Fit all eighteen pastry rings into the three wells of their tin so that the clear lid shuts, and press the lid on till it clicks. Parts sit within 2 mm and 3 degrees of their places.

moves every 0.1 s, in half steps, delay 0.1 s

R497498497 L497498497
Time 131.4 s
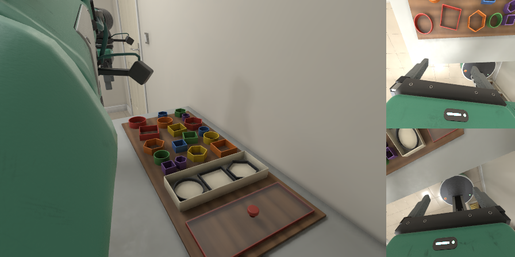C527 R460554320501600500526500403110e489512233 L422554449501600500526500404110e337539449

B498503495
B494512483
B488524467
B483536452
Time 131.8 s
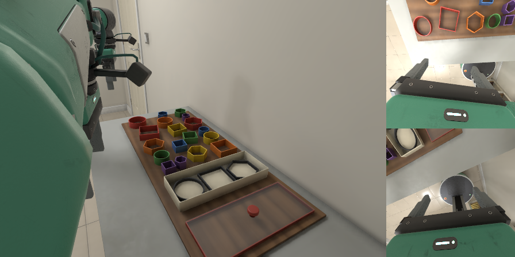C527 R459554318500600500521500402110e483512231 L426553449501600501522500402110e341539454

B479544441
B477550433
B477552429
R502500496 B477552430
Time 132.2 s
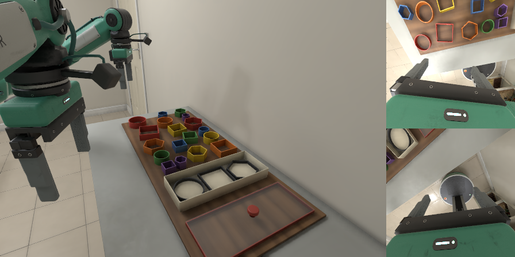C527 R450553318501600500505500400110e464512228 L439554452501600500506500400110e354539467

B479547436
B482539446
L499496496 B486529459
B491518475
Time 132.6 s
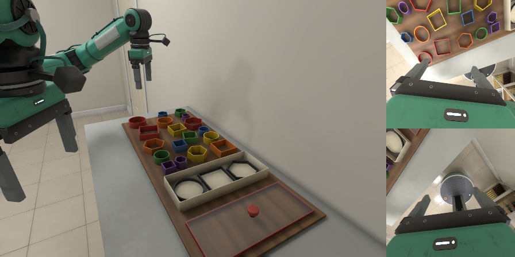C527 R442554318500600500488500401110e438512226 L455554452501600500488500401110e375539482

hold
hold
hold
hold
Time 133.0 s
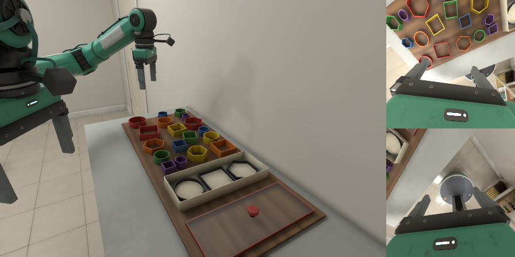C527 R441554317500600500485500401110e432512226 L458554451501600500485500401110e380538485

hold
hold
hold
hold
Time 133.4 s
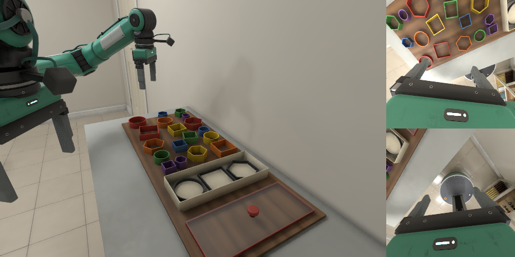C527 R441554317500600500485500401110e432512226 L457554451501600500485500401110e380539485

L492504506500496500500
Re501502502 L487510513500492500500e488514502
L482516522500490500460e478516505
L477522529500486500460e469514507
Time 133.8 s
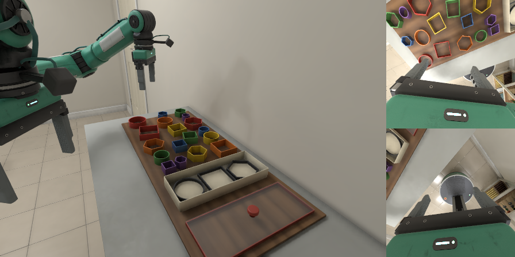C527 R441554317500600500485500401110e432512226 L456556454501600500490500401102e377542485

L474524534500484500460e467522504
L470530539500480500463e461530503
L463542553502474499500e452542500
L453556563501468502500e438550499
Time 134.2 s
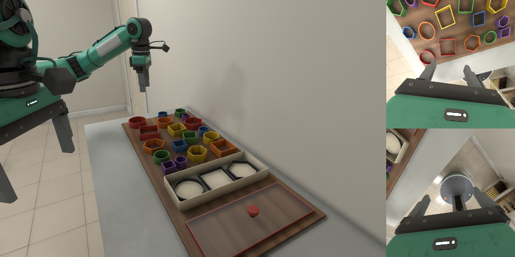C527 R441554317500600500485500401110e432512226 L450563463501600500504500400055e368549486

L451564567500466500500
L453566566500468500500
L455570562500470500500
L457572558501470502500
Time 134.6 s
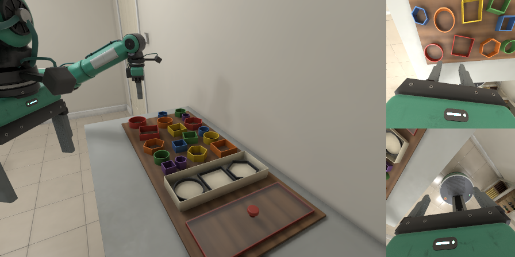C527 R441554317500600500485500401110e432512226 L440578477501600499528499404043e354560484

L460578555503472500500e445534485
L465580549502476499500e447526486
L472578538500482500500
L482570525500488500500
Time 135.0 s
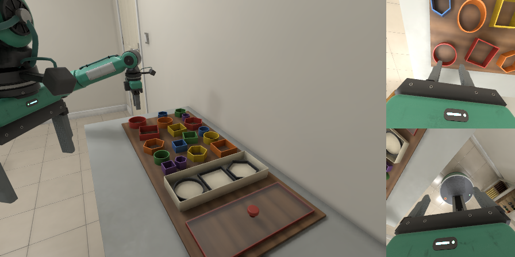C527 R441554317500600500485500401110e432512226 L433595488500600500544499410043e343567480

L489554512502494499500
L494534502
L497514500
L499502498500498500500
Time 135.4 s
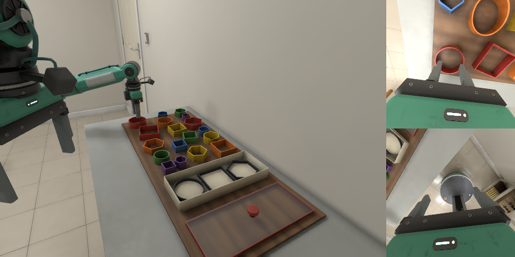C527 R441554317500600500485500401110e432512226 L432604489501600500547500412043e340570479

hold
L499496498500500500500
L497498500
L497506503
L495518504
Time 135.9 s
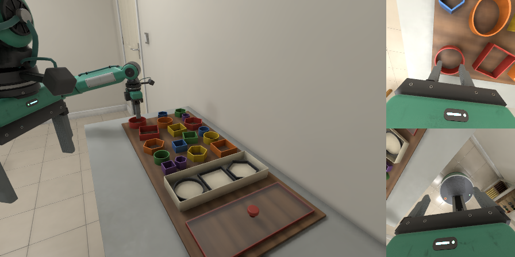C527 R441554317500600500485500401110e432512226 L432604489500600500547500412043e341570479

L497538503
L499546498
L499534498
L499516498502502499516e498496501
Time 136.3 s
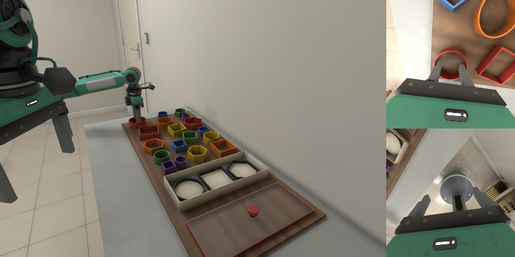C527 R441554317500600500485500401110e432512226 L431612490500600500547500412043e339571478

hold
hold
hold
L499494498
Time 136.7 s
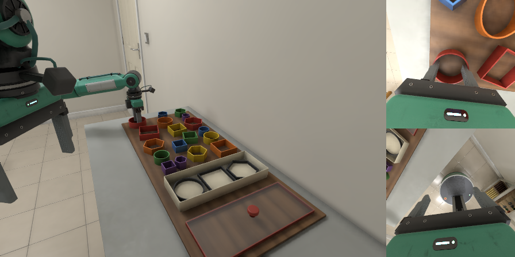C527 R441554317500600500485500401110e432512226 L431614490501600501546500411057e339571478

L499482498
L499468498
L497456500
L499450493
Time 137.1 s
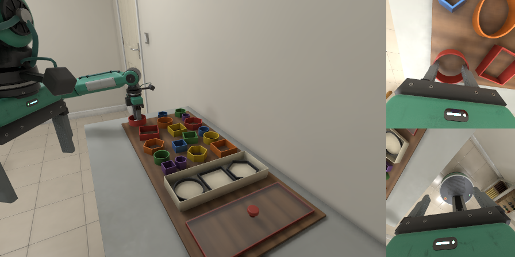C527 R441554317500600500485500401110e432512226 L431608490501600501546500411057e340570479

L510448477
L522454457
L536468433e543474515
L546482414e549468517
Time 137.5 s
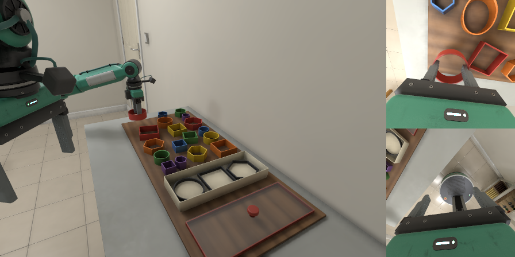C527 R441554317500600500485500401110e432512226 L435600484501600501547500411057e343569480

L552490405e558462518
L552494402
L552498402
L552498402
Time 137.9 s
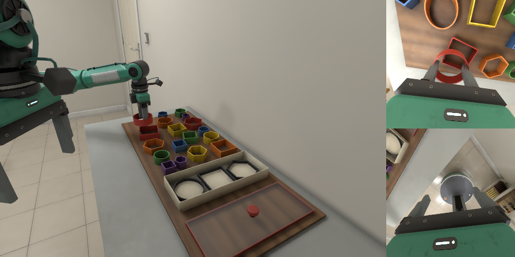C527 R441554317500600500485500401110e432512226 L446599464501600501547501411057e354561483

L552498402
L552498402
L552498402
L553498401
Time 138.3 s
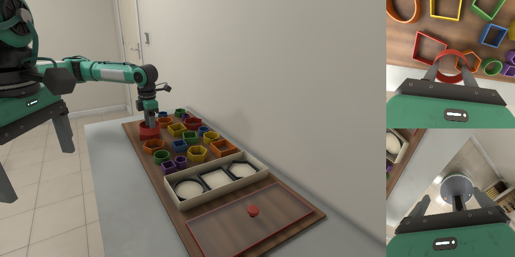C527 R441554317500600500485500401110e432512226 L459599442501600501546501411057e376543485

L553498401
L552498402
L552498402
L552498402e609410435
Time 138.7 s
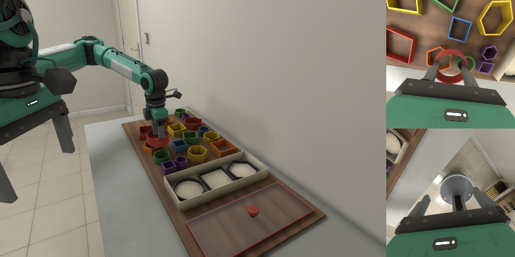C527 R441554317500600500485500401110e432512226 L471599421501600501546501411057e399522478

L555498402e608418424
L555496402500500500500e605422410
L552498402e597440407
L555496402
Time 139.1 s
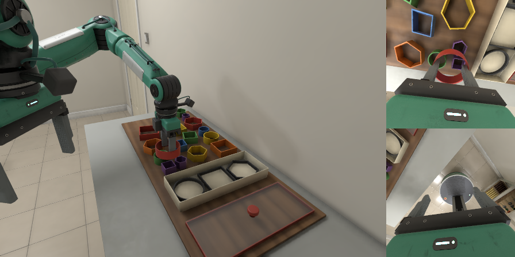C527 R441554317500600500485500401110e432512226 L481599404500600501546501411057e416509465

L553498403
L552500405
L548504410
L541508423
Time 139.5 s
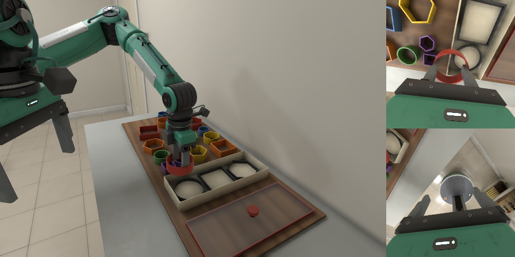C527 R441554317500600500485500401110e432512227 L492599384500600501546501411057e433503446

L529512446
L516512469
L506508488
hold
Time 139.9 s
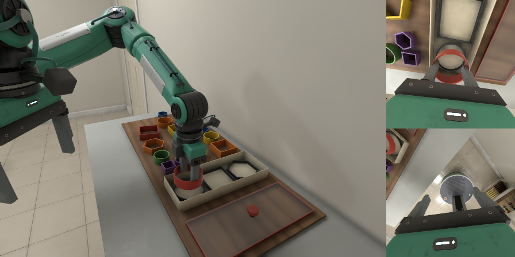C527 R441554317500600500485500401110e432512227 L498602374500600501546501411057e441504435

hold
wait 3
L496496498
L496494498
hold
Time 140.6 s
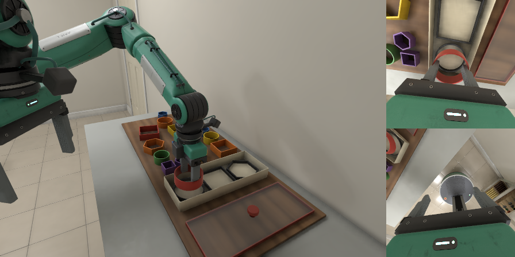C527 R441554317500600500485500401110e432512227 L498602374501600501546500411057e441504435

hold
hold
L498500501
L500502503
L498508501
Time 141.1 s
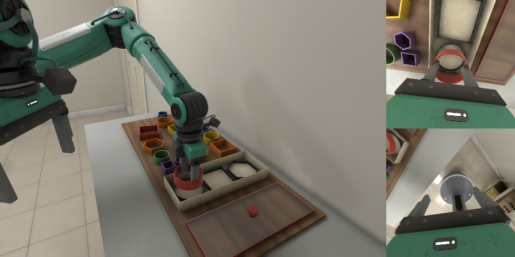C527 R441554317500600500485500401110e432512227 L498602374501600501546500411057e441504435

L499514498
L499524498
L499532498
L496532498
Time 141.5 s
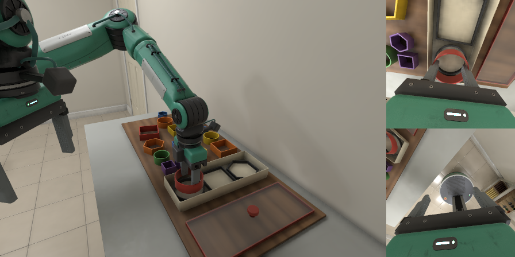C527 R441554317500600500485500401110e432512227 L498607374501600501546500411057e443506434

L496528498
L496520498
L497512500
L499504498
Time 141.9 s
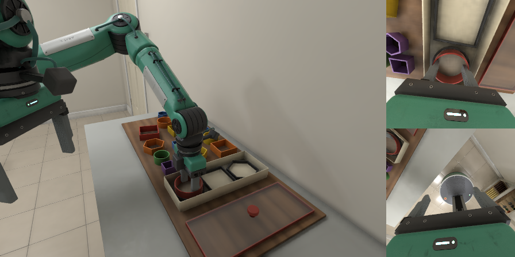C527 R441554317500600500485500401110e432512227 L498612374501600501546500411057e444508433

hold
hold
L499500498500498500490
L499500498500498500490
L497498500500500500496
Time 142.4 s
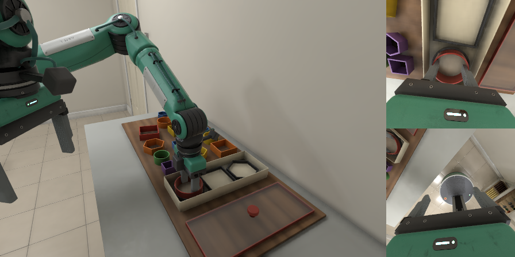C527 R441554317500600500485500401110e432512227 L498612374501600500547500412047e444509433

hold
L497494500
L499486498
L499472498
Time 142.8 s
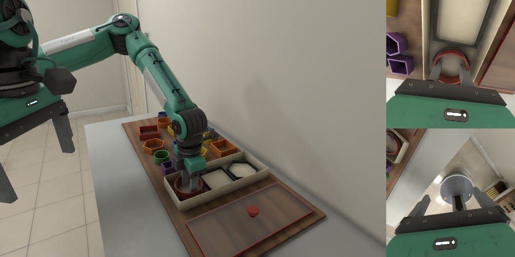C527 R441554317500600500485500401110e432512227 L498612374501600500547500412043e444508433

L499458498
L496450501
L491454518
L485464543500500500490
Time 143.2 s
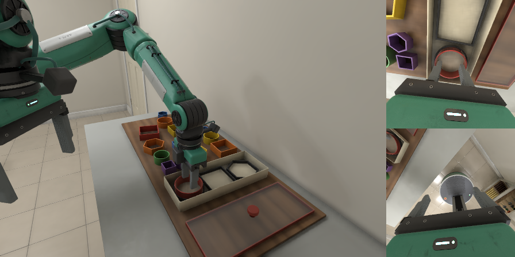C527 R441554317500600500485500401110e432512227 L498604375501600500547500412043e441504436

L478476572e459502561
L473486591e449510574
L469492602e444512574
L469496605e442496559
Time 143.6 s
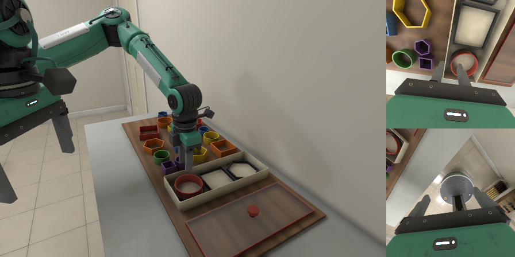C527 R441554317500600500485500401110e432512227 L493600391501600500547499412033e430505451

L467498603e440498556
L471496601
L469498602
L469498605
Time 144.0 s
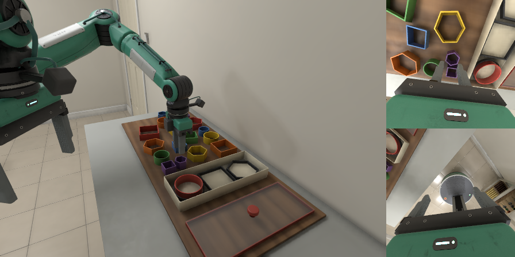C527 R441554317500600500485500401110e432512226 L488599410501600500547499412033e419505461

L469498605500500500500
L470496603
L470496603
L470498603
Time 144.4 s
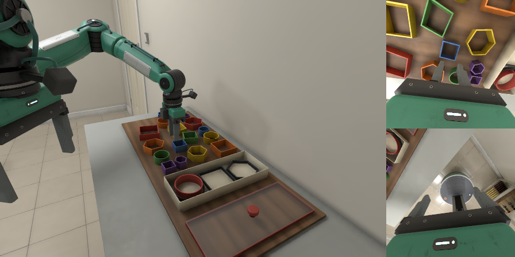C527 R441554317500600500485500401110e432512226 L481599435501600499547499412033e399516476

L469498605
L470496606
L470496606
L469496605
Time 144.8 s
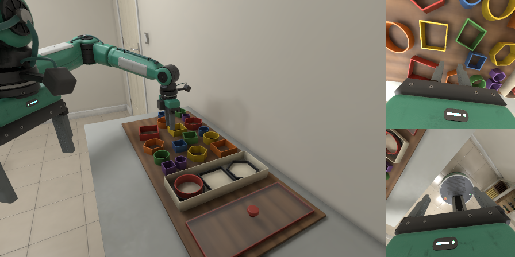C527 R441554317500600500485500401110e432512226 L475600458501600499547499412033e383534484

L469498605e451592509
L469502605e463570502
L471510598503500500500e469546499
L475516584e479530499
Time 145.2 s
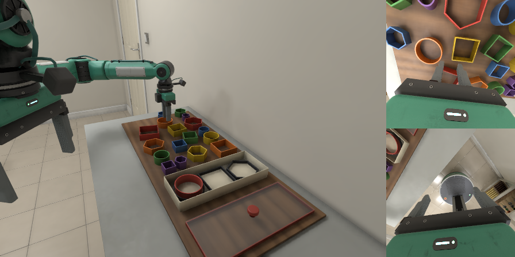C527 R441554317500600500485500401110e432512226 L469600477501600499547499412033e375550485

L481522556
L490520529
L496512511
hold
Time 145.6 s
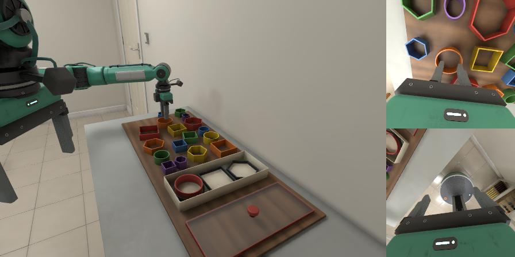C527 R441554317500600500485500401110e432512226 L465606490501600500547500412033e372555484

hold
hold
L497504500
L497512500
L496524501
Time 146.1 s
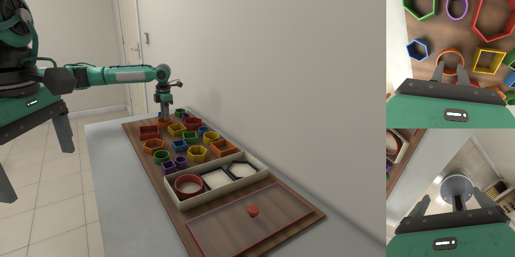C527 R441554317500600500485500401110e432512226 L465606490501600500547500412033e372555484

L497530500
L499526498
L497514497502500499517
hold
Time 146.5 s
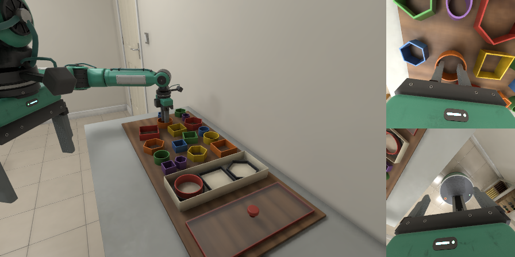C527 R441554317500600500485500401110e432512226 L465613490501600501547500412033e372556484

hold
hold
L497496500
L497486500
L497472500
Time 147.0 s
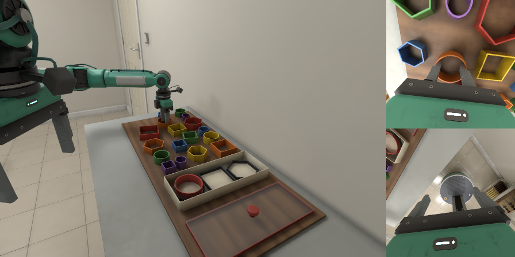C527 R441554317500600500485500401110e432512226 L465613490501600501547500412048e371556484

L497456497
L498448494
L504448479
L509452460
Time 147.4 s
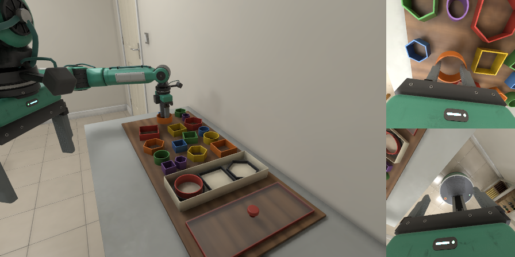C527 R441554317500600500485500401110e432512226 L465606490501600501547500412048e371556484

L516464431
L521478408
L527488396
L527494393
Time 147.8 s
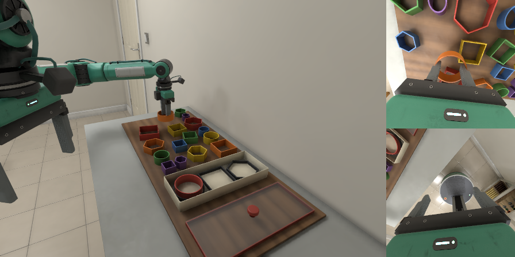C527 R441554317500600500485500401110e432512226 L469599477501600501547501412048e376550485

L524496393
L524498393e565396479
L526498392e573408470
L526500392
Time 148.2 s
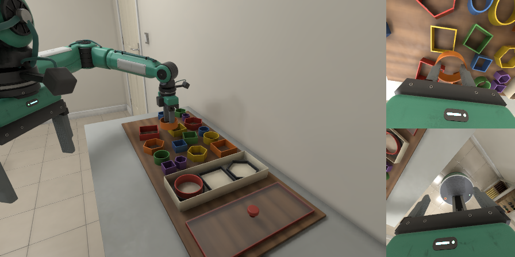C527 R441554317500600500485500401110e432512226 L475598455501600502547501412048e387529483

L526498392497500500500
L527496393
L527496393
L529498392
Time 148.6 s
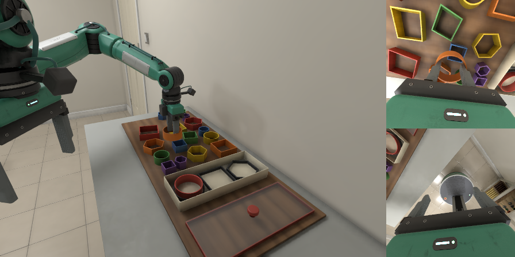C527 R441554317500600500485500401110e432512226 L482598430501600501547500412048e407510471

L528498391
L528498391e579472432
L527498393e574482433
L528498395e572484427
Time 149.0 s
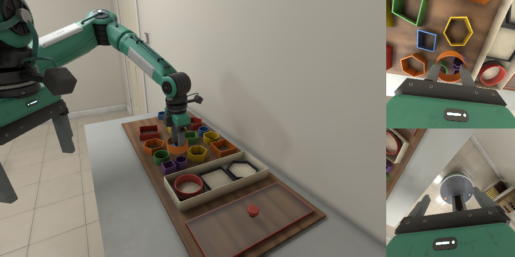C527 R441554317500600500485500401110e432512226 L489598408501600501547500412048e423503457

L527498393e568484422
L527500393e567494420
L525504400
L522508413
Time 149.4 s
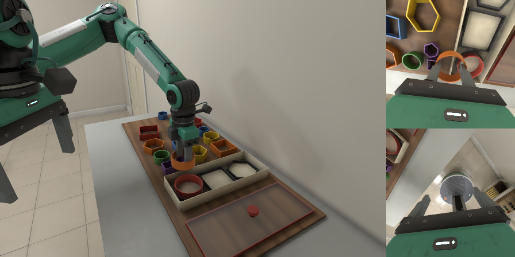C527 R441554317500600500485500401110e432512226 L494598388501600500547500412048e433501445

L515512439
L508514465
L500510484
hold
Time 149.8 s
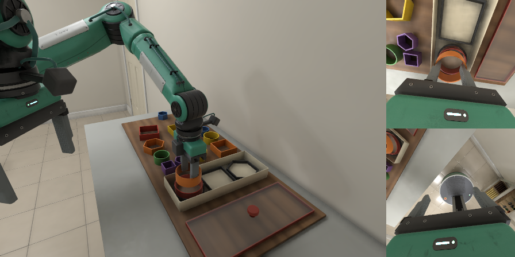C527 R441554317500600500485500401110e432512227 L498601375501600500547500412048e441501434

hold
hold
L500502500
L500510500
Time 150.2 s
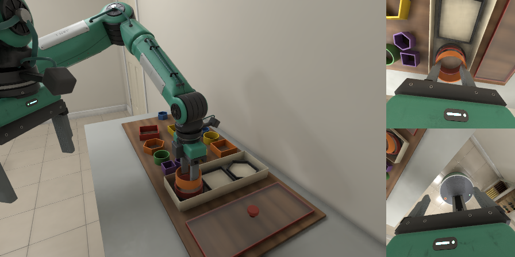C527 R441554317500600500485500401110e432512227 L498602374501600500547499412048e441502434

L499522498
L497530500
L497532500
L499530498
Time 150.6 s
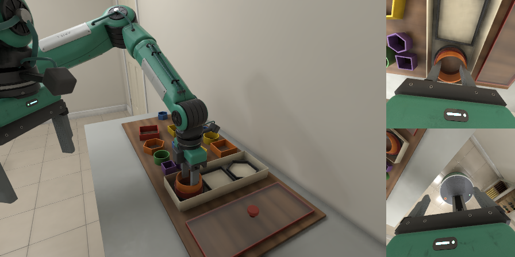C527 R441554317500600500485500401110e432512227 L499608374501600500547499412048e443504433

L496524498
L496514498
hold
L499500498
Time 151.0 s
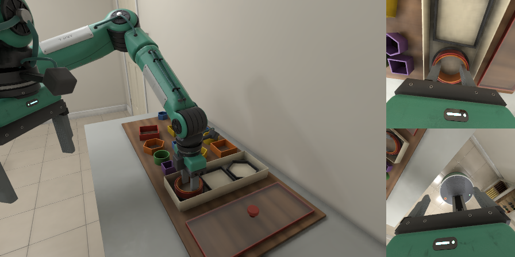C527 R441554317500600500485500401110e432512227 L498612374501600500547499412048e444506432

L499500498502500499490
L497500500502500499490
L497500500500500500490
L499496498500500500496
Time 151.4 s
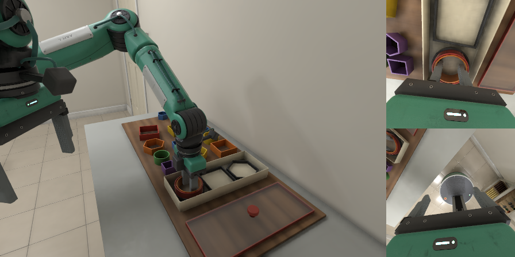C527 R441554317500600500485500401110e432512227 L498612374502600500547500411038e444506431

L499496498
hold
L497496500
L497486500
L497472500
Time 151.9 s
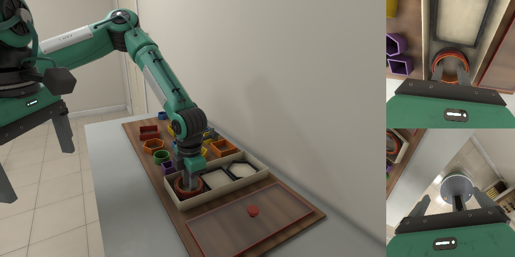C527 R441554317500600500485500401110e432512227 L498612374502600500547500412034e444505432

L497458497
L498450501
L504456517
L510464538500500500490
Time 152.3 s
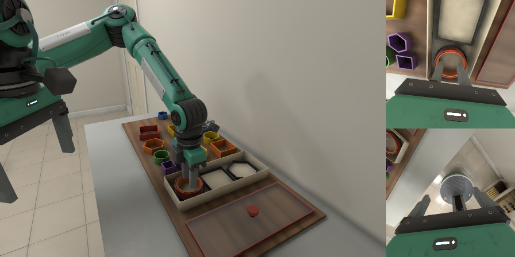C527 R441554317500600500485500401110e432512227 L498605374502600500547500411034e442502433

L517476566
L523484586
L526494597
L526496597500500500500
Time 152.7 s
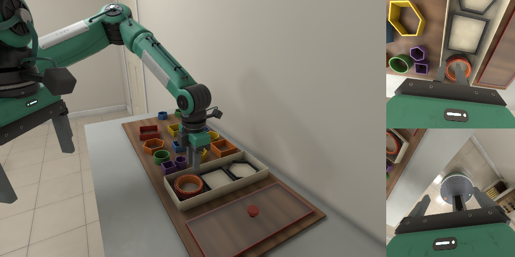C527 R441554317500600500485500401110e432512226 L502599387502600500547500412024e437502441

L526498597
L526498597500500500500
L525498598
L526498600e491512515
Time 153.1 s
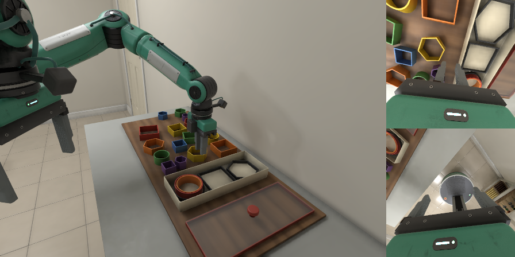C527 R441554317500600500485500401110e432512226 L509599411501600500546499411024e431507451

L528498598e496510508
L528496596
L526500597
L524504596e508520501
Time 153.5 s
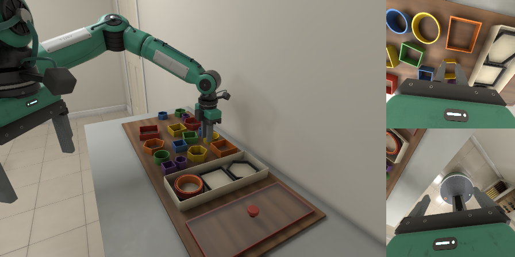C527 R441554317500600500485500401110e432512226 L514599430501600500546499411024e430509453

L523512589e514516492
L520518573e520524489
L514522546e518526491
L505522522
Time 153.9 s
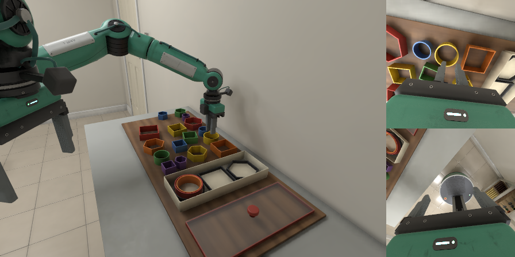C527 R441554317500600500485500401110e432512226 L519602449501600500546500411024e431513453

L499514508
L498502501
hold
hold
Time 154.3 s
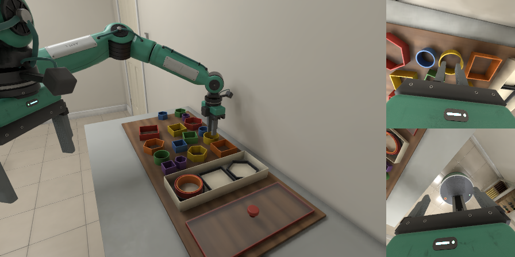C527 R441554317500600500485500401110e432512226 L520606452501600501546500411024e432515453

hold
hold
L497504500
L497514500e514508489
L497526497e521502478
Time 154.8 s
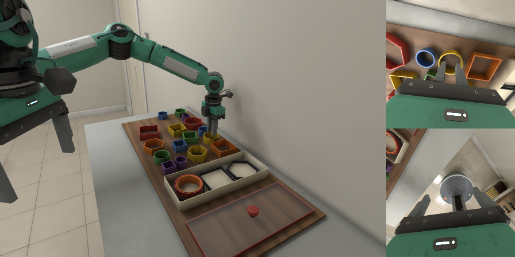C527 R441554317500600500485500401110e432512226 L520607452501600501546500411024e433516452

L497530497e525496470
L497524497e521496472
L497512500500498500517e517500479
hold
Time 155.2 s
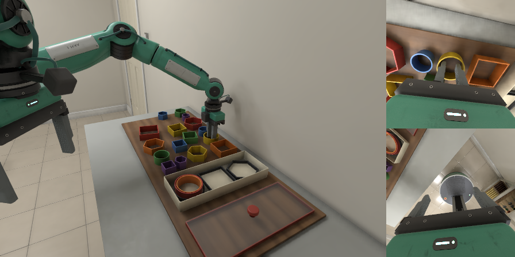C527 R441554317500600500485500401110e432512226 L520612452501600501546500411024e436515449

L497498500
hold
hold
L497484497
L497472497
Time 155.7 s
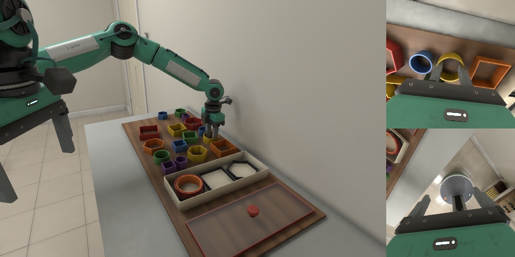C527 R441554317500600500485500401110e432512226 L520613452501600501547500412039e436514448

L499456498
L496448495
L492448481
L486454463500502500500
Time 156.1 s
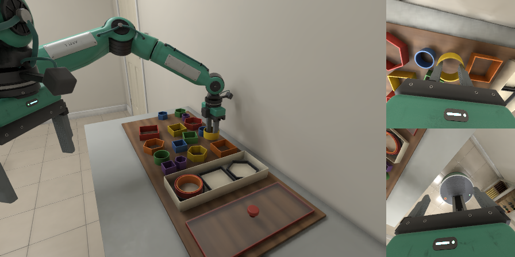C527 R441554317500600500485500401110e432512226 L520605452501600501547500412039e434510448

L480464437
L474476413
L469486401e504462473
L468492400e509464467
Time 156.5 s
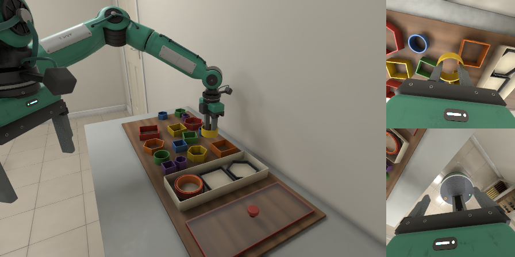C527 R441554317500600500485500401110e432512226 L516598437502600501546500411039e432500446

L468496400e508478475
L468498400e509492482
L469496401e512492480
R497498500 L468496400500500500500e513498482
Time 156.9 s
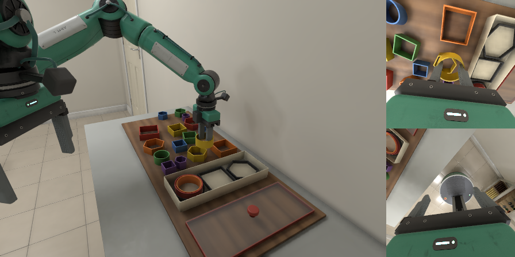C527 R441554317500600500485500401110e432512226 L510598416502600500547500411039e433495441

L468496400e517502479
L468498400e519508479
L471498400e523508474
L469500401e524514476
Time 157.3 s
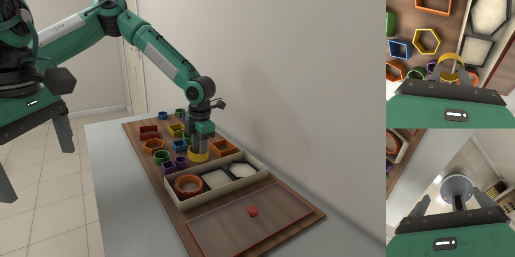C527 R441554317500600500485500401110e432512227 L504598395502600501547500412039e436495437

L471504410e525512470
L476508422e525508464
L482514445e522516477
L489516468e518526493
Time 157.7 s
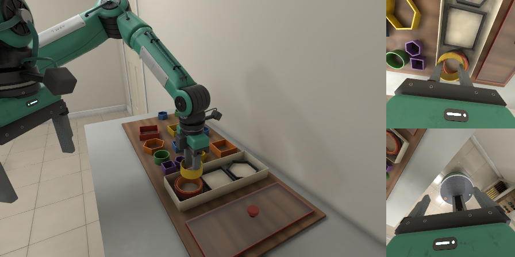C527 R441554317500600500485500401110e432512227 L499600377501600500547500411039e440497432

L493512488e510522502
L497502497e506512501
Le504508499
hold
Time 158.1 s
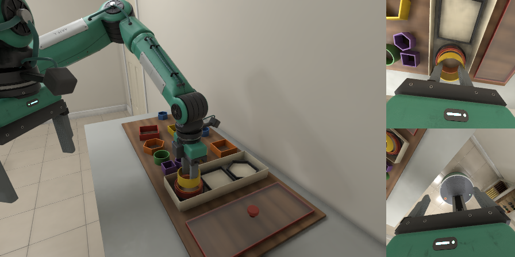C527 R441554317500600500485500401110e432512227 L498602374501600500547499412039e441500432

hold
L497502497
L497510497
L496524498
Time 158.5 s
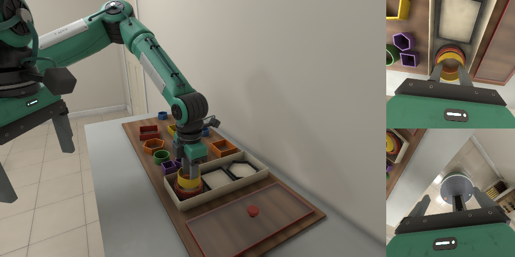C527 R441554317500600500485500401110e432512227 L498603374501600500547499411039e442500432

L497532500
L499536498
L499532498
L497522500
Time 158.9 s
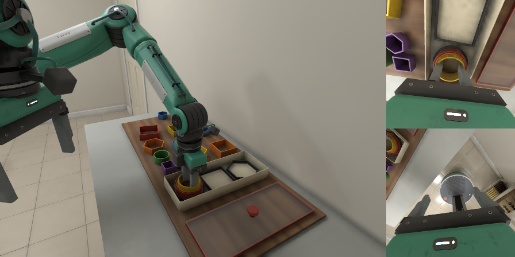C527 R441554317500600500485500401110e432512227 L499610374501600500546499411039e444504430

L497512500
L497504500
hold
L497500500
L497500500500500500490
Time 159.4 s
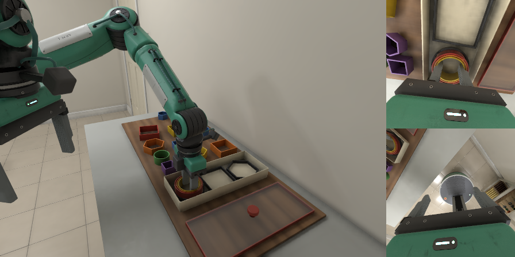C527 R441554317500600500485500401110e432512227 L498612374501600500546499411039e444505430

L497500500500500500490
L499500498500500500490
L497498497500500500495
hold
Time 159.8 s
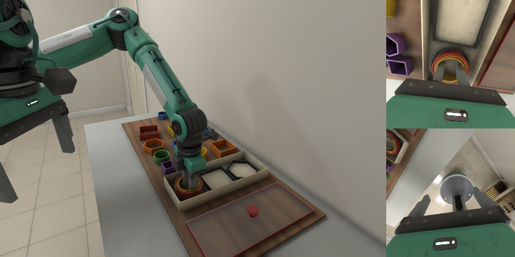C527 R441554317500600500485500401110e432512227 L498613374501600500546499411024e445505430

hold
L499494498
L499484498
L499472498
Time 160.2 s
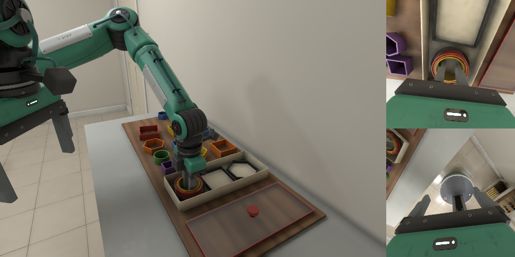C527 R441554317500600500485500401110e432512227 L498613374501600500546499411024e445505430

L497460500
L495452504502500499491
L487454516
L475464533
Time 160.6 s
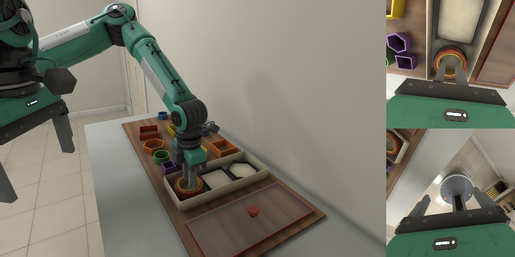C527 R441554317500600500485500401110e432512227 L498604375502600500546499411015e441500433

L461476557
L451484576
L442492585
L440496584
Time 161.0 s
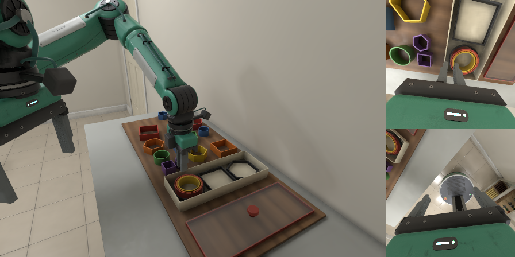C527 R441554317500600500485500401110e432512227 L490600388502600500547499412015e429498447

L440498584
L442502585
L449510577
L455520565501500502500
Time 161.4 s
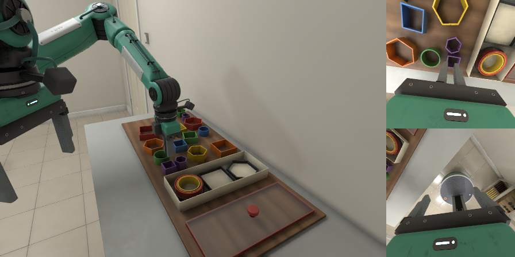C527 R441554317500600500485500401110e432512226 L478600406502600500546499411015e414502463

L470524542
L483522521
L495512507
hold
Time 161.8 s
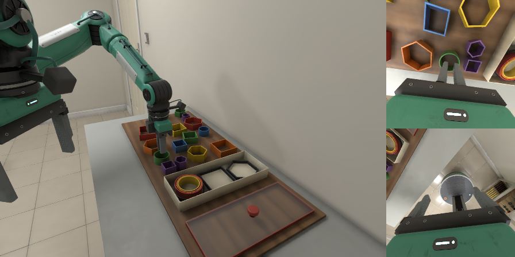C527 R441554317500600500485500401110e432512226 L472605414501600500546499411015e410506467

L497498500
hold
hold
hold
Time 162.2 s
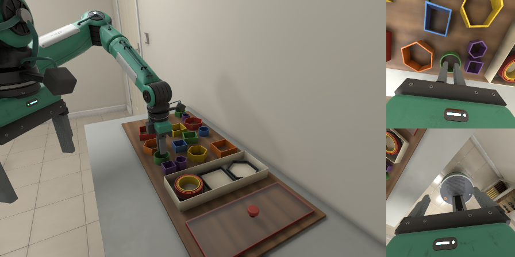C527 R441554317500600500485500401110e432512226 L472606414501600500547500411015e410506467

L497506500
L498514501
L498526501e513514497
L499532498
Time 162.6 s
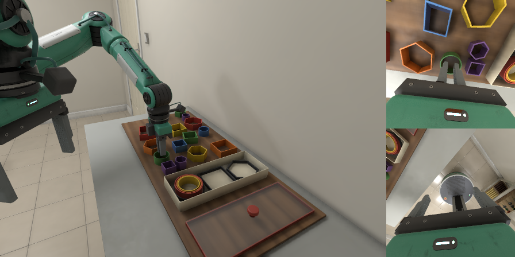C527 R441554317500600500485500401110e432512226 L472609414501600501547500411015e411507467

L497526497
L499514498500500500516
hold
hold
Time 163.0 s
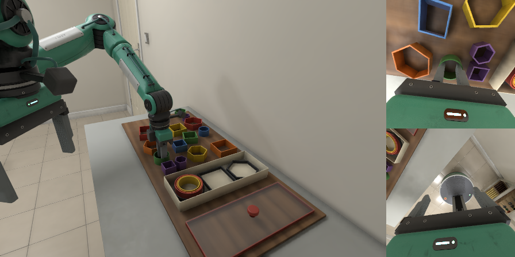C527 R441554317500600500485500401110e432512226 L472613414501600500547500412028e413508467

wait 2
L497486500
L497474500
L497458497
L499450496
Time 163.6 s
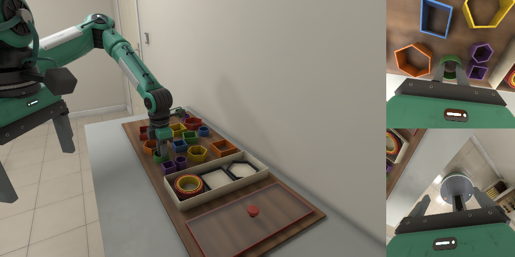C527 R441554317500600500485500401110e432512226 L472610414501600500547500412028e411507467

L507448484
L519454467
L533466442
L545480425
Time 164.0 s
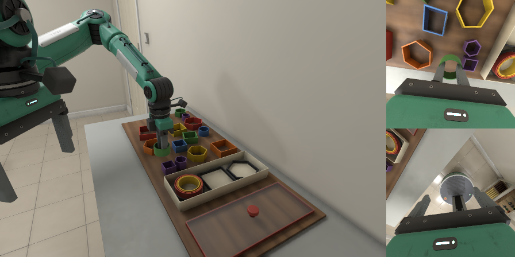C527 R441553317500600500485500401110e432512226 L475600410501600500547500412028e414502463

L552490415
L554494413
L554498413
L554500413
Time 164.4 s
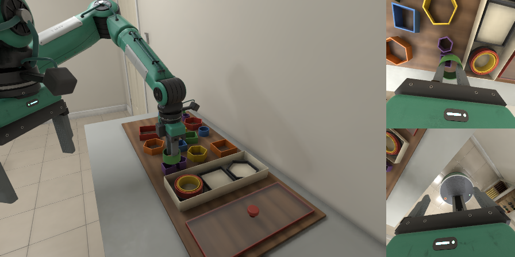C527 R441554317500600500485500401110e432512227 L487598392501600501547500412028e430497446

L549504420
L542508431
L528512452
L516514472
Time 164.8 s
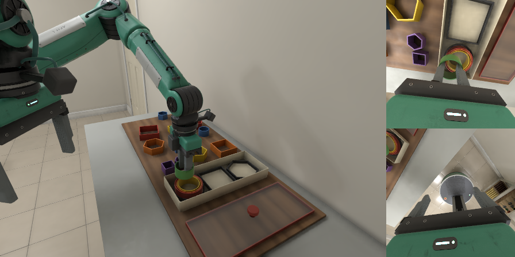C527 R441554317500600500485500401110e432512227 L497600376501600501547500412028e440498433

L504510489
hold
hold
hold
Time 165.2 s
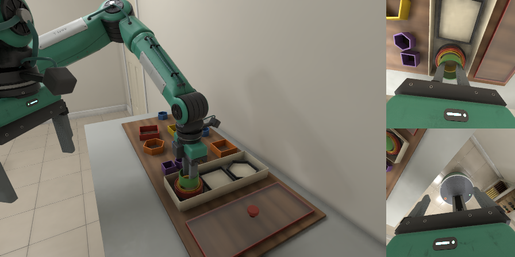C527 R441554317500600500485500401110e432512227 L498602374501600500547500412028e441499431

L499502498
L500510500
L500522500
L497530500
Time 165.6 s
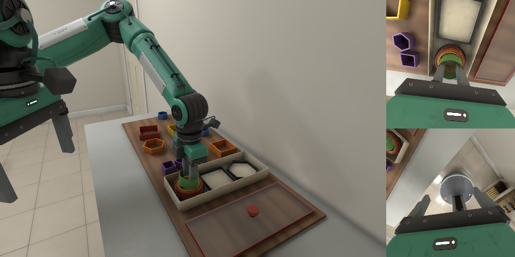C527 R441554317500600500485500401110e432512227 L499604374501600500547500412028e442500431

L497532500
L497530500
L497522497
L497512497
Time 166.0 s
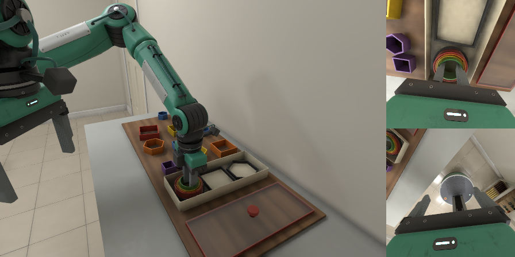C527 R441554317500600500485500401110e432512227 L499611374501600500547500411028e444503430

L499504498
L497500500
L497500500500500500490
L497500500500500500490
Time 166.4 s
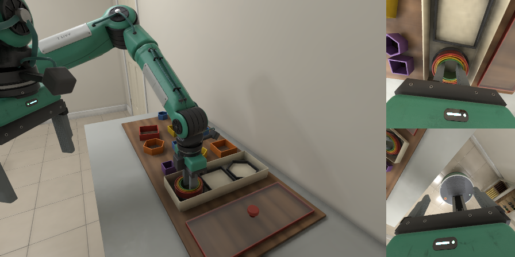C527 R441554317500600500485500401110e432512227 L499612374501600500547500411028e444504430

L499500498500500500490
hold
L497494497
L496484498
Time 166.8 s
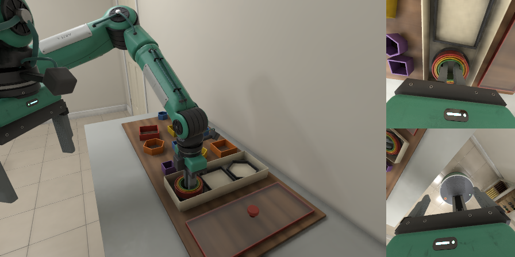C527 R441554317500600500485500401110e432512227 L499612374501600500546500411015e445504430

L497472500
L499460498
L498452501
L501454520
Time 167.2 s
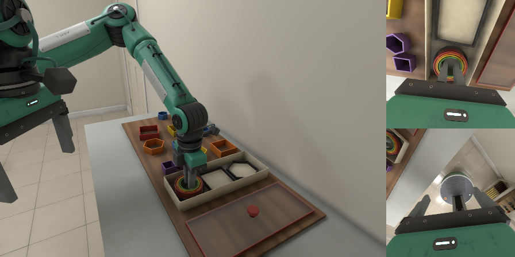C527 R441554317500600500485500401110e432512227 L499606374501600500547499412015e442500431

L505462542500500500493
L510476569
L513486590
L515492601e471522557
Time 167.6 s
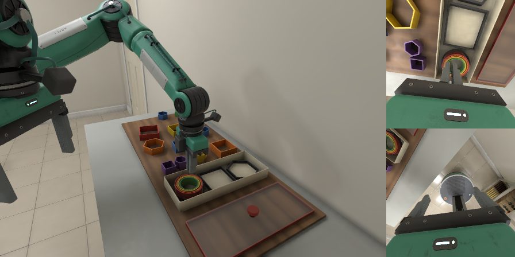C527 R441554317500600500485500401110e432512227 L500600385501600500547499412005e436500440

L514496604e471524554
L514498604502500499500e472524548
L515498601
L515498601
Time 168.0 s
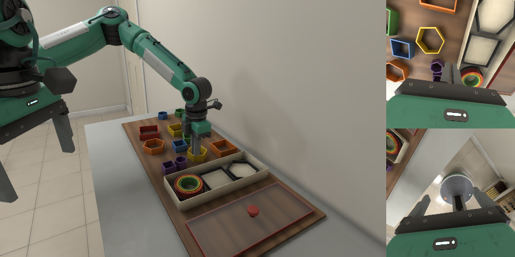C527 R441554317500600500485500401110e432512226 L504599408501600500547499411005e429505452

L516496603
L516498603
L516498603
L514498604
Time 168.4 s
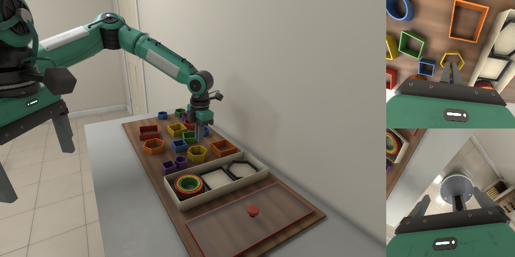C527 R441554317500600500485500401110e432512226 L507599427501600500547500412005e425508457

L515496601
L515500601e499516506
L515504601e507510497
L513510592
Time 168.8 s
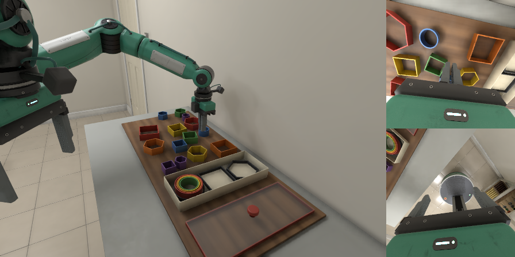C527 R441554317500600500485500401110e432512226 L510599449501600500547500412005e422512461

L511518578
L506524552e518520491
L503522526e517508486
L499512506e516502487
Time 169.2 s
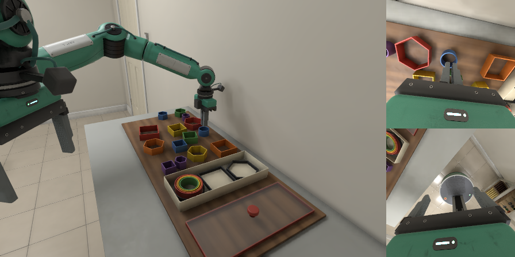C527 R441554317500600500485500401110e432512226 L513604467501600501547500412005e425515460

Le509502492
hold
L497496500
L497498500
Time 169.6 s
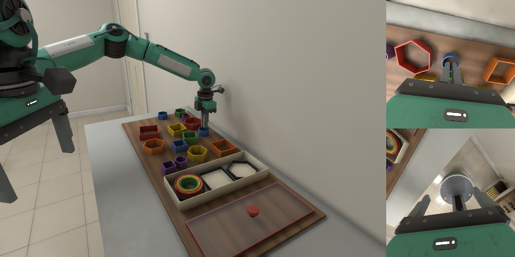C527 R441554317500600500485500401110e432512226 L513605467501600501547500411005e425515460

L497504500
L496512498
L497524497
L497530497
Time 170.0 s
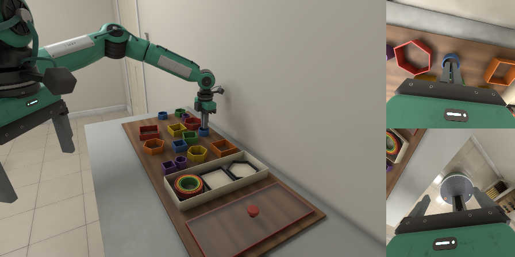C527 R441554317500600500485500401110e432512226 L513608467501600501547501411005e426517459

L499524498
L497514500499500498516
hold
hold
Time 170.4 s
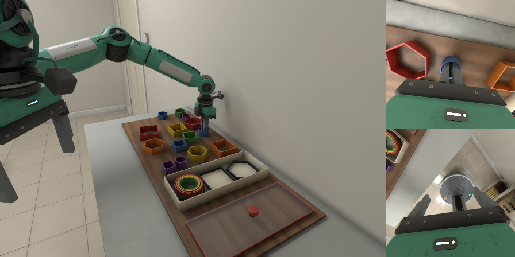C527 R441554317500600500485500401110e432512226 L513613467502600501547500411018e427519459

hold
hold
L497486497
L497472497
L499458498
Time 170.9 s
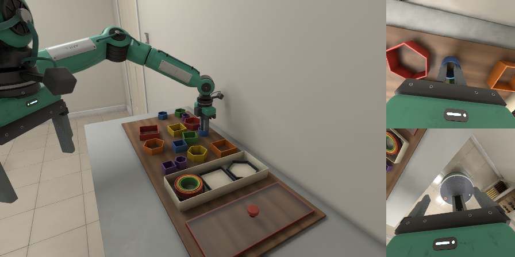C527 R441554317500600500485500401110e432512226 L513612467502600501546500411018e427518459

L496448495
L495448481
L491452461
L486464432
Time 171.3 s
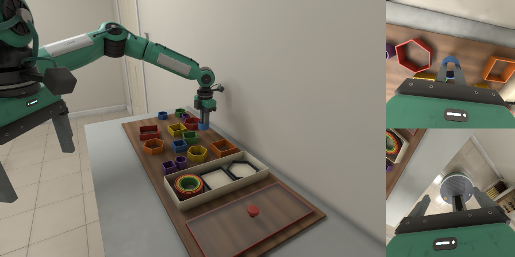C527 R441554317500600500485500401110e432512226 L513602465502600501547500412018e423512460

L483476409
L481488397501500502500
L479494394e516470472
L479496394
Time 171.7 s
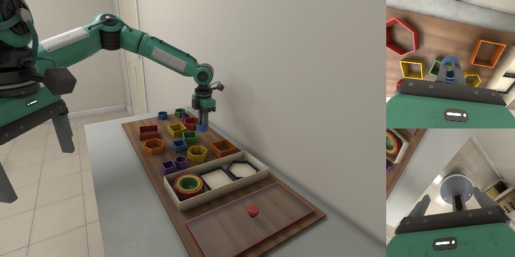C527 R441554317500600500485500401110e432512226 L510598448502600501547500412018e423507459

L480496395
L480496395
L480496395
L482496394
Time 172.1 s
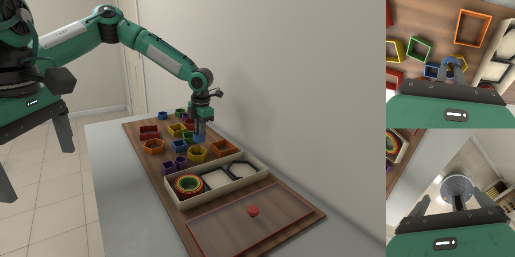C527 R441554317500600500485500401110e432512226 L506598424502600501547500412018e427500451

L482496394
L479498394
L480498395
L480498395e534494452
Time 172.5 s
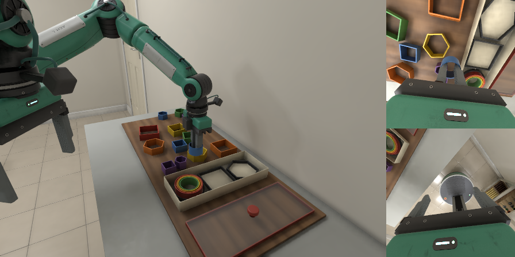C527 R441554317500600500485500401110e432512227 L503598401502600501547500412018e433495441

L483498396e533504458
L482504404e533512461
L485510417e532524469
L489514442e527524476
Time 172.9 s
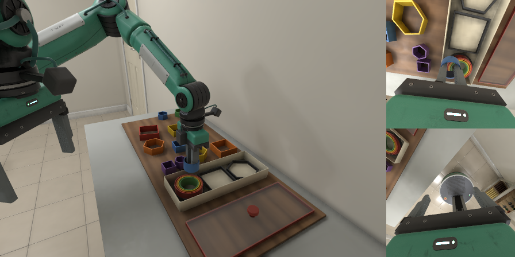C527 R441554317500600500485500401110e432512227 L500598383501600501547500412018e438496435

L492516468e519518482
L496510485
hold
hold
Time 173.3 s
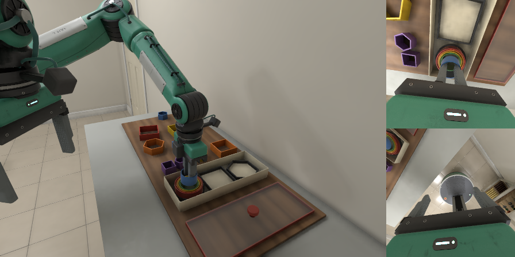C527 R441554317500600500485500401110e432512227 L499602374501600500547500412018e441499431

L497498500
hold
L497504500
L497510500
L499520498
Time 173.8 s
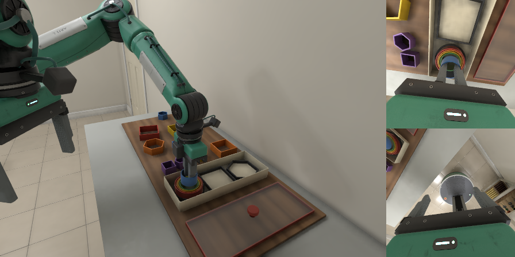C527 R441554317500600500485500401110e432512227 L499603374502600500547499412018e442499431

L499530498
L497534500
L497530500
L497522500
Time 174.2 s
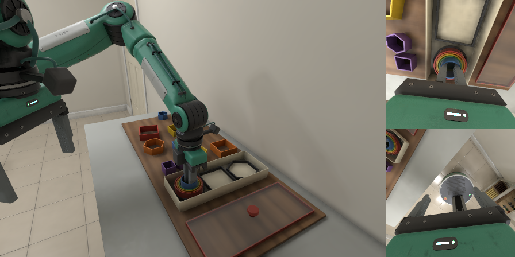C527 R441554317500600500485500401110e432512227 L499608374501600500547499412018e443502430

L497512497
L497504497
L497502500
L497500500500500500491
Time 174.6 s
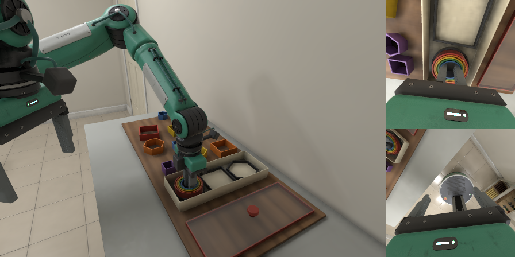C527 R441554317500600500485500401110e432512227 L499612374502600500547499411018e444503429

L497500500500500500491
L497500500500500500493
hold
L499496498
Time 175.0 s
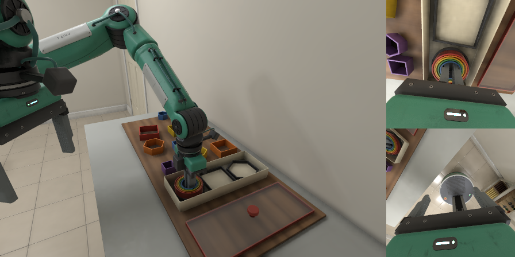C527 R441554317500600500485500401110e432512227 L499612374502600500546499411006e444503429

L499484498
L499472498
L497458500
L497450503
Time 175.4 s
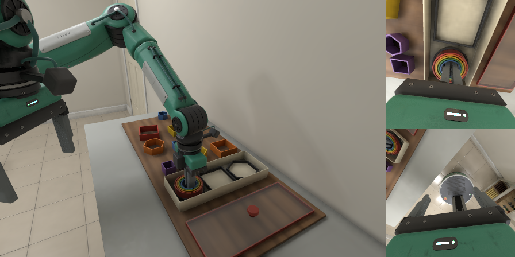C527 R441554317500600500485500401110e432512227 L499610374502600500547499411006e444502430

L496454521
L497462544500500500504
L495476573500500500504
L494486595
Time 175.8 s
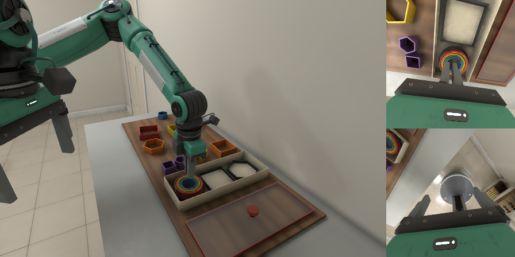C527 R441554317500600500485500401110e432512227 L498600381502600500546499411009e437498438

L490494606
L491496607
L491496607
L493498606503500500503
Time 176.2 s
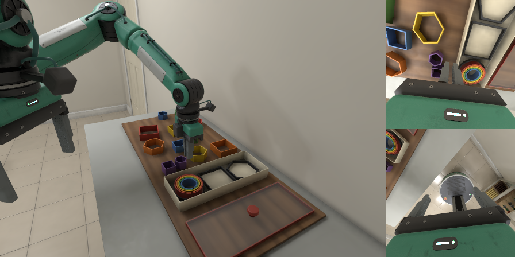C527 R441554317500600500485500401110e432512227 L497599403502600499546499411009e426501453

L493498606503500500503
L492498609500500500495
L492496609
L492498609
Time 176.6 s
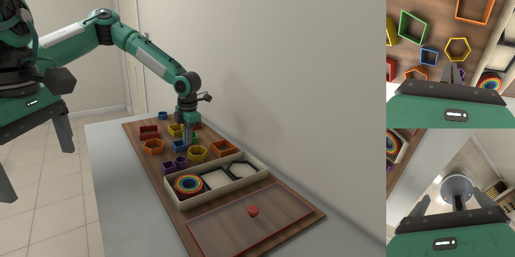C527 R441554317500600500485500401110e432512226 L495599427502600500546499411004e416506464

L493498606
L493498606
L493496606
L492496609
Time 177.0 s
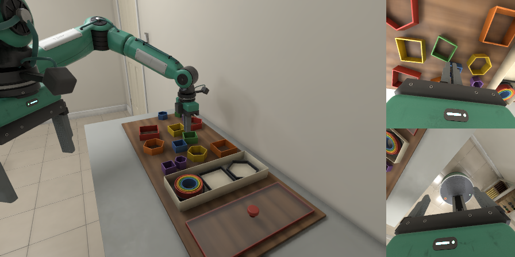C527 R441554317500600500485500401110e432512226 L494599450502600500546499411004e407512471

L492496609
L492498609
L493498606
L491498607
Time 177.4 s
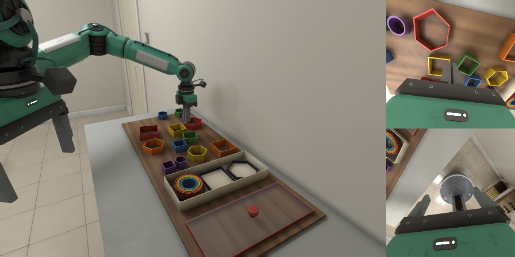C527 R441554317500600500485500401110e432512226 L493599470501600500546499411004e403516475

L491498607
L493502606
L494510597
L495518583
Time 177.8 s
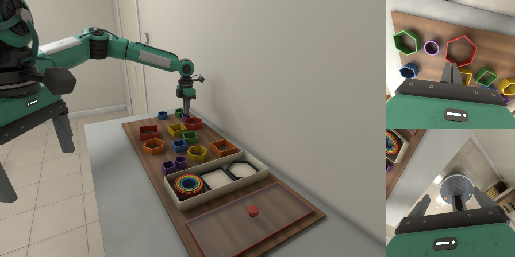C527 R441554317500600500485500401110e432512226 L491600493501600500546499411004e402520476

L495524555
L496524527
L496512508
hold
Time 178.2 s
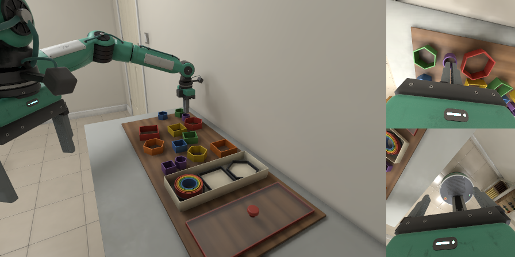C527 R441554317500600500485500401110e432512226 L491606507501600500546500411004e406523474

hold
L497498497
hold
L497504497
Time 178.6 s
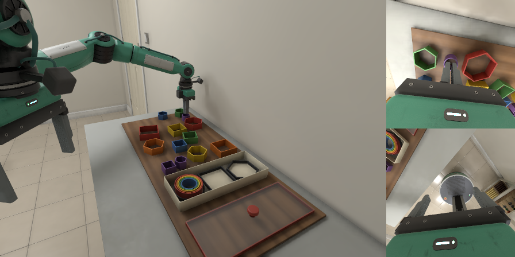C527 R441554317500600500485500401110e432512226 L491606507501600501546500411004e406523474

L497512497
L497524497
L497530497e520504489
L496524498e520500489
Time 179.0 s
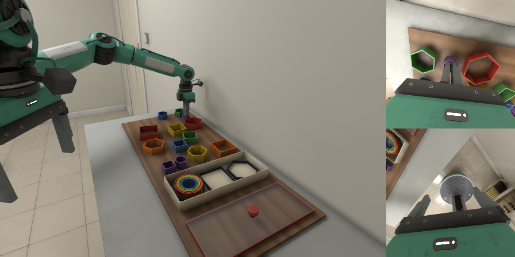C527 R441554317500600500485500401110e432512226 L491610507501600501546500411004e407524474

L497512500502498499506e515502493
hold
L497498497500500500500
hold
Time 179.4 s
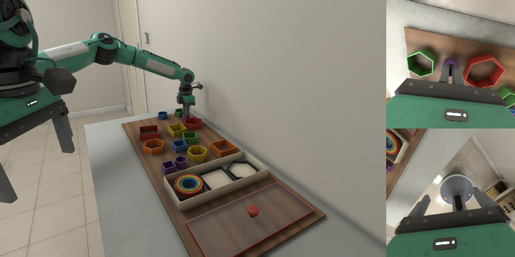C527 R441554317500600500485500401110e432512226 L491613507501600501547501412009e409524473

L497496497
L496486498
L496472498
L497456497
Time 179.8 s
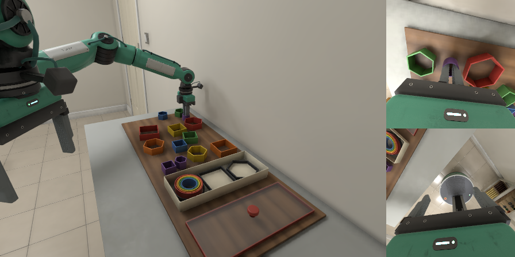C527 R441554317500600500485500401110e432512226 L491610507501600501547500412009e408523473

L496448495
L498448478
L499452457
L501464428
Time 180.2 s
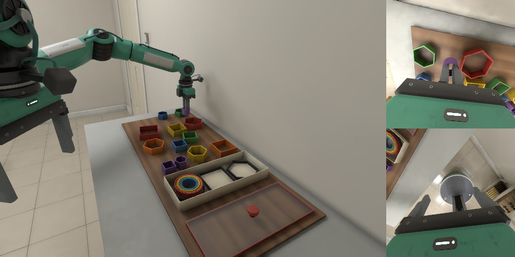C527 R441554317500600500485500401110e432512226 L491601502501600501547500412008e405519474

L502476403
L503486392
L503492389
L501496389
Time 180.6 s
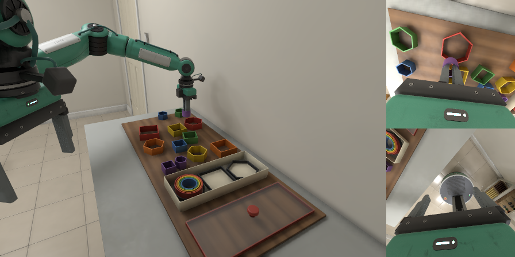C527 R441554317500600500485500401110e432512226 L492598484501600501547500412008e402516475

L501498389
L503496389
L503496389
L503496389
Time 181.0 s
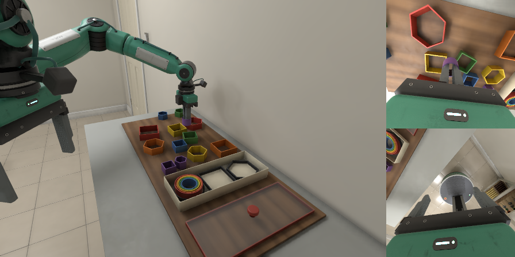C527 R441554317500600500485500401110e432512226 L494598458501600501547500412008e406509471

L501498389
L501498389
L502496391
L505496391
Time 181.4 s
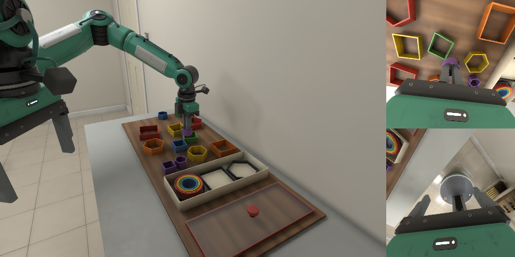C527 R441554317500600500485500401110e432512226 L495598435502600501547500412009e414503464

L503496389
L503496389
L502496391
L502498391
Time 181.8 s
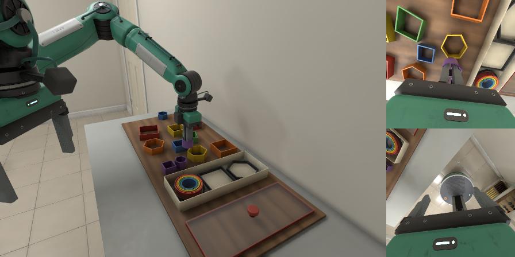C527 R441554317500600500485500401110e432512226 L496598412501600501547500412009e424498453

L503498389
L503498389
L503498392
L502504401e546508442
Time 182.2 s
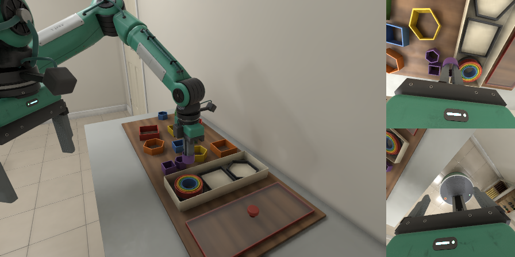C527 R441554317500600500485500401110e432512227 L498598388502600500547500412009e434495439

L504508412e542522453
L501514438e534524465
L500516464
L499510486
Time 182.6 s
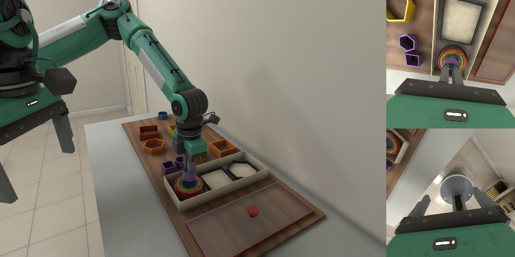C527 R441554317500600500485500401110e432512227 L498601375501600500547499412009e441498431

L498502494
hold
hold
L497504500
L497510500
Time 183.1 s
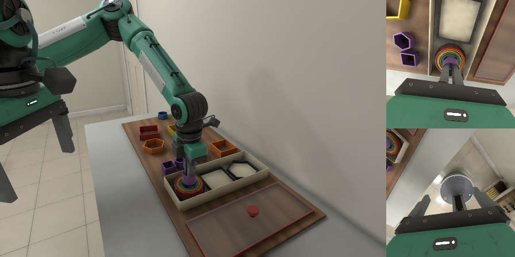C527 R441554317500600500485500401110e432512227 L498602374502600500547499412009e441498431

L496522498
L499530498
L497534500
L497532500
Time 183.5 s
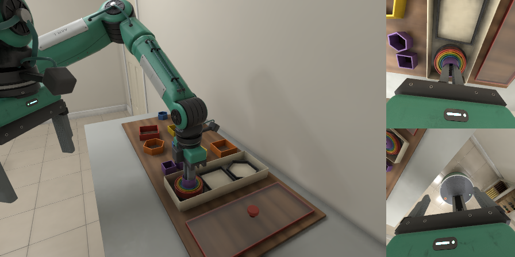C527 R441554317500600500485500401110e432512227 L498607374502600500547499412009e443501430

L496522498
L499512498
L499504498
hold
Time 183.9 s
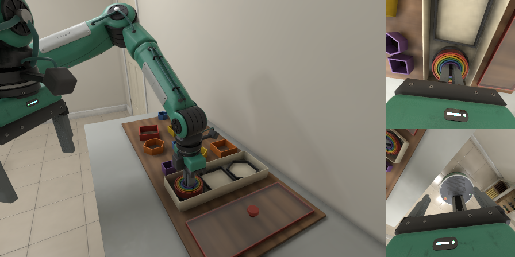C527 R441554317500600500485500401110e432512227 L498612374502600500547499412009e444503429

L496500498502500499497
hold
hold
L499498498500500500505
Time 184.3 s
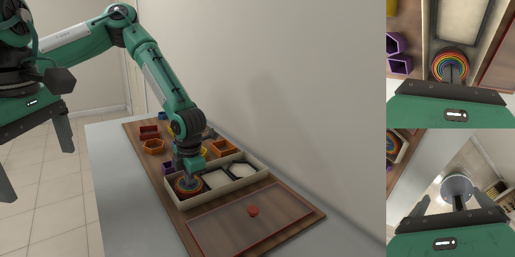C527 R441554317500600500485500401110e432512227 L498612374502600500547499412001e445502428

L499494498
L497484500
L497472500
L499458498
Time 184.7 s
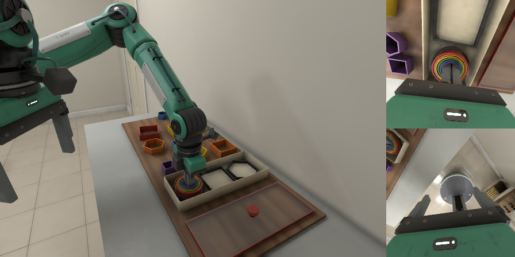C527 R441554317500600500485500401110e432512227 L498611374502600500547499412003e444502429

L497452503
L488454520500502500500
L474462541500504500500
L461476567500506500500
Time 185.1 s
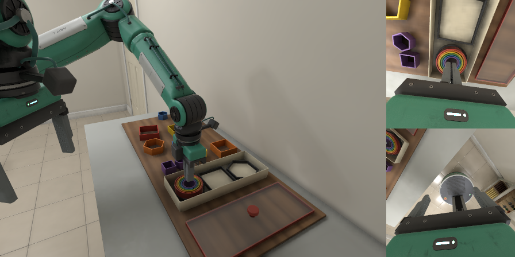C527 R441554317500600500485500401110e432512227 L497602377502600500546499411003e438497435

L452486587500508500540
L447492599500508500540
L447496599501508502540
L445498598501508502519
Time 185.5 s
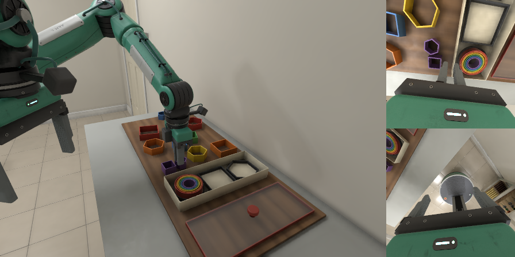C527 R441554317500600500485500401110e432512227 L487599396502600500541499409037e424497452

L445498598501508502500
L447496599500508500500
L445496601501508502500
L445498601501508502500
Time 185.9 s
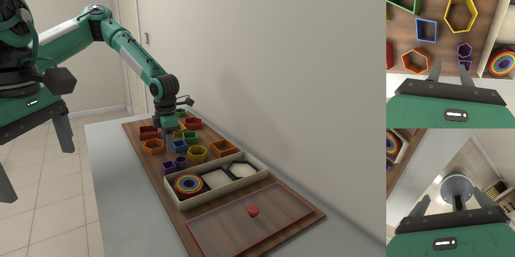C527 R441554317500600500485500401110e432512226 L477599414502600500536499407045e410502466

L448498595503508500500
L459498574503506500500e420576551
L472496551e445572534
L479496540501504502500e456580525
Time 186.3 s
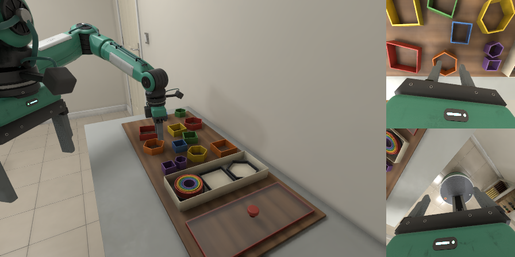C527 R440553317500600500485500401110e432512226 L466599434502600500531499405045e387522482

L479496538503504500500e454620522
L477498539503504500500e459670510
L470500552502504499500e455680492
L456502574501504502500
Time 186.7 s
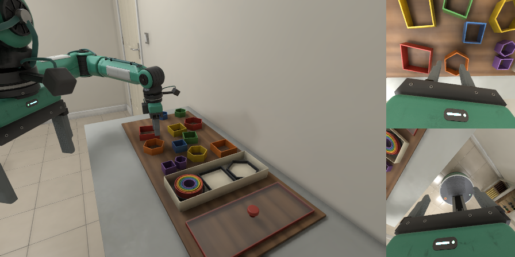C527 R441554317500600500485500401110e432512226 L463599441502600500528499404045e380546484

L449506587501504502500e434580489
L451514586503506500500e433530497
L458520572e445514498
L475524546503504500500
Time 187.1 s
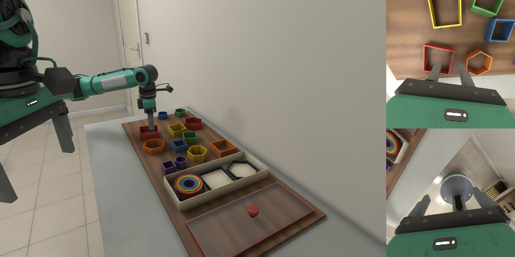C527 R441554317500600500485500401110e432512226 L454601457502600499524499403045e366568482

L489522522
L495512507
hold
L497496500
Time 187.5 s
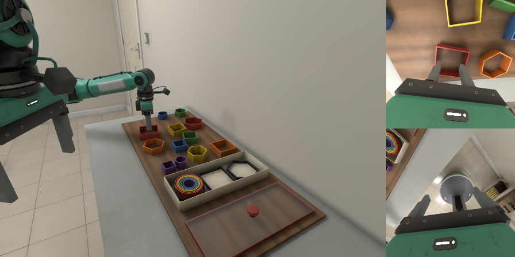C527 R441554317500600500485500401110e432512226 L451606463502600500523500403045e360571481

hold
L499500498
L499508498
L499518498
L499528498
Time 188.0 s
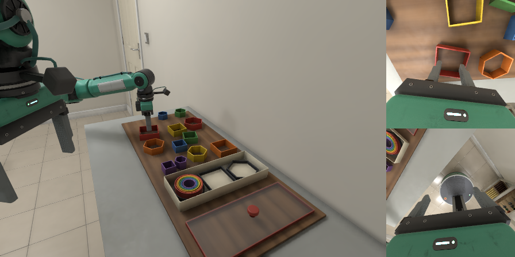C527 R441554317500600500485500401110e432512226 L451607464502600501523500403045e360571481

L499530498
L499522498
L496512498500500500517
hold
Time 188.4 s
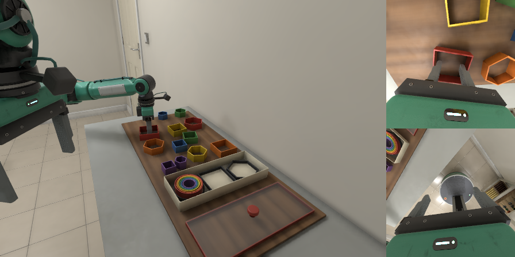C527 R441554317500600500485500401110e432512226 L451613463501600501523500403045e359572481

hold
hold
L499492498
L499480498
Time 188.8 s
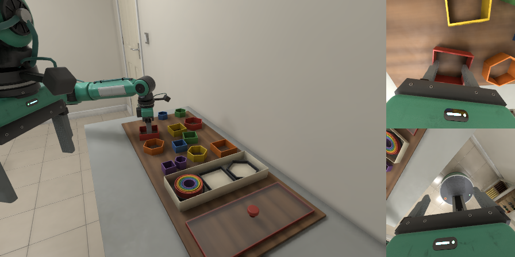C527 R441554317500600500485500401110e432512226 L451613463501600501523500403059e359572480

L499466498
L499454498
L504448492
L515450480500498500500
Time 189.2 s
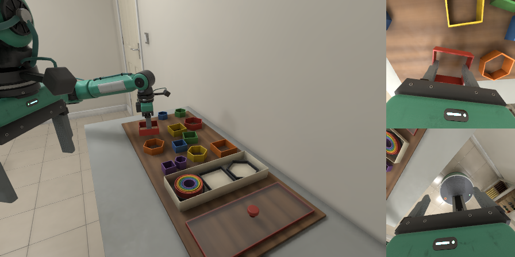C527 R441554317500600500485500401110e432512226 L451605463502600500523500403059e361570481

L531458462501496502500e547440516
L550470441500494500500e566408519
L562482427500494500500
L562490424500492500500
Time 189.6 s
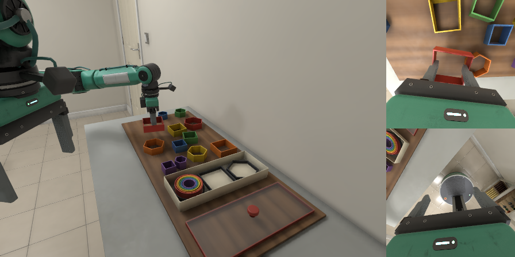C527 R441554317500600500485500401110e432512226 L460599454501600501526500403059e370560484

L564494426500492500500e597312486
L565496425499492498500e610328461
L567500420497492500500e614370444
L567498418497492500500
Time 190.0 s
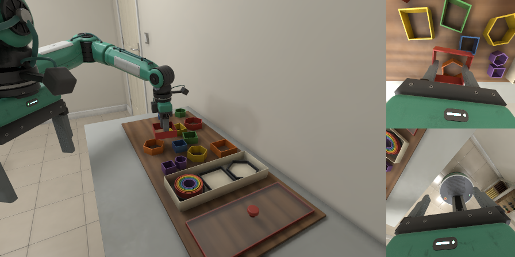C527 R441554317500600500485500401110e432512226 L474598439500600502531501405059e390524481

L569500419499494498500
L570498418497494497500
L570498418497492497500
L569498419499492498500
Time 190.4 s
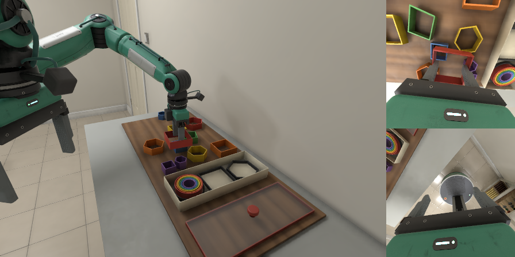C527 R441554317500600500485500401110e432512226 L489598422501600501536500407059e412508467

L569498419499494498500
L569498419499494498500
L567498420500492497500
L567500420500492497500
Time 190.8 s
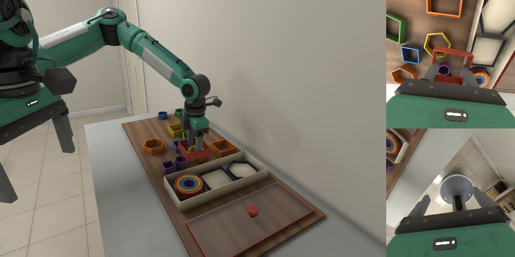C527 R441554317500600500485500401110e432512226 L505598404501600501542500409059e432503447

L567502423499494498500
L562504430499494498500
L549508443499494498500
L531512459
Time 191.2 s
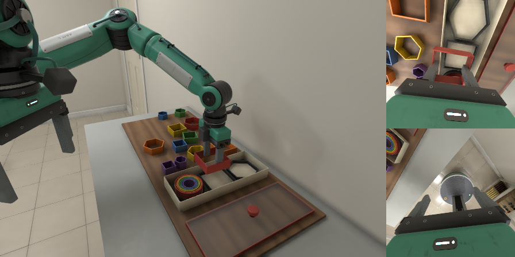C527 R441554317500600500485500401110e432512227 L519600389501600500546500411059e444506432

L517512479
hold
L500498497
hold
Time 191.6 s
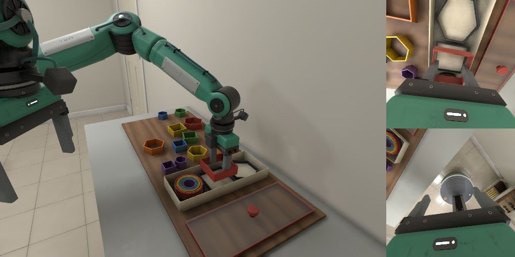C527 R441554317500600500485500401110e432512227 L521602386502600500546499411059e446508429

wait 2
L497504500
L496512501502498499500
L496522501e509504485
L494526499e511504481
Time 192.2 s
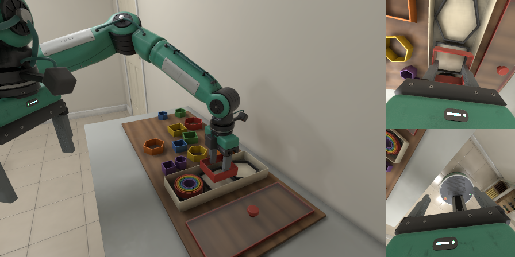C527 R441554317500600500485500401110e432512227 L521603386502600500547499412059e447508429

L494516499e507502487
Le505504493
L497498500
hold
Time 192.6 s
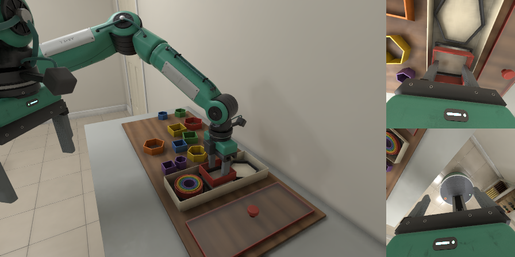C527 R441554317500600500485500401110e432512227 L521607387502600501547499412059e447508427

hold
L499496498
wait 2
L499484498500500500490
L496472495500500500490
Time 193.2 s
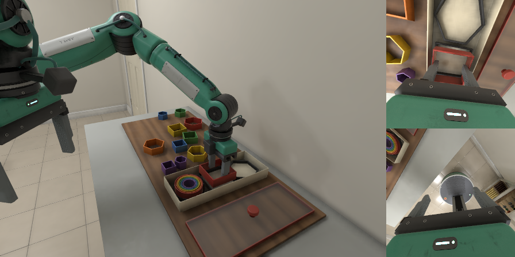C527 R441554317500600500485500401110e432512227 L521607387502600500547499412059e447507427

L492462481500500500490
L487460462e499494493
L483464434e507512492
L477476424499500498500e511522494
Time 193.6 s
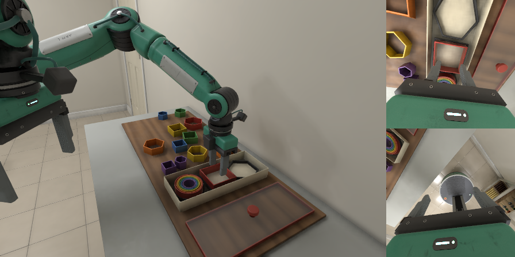C527 R441554317500600500485500401110e432512227 L520600383502600500547499412048e446505427

L481488448e511514491
Le506508495
L497496497500500500497
hold
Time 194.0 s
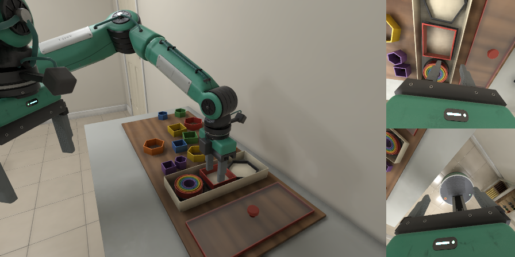C527 R441554317500600500485500401110e432512227 L517598372503600500547498412048e447507426

L499498498
hold
L497498500
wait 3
L498498501
L497498505 B500500498
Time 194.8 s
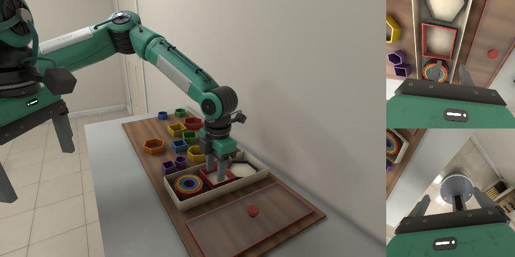C527 R441554317500600500485500401110e432512227 L517598372503600500547498412045e447507426

L495498509 B499500496
L494496512500498500500 B499501494
L493496516500496500500 B499501492
L493498521500496500500 B499501490
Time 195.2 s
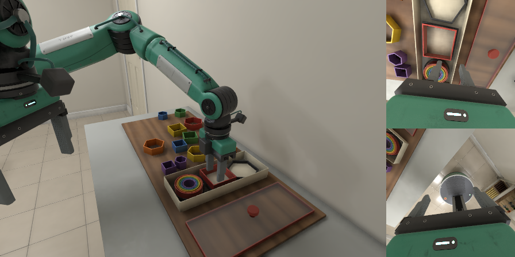C527 R440554316500600500484500401110e430512225 L517598373503600500547498412045e448507427

L494498525502496499500 B499501489
L493496529502494499500 B499502487
L489496534500492500500 B498502485
L490498539500492500500 B498502483
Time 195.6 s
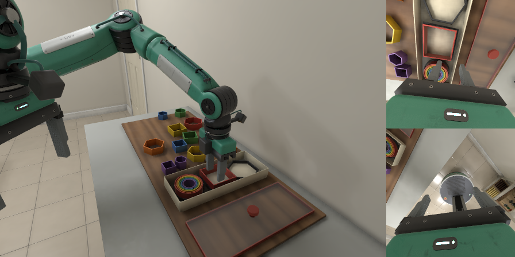C527 R440554313500600500480500402110e426512223 L517598373503600500547499412045e448506428

L488498543500492500500 B498502481
L488496543500492500500 B498502480
L488498546500492500500 B497502479
L488498548500492500500 B497502478
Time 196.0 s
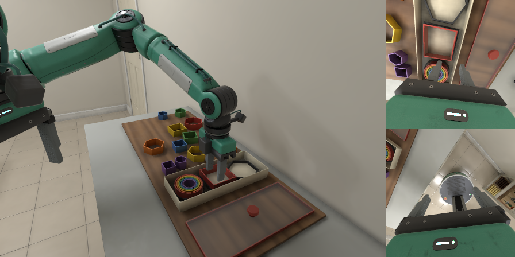C527 R438554308500600500475500403110e419512218 L517598373503600500547498412045e450506430

L487498551500492500500 B497502477
L487496554500490500500 B497502477
L485498555502490499500 B497503476
L485496555502490499500 B497503475
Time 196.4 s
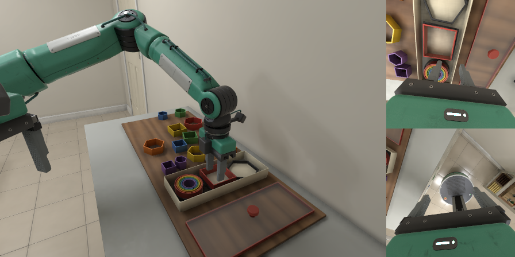C527 R435554302500600500468500405110e410512214 L516598373503600499547498412045e451506431

L485496555500490500500 B497503475
L485498555501490502500 B497502476
L485496555501490502500 B497502476
L485498555500490500500e479512540 B497503475
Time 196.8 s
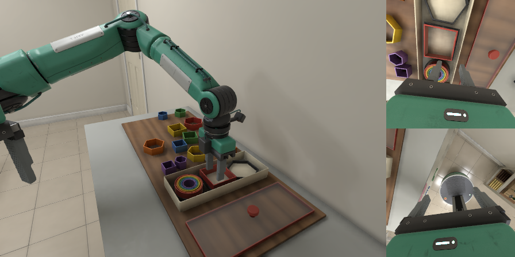C527 R432554297500600500461500408110e401512210 L516598373503600500547498412045e452506433

L487496554500490500500e477512542 B497503475
L487498554500490500500e479512538 B498503476
L487498551502492499500e479512538 B498502478
L488498548502492499500 B497502479
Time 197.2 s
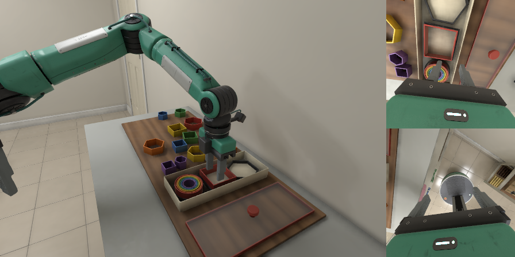C527 R429554291500600500455500411110e391512207 L517598373503600499547498412045e453509436

L488496546500492500500 B497502479
L485496543500492500500 B498502480
L490498542501492502500 B498502482
L492498538501494502500 B498502484
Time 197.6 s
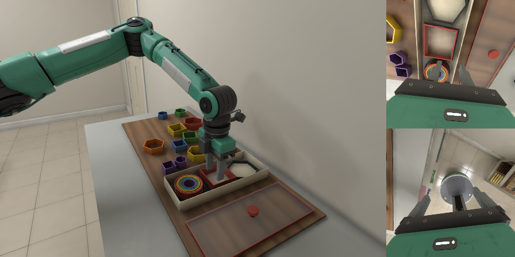C527 R426553287500600500450500413110e385512205 L516598373503600499547498412045e454511437

L491496533500494500500 B498502485
L490496529502494499500 B498501487
L492498525502496499500 B499501488
L493498521500496500500 B499501490
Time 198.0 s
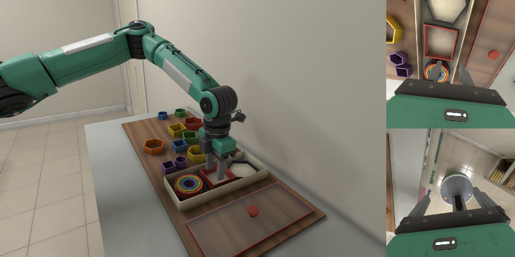C527 R423554284500600500447500416110e379512204 L516598373503600500547499412045e454513439

L495498517 B499501492
L496498514500498500500 B499501495
L495496509 B500500497
hold
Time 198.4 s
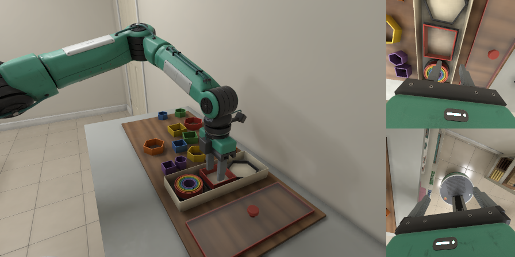C527 R422554282500600500444500417110e375512203 L517598373503600500547498412045e455515439

hold
hold
hold
L499490508
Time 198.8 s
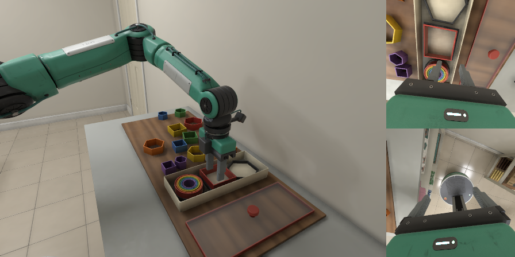C527 R422554282500600500444500417110e375512203 L517598373503600500547499412045e455515439

L502482519500500500492
L508480542
L515482563
L520488582
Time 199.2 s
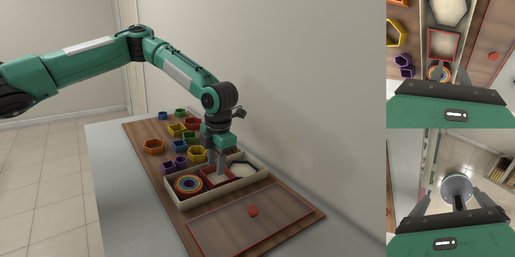C527 R422554282500600500444500417110e375512203 L518595378503600500547499412037e453516442

L523492592
L522496598
L524496596501500502500
L524498596
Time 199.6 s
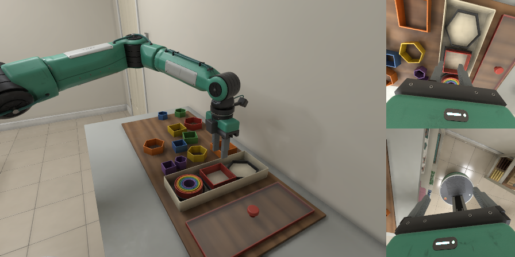C527 R422554282500600500444500417110e375512203 L523594399502600499547498412037e445526452

L524498596
L522504598500500500500
L521510593
L518526580
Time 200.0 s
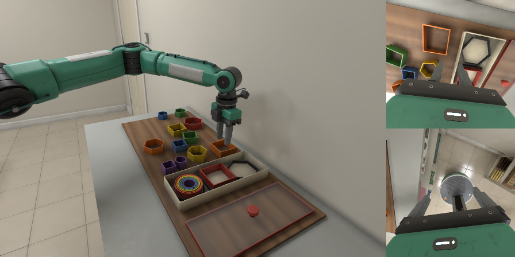C527 R422554282500600500444500417110e375512203 L528595420501600499547499412037e441533456

L515536560
L508536535
L501528514
hold
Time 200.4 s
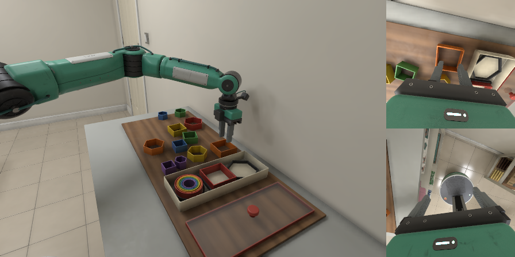C527 R422554282500600500444500417110e375512203 L532602431501600499547499412037e442533456

L496502501
hold
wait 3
L496496498
hold
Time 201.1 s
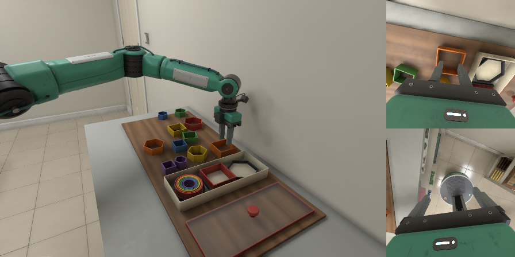C527 R422554282500600500444500417110e375512203 L532604431501600500547499412037e442533456

L494496499
L494496499
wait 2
L494504502
L493516503
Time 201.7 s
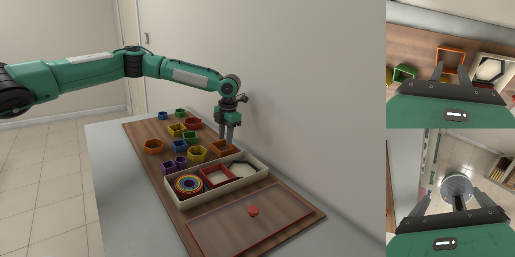C527 R422554282500600500444500417110e375512203 L531604431501600500547499412037e441534456

L493534503501500502500
L496544501
L497534500e512494490
L497516500500500497516e508500494
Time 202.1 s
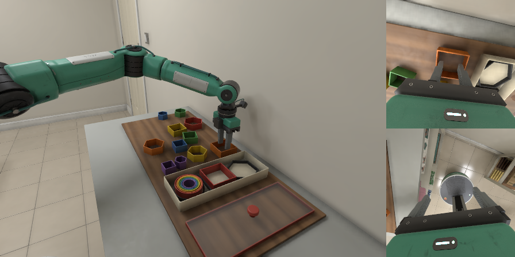C527 R422554282500600500444500417110e375512203 L531611431500600500547500412037e443532455

L496504501e503498497
Le505496496
L496498501500500500500
L496496501
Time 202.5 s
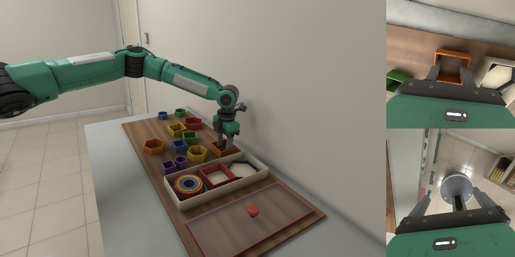C527 R422554282500600500444500417110e375512203 L531613431501600501547500412050e443533455

L497484500
L496470498
L496456498
L495448497
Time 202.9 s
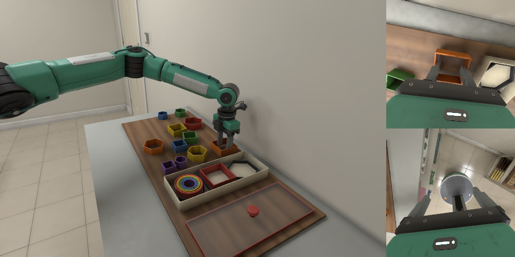C527 R422554282500600500444500417110e375512203 L531610431501600501547500412050e442534456

L492448483
L490454465
L484466439
L478476418
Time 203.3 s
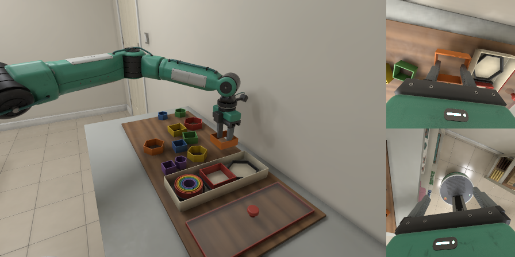C527 R422554282500600500444500417110e375512203 L530601428501600500547500412050e441535457

L473486406
L474492403
L472498402e529460469
L474500403e532460464
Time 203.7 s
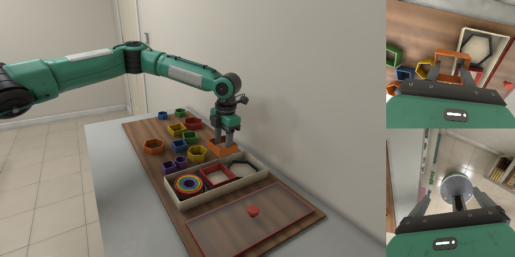C527 R422554282500600500444500417110e375512203 L525598406501600501547500412050e446526452

L475504412e533462461
L478506425e530468463
L484512449e525482470
L491514469
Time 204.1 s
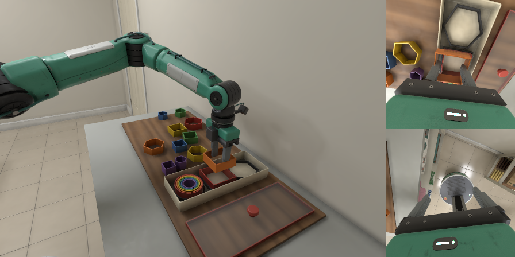C527 R422554282500600500444500417110e375512203 L522600390501600501547500412050e450521447

hold
L495500497
L497496500500500500500
hold
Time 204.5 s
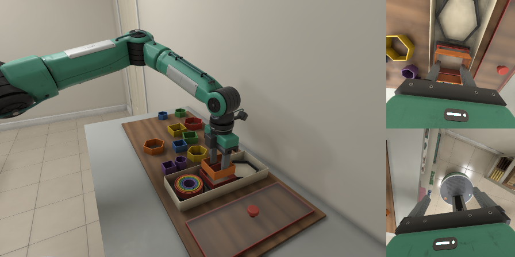C527 R422554282500600500444500417110e375512203 L521602386501600500547500412050e452520444

hold
hold
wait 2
L498496501
hold
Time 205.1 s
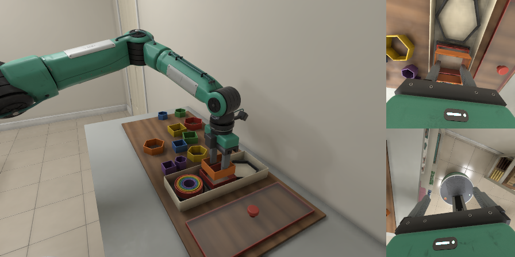C527 R422554282500600500444500417110e375512203 L521602386501600500547500412050e452520444

hold
hold
L497504500
L497510500
L497522500
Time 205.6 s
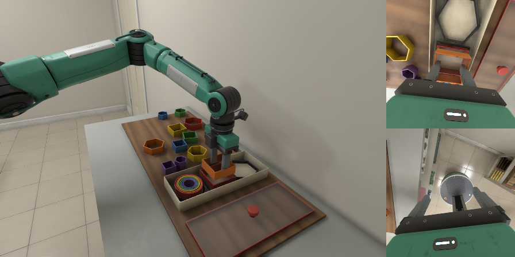C527 R422554282500600500444500417110e375512203 L521602387501600500547500412050e452520444

L497532500
L497536500
L497532500
L497522500
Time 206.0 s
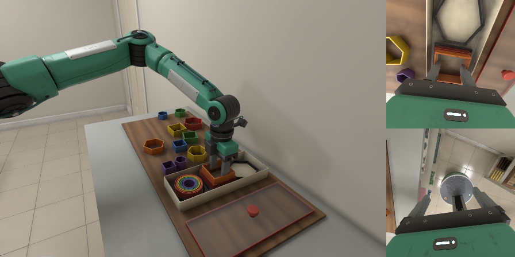C527 R422554282500600500444500417110e375512203 L521610386501600501547500412050e454520442

L496512501
L497504500
hold
L497500500
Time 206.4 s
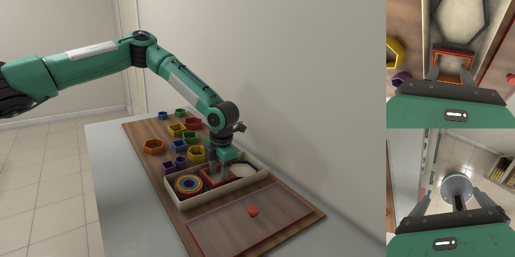C527 R422554282500600500444500417110e375512203 L521612387501600500547500412050e454520442

hold
L497500500500500500490
L497500500500500500490
L497498500500500500496
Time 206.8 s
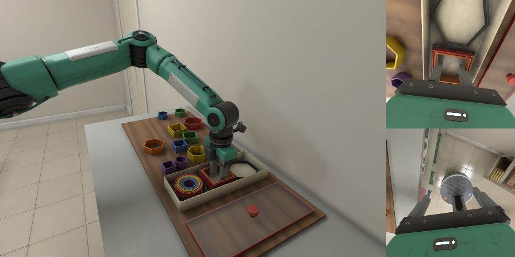C527 R422554282500600500444500417110e375512203 L521613386501600500547500412040e454521442

L497496500
L497490500
L497478500
L497464500
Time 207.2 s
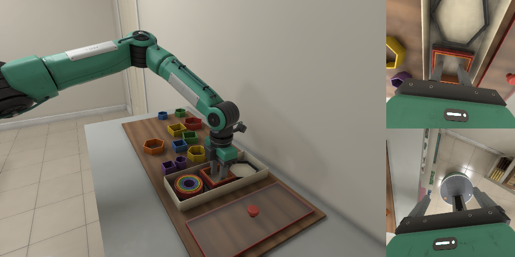C527 R422554282500600500444500417110e375512203 L521611386501600500547500412036e454520442

L497452500
L493450511
L484458528
L473470553500500500491
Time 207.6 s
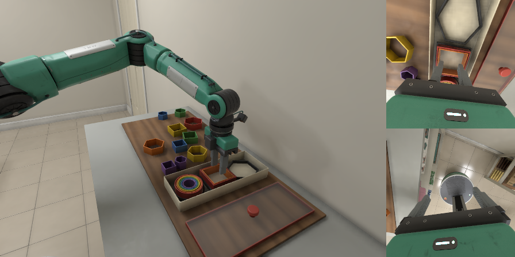C527 R422554282500600500444500417110e375512203 L520602389501600500547499412036e450521447

L463480576
L458488588
L456496595502498499500e426646555
L456498595e426638536
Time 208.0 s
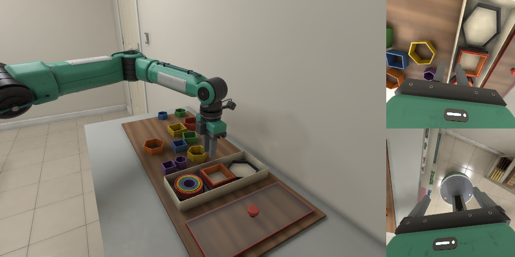C527 R422553282500600500444500417110e375512203 L512599406502600499547498412027e435546461

L452498597
L452496597501498502500
L452498600e434558517
L454500599503498500500e433518525
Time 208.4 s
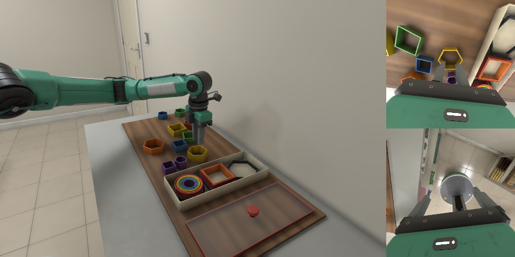C527 R422554282500600500444500417110e375512203 L504600424501600499548498412027e423565464

L454498599e434500527
L455496598503498500500e440510518
L455496598e442522511
L455498598e445522508
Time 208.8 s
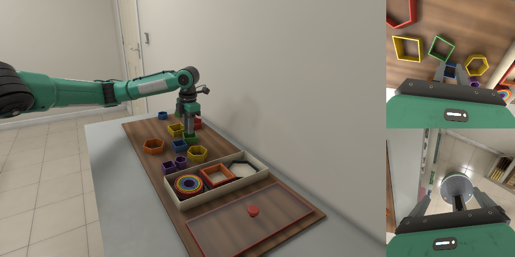C527 R422553282500600500444500417110e375512203 L493600447502600500549499413027e405571469

L452500597501498502500
L456504592
L461512583
L470520562
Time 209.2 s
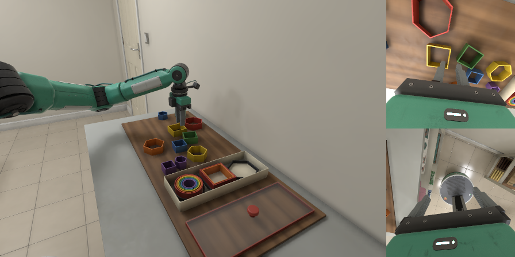C527 R422554282500600500444500417110e375512203 L485601464501600500550499413027e397575469

L482524538
L493518516
L497508505
hold
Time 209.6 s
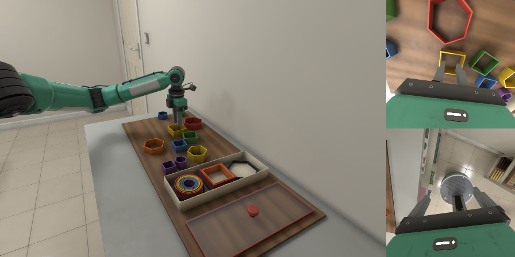C527 R422554282500600500444500417110e375512203 L482606471501600500550500413027e392577469

hold
L496504495
L495514494500498500500
L496528495
L499534498e492504499
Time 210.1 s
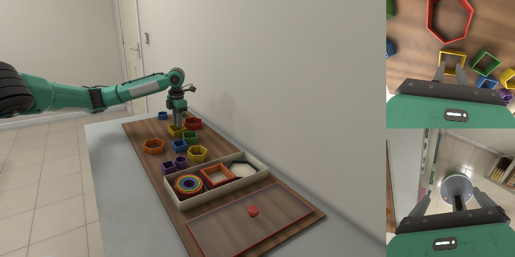C527 R422554282500600500444500417110e375512203 L482608470501600500551500414027e391578469

L497528500
L497516500500500500516
hold
hold
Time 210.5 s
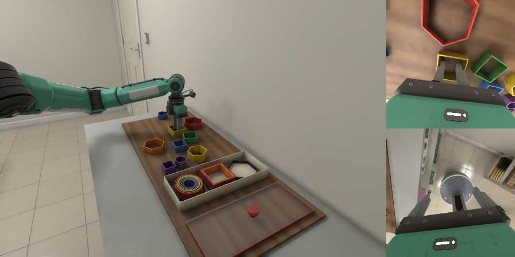C527 R422554282500600500444500417110e375512203 L482613470500600500551500414029e390578469

hold
L497496500
L497486500
L497472500
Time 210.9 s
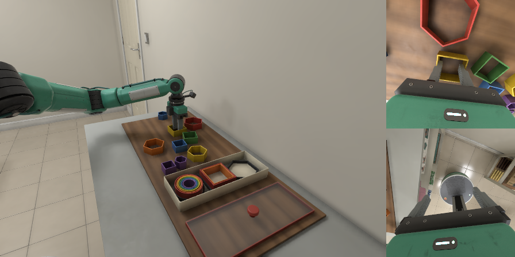C527 R422554282500600500444500417110e375512203 L482613470500600500551500414041e390578469

L497458500
L497450497
L506448482
L515454465
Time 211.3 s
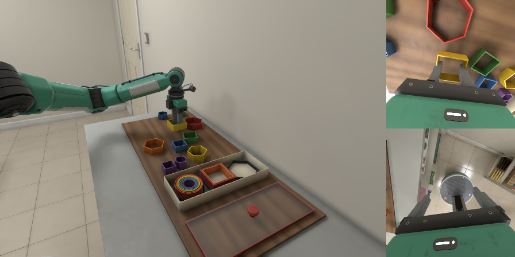C527 R422554282500600500444500417110e375512203 L482605470500600500551500414041e392577469

L526466440502502499500
L533478420e546480499
L539488407e550476498
L540494406e553474496
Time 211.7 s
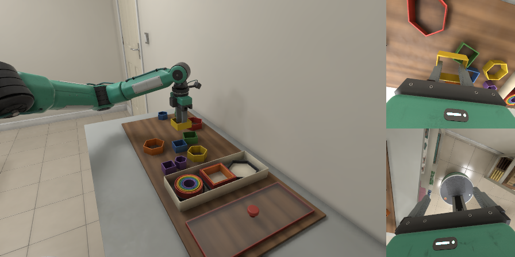C527 R422554282500600500444500417110e375512203 L490599454501600501550501414041e402572469

L542496405497502500500
L540498406
L540498406499502498500
L542498405
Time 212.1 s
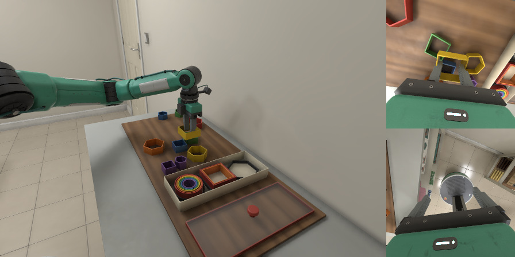C527 R422554282500600500444500417110e375512203 L499599434501600501549500413041e414566467

L540496403500502500500
L540496403e573422482
L542498405499502498500e574410477
L542498405
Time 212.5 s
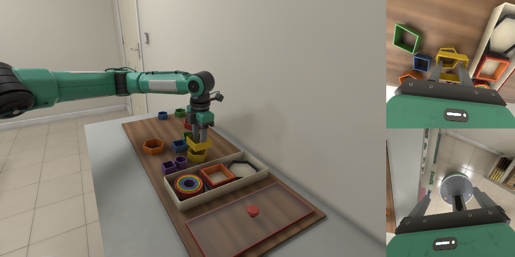C527 R422554282500600500444500417110e375512203 L507599416501600501548501412041e426556465

L542498405497502500500
L540498406
L535502413499502498500
L531506424
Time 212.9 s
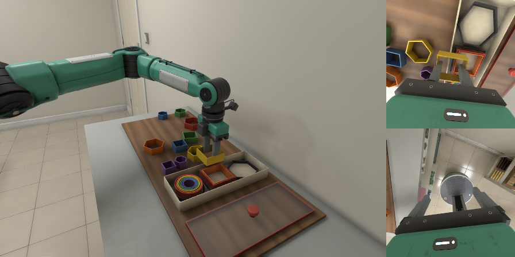C527 R422554282500600500444500417110e375512203 L517599394501600501547501412041e445529453

L521512447e544460452
L513512469
L504508486
hold
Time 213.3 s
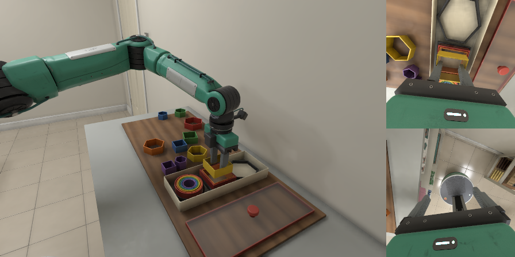C527 R422554282500600499444500417110e375512203 L521602387501600501547500412041e451524446

hold
hold
L497502500
L497510500
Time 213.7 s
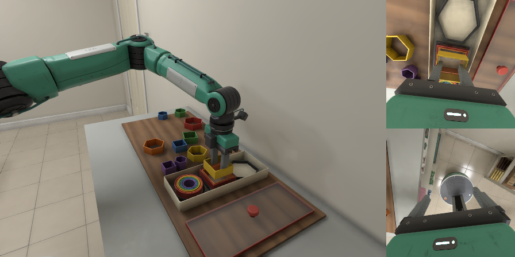C527 R422554282500600500444500417110e375512203 L521602386502600500547500412041e451524446

L497522500
L497532500
L497534500e513488482
L497530500e512486483
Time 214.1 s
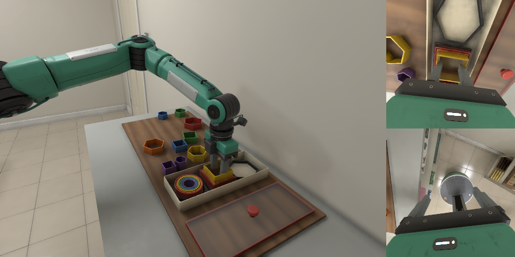C527 R422554282500600500444500417110e375512203 L521609386501600501547500412041e453523444

L497520500500500500500
L497512500
L497504500
L497500500
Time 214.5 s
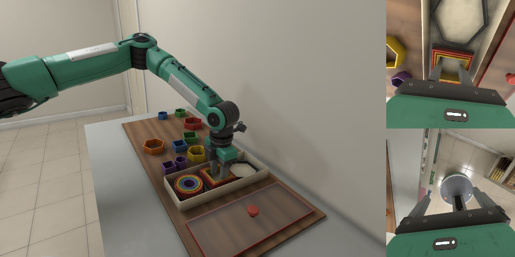C527 R422554282500600500444500417110e375512203 L521612386501600500547500412041e454522442

L496500501500500500490
L498500501500500500490
L498498501500500500497
L497496500
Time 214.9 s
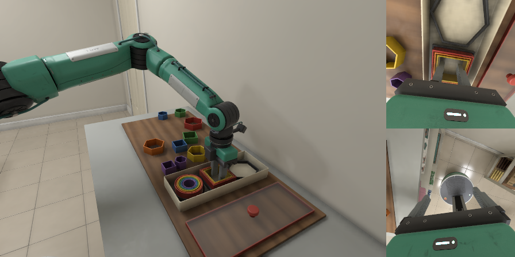C527 R422554282500600500444500417110e375512203 L521613386501600500547500412031e454522442

hold
L497486500
L497472500
L497456500
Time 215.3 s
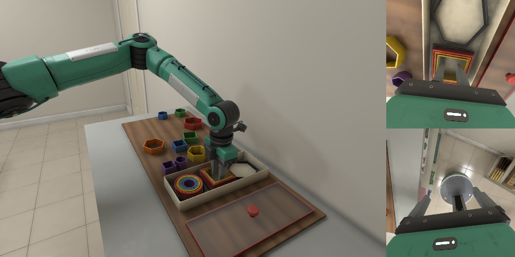C527 R422554282500600500444500417110e375512203 L521610386501600500547500412028e454522443

L497450503
L491452518500504500500
L483462539500506500491
L474476567500508500500
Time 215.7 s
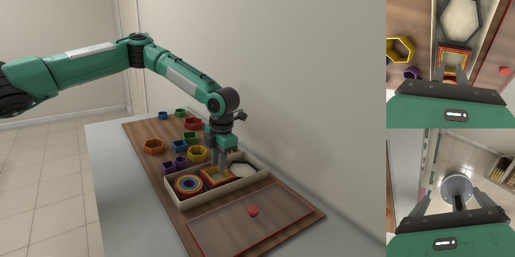C527 R422554282500600500444500417110e375512203 L520602389501600500545500411028e451522446

L466486586500512500500
L464492596500514500500
L464496598502514499500
L462498597503514500500e435610531
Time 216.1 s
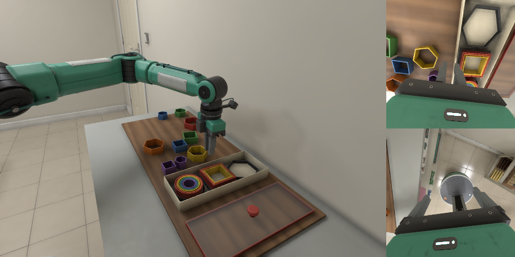C527 R422553282500600500444500417110e375512203 L514599407501600499538499407019e438540459

L461498598503512500500e436592523
L462496600503512500500e441572516
L462498603501514502500e442560514
L463500601500514500500e442544514
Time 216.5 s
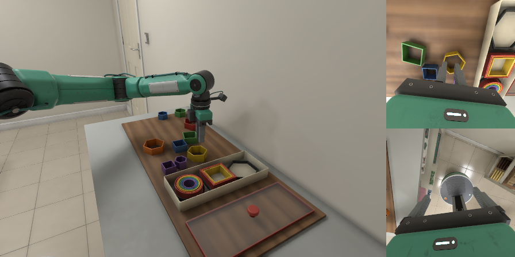C527 R422553282500600500444500417110e375512203 L506599427501600500529499404019e423562465

L464504598503514500500e445518518
L466510589503512500500e450506517
L471518575503510500500e459508513
L480524549
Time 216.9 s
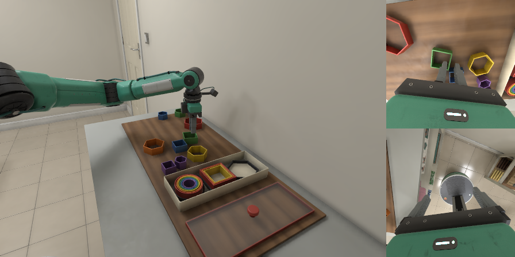C527 R422554282500600500444500417110e375512203 L498602449501600500519500402019e409569468

L490524526500504500500
L496514511
hold
hold
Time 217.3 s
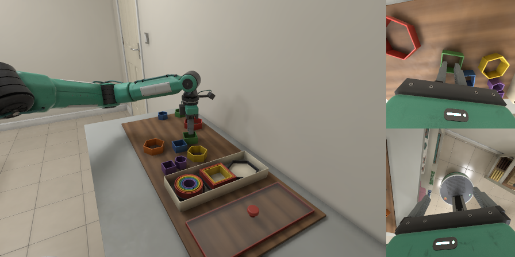C527 R422554282500600500444500417110e375512203 L497606452501600500517500401019e407571469

hold
hold
hold
L497498497
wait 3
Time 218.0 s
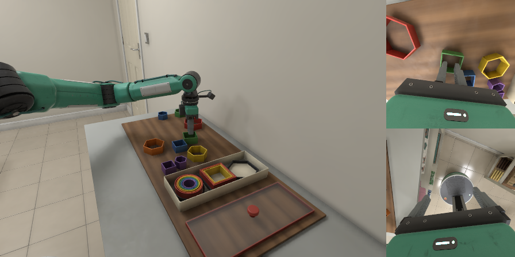C527 R422554282500600500444500417110e375512203 L497606452501600500517500401019e407571469

L499504498
L497514497
L497526497
L499532498
L497524500
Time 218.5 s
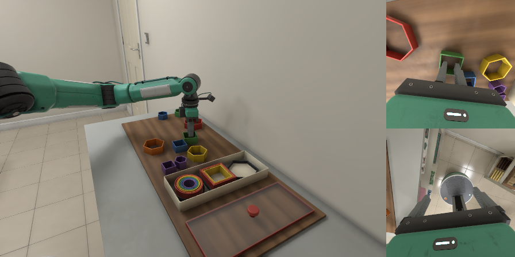C527 R422554282500600500444500417110e375512203 L497610452501600500517500401019e406572468

L497514500500500500516
L497504500
hold
L497498500
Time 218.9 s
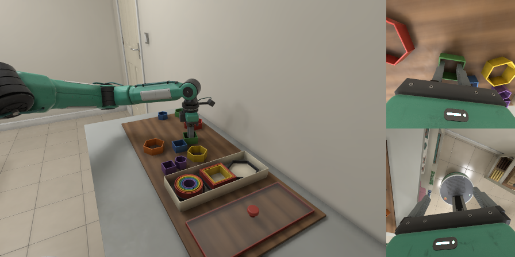C527 R422554282500600500444500417110e375512203 L498614452501600500517500401033e406572468

L497496500
L497486500
L497472500
L497458500
L499450496
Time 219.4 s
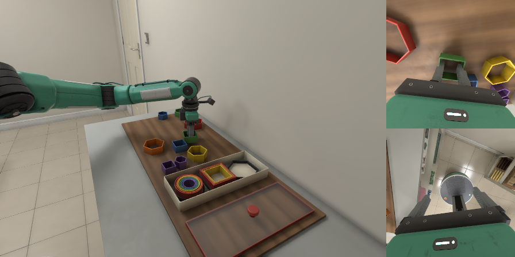C527 R422554282500600500444500417110e375512203 L497610452501600500517500401032e406572468

L505448483502498499500
L510454464502494499500e530474499
L520466438500490500500
L526478417500488500500
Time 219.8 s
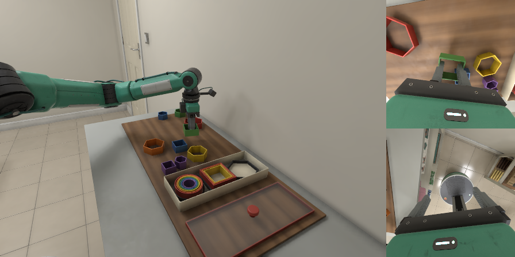C527 R422554282500600500444500417110e375512203 L499601448501600500519500402032e410569468

L532488405500488500500
L532494402500488500500
L532496402500488500500
L532496402499486498500
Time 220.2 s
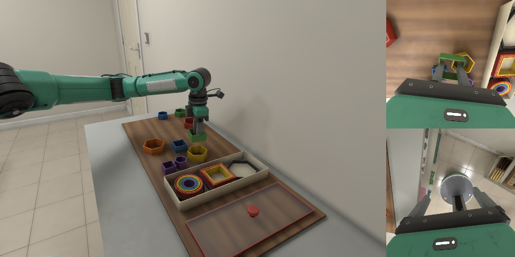C527 R422554282500600500444500417110e375512203 L506599429501600501527501404032e421561466

L532496402499486498500
L530498404497486500500
L531498401497486500500
L530500404499488498500
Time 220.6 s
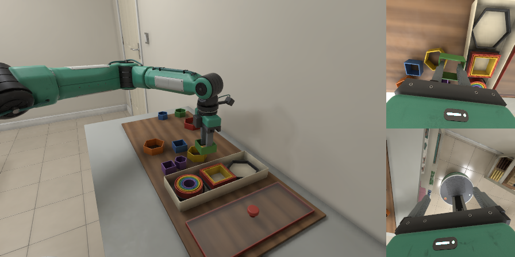C527 R422554282500600500444500417110e375512203 L513599409501600501537501407032e435545461

L528504411499488498500e566410439
L524508422499490498500
L517512445497492500500
L509512467
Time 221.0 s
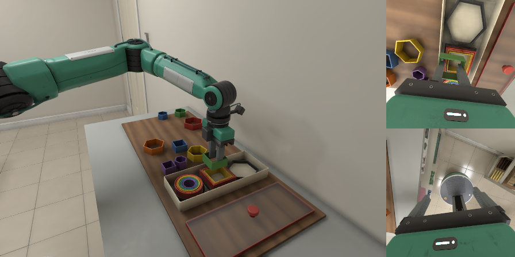C527 R422554282500600500444500417110e375512203 L520600389501600501545501411032e450524447

L502508486
hold
hold
hold
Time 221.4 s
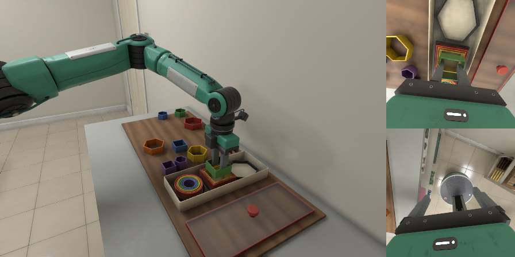C527 R422554282500600500444500417110e375512203 L521602386501600500546500411032e452523445

hold
L498502501
L498510501
L497522500
L497530500
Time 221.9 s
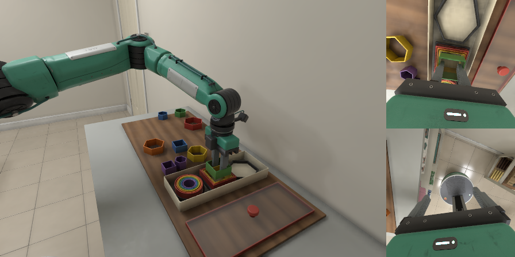C527 R422554282500600500444500417110e375512203 L521604386501600500546499411032e452523445

L496534501
L497530500e513488482
L497520500e510486484
L497510500e508492488
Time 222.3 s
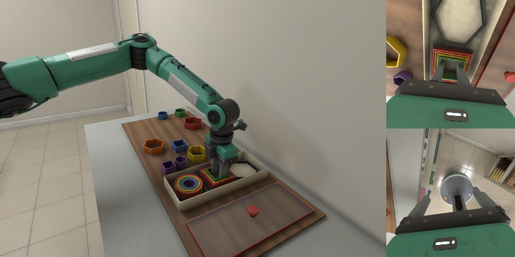C527 R422554282500600500444500417110e375512203 L521611386501600500546499411032e454522442

L497504500
L497502500
hold
hold
L497500500500498500490
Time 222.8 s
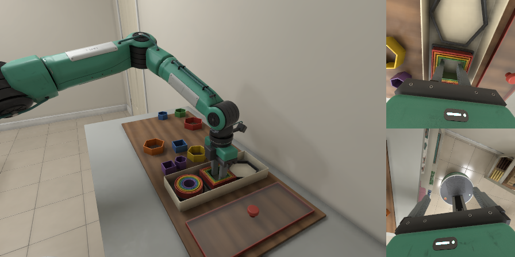C527 R422554282500600500444500417110e375512203 L521612386502600500546499411032e454522442

L497500500500498500490
L497498500502500499496
L497496500
L497490500
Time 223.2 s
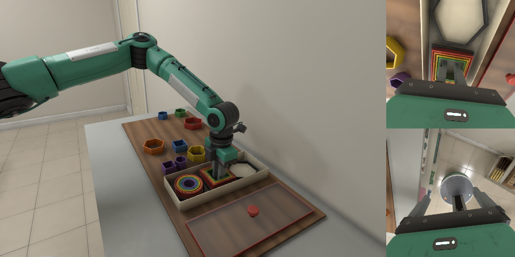C527 R422554282500600500444500417110e375512203 L521613386502600500546499411018e454522442

L497478500
L497464500
L496454501
L490452510500500500491
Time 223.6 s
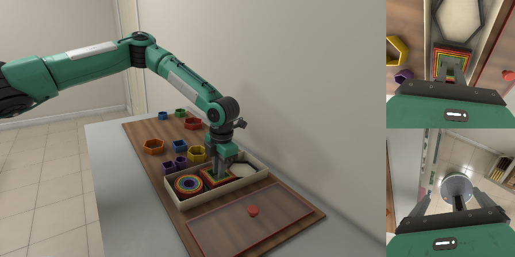C527 R422554282500600500444500417110e375512203 L521606386502600500546499411018e453521444

L482456525500502500500
L466468548
L451480567500504500500
L441490580
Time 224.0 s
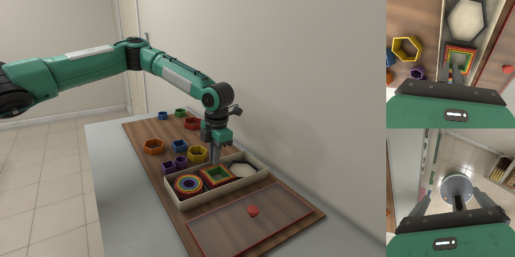C527 R422554282500600500444500417110e375512203 L516600393502600500546499411009e447526451

L437494584501504502500
L438498586501504502500e421638535
L438498586503504500500e418614525
L435500588503504500500e420588518
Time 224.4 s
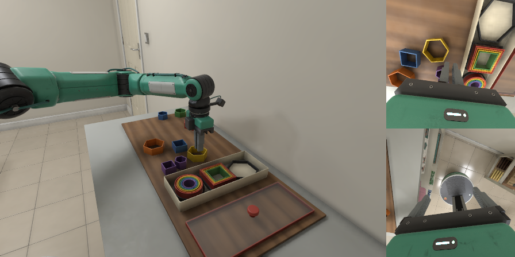C527 R422554282500600500444500417110e375512203 L502599413502600500542499409009e425562464

L435502588501504502500e418552522
L440508584e422514527
L446516574503502500500e429506524
L460524555503502500500
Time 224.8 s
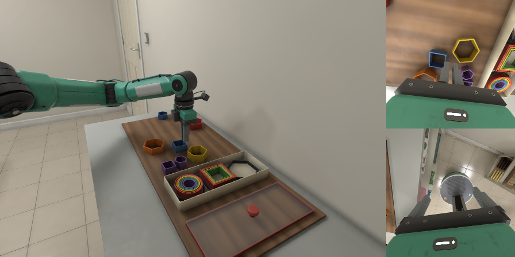C527 R422554282500600500444500417110e375512203 L490602430502600500540499409009e407570469

L477526532
L490518513501502502500
L495508504
hold
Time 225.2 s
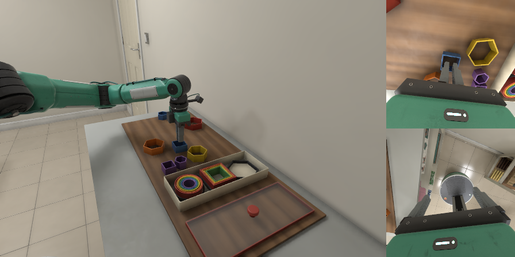C527 R422554282500600500444500417110e375512203 L487606434501600500539500408009e403572469

hold
L497506500
L497514500
L497526500
L497532500
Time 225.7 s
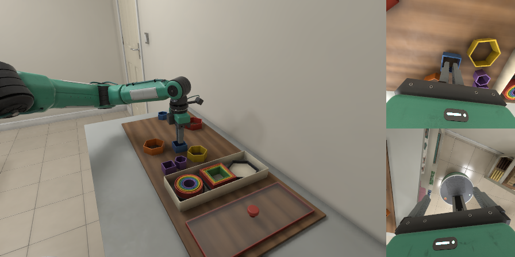C527 R422554282500600500444500417110e375512203 L487608434501600501539500408009e402572469

L497526500
L497514500499500498517
hold
L497500500
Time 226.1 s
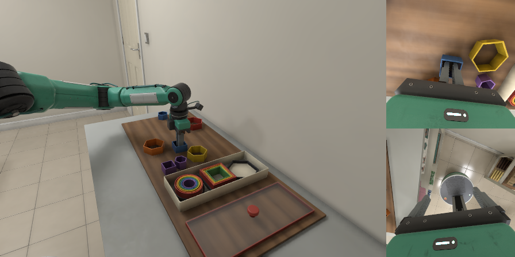C527 R422554282500600500444500417110e375512203 L487614434501600500539500408023e401574469

hold
L498496501
L498486501
L497472500
L496458498
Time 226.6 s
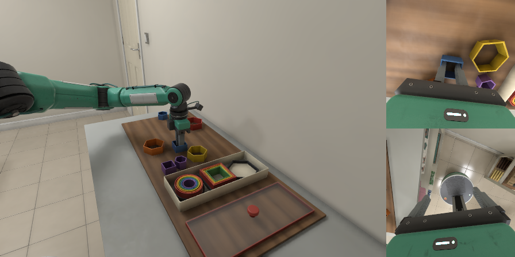C527 R422554282500600500444500417110e375512203 L487612435501600500539500408023e401573469

L499450496
L509448485e528478500
L521454468500498500500e544468498
L536466446501496502500e560460495
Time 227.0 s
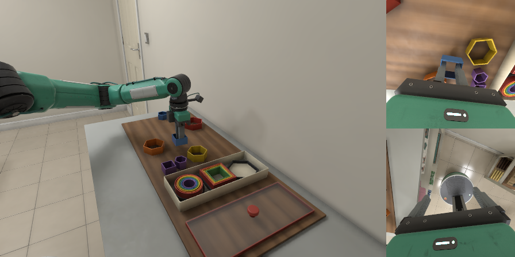C527 R422553282500600500444500417110e375512203 L489602432502600500539499408023e406570469

L548478428e578448489
L554488418500496500500e583436485
L555494415e582426480
L555496415499496498500e584414474
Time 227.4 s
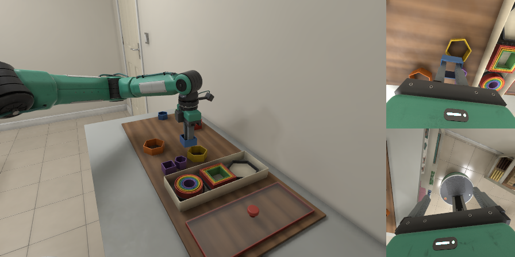C527 R422554282500600500444500417110e375512203 L499599417501600501542500409023e423557466

L555498415499496498500
L556498414499496498500
L558498415499496498500
L553502422499496498500e579402432
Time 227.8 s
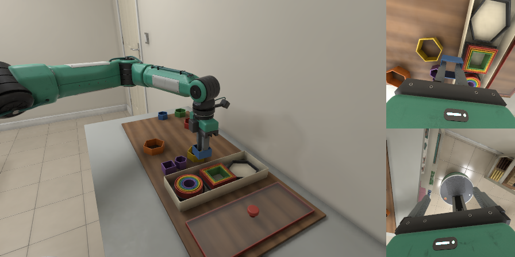C527 R422554282500600499444500417110e375512203 L512599399501600501544500410023e441535456

L543508432499496498500e564432436
L528512452
L517514471
L506508488
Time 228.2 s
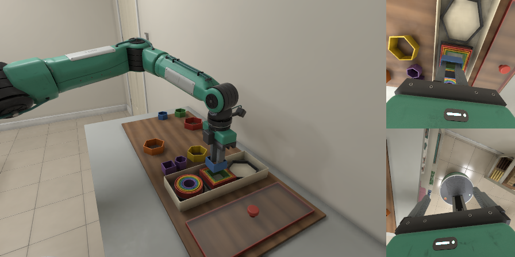C527 R422553282500600500444500417110e375512203 L520600388501600501546500411023e450525447

hold
L497498500
hold
hold
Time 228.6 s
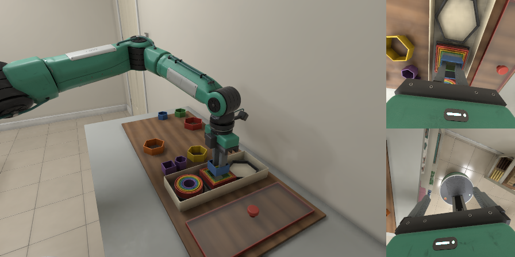C527 R422554282500600500444500417110e375512203 L521602386502600500546499411023e451524446

hold
L497502500
L497510500e508488488
L497522500e512482483
L497528500e512492486
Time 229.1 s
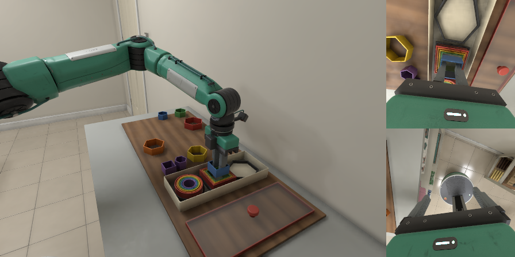C527 R422554282500600500444500417110e375512203 L521603386501600500546499411023e452524445

L497532500
L497532500
L497522500
L496512498e508490488
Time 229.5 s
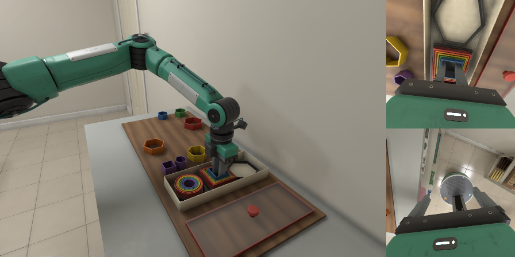C527 R422554282500600500444500417110e375512203 L521610386502600500546500411023e453523443

L496504498e509484485
Le505488491
L497500503500498500500
hold
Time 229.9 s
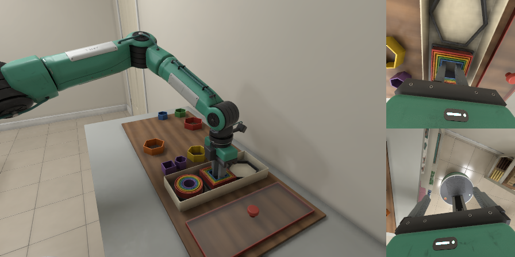C527 R422554282500600500444500417110e375512203 L521612386502600500546499411023e454521442

hold
L497500500500500500490
L497500500500500500490
L497500500500500500490
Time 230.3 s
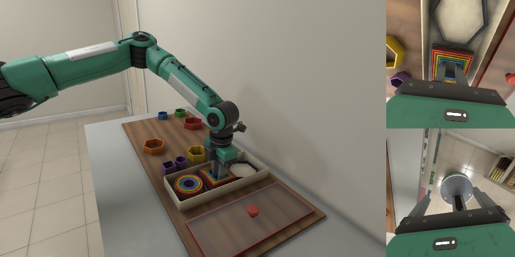C527 R422554282500600500444500417110e375512203 L521612386502600500547499412022e454521442

L497496500500500500497
L497494500
L497484500
L497472500
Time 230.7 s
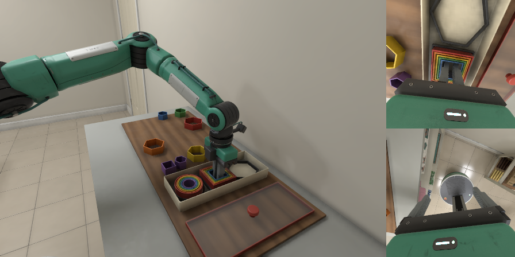C527 R422554282500600500444500417110e375512203 L521612386501600500547499412010e454521442

L497458500
L493450501502500499497
L481454505
L463464512
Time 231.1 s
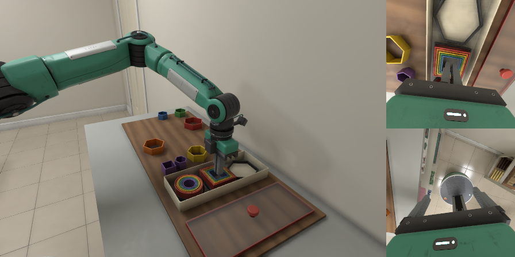C527 R422554282500600500444500417110e375512203 L520604386502600500547499412004e451521445

L438476519
L420484525
L407490528
L406494530
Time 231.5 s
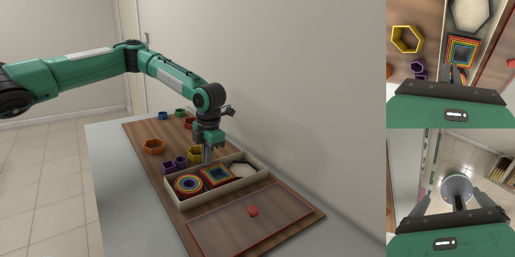C527 R422554282500600500444500417110e375512203 L509600390502600500547499412004e443531455

L406502530e426636536
L407508528
L416516526
L432522521
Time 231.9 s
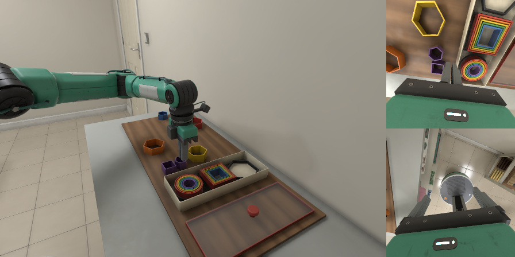C527 R422554282500600500444500417110e375512203 L488601396502600500547499412004e423565464

L454526514
L477522506
L491512502
L496504501
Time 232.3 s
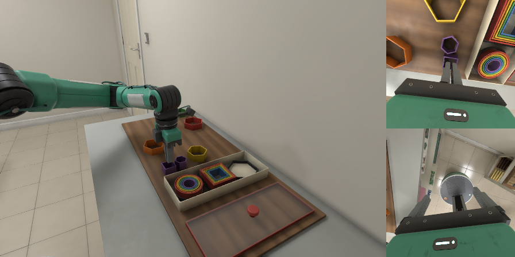C527 R422554282500600500444500417110e375512203 L480606398502600500547499412004e417571465

hold
hold
hold
hold
L497504500
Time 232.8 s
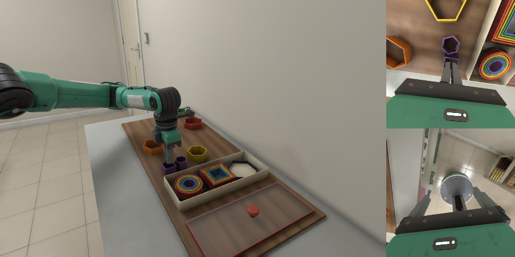C527 R422554282500600500444500417110e375512203 L480606399501600500547500412004e417571465

L497514500
L497526500
L497532500
L497526500
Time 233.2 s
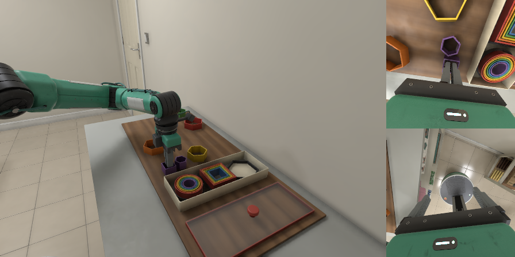C527 R422554282500600500444500417110e375512203 L480610399501600500547500412004e416571465

L497514500500500500513
L497504500
hold
hold
L497498500
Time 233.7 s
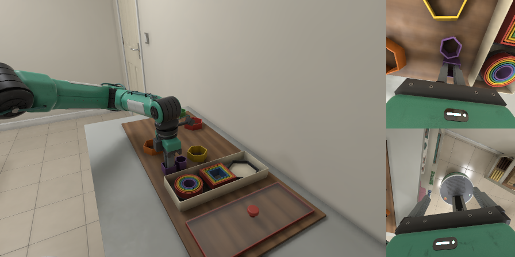C527 R422554282500600500444500417110e375512203 L480613399501600500547500412014e415572465

L497488500
L497474500
L497458500e510488500
L502448499e517466505
L518448493e534442504
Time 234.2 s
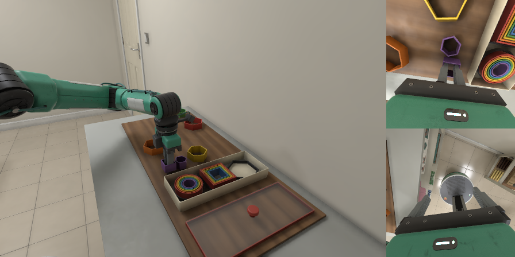C527 R422554282500600500444500417110e375512203 L480609399501600500547500412014e416571465

L542452485e552434497
L571466476e573414485
L593480469
L603490466
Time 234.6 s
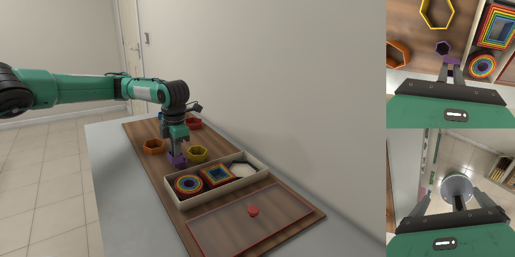C527 R422554282500600500444500417110e375512203 L492599395501600500547500412014e431551462

L603496466
L599500469
L590506471
L565512479
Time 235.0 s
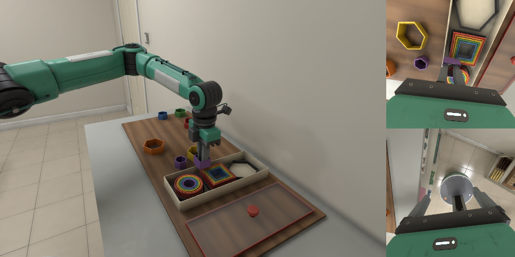C527 R422554282500600500444500417110e375512203 L511599389501600501547501412014e444528453

L537514486
L513510494
L502502499
hold
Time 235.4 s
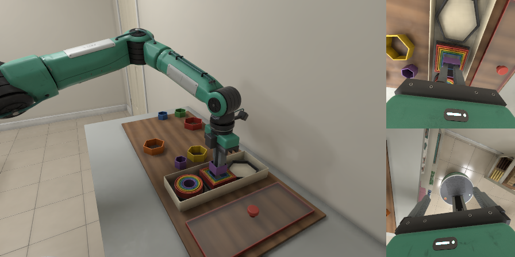C527 R422554282500600500444500417110e375512203 L521602386501600501547500412014e452519444

hold
hold
hold
L497498503
hold
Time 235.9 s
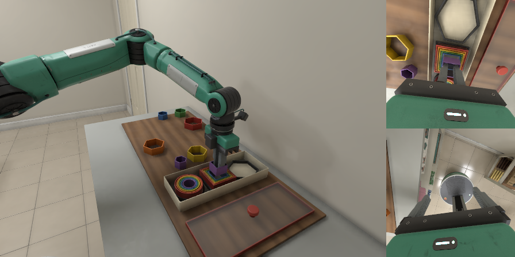C527 R422554282500600500444500417110e375512203 L521602386502600501547500412014e452519444

hold
hold
L497502500
L497510500
L498520501
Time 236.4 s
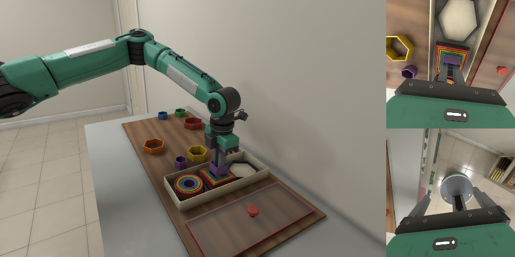C527 R422554282500600500444500417110e375512203 L521603386502600501547500412014e452519444

L498528501
L496532501
L496530498
L496522498
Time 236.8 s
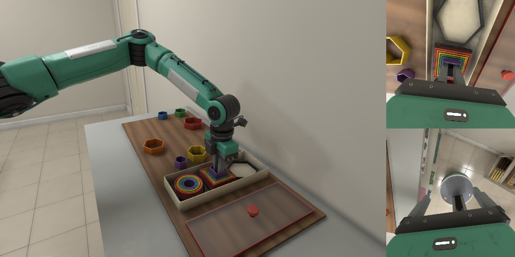C527 R422554282500600500444500417110e375512203 L521609387501600501547500412014e454520442

L497512500
hold
L497500500
hold
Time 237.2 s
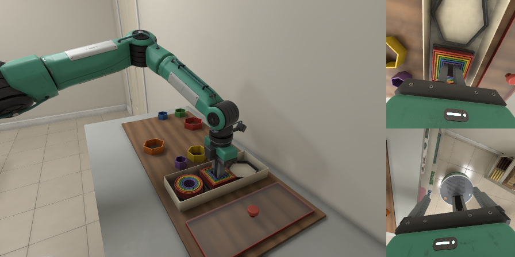C527 R422554282500600500444500417110e375512203 L521612386502600501547500412014e454520442

L497500500500500500493
hold
hold
hold
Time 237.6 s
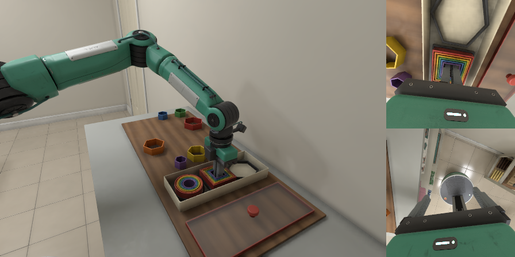C527 R422554282500600500444500417110e375512203 L521613386502600501547500412005e454520441

L497490500
L497478500e498506504
L497464500e495502507
L496454501
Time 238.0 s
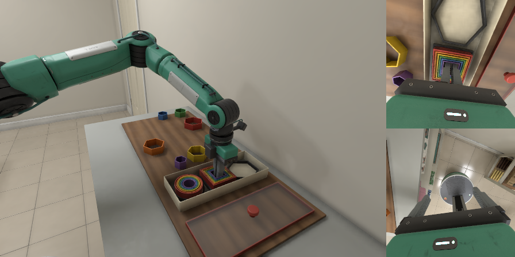C527 R422554282500600500444500417110e375512203 L521610386502600501547500412005e454521442

L496450511
L493458529
L488470556
L483480581
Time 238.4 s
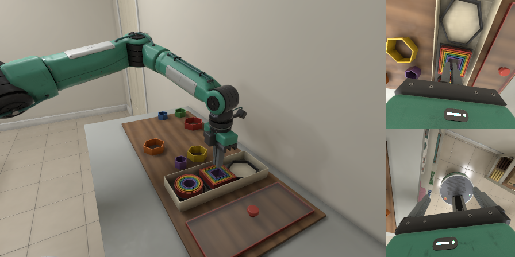C527 R422554282500600500444500417110e375512203 L520601391502600501547500412005e450522447

L478488597500500500540
L476494601500500500540
L477498603500500500528
L476498604e448602524
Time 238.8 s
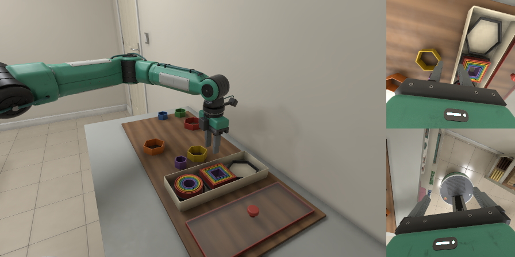C527 R422554282500600500444500417110e375512203 L516599413502600499547499412045e434548461

L476498604503500500500
L476498604
L476498604
L477498606
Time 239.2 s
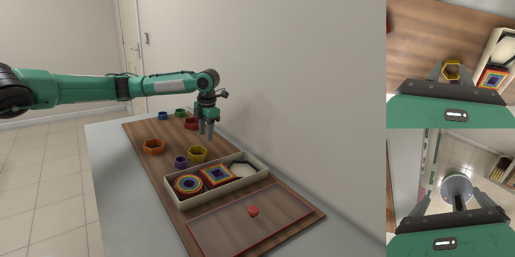C527 R422554282500600500444500417110e375512203 L511599435502600500547499412045e423564464

L477498606
L477496606
L477496606e473496514
L479496604e474480518
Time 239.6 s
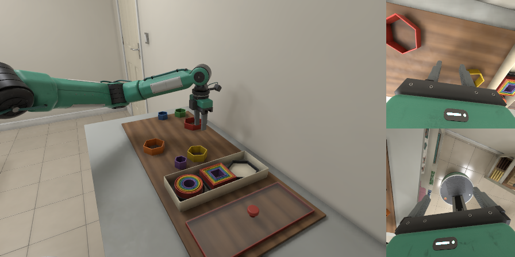C527 R422554282500600500444500417110e375512203 L507599457501600500547499412045e416569466

L479498604e478484515
L479500604e483494508
L479508599
L482516586
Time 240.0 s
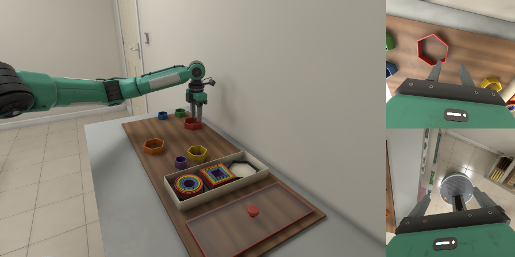C527 R422553282500600500444500417110e375512203 L502600479501600500547500412045e411568468

L485524564
L492526538
L495520517
hold
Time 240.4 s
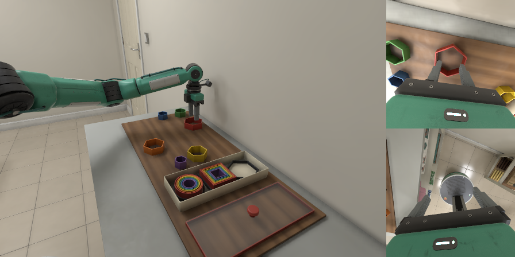C527 R422554282500600500444500417110e375512203 L501606488501600501547500412045e410568468

hold
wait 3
L499496498
hold
hold
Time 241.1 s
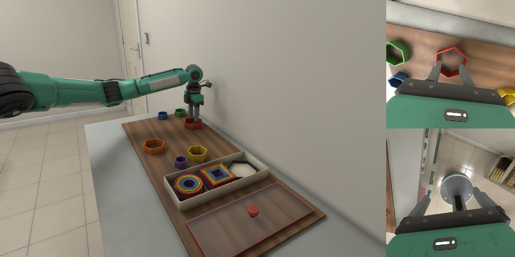C527 R422554282500600500444500417110e375512203 L501606488501600501547500412045e410568468

hold
L497506500
L496514498
L496526498
L497532500
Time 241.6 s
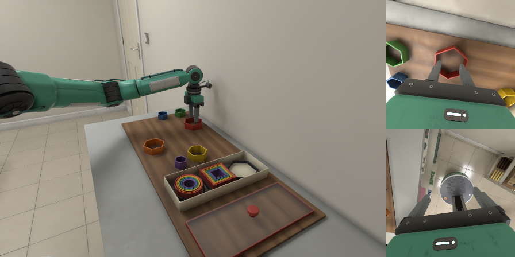C527 R422554282500600500444500417110e375512203 L501608488501600501547500412045e410570468

L497526500
L497514500500500500517
L497504500
hold
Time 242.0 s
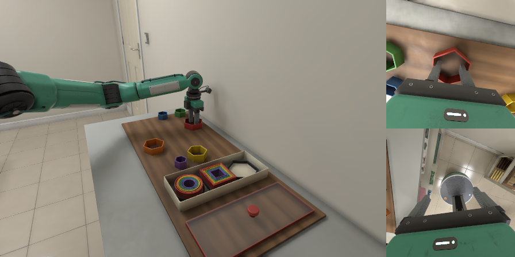C527 R422554282500600500444500417110e375512203 L501614488501600501547501412057e409571468

hold
L497496500
L497484500
L497472500
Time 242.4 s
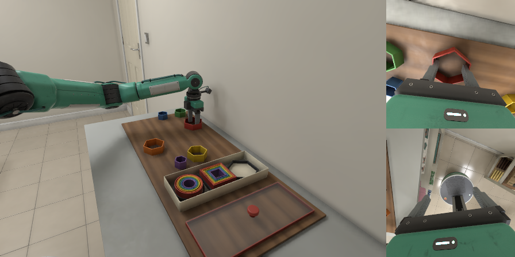C527 R422554282500600500444500417110e375512203 L500613488501600501547501412059e409571468

L499458498e507480505
L499450496
L506446482500504500500
L516452462500506500500
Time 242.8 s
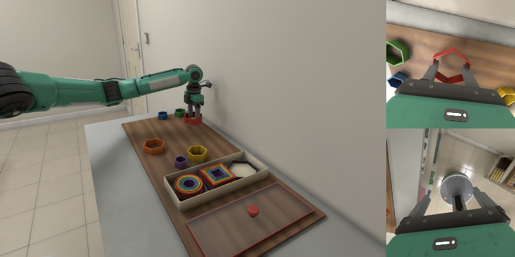C527 R422554282500600500444500417110e375512203 L501604486501600501546500411059e411567468

L529466433500510500500
L538478413500516500500
L543488404500518500500
L545494400500516500500e544464491
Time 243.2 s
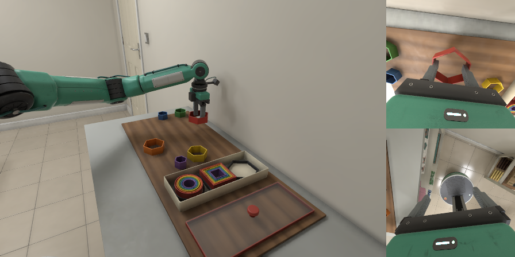C527 R422554282500600500444500417110e375512203 L509599470501600501537501407059e417564467

L545496400499516498500e544458491
L545498400497516500500e548452487
L544498398497518500500e553446483
L545496400500518500500e559430478
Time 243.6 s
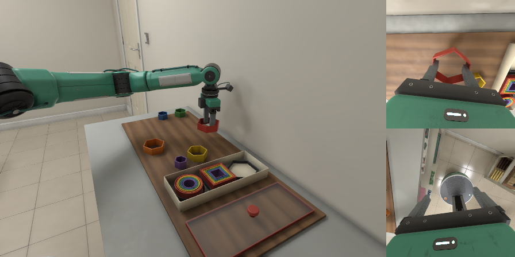C527 R422554282500600500444500417110e375512203 L519599449501600501525500403059e427554464

L543496401500516500500e560420472
L545496400499516498500
L545498400499516498500
L545498400499516498500e574406438
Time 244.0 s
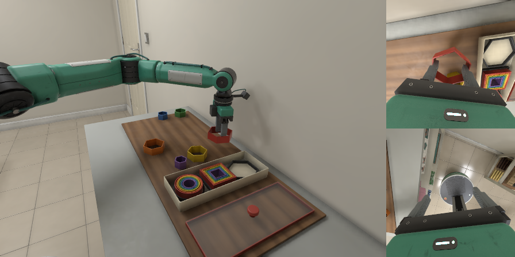C527 R422554282500600500444500417110e375512203 L528599431501600501515501401059e437541460

L543498401497518500500
L543500401497518500500
L542502405499516498500
L536506414499514498500e557456418
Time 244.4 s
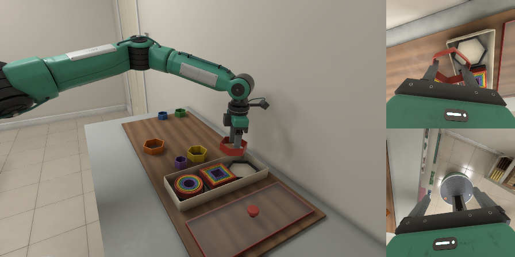C527 R422554282500600500444500417110e375512203 L539599408501600501501501400059e454522442

L526510440499510498500
L515510465499506498500
L504506486
L499500496
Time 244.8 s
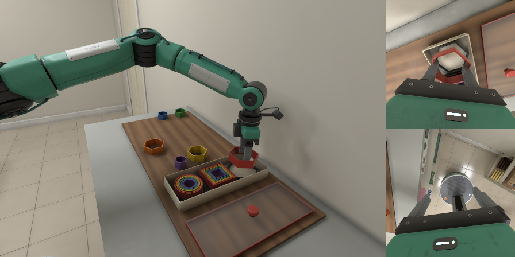C527 R422554282500600500444500417110e375512203 L544602399501600500496500400059e460518433

hold
hold
hold
L500498497
L501500494e507492484
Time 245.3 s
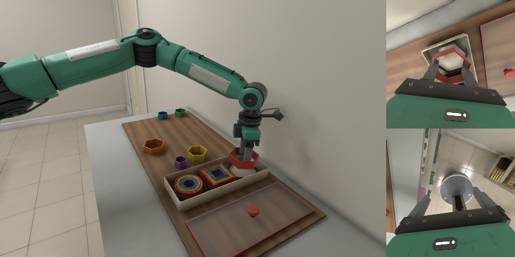C527 R422554282500600500444500417110e375512203 L544602399501600500496500400059e460518433

L499506496e509492482
L497512497e507494484
L496524501e509502485
L497532500
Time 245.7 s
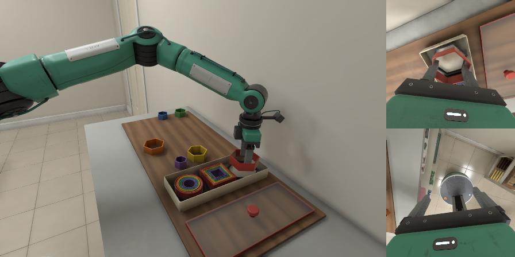C527 R422554282500600500444500417110e375512203 L544605398501600500496500400059e462517430

L497534500
L497528500e510506484
L497520500e509498482
L497512500e507496484
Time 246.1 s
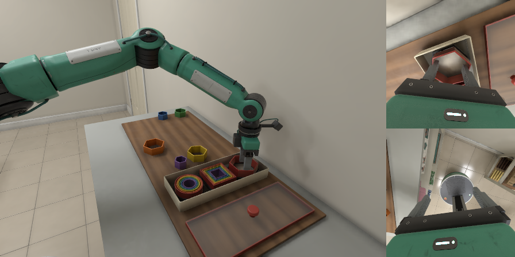C527 R422554282500600500444500417110e375512203 L544611398501600500496500400059e463518429

L497504500e506498488
L497506500
hold
L497506500499500498490
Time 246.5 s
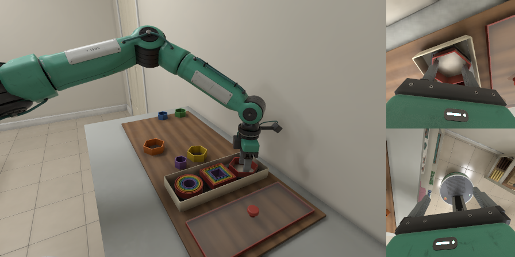C527 R421553282500600500444500417110e375512203 L544612398501600501496501400059e464517427

L496506501499500498490
L496506501500500500490
L497496500500500500496
L496486498
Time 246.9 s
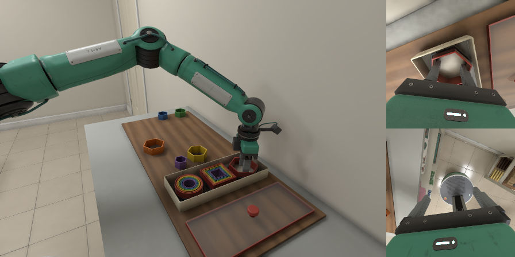C527 R422554282500600500444500417110e375512203 L544614398501600500496501400049e464518427

L497476500
L497464500
L497452500
L485450504500502500500
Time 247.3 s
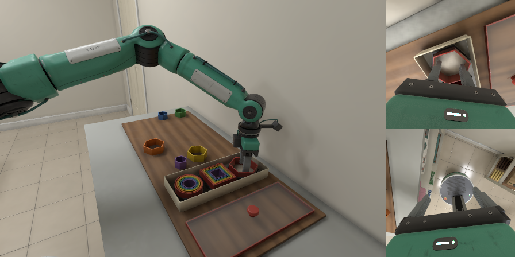C527 R422554282500600500444500417110e375512203 L544610398502600500496500400045e463516428

L466456512500506500500
L439468526500510500491
L413478539500514500500
L401488543500518500500e423572608
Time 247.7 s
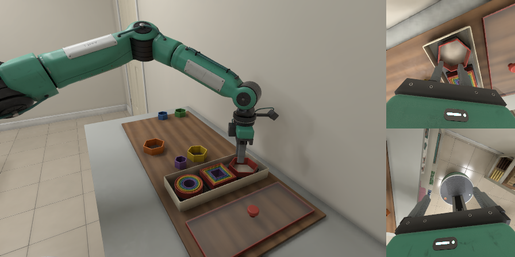C527 R422554282500600500444500417110e375512203 L535601402502600500491500400036e452516443

L403494539500518500500e417626605
L408498536501518502500e420670582
L402498538501518502500e414682556
L395498546501518502500e411658536
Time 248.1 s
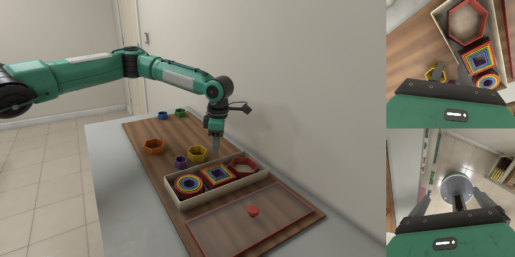C527 R422554282500600500444500417110e375512203 L516600409502600499478500403036e434550461

L390498552503518500500e409622524
L391498549503518500500e408584523
L391498549503518503500e403540529
L391498549503520503500e400524529
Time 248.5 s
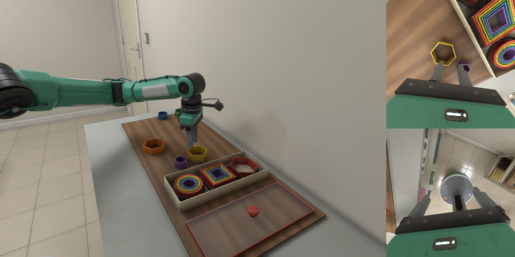C527 R422554282500600500444500417110e375512203 L494600419503600499465500406036e413570467

L391498546501520502500e397534519
L393504545501518502500e397540509
L401512543501518502500
L415520538503516503500
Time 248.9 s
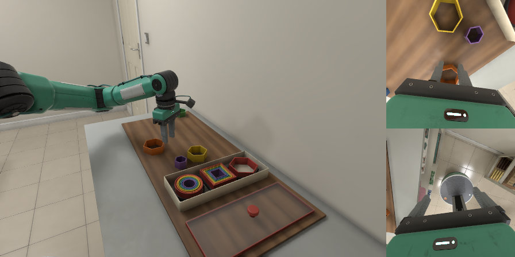C527 R422553282500600500444500417110e375512203 L472601428502600500453501412036e390579469

L442526524
L469526512501504502500
L488516504
hold
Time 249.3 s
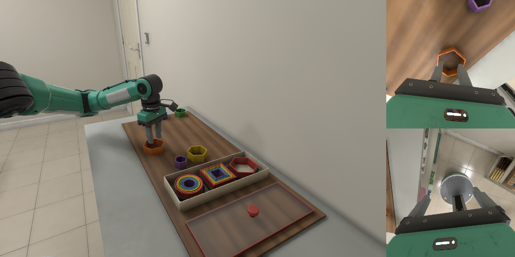C527 R422554282500600500444500417110e375512203 L462606433501600500447501415036e380582468

hold
hold
L496504498
L496514498
L497524497498500501500
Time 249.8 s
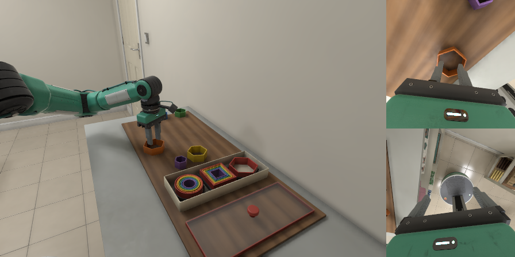C527 R422554282500600500444500417110e375512203 L462607433501600500447501415036e380581468

L499528498
L497524500
L498514501502500499517
L497506500
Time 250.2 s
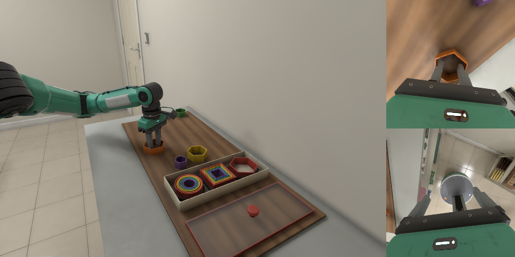C527 R422554282500600500444500417110e375512203 L462613432500600500447500415040e378583468

hold
hold
L497498500
L497488500
L497474500
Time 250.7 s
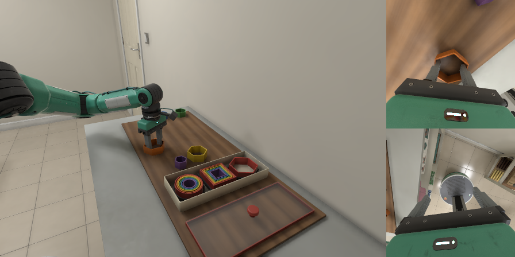C527 R422554282500600500444500417110e375512203 L462613432501600500447501415050e379583468

L497458500
L502450499
L517448492500498500500
L539454481500494500500
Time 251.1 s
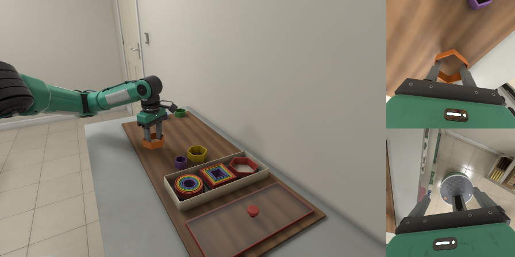C527 R422554282500600500444500417110e375512203 L463604432501600500448501415050e383581468

L566466470500488500500e587464507
L588478463500484500500e601456504
L599488457499482498500e607450496
L602494454499480498500e603444491
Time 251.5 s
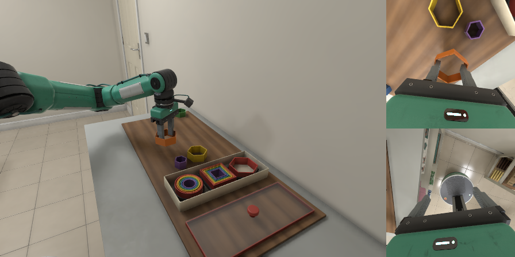C527 R422554282500600500444500417110e375512203 L478599426500600500455500411050e398575469

L600498455499480498500e602432487
L601498457499480498500
L600498455499482498500
L602496454500482497500
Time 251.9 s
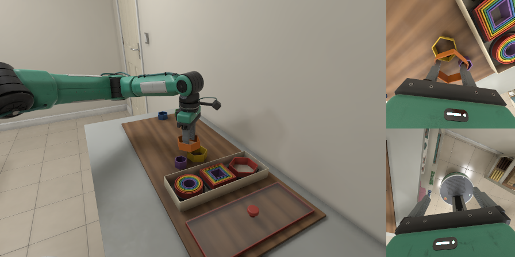C527 R422554282500600500444500417110e375512203 L502599415500600500470500405050e424557465

L602498454500480497500
L602498454499480498500
L601498457499482498500e595376424
L600500458500482497500
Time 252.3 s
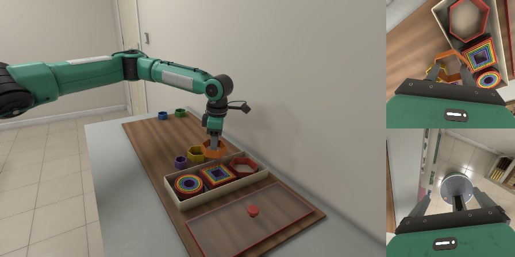C527 R422554282500600500444500417110e375512203 L524599406500600500484500401050e444531454

L593506456500482497500
L584508461499484498500e573444400
L558514474497488497500e554470423
L534516485e534482447
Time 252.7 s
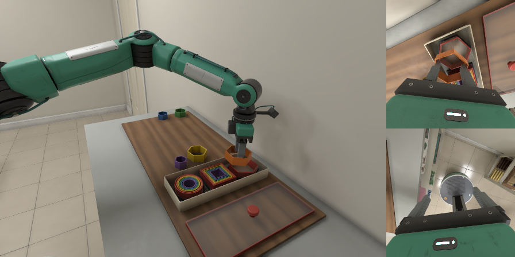C527 R422554282500600500444500417110e375512203 L541600399500600500494500400050e457520438

L512510496499498498500
L502502499
hold
hold
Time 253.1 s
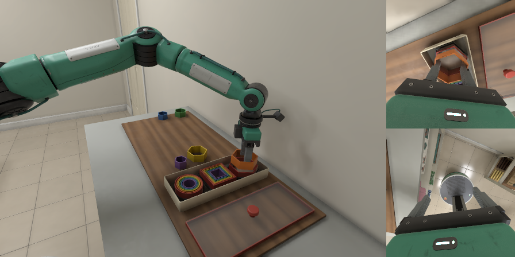C527 R422554282500600500444500417110e375512203 L544602398501600500496500400050e461517432

L497502500
L497508500502498499500
L497518500
L496524501500500500500e510502484
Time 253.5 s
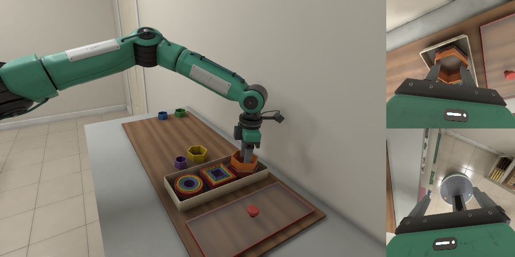C527 R422554282500600500444500417110e375512203 L544605398502600501497501400050e461518431

L496528501e512498480
L497526500e513504482
L497520500e510508487
L497512500e507504489
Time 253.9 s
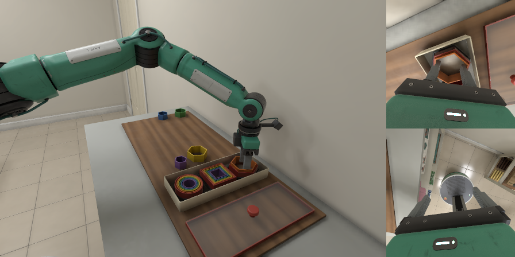C527 R422554282500600500444500417110e375512203 L544611398501600500496500400050e463518429

L497504500e507506492
Le505504493
hold
L497500500
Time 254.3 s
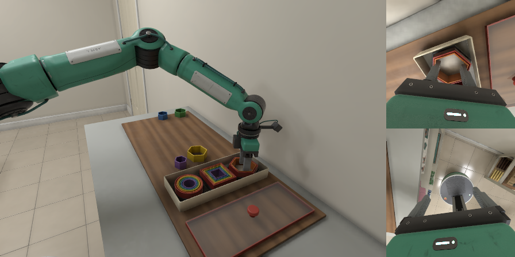C527 R422554282500600500444500417110e375512203 L544611398501600500496501400050e463518429

L497500500500500500490
L497500500500500500490
L497500500499500498496
hold
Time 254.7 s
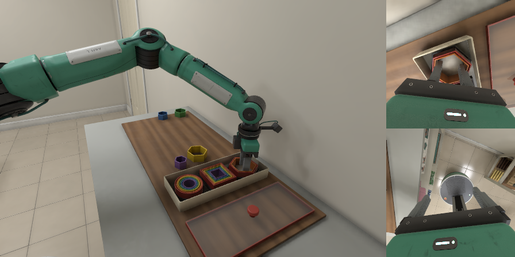C527 R422554282500600500444500417110e375512203 L544612398502600500496500400036e463519428

L496492501
L497482500
L497472500
L497458500
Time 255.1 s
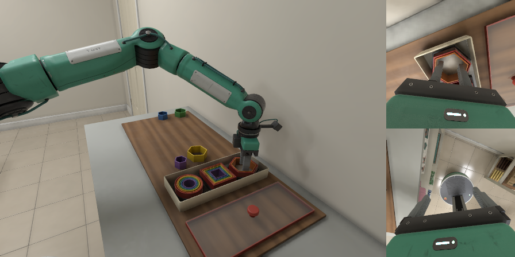C527 R422554282500600500444500417110e375512203 L544609398502600500496500400037e462518429

L493450501500500500491
L479454509501498502500
L464464522500494500500
L441474535500492500500
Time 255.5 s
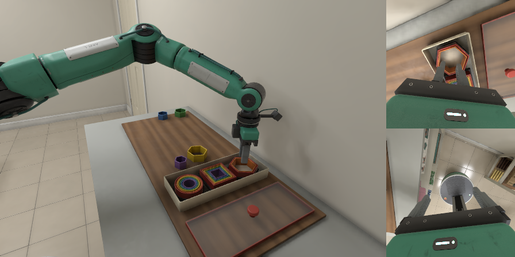C527 R422554282500600500444500417110e375512203 L542602400501600500497500400028e460515432

L423482544500490500500
L418490548500490500500
L418494545501490502500e431604586
L421500543501490502500
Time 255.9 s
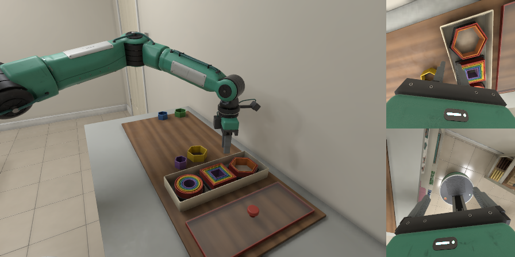C527 R422553282500600500444500417110e375512203 L527599409502600500504500400028e447522450

L421504545500488500500e429664552
L423510544500488500500e428648532
L427518546501490502500
L444524535501492502500
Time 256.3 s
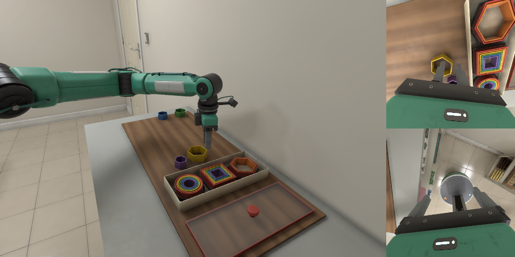C527 R422554282500600500444500417110e375512203 L510601418502600499513499401028e427561463

L465526520
L483520508
L493510503
hold
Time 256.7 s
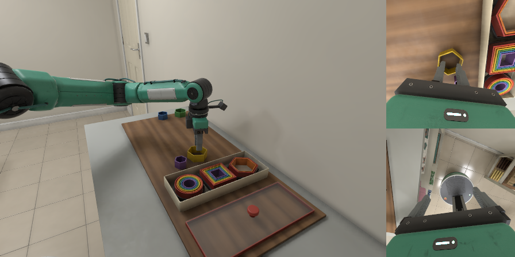C527 R422554282500600500444500417110e375512203 L505606421502600500515500401028e422567463

hold
hold
L497506500
L497514500
L497526500500498500500
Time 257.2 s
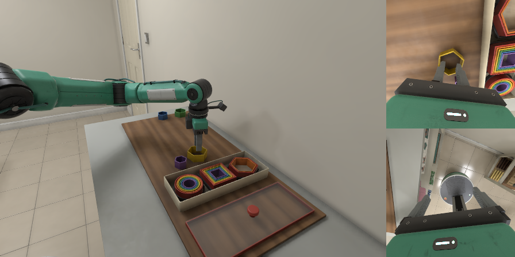C527 R422554282500600500444500417110e375512203 L505606421501600500515500401028e422567464

L497530500
L497526500
L497514500500500500516
L497504500
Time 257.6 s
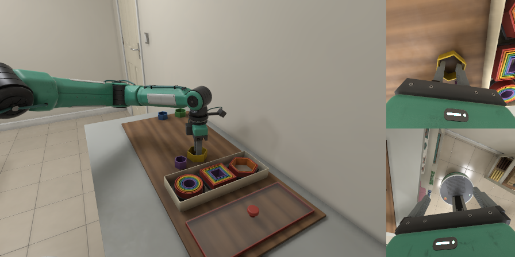C527 R422554282500600500444500417110e375512203 L505613421501600500516500401028e422568463

hold
hold
L497496500
L497486500
L497472500
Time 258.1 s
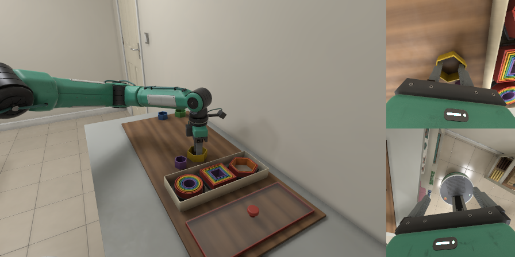C527 R422554282500600500444500417110e375512203 L505613421501600500516500401041e421568463

L497458500
L500448497
L511448491502504499500
L528454480500506500500
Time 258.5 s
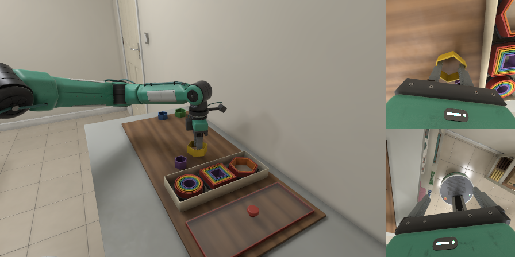C527 R422554282500600500444500417110e375512203 L505605421501600500516500401041e424566463

L551468467500508500500e557412490
L569478455500510500500e576360480
L578486453500512500500
L580492453500512500500e587320433
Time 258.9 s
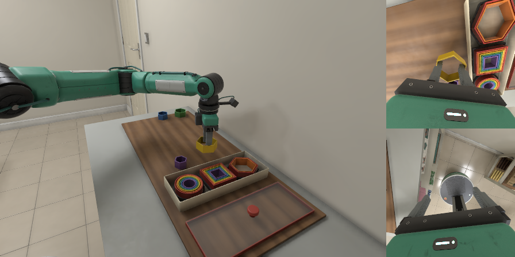C527 R422554282500600499444500417110e375512203 L518599413501600500509500400041e438539459

L582496452499510498500e587354410
L583502446499512498500e584402397
L576504451499512498500e572446404
L563510460499510498500
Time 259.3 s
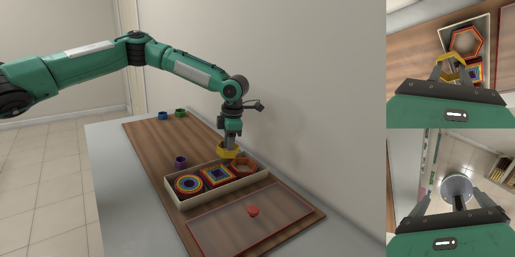C527 R422554282500600500444500417110e375512203 L535599404501600501500501400041e455517439

L541514472
L523514484500504497500
L509508492
hold
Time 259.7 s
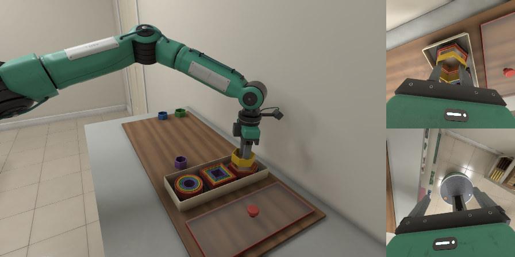C527 R422554282500600500444500417110e375512203 L544601398501600501496501400041e461516432

hold
hold
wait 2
L496496501
hold
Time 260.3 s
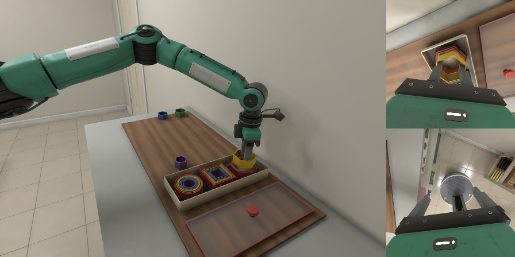C527 R422554282500600500444500417110e375512203 L544602398502600501496501400041e461516431

hold
hold
L497502500
L496510501
L496520501
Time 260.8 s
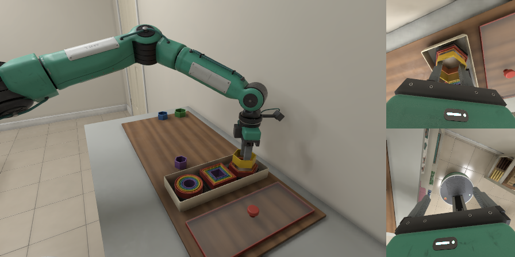C527 R422554282500600500444500417110e375512203 L544603398502600501496501400041e461516431

L497528500
L497532500
L496530498e512506483
L496522498e511500481
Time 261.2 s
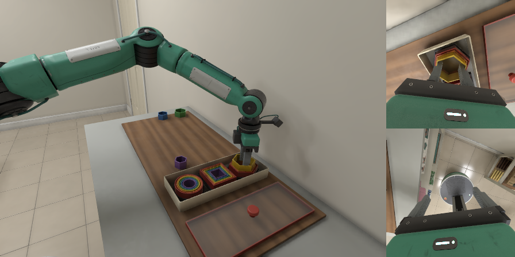C527 R422554282500600500444500417110e375512203 L544608398502600501496501400041e462518430

L496512498e510500484
Le507500489
L497500500
hold
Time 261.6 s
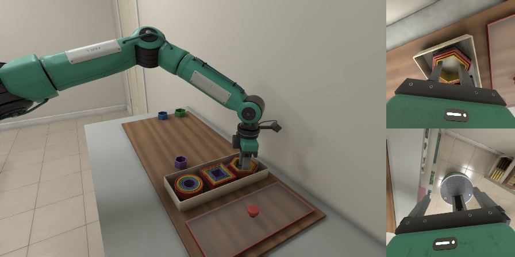C527 R422553282500600500444500417110e375512203 L544612398502600501496501400041e463518428

L498500501500500500500
hold
L497500500500498500490
L497500500500498500490
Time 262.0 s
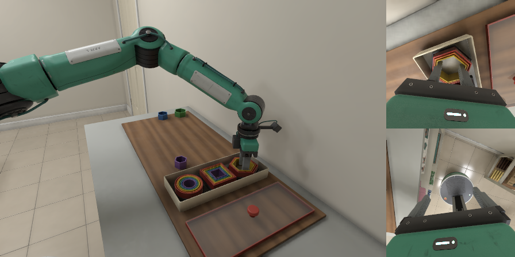C527 R422554282500600500444500417110e375512203 L544612398502600500496500400040e463518428

L497500500500500500496
L497496500
L496488501
L496478501
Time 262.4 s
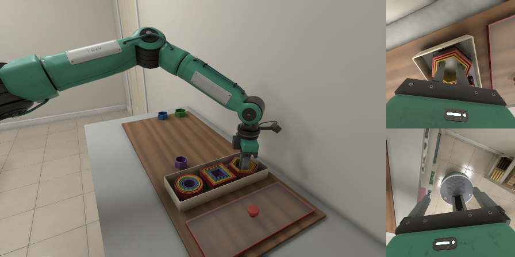C527 R422554282500600500444500417110e375512203 L544612398501600500496500400027e463518428

L497464500
L497452500
L492450509
L481456531502496499500
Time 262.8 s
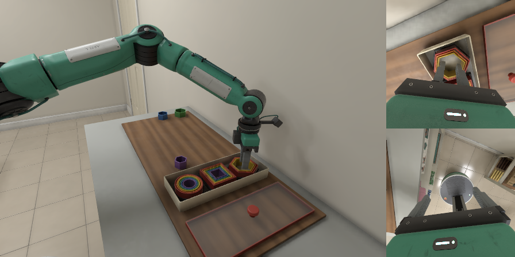C527 R422554282500600500444500417110e375512203 L544606398502600500496500400027e462516430

L470468558500492500491
L457478584500490500500
L451488599500488500500
L448494601500488500500
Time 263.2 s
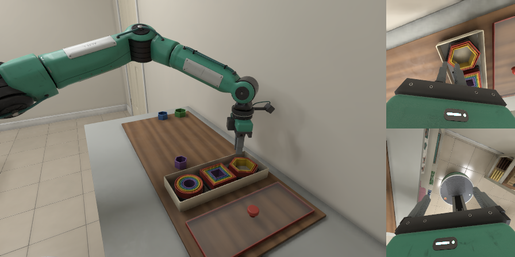C527 R422554282500600500444500417110e375512203 L537599412502600500502500400018e450519446

L448496598501488502500e430608582
L449498593501490502500
L451498596501488502500e436660541
L448498598502488499500e442630524
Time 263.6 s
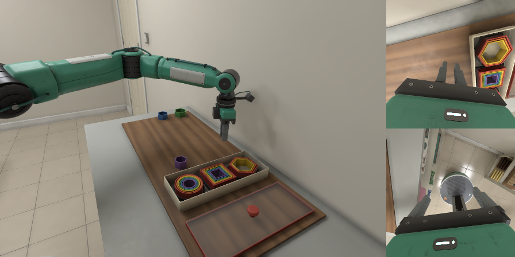C527 R422553282500600500444500417110e375512203 L528599430502600500509500400018e438540459

L444498606503486500500
L443496608503486500500
L444496606501486502500
L446498605501488502500
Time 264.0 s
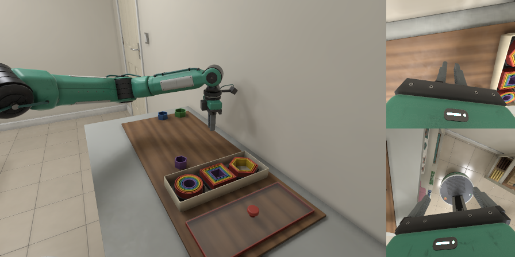C527 R422554282500600500444500417110e375512203 L518599451502600499519499402018e426564463

L446498605503488500500e458516515
L446496605503488500500e456496522
L446494605501486502500e463496517
L447494604501486502500e470500511
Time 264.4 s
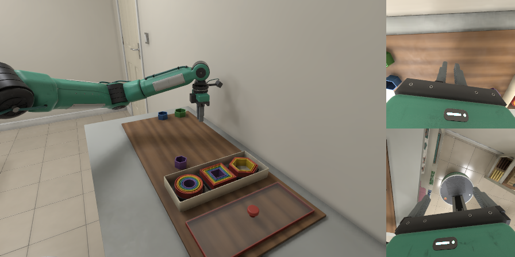C527 R422554282500600500444500417110e375512203 L505599475502600500528499404018e414570466

L447496604503488500500e475500510
L447496604503488500500
L447496604503488500500
L447498604502488499500
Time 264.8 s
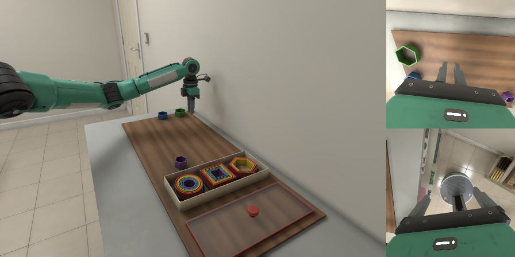C527 R422554282500600500444500417110e375512203 L495599497501600500537499407018e408571468

L449502603500488500500
L453512594501488502500
L462520577503490500500
L475526548
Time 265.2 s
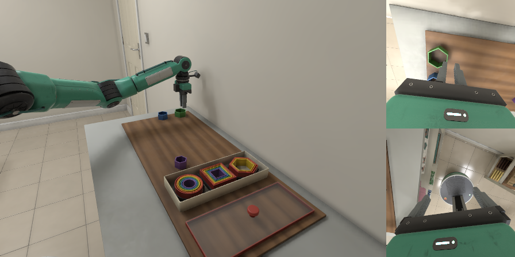C527 R422554282500600500444500417110e375512203 L486601515501600499544499410018e407569469

L488522523
L495510507
L497500503
hold
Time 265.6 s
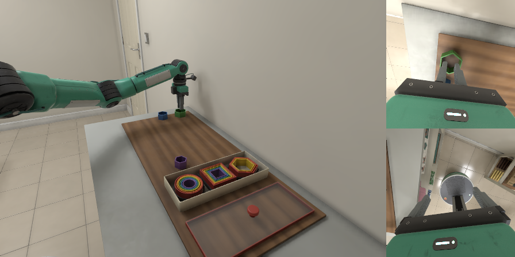C527 R422554282500600500444500417110e375512203 L482606521501600500546500411018e406569469

hold
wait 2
L500496497
hold
hold
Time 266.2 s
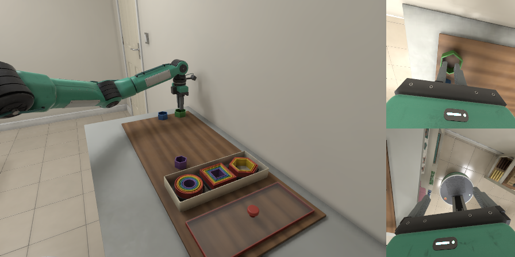C527 R422554282500600500444500417110e375512203 L482606522501600501546500411018e406569469

L497498500500498500500
Le500492503
hold
hold
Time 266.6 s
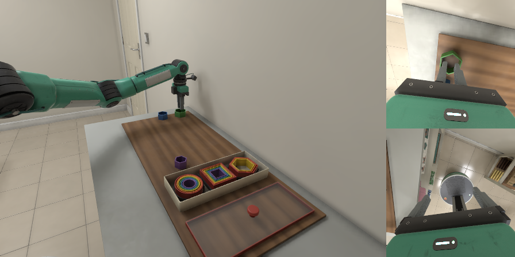C527 R422554282500600500444500417110e375512203 L483606521501600501547500412018e406569469

L496504498
L496514498
L496526498500502500500
L499532498
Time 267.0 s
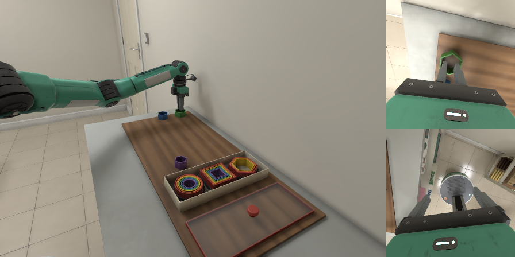C527 R422554282500600500444500417110e375512203 L482608521501600501547500412018e406569469

L497526500
L497514500500500500517
L497504500
L497500500
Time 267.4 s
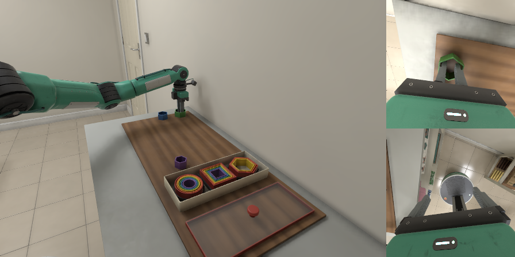C527 R422554282500600500444500417110e375512203 L483613521500600501546500411031e406571469

hold
L497498500
L497488500
L497474500
L496458498
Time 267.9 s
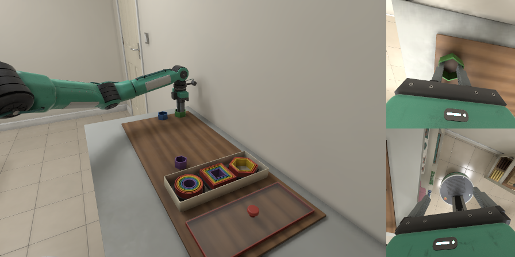C527 R422554282500600500444500417110e375512203 L482612521500600501546500411032e406570469

L499448496
L507446479500502500500
L519450459500504500500
L530466432500508500500
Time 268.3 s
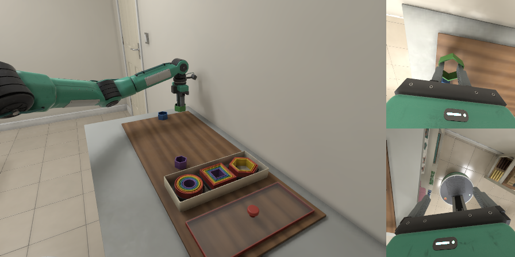C527 R422554282500600500444500417110e375512203 L483604520501600501546500411032e406568469

L539478412500510500500e509506495
L545490402500512500500e511506494
L547496398499512498500e518504493
L548498397499514498500e522500492
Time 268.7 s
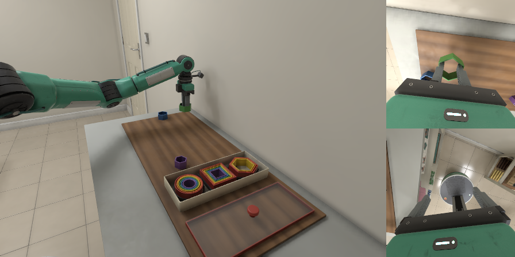C527 R422554282500600500444500417110e375512203 L493599500501600501539501408032e409570468

L547498398500514500500e520480499
L548498397500512500500e526472500
L548498397497512500500e535474495
L548498397497512500500e541478490
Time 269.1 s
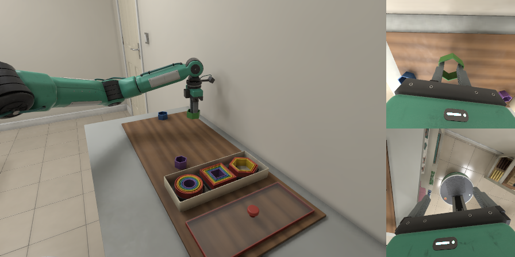C527 R422554282500600500444500417110e375512203 L504599479501600502530501405032e414566468

L547498398499512498500e544472491
L548498397499514498500
L548498397499514498500
L548496397499512498500
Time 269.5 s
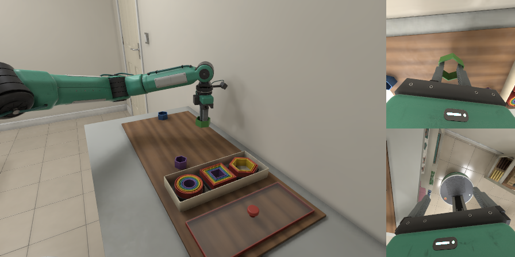C527 R422554282500600500444500417110e375512203 L514599458501600501521501402032e423559465

L548496397497512500500
L548496397497512500500
L548498397499512498500
L547498398499512498500
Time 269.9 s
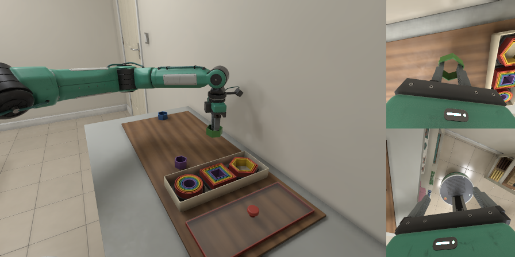C527 R422554282500600500444500417110e375512203 L524599439501600501513501401032e433548462

L548496400499512498500
L548496400499512498500
L547498398499512498500e573426415
L543502404499512498500e569456416
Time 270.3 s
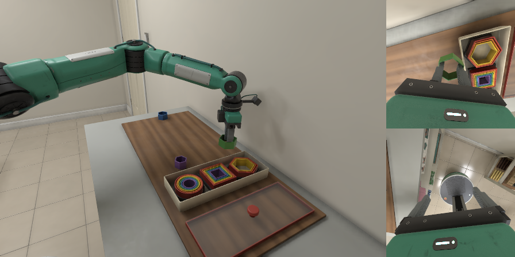C527 R422554282500600500444500417110e375512203 L534599418501600501504501400032e447526450

L539506415499510498500e560472421
L530510438499508498500e544482436
L517512461e529488453
L506506482499502498500e516494475
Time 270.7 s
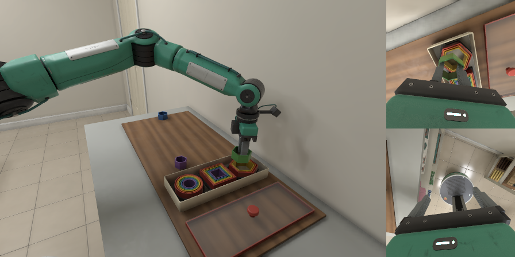C527 R422554282500600500444500417110e375512203 L543601399501600501496501400032e460518433

Le508500488
hold
hold
hold
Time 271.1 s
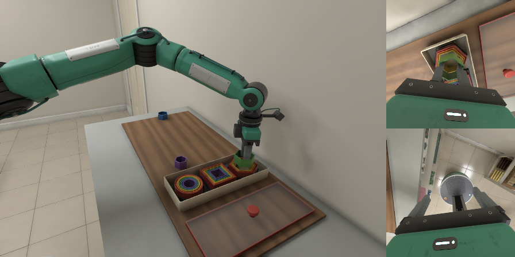C527 R422554282500600500444500417110e375512203 L544602398502600500496500400032e461518432

L497504500
L497510500
L498520501e510500484
L497528500e512492477
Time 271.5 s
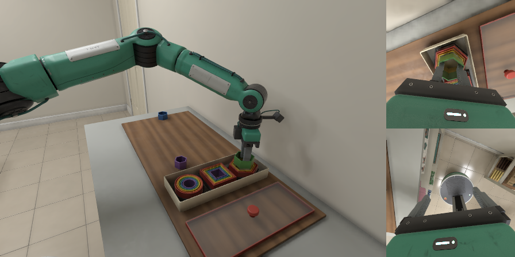C527 R422554282500600500444500417110e375512203 L544604398502600500496500400032e461518432

L497532500
L496528498
L496522501
L496512501
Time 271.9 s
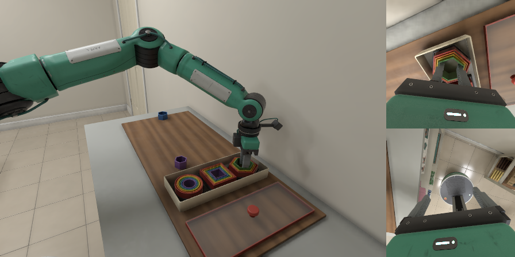C527 R422554282500600500444500417110e375512203 L544611398502600500496500400032e463518429

L497504500
L497500500
hold
hold
L497500500500500500490
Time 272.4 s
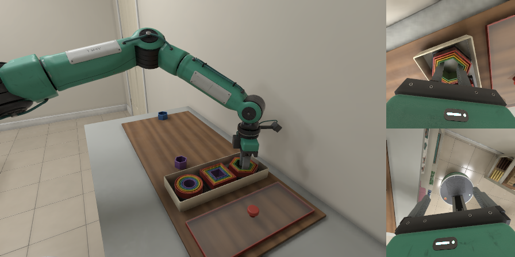C527 R422554282500600500444500417110e375512203 L544612398502600500496500400032e463519429

L497500500500500500490
L497500500500500500490
L497496500500500500496
L496492498
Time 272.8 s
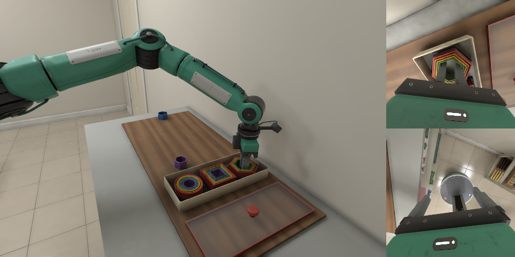C527 R422554282500600500444500417110e375512203 L544612398501600500496500400018e463519429

L496482498
L497472500
L497458500
L495450504
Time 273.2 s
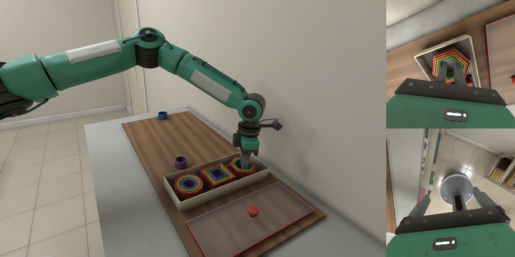C527 R422554282500600500444500417110e375512203 L544609398501600500496500400018e462517430

L484454518500502500500
L470464537500504500491
L455474559500506500500
L442482575500506500500
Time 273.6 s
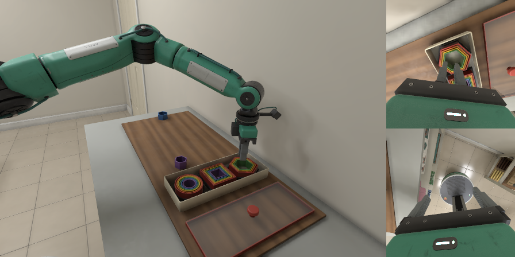C527 R422554282500600500444500417110e375512203 L540600403502600500494500400009e455517440

L434490584500506500500
L434494584500508500500
L439498577500508500500
L441500573501508502500e432660547
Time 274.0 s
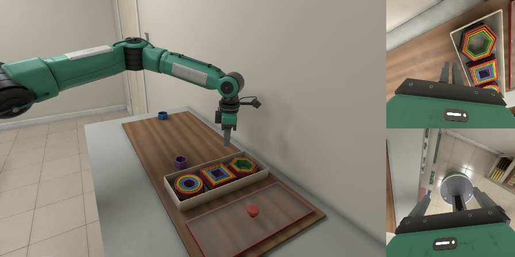C527 R422553282500600500444500417110e375512203 L529599419502600500490500401009e442530455

L437500579503508500500e439640526
L432498588503506500500
L430496592503506500500
L430496592501508502500e435550519
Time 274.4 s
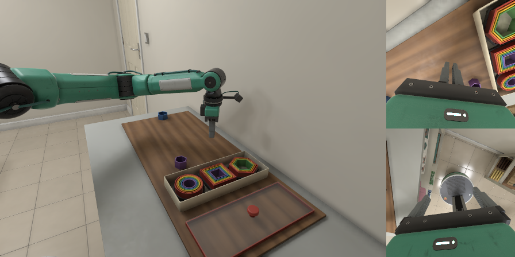C527 R422554282500600500444500417110e375512203 L517599434502600499484500401009e428562462

L432498591503508503500e433510528
L433496589503508503500e430502528
L433494589503508500500e437512520
L432496588501508502500e440522512
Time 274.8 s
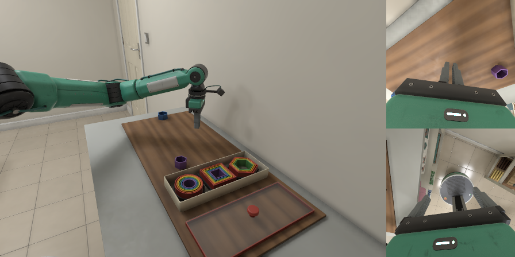C527 R422554282500600500444500417110e375512203 L501599456502600500478500402009e409570468

L432496588501506502500e443520510
L433496589501506502500e445514508
L433496589503508500500e445510508
L434496587502508499500e448504509
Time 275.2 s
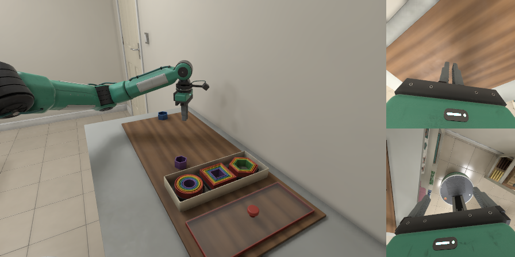C527 R422554282500600500444500417110e375512203 L487599474501600500473500404009e397575469

L432496588500508500500
L432496588501508502500
L434498587501508502500
L435502585501508502500
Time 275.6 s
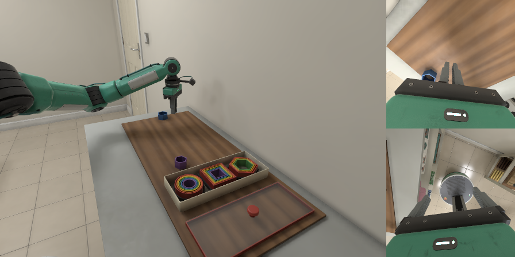C527 R422554282500600500444500417110e375512203 L475599490501600500468500405009e389575470

L439510580502506499500
L445520572502506499500e470506498
L459526551e482510497
L477528529
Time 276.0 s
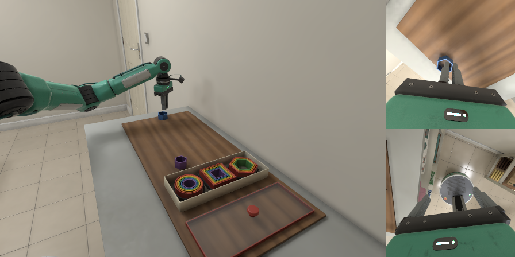C527 R422553282500600500444500417110e375512203 L461602509501600500463500407009e380576471

L490522510
hold
hold
L497498500500502500500
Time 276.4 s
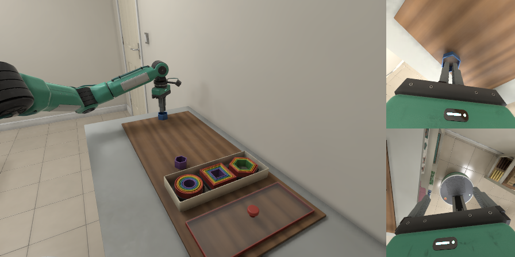C527 R422554282500600500444500417110e375512203 L460606511501600500463501407009e379577470

L499506498
L499514496
L497526497
L499532498
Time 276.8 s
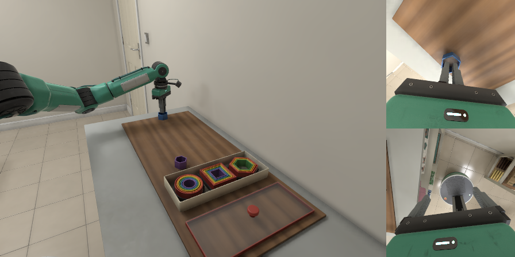C527 R422554282500600500444500417110e375512203 L460609511501600500462501408009e379578470

L497526500
L497514500500500500517
L497504500
hold
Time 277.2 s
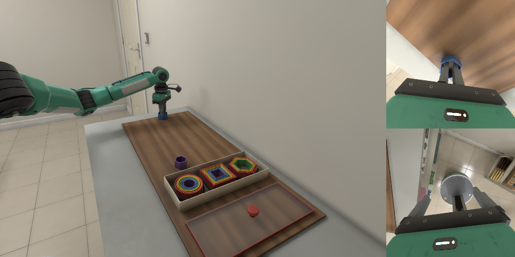C527 R422554282500600500444500417110e375512203 L460614511501600500462500408021e378579469

hold
L500496500
L499486498
L499472498
L497458500
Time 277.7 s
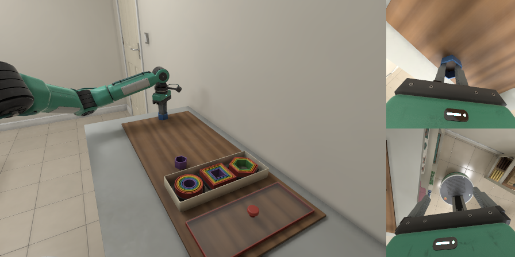C527 R422554282500600500444500417110e375512203 L460612511501600500462500408023e379579470

L499450496
L509448482500498500500
L525454464500496500500
L544466439500494500500
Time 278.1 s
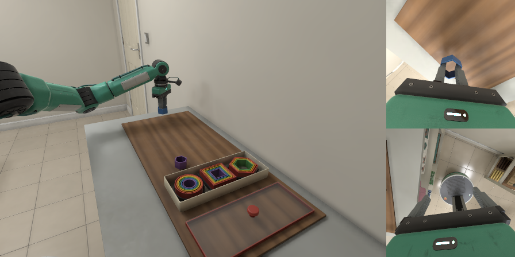C527 R422554282500600500444500417110e375512203 L461604509501600500462500407023e380576470

L557480418500494500500
L564488410500492500500
L565494409500492500500e547500495
L564498407499492498500e549492497
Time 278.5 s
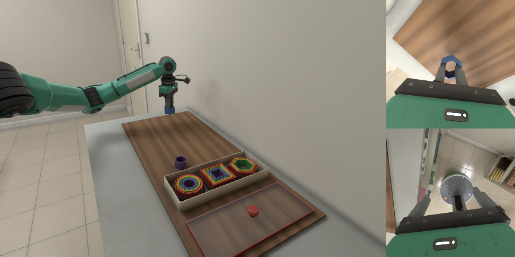C527 R422554282500600500444500417110e375512203 L474599492501600501468501405023e391577470

L564498407499492498500e544474503
L566496406499492498500e549468504
L566498406500492500500e558470499
L567498408499492498500
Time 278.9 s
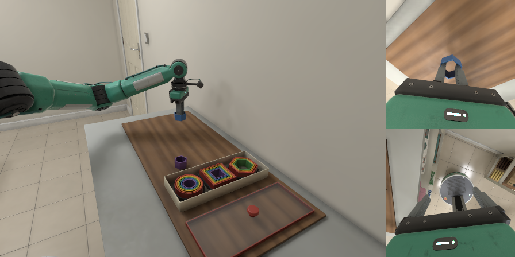C527 R422554282500600500444500417110e375512203 L489599472501600501473501404023e401572470

L567498408499492498500
L567498408499492498500
L566496406499492498500
L566496406499492498500e573446485
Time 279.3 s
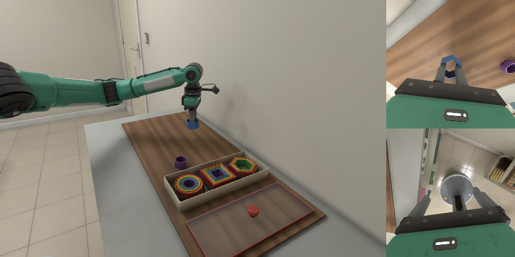C527 R422554282500600500444500417110e375512203 L503599453501600501479501402023e415565467

L564498407499492498500e574430484
L565498409499492498500e579416477
L567498408497492500500e582408468
L567496408499492498500
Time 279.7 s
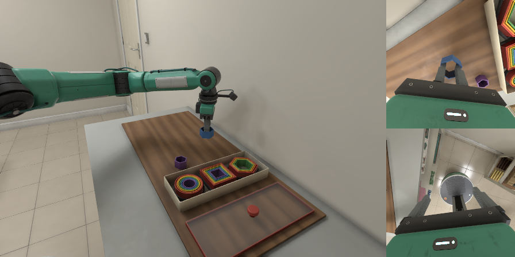C527 R422554282500600499444500417110e375512203 L518599433501600501485501401023e432549463

L565496409499492498500
L565496409499492498500e588378424
L565498409499490498500
L562504411499492498500
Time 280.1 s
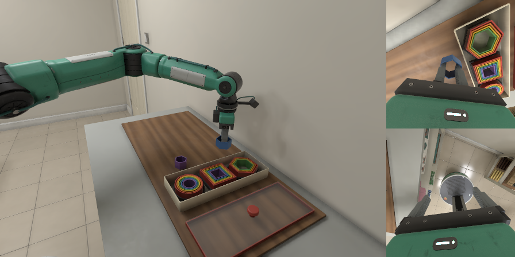C527 R422554282500600500444500417110e375512203 L532599414501600501491501400023e449525448

L557504421497494497500
L542508441497496497500
L524512463499496498500
L510508484
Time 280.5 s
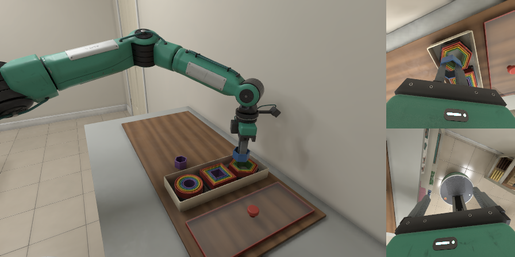C527 R422554282500600500444500417110e375512203 L543601400501600501495501400023e460519434

L502500496
hold
hold
hold
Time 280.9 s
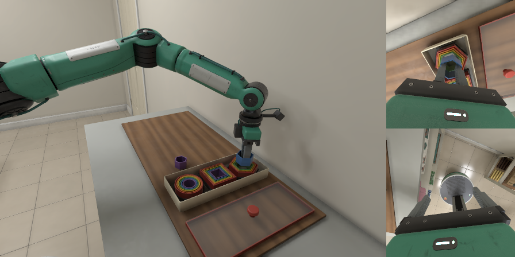C527 R422554282500600500444500417110e375512203 L544602398501600500496500400023e460519433

hold
L497502500e506494488
L494510499e506488485
L496520498e509494482
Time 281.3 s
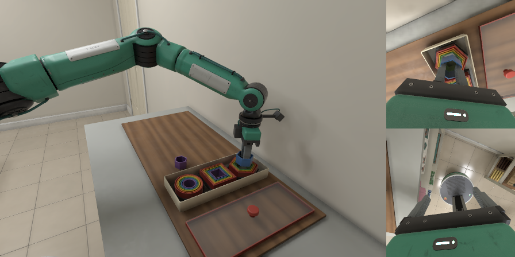C527 R422554282500600500444500417110e375512203 L544603398501600500496500400023e461518432

L497530500e512504483
L498534501e513512484
L496530501e510508487
L494522499e510506487
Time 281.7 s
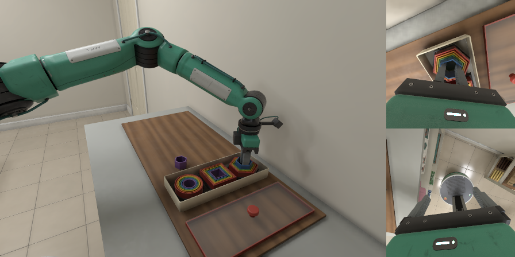C527 R422554282500600500444500417110e375512203 L544609398501600500496500400023e462518430

L496512498e509500485
L497504500e509498485
Le507494487
hold
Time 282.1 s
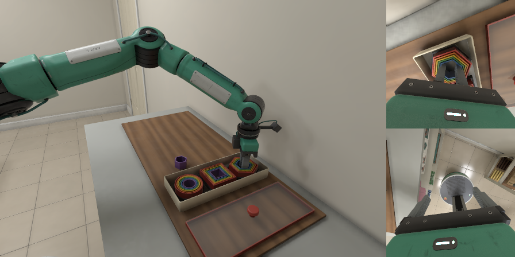C527 R422554282500600500444500417110e375512203 L544612398502600500496500400023e463518428

hold
hold
L497500500500500500490
L497500500500500500490
L497500500500500500490
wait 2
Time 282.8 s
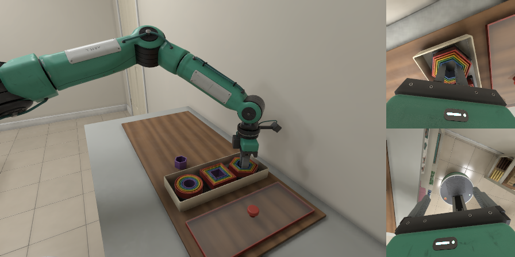C527 R422554282500600500444500417110e375512203 L544612398502600500496500400023e463517428

hold
L497498500500500500497
hold
L497488500
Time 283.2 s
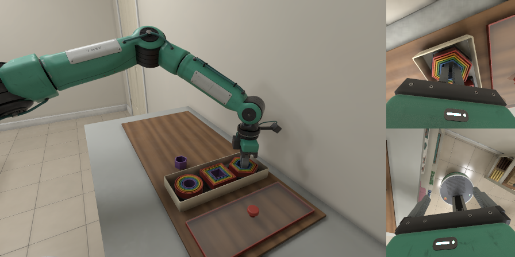C527 R422554282500600500444500417110e375512203 L544612398501600500496500400010e463517428

L497478500
L497464500
L497452500
L486450501500498500497
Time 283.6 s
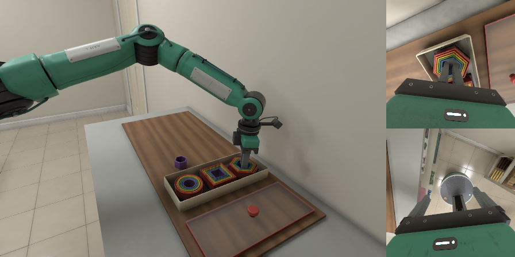C527 R422554282500600500444500417110e375512203 L544607398501600500496500400010e463516429

L470458504500494500500
L446470510500488500500
L423480513500482500500
L407486516500480500500
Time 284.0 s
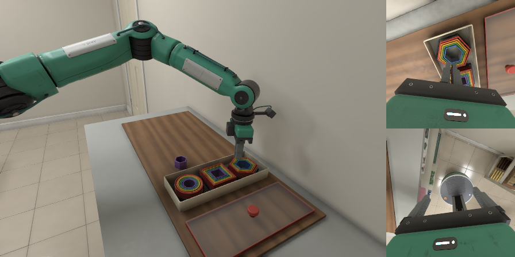C527 R422554282500600500444500417110e375512203 L534600400502600500504500400004e454514440

L400492516501478502500
L404496515501480502500e434612587
L416498511500482500500e438670573
L425500512500482500500e442676546
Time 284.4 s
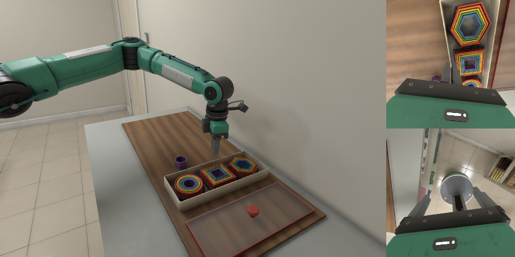C527 R422554282500600500444500417110e375512203 L515599403502600500519499402004e439537458

L419500514501482502500e443648525
L405502520503478503500e434626517
L408510520501478502500e433600513
L420520518501482502500e439556516
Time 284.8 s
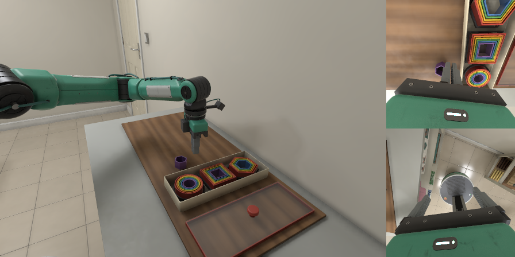C527 R422553282500600500444500417110e375512203 L498600405502600499533499405004e425566462

L443528512501488502500e456524515
L469526507501492502500e476508509
L487516503
hold
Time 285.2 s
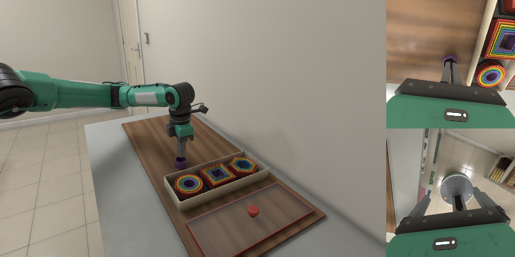C527 R422554282500600500444500417110e375512203 L490606407502600500539499408004e418570464

hold
L497506500
L496516498
L496528498
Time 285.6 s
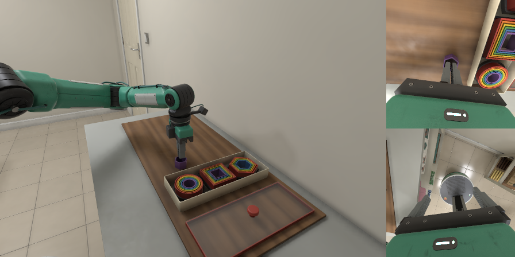C527 R422554282500600500444500417110e375512203 L490607407501600500539500408004e418571464

L497532500
L498526501
L497516500500500500513
hold
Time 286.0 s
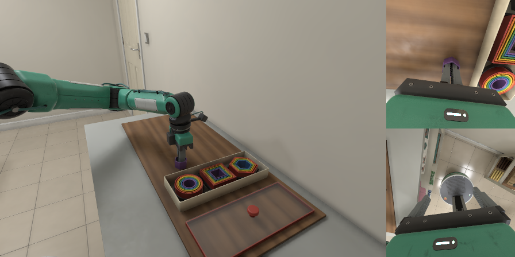C527 R422554282500600500444500417110e375512203 L490613407501600500539500408015e417572464

hold
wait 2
L497486500
L497474500
L498458501
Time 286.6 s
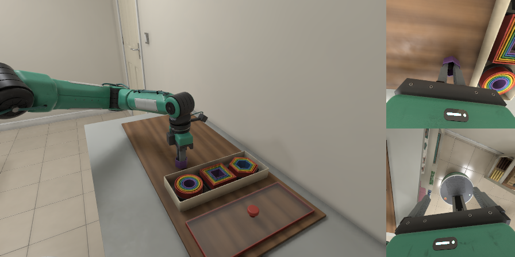C527 R422554282500600500444500417110e375512203 L490612407501600500539500408014e417572464

L502450499
L519446495500506500500
L542452492500512500500
L572466488500518500500e567412490
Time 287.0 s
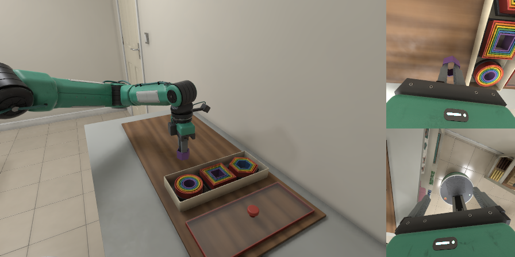C527 R422554282500600500444500417110e375512203 L493602406501600500536499407014e420569464

L594480483500522500500e579376483
L606488482500524500500e586338469
L609494482499526498500e588316447
L610496483500526497500e587332420
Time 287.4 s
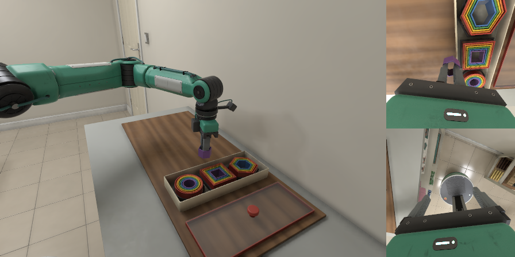C527 R422554282500600499444500417110e375512203 L516599403500600500518500402014e440534457

L607500480500526497500e588380401
L605502480499524498500e581432399
L594508483499522498500e570464405
L567514487497516497500
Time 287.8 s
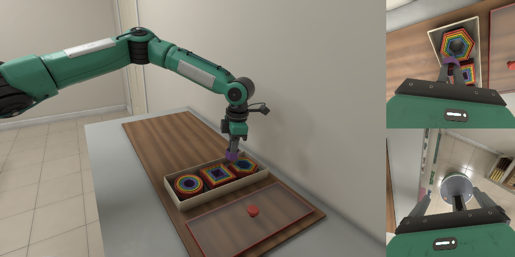C527 R422554282500600500444500417110e375512203 L538599399500600501501501400014e457517437

L539514491499510496500
L513508497
L502500499
hold
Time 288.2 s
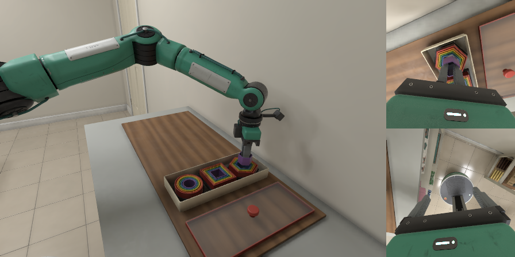C527 R422554282500600500444500417110e375512203 L544602398502600500496500400014e461517432

L497498500
hold
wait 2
L496498501
hold
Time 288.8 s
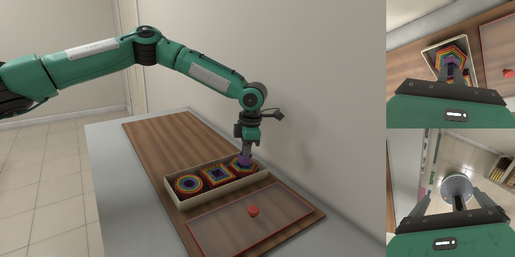C527 R422554282500600500444500417110e375512203 L544602398502600500496500400014e461517432

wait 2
L494498499
L493500501500498500500
L493506501
L494512499
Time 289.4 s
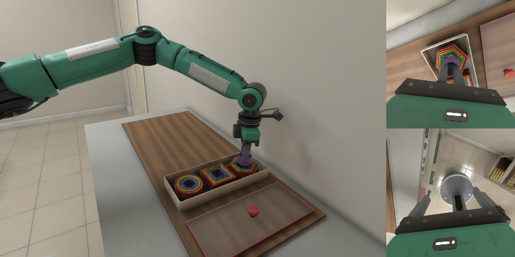C527 R422554282500600500444500417110e375512203 L543602398502600500497500400014e460517433

L496520501
L497526500
L497528500
L497526500e512504483
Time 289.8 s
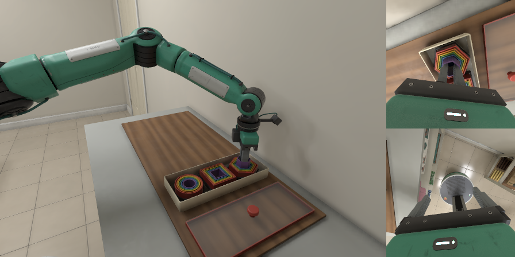C527 R422554282500600500444500417110e375512203 L543608398502600500497500400014e461519432

L497518500e511496481
L497510500e509494482
L497504500
hold
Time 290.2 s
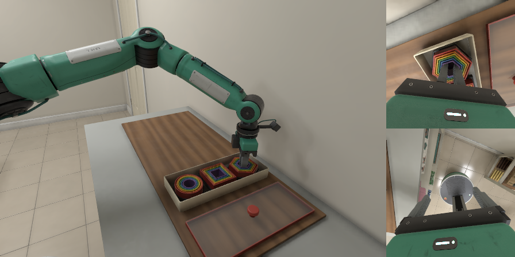C527 R422554282500600500444500417110e375512203 L543612398502600500497500400014e463518429

L497500500500500500493
hold
hold
hold
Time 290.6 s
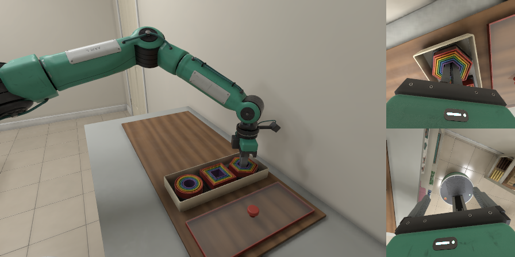C527 R422554282500600500444500417110e375512203 L543612398502600500497500400005e463518429

L496488498
L497478500
L497464500
L496454501
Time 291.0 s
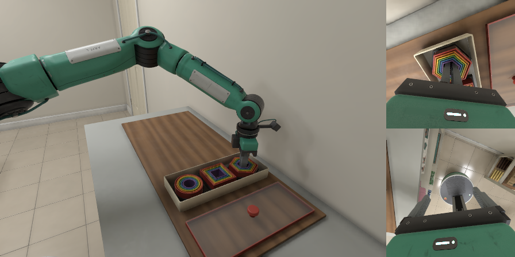C527 R422554282500600500444500417110e375512203 L543610398502600500497500400005e462517430

L496450488500498500500
L495458471500496500500
L493470444500492500500
L492480419501486502500
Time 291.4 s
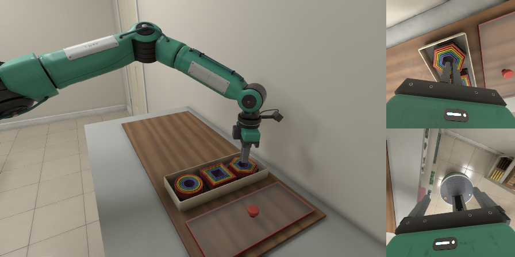C527 R422554282500600500444500417110e375512203 L543601394502600500499500400005e461513429

L492488404501484502540
L491492397500484500540
L490496395500484500535
L490498395500482500500
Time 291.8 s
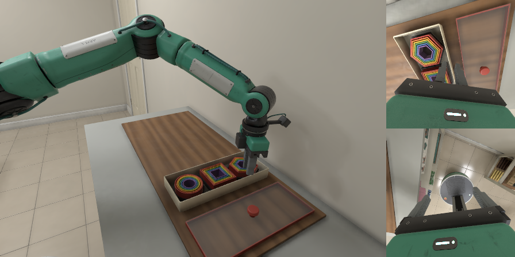C527 R422554282500600500444500417110e375512203 L542599377501600501509501400032e465509420

L491504402500484500500
L493510411499486498500
L493514431499490498500
L495518458500494500500
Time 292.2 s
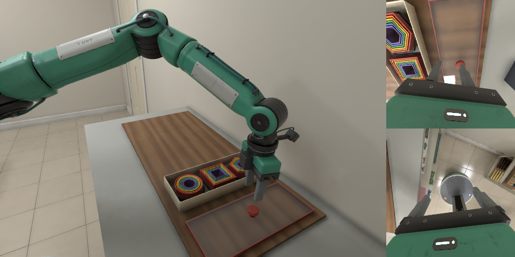C527 R422554282500600500444500417110e375512203 L541601354502600501522500402045e471507403

L497514480500496500500
hold
hold
hold
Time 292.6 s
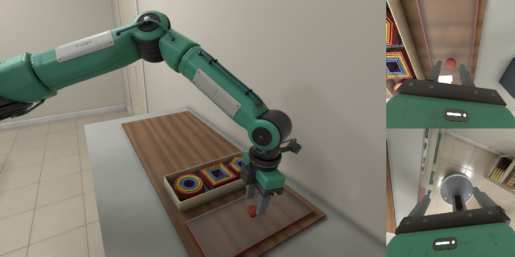C527 R422554282500600500444500417110e375512203 L541604350501600501524501403045e472508400

hold
L497506500499500498500
L494514499
L496528501
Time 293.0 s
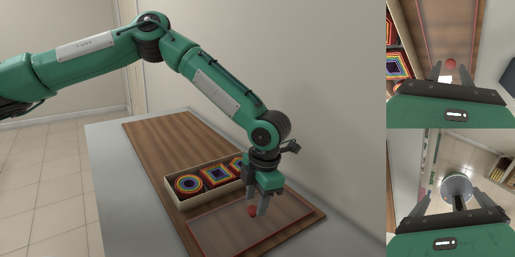C527 R422554282500600500444500417110e375512203 L540605350502600500524500403045e472509401

L497536500
L497532500
L497516500
L497504500
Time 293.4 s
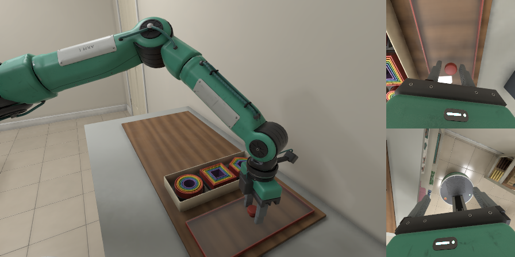C527 R422554282500600500444500417110e375512203 L540612350502600500524500403045e473512399

hold
L497496500500500500460
L497498500500500500460
L497498500500500500460
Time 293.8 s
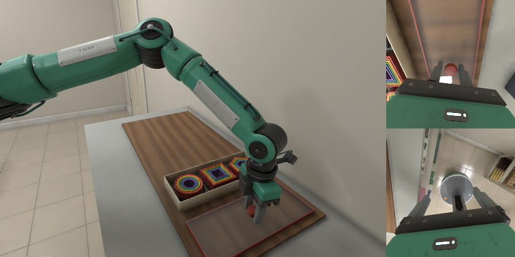C527 R422554282500600500444500417110e375512203 L540612350502600500524500403029e473512399

hold
L497496500
L497484500
L497468500
L497450500
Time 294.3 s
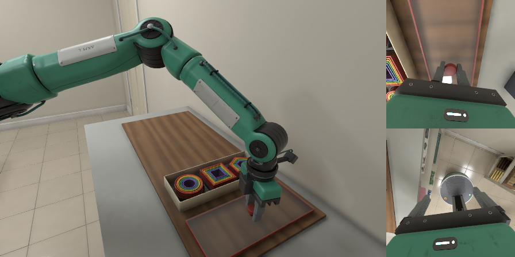C527 R422554282500600500444500417110e375512203 L540611350502600500524500403029e473512400

L495440504
L488444520
L476456540
L463470566
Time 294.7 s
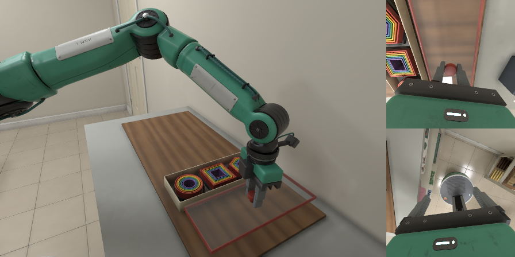C527 R422554282500600500444500417110e375512203 L538599354502600500524500403029e469506406

L452480584500500500500
L446488595
L446494595
L449500590e456512582
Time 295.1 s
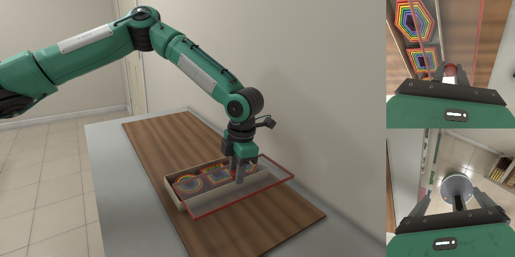C527 R422554282500600500444500417110e375512203 L528597373502600500524499403029e460505427

L454506580
L467508558
L478510536
L488506514
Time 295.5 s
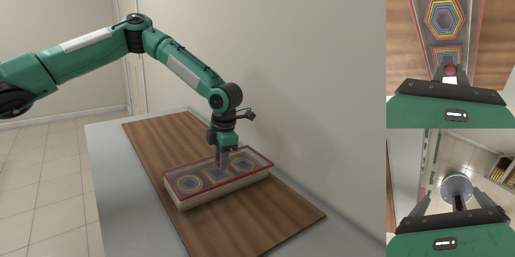C527 R422554282500600500444500417110e375512203 L522599385502600499524499403029e453508438

hold
L497496500
hold
hold
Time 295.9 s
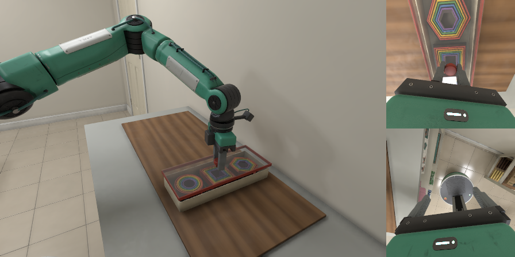C527 R422554282500600500444500417110e375512203 L521600386502600500524500403029e452509440

hold
L498498501494500499500
L500500503489500499500
L498504504489500499500
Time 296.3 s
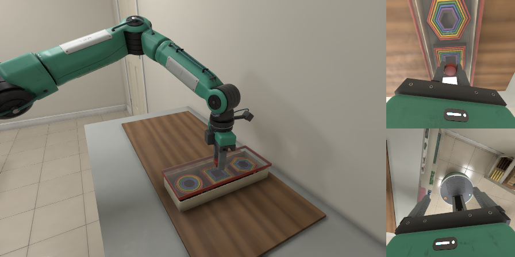C527 R422554282500600500444500417110e375512203 L521601387502600496524496403029e451511442

L496506501
L495504497
L495500494
L495500494504500499500
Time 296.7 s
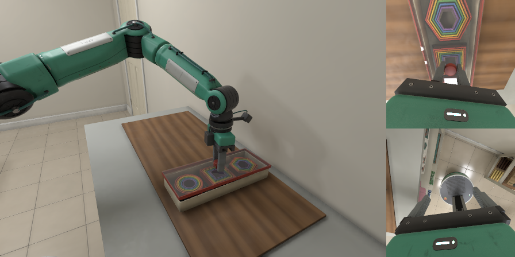C527 R422554282500600500444500417110e375512203 L521602386502600494524494403029e451513443

L496504498507500499500
L497508500508500501500
L497510500507500502500
L497512500
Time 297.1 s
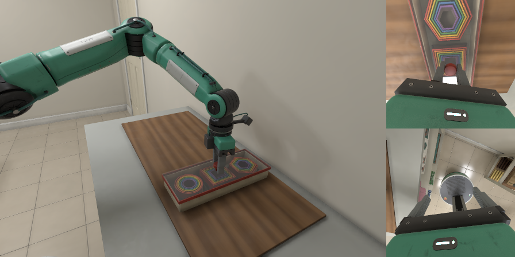C527 R422554282500600500444500417110e375512203 L521604386502600499524498403029e452511440

L497516503
L497518503
L497526503
L497528503
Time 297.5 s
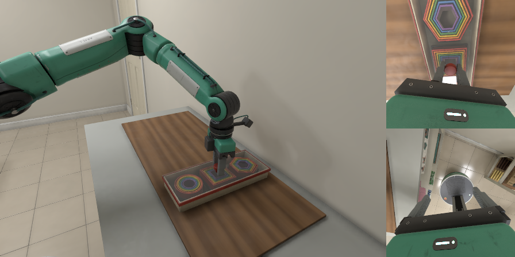C527 R421553282500600500444500417110e375512203 L521605386502600500524499403029e454510438

L497528503500500500500
L497520503
L497510503
L496500501
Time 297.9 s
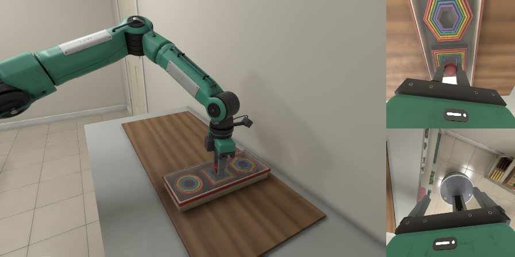C527 R422554282500600500444500417110e375512203 L521605386502600500524499403029e454510438

L496490501
hold
L496488501
hold
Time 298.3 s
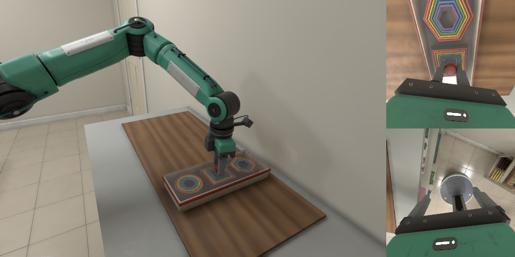C527 R422554282500600500444500417110e375512203 L521605386502600500524500403029e453511439

hold
hold
L499494498
L497498500500500500517
hold
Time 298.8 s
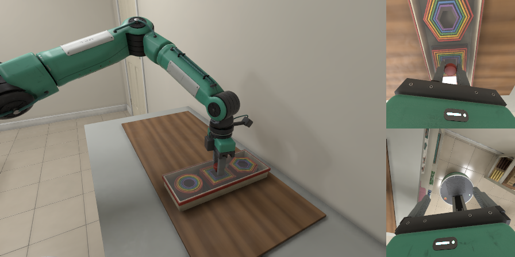C527 R422553282500600500444500417110e375512203 L521605386502600500524500403029e453510439

hold
hold
L497498500
L497488500
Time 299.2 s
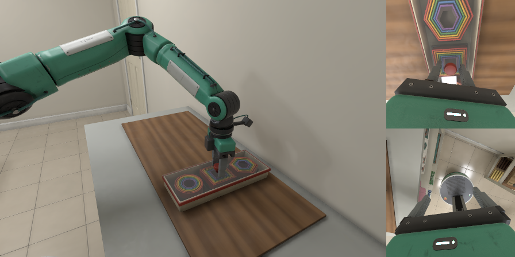C527 R422554282500600500444500417110e375512203 L521605386502600500524500403046e453510439

L497474500
L496458501
L496446498
L492432496
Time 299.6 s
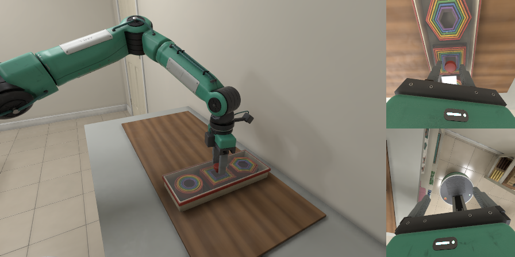C527 R422554282500600500444500417110e375512203 L521600386502600500524499403046e452509440

L485420494
L467410485
L447410476
L427424466
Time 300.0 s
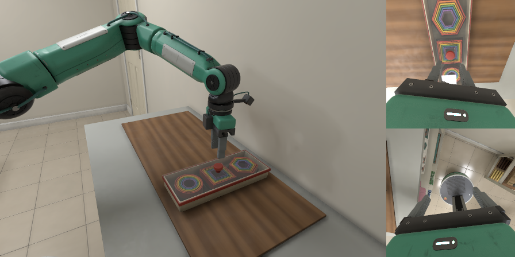C527 R422554282500600500444500417110e375512203 L518585385502600500524499403046e448506443

L413442459
L411460456
L416474460
L434486469
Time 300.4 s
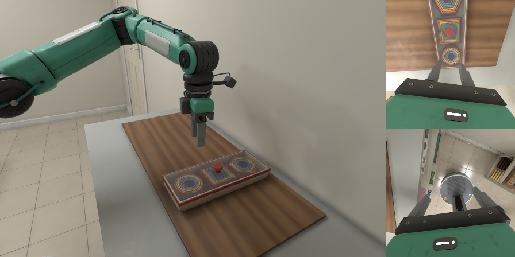C527 R422554282500600500444500417110e375512203 L502572377502600500525499403046e442503448

L455492479500500500500
L477496490
L490498498
hold
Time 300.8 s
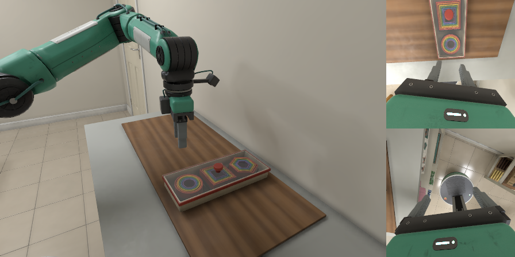C527 R422554282500600500444500417110e375512203 L492570372502600500525499403046e440502449

hold
hold
hold
hold
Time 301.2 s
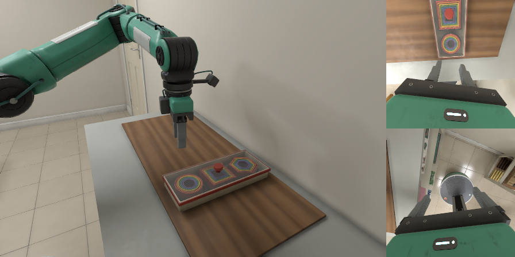C527 R422554282500600500444500417110e375512203 L492570372502600499525499403046e440502449

hold
hold
hold
hold
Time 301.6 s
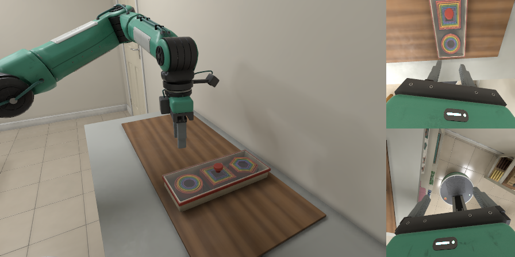C527 R422554282500600500444500417110e375512203 L492570372502600499525499403046e440502449

done
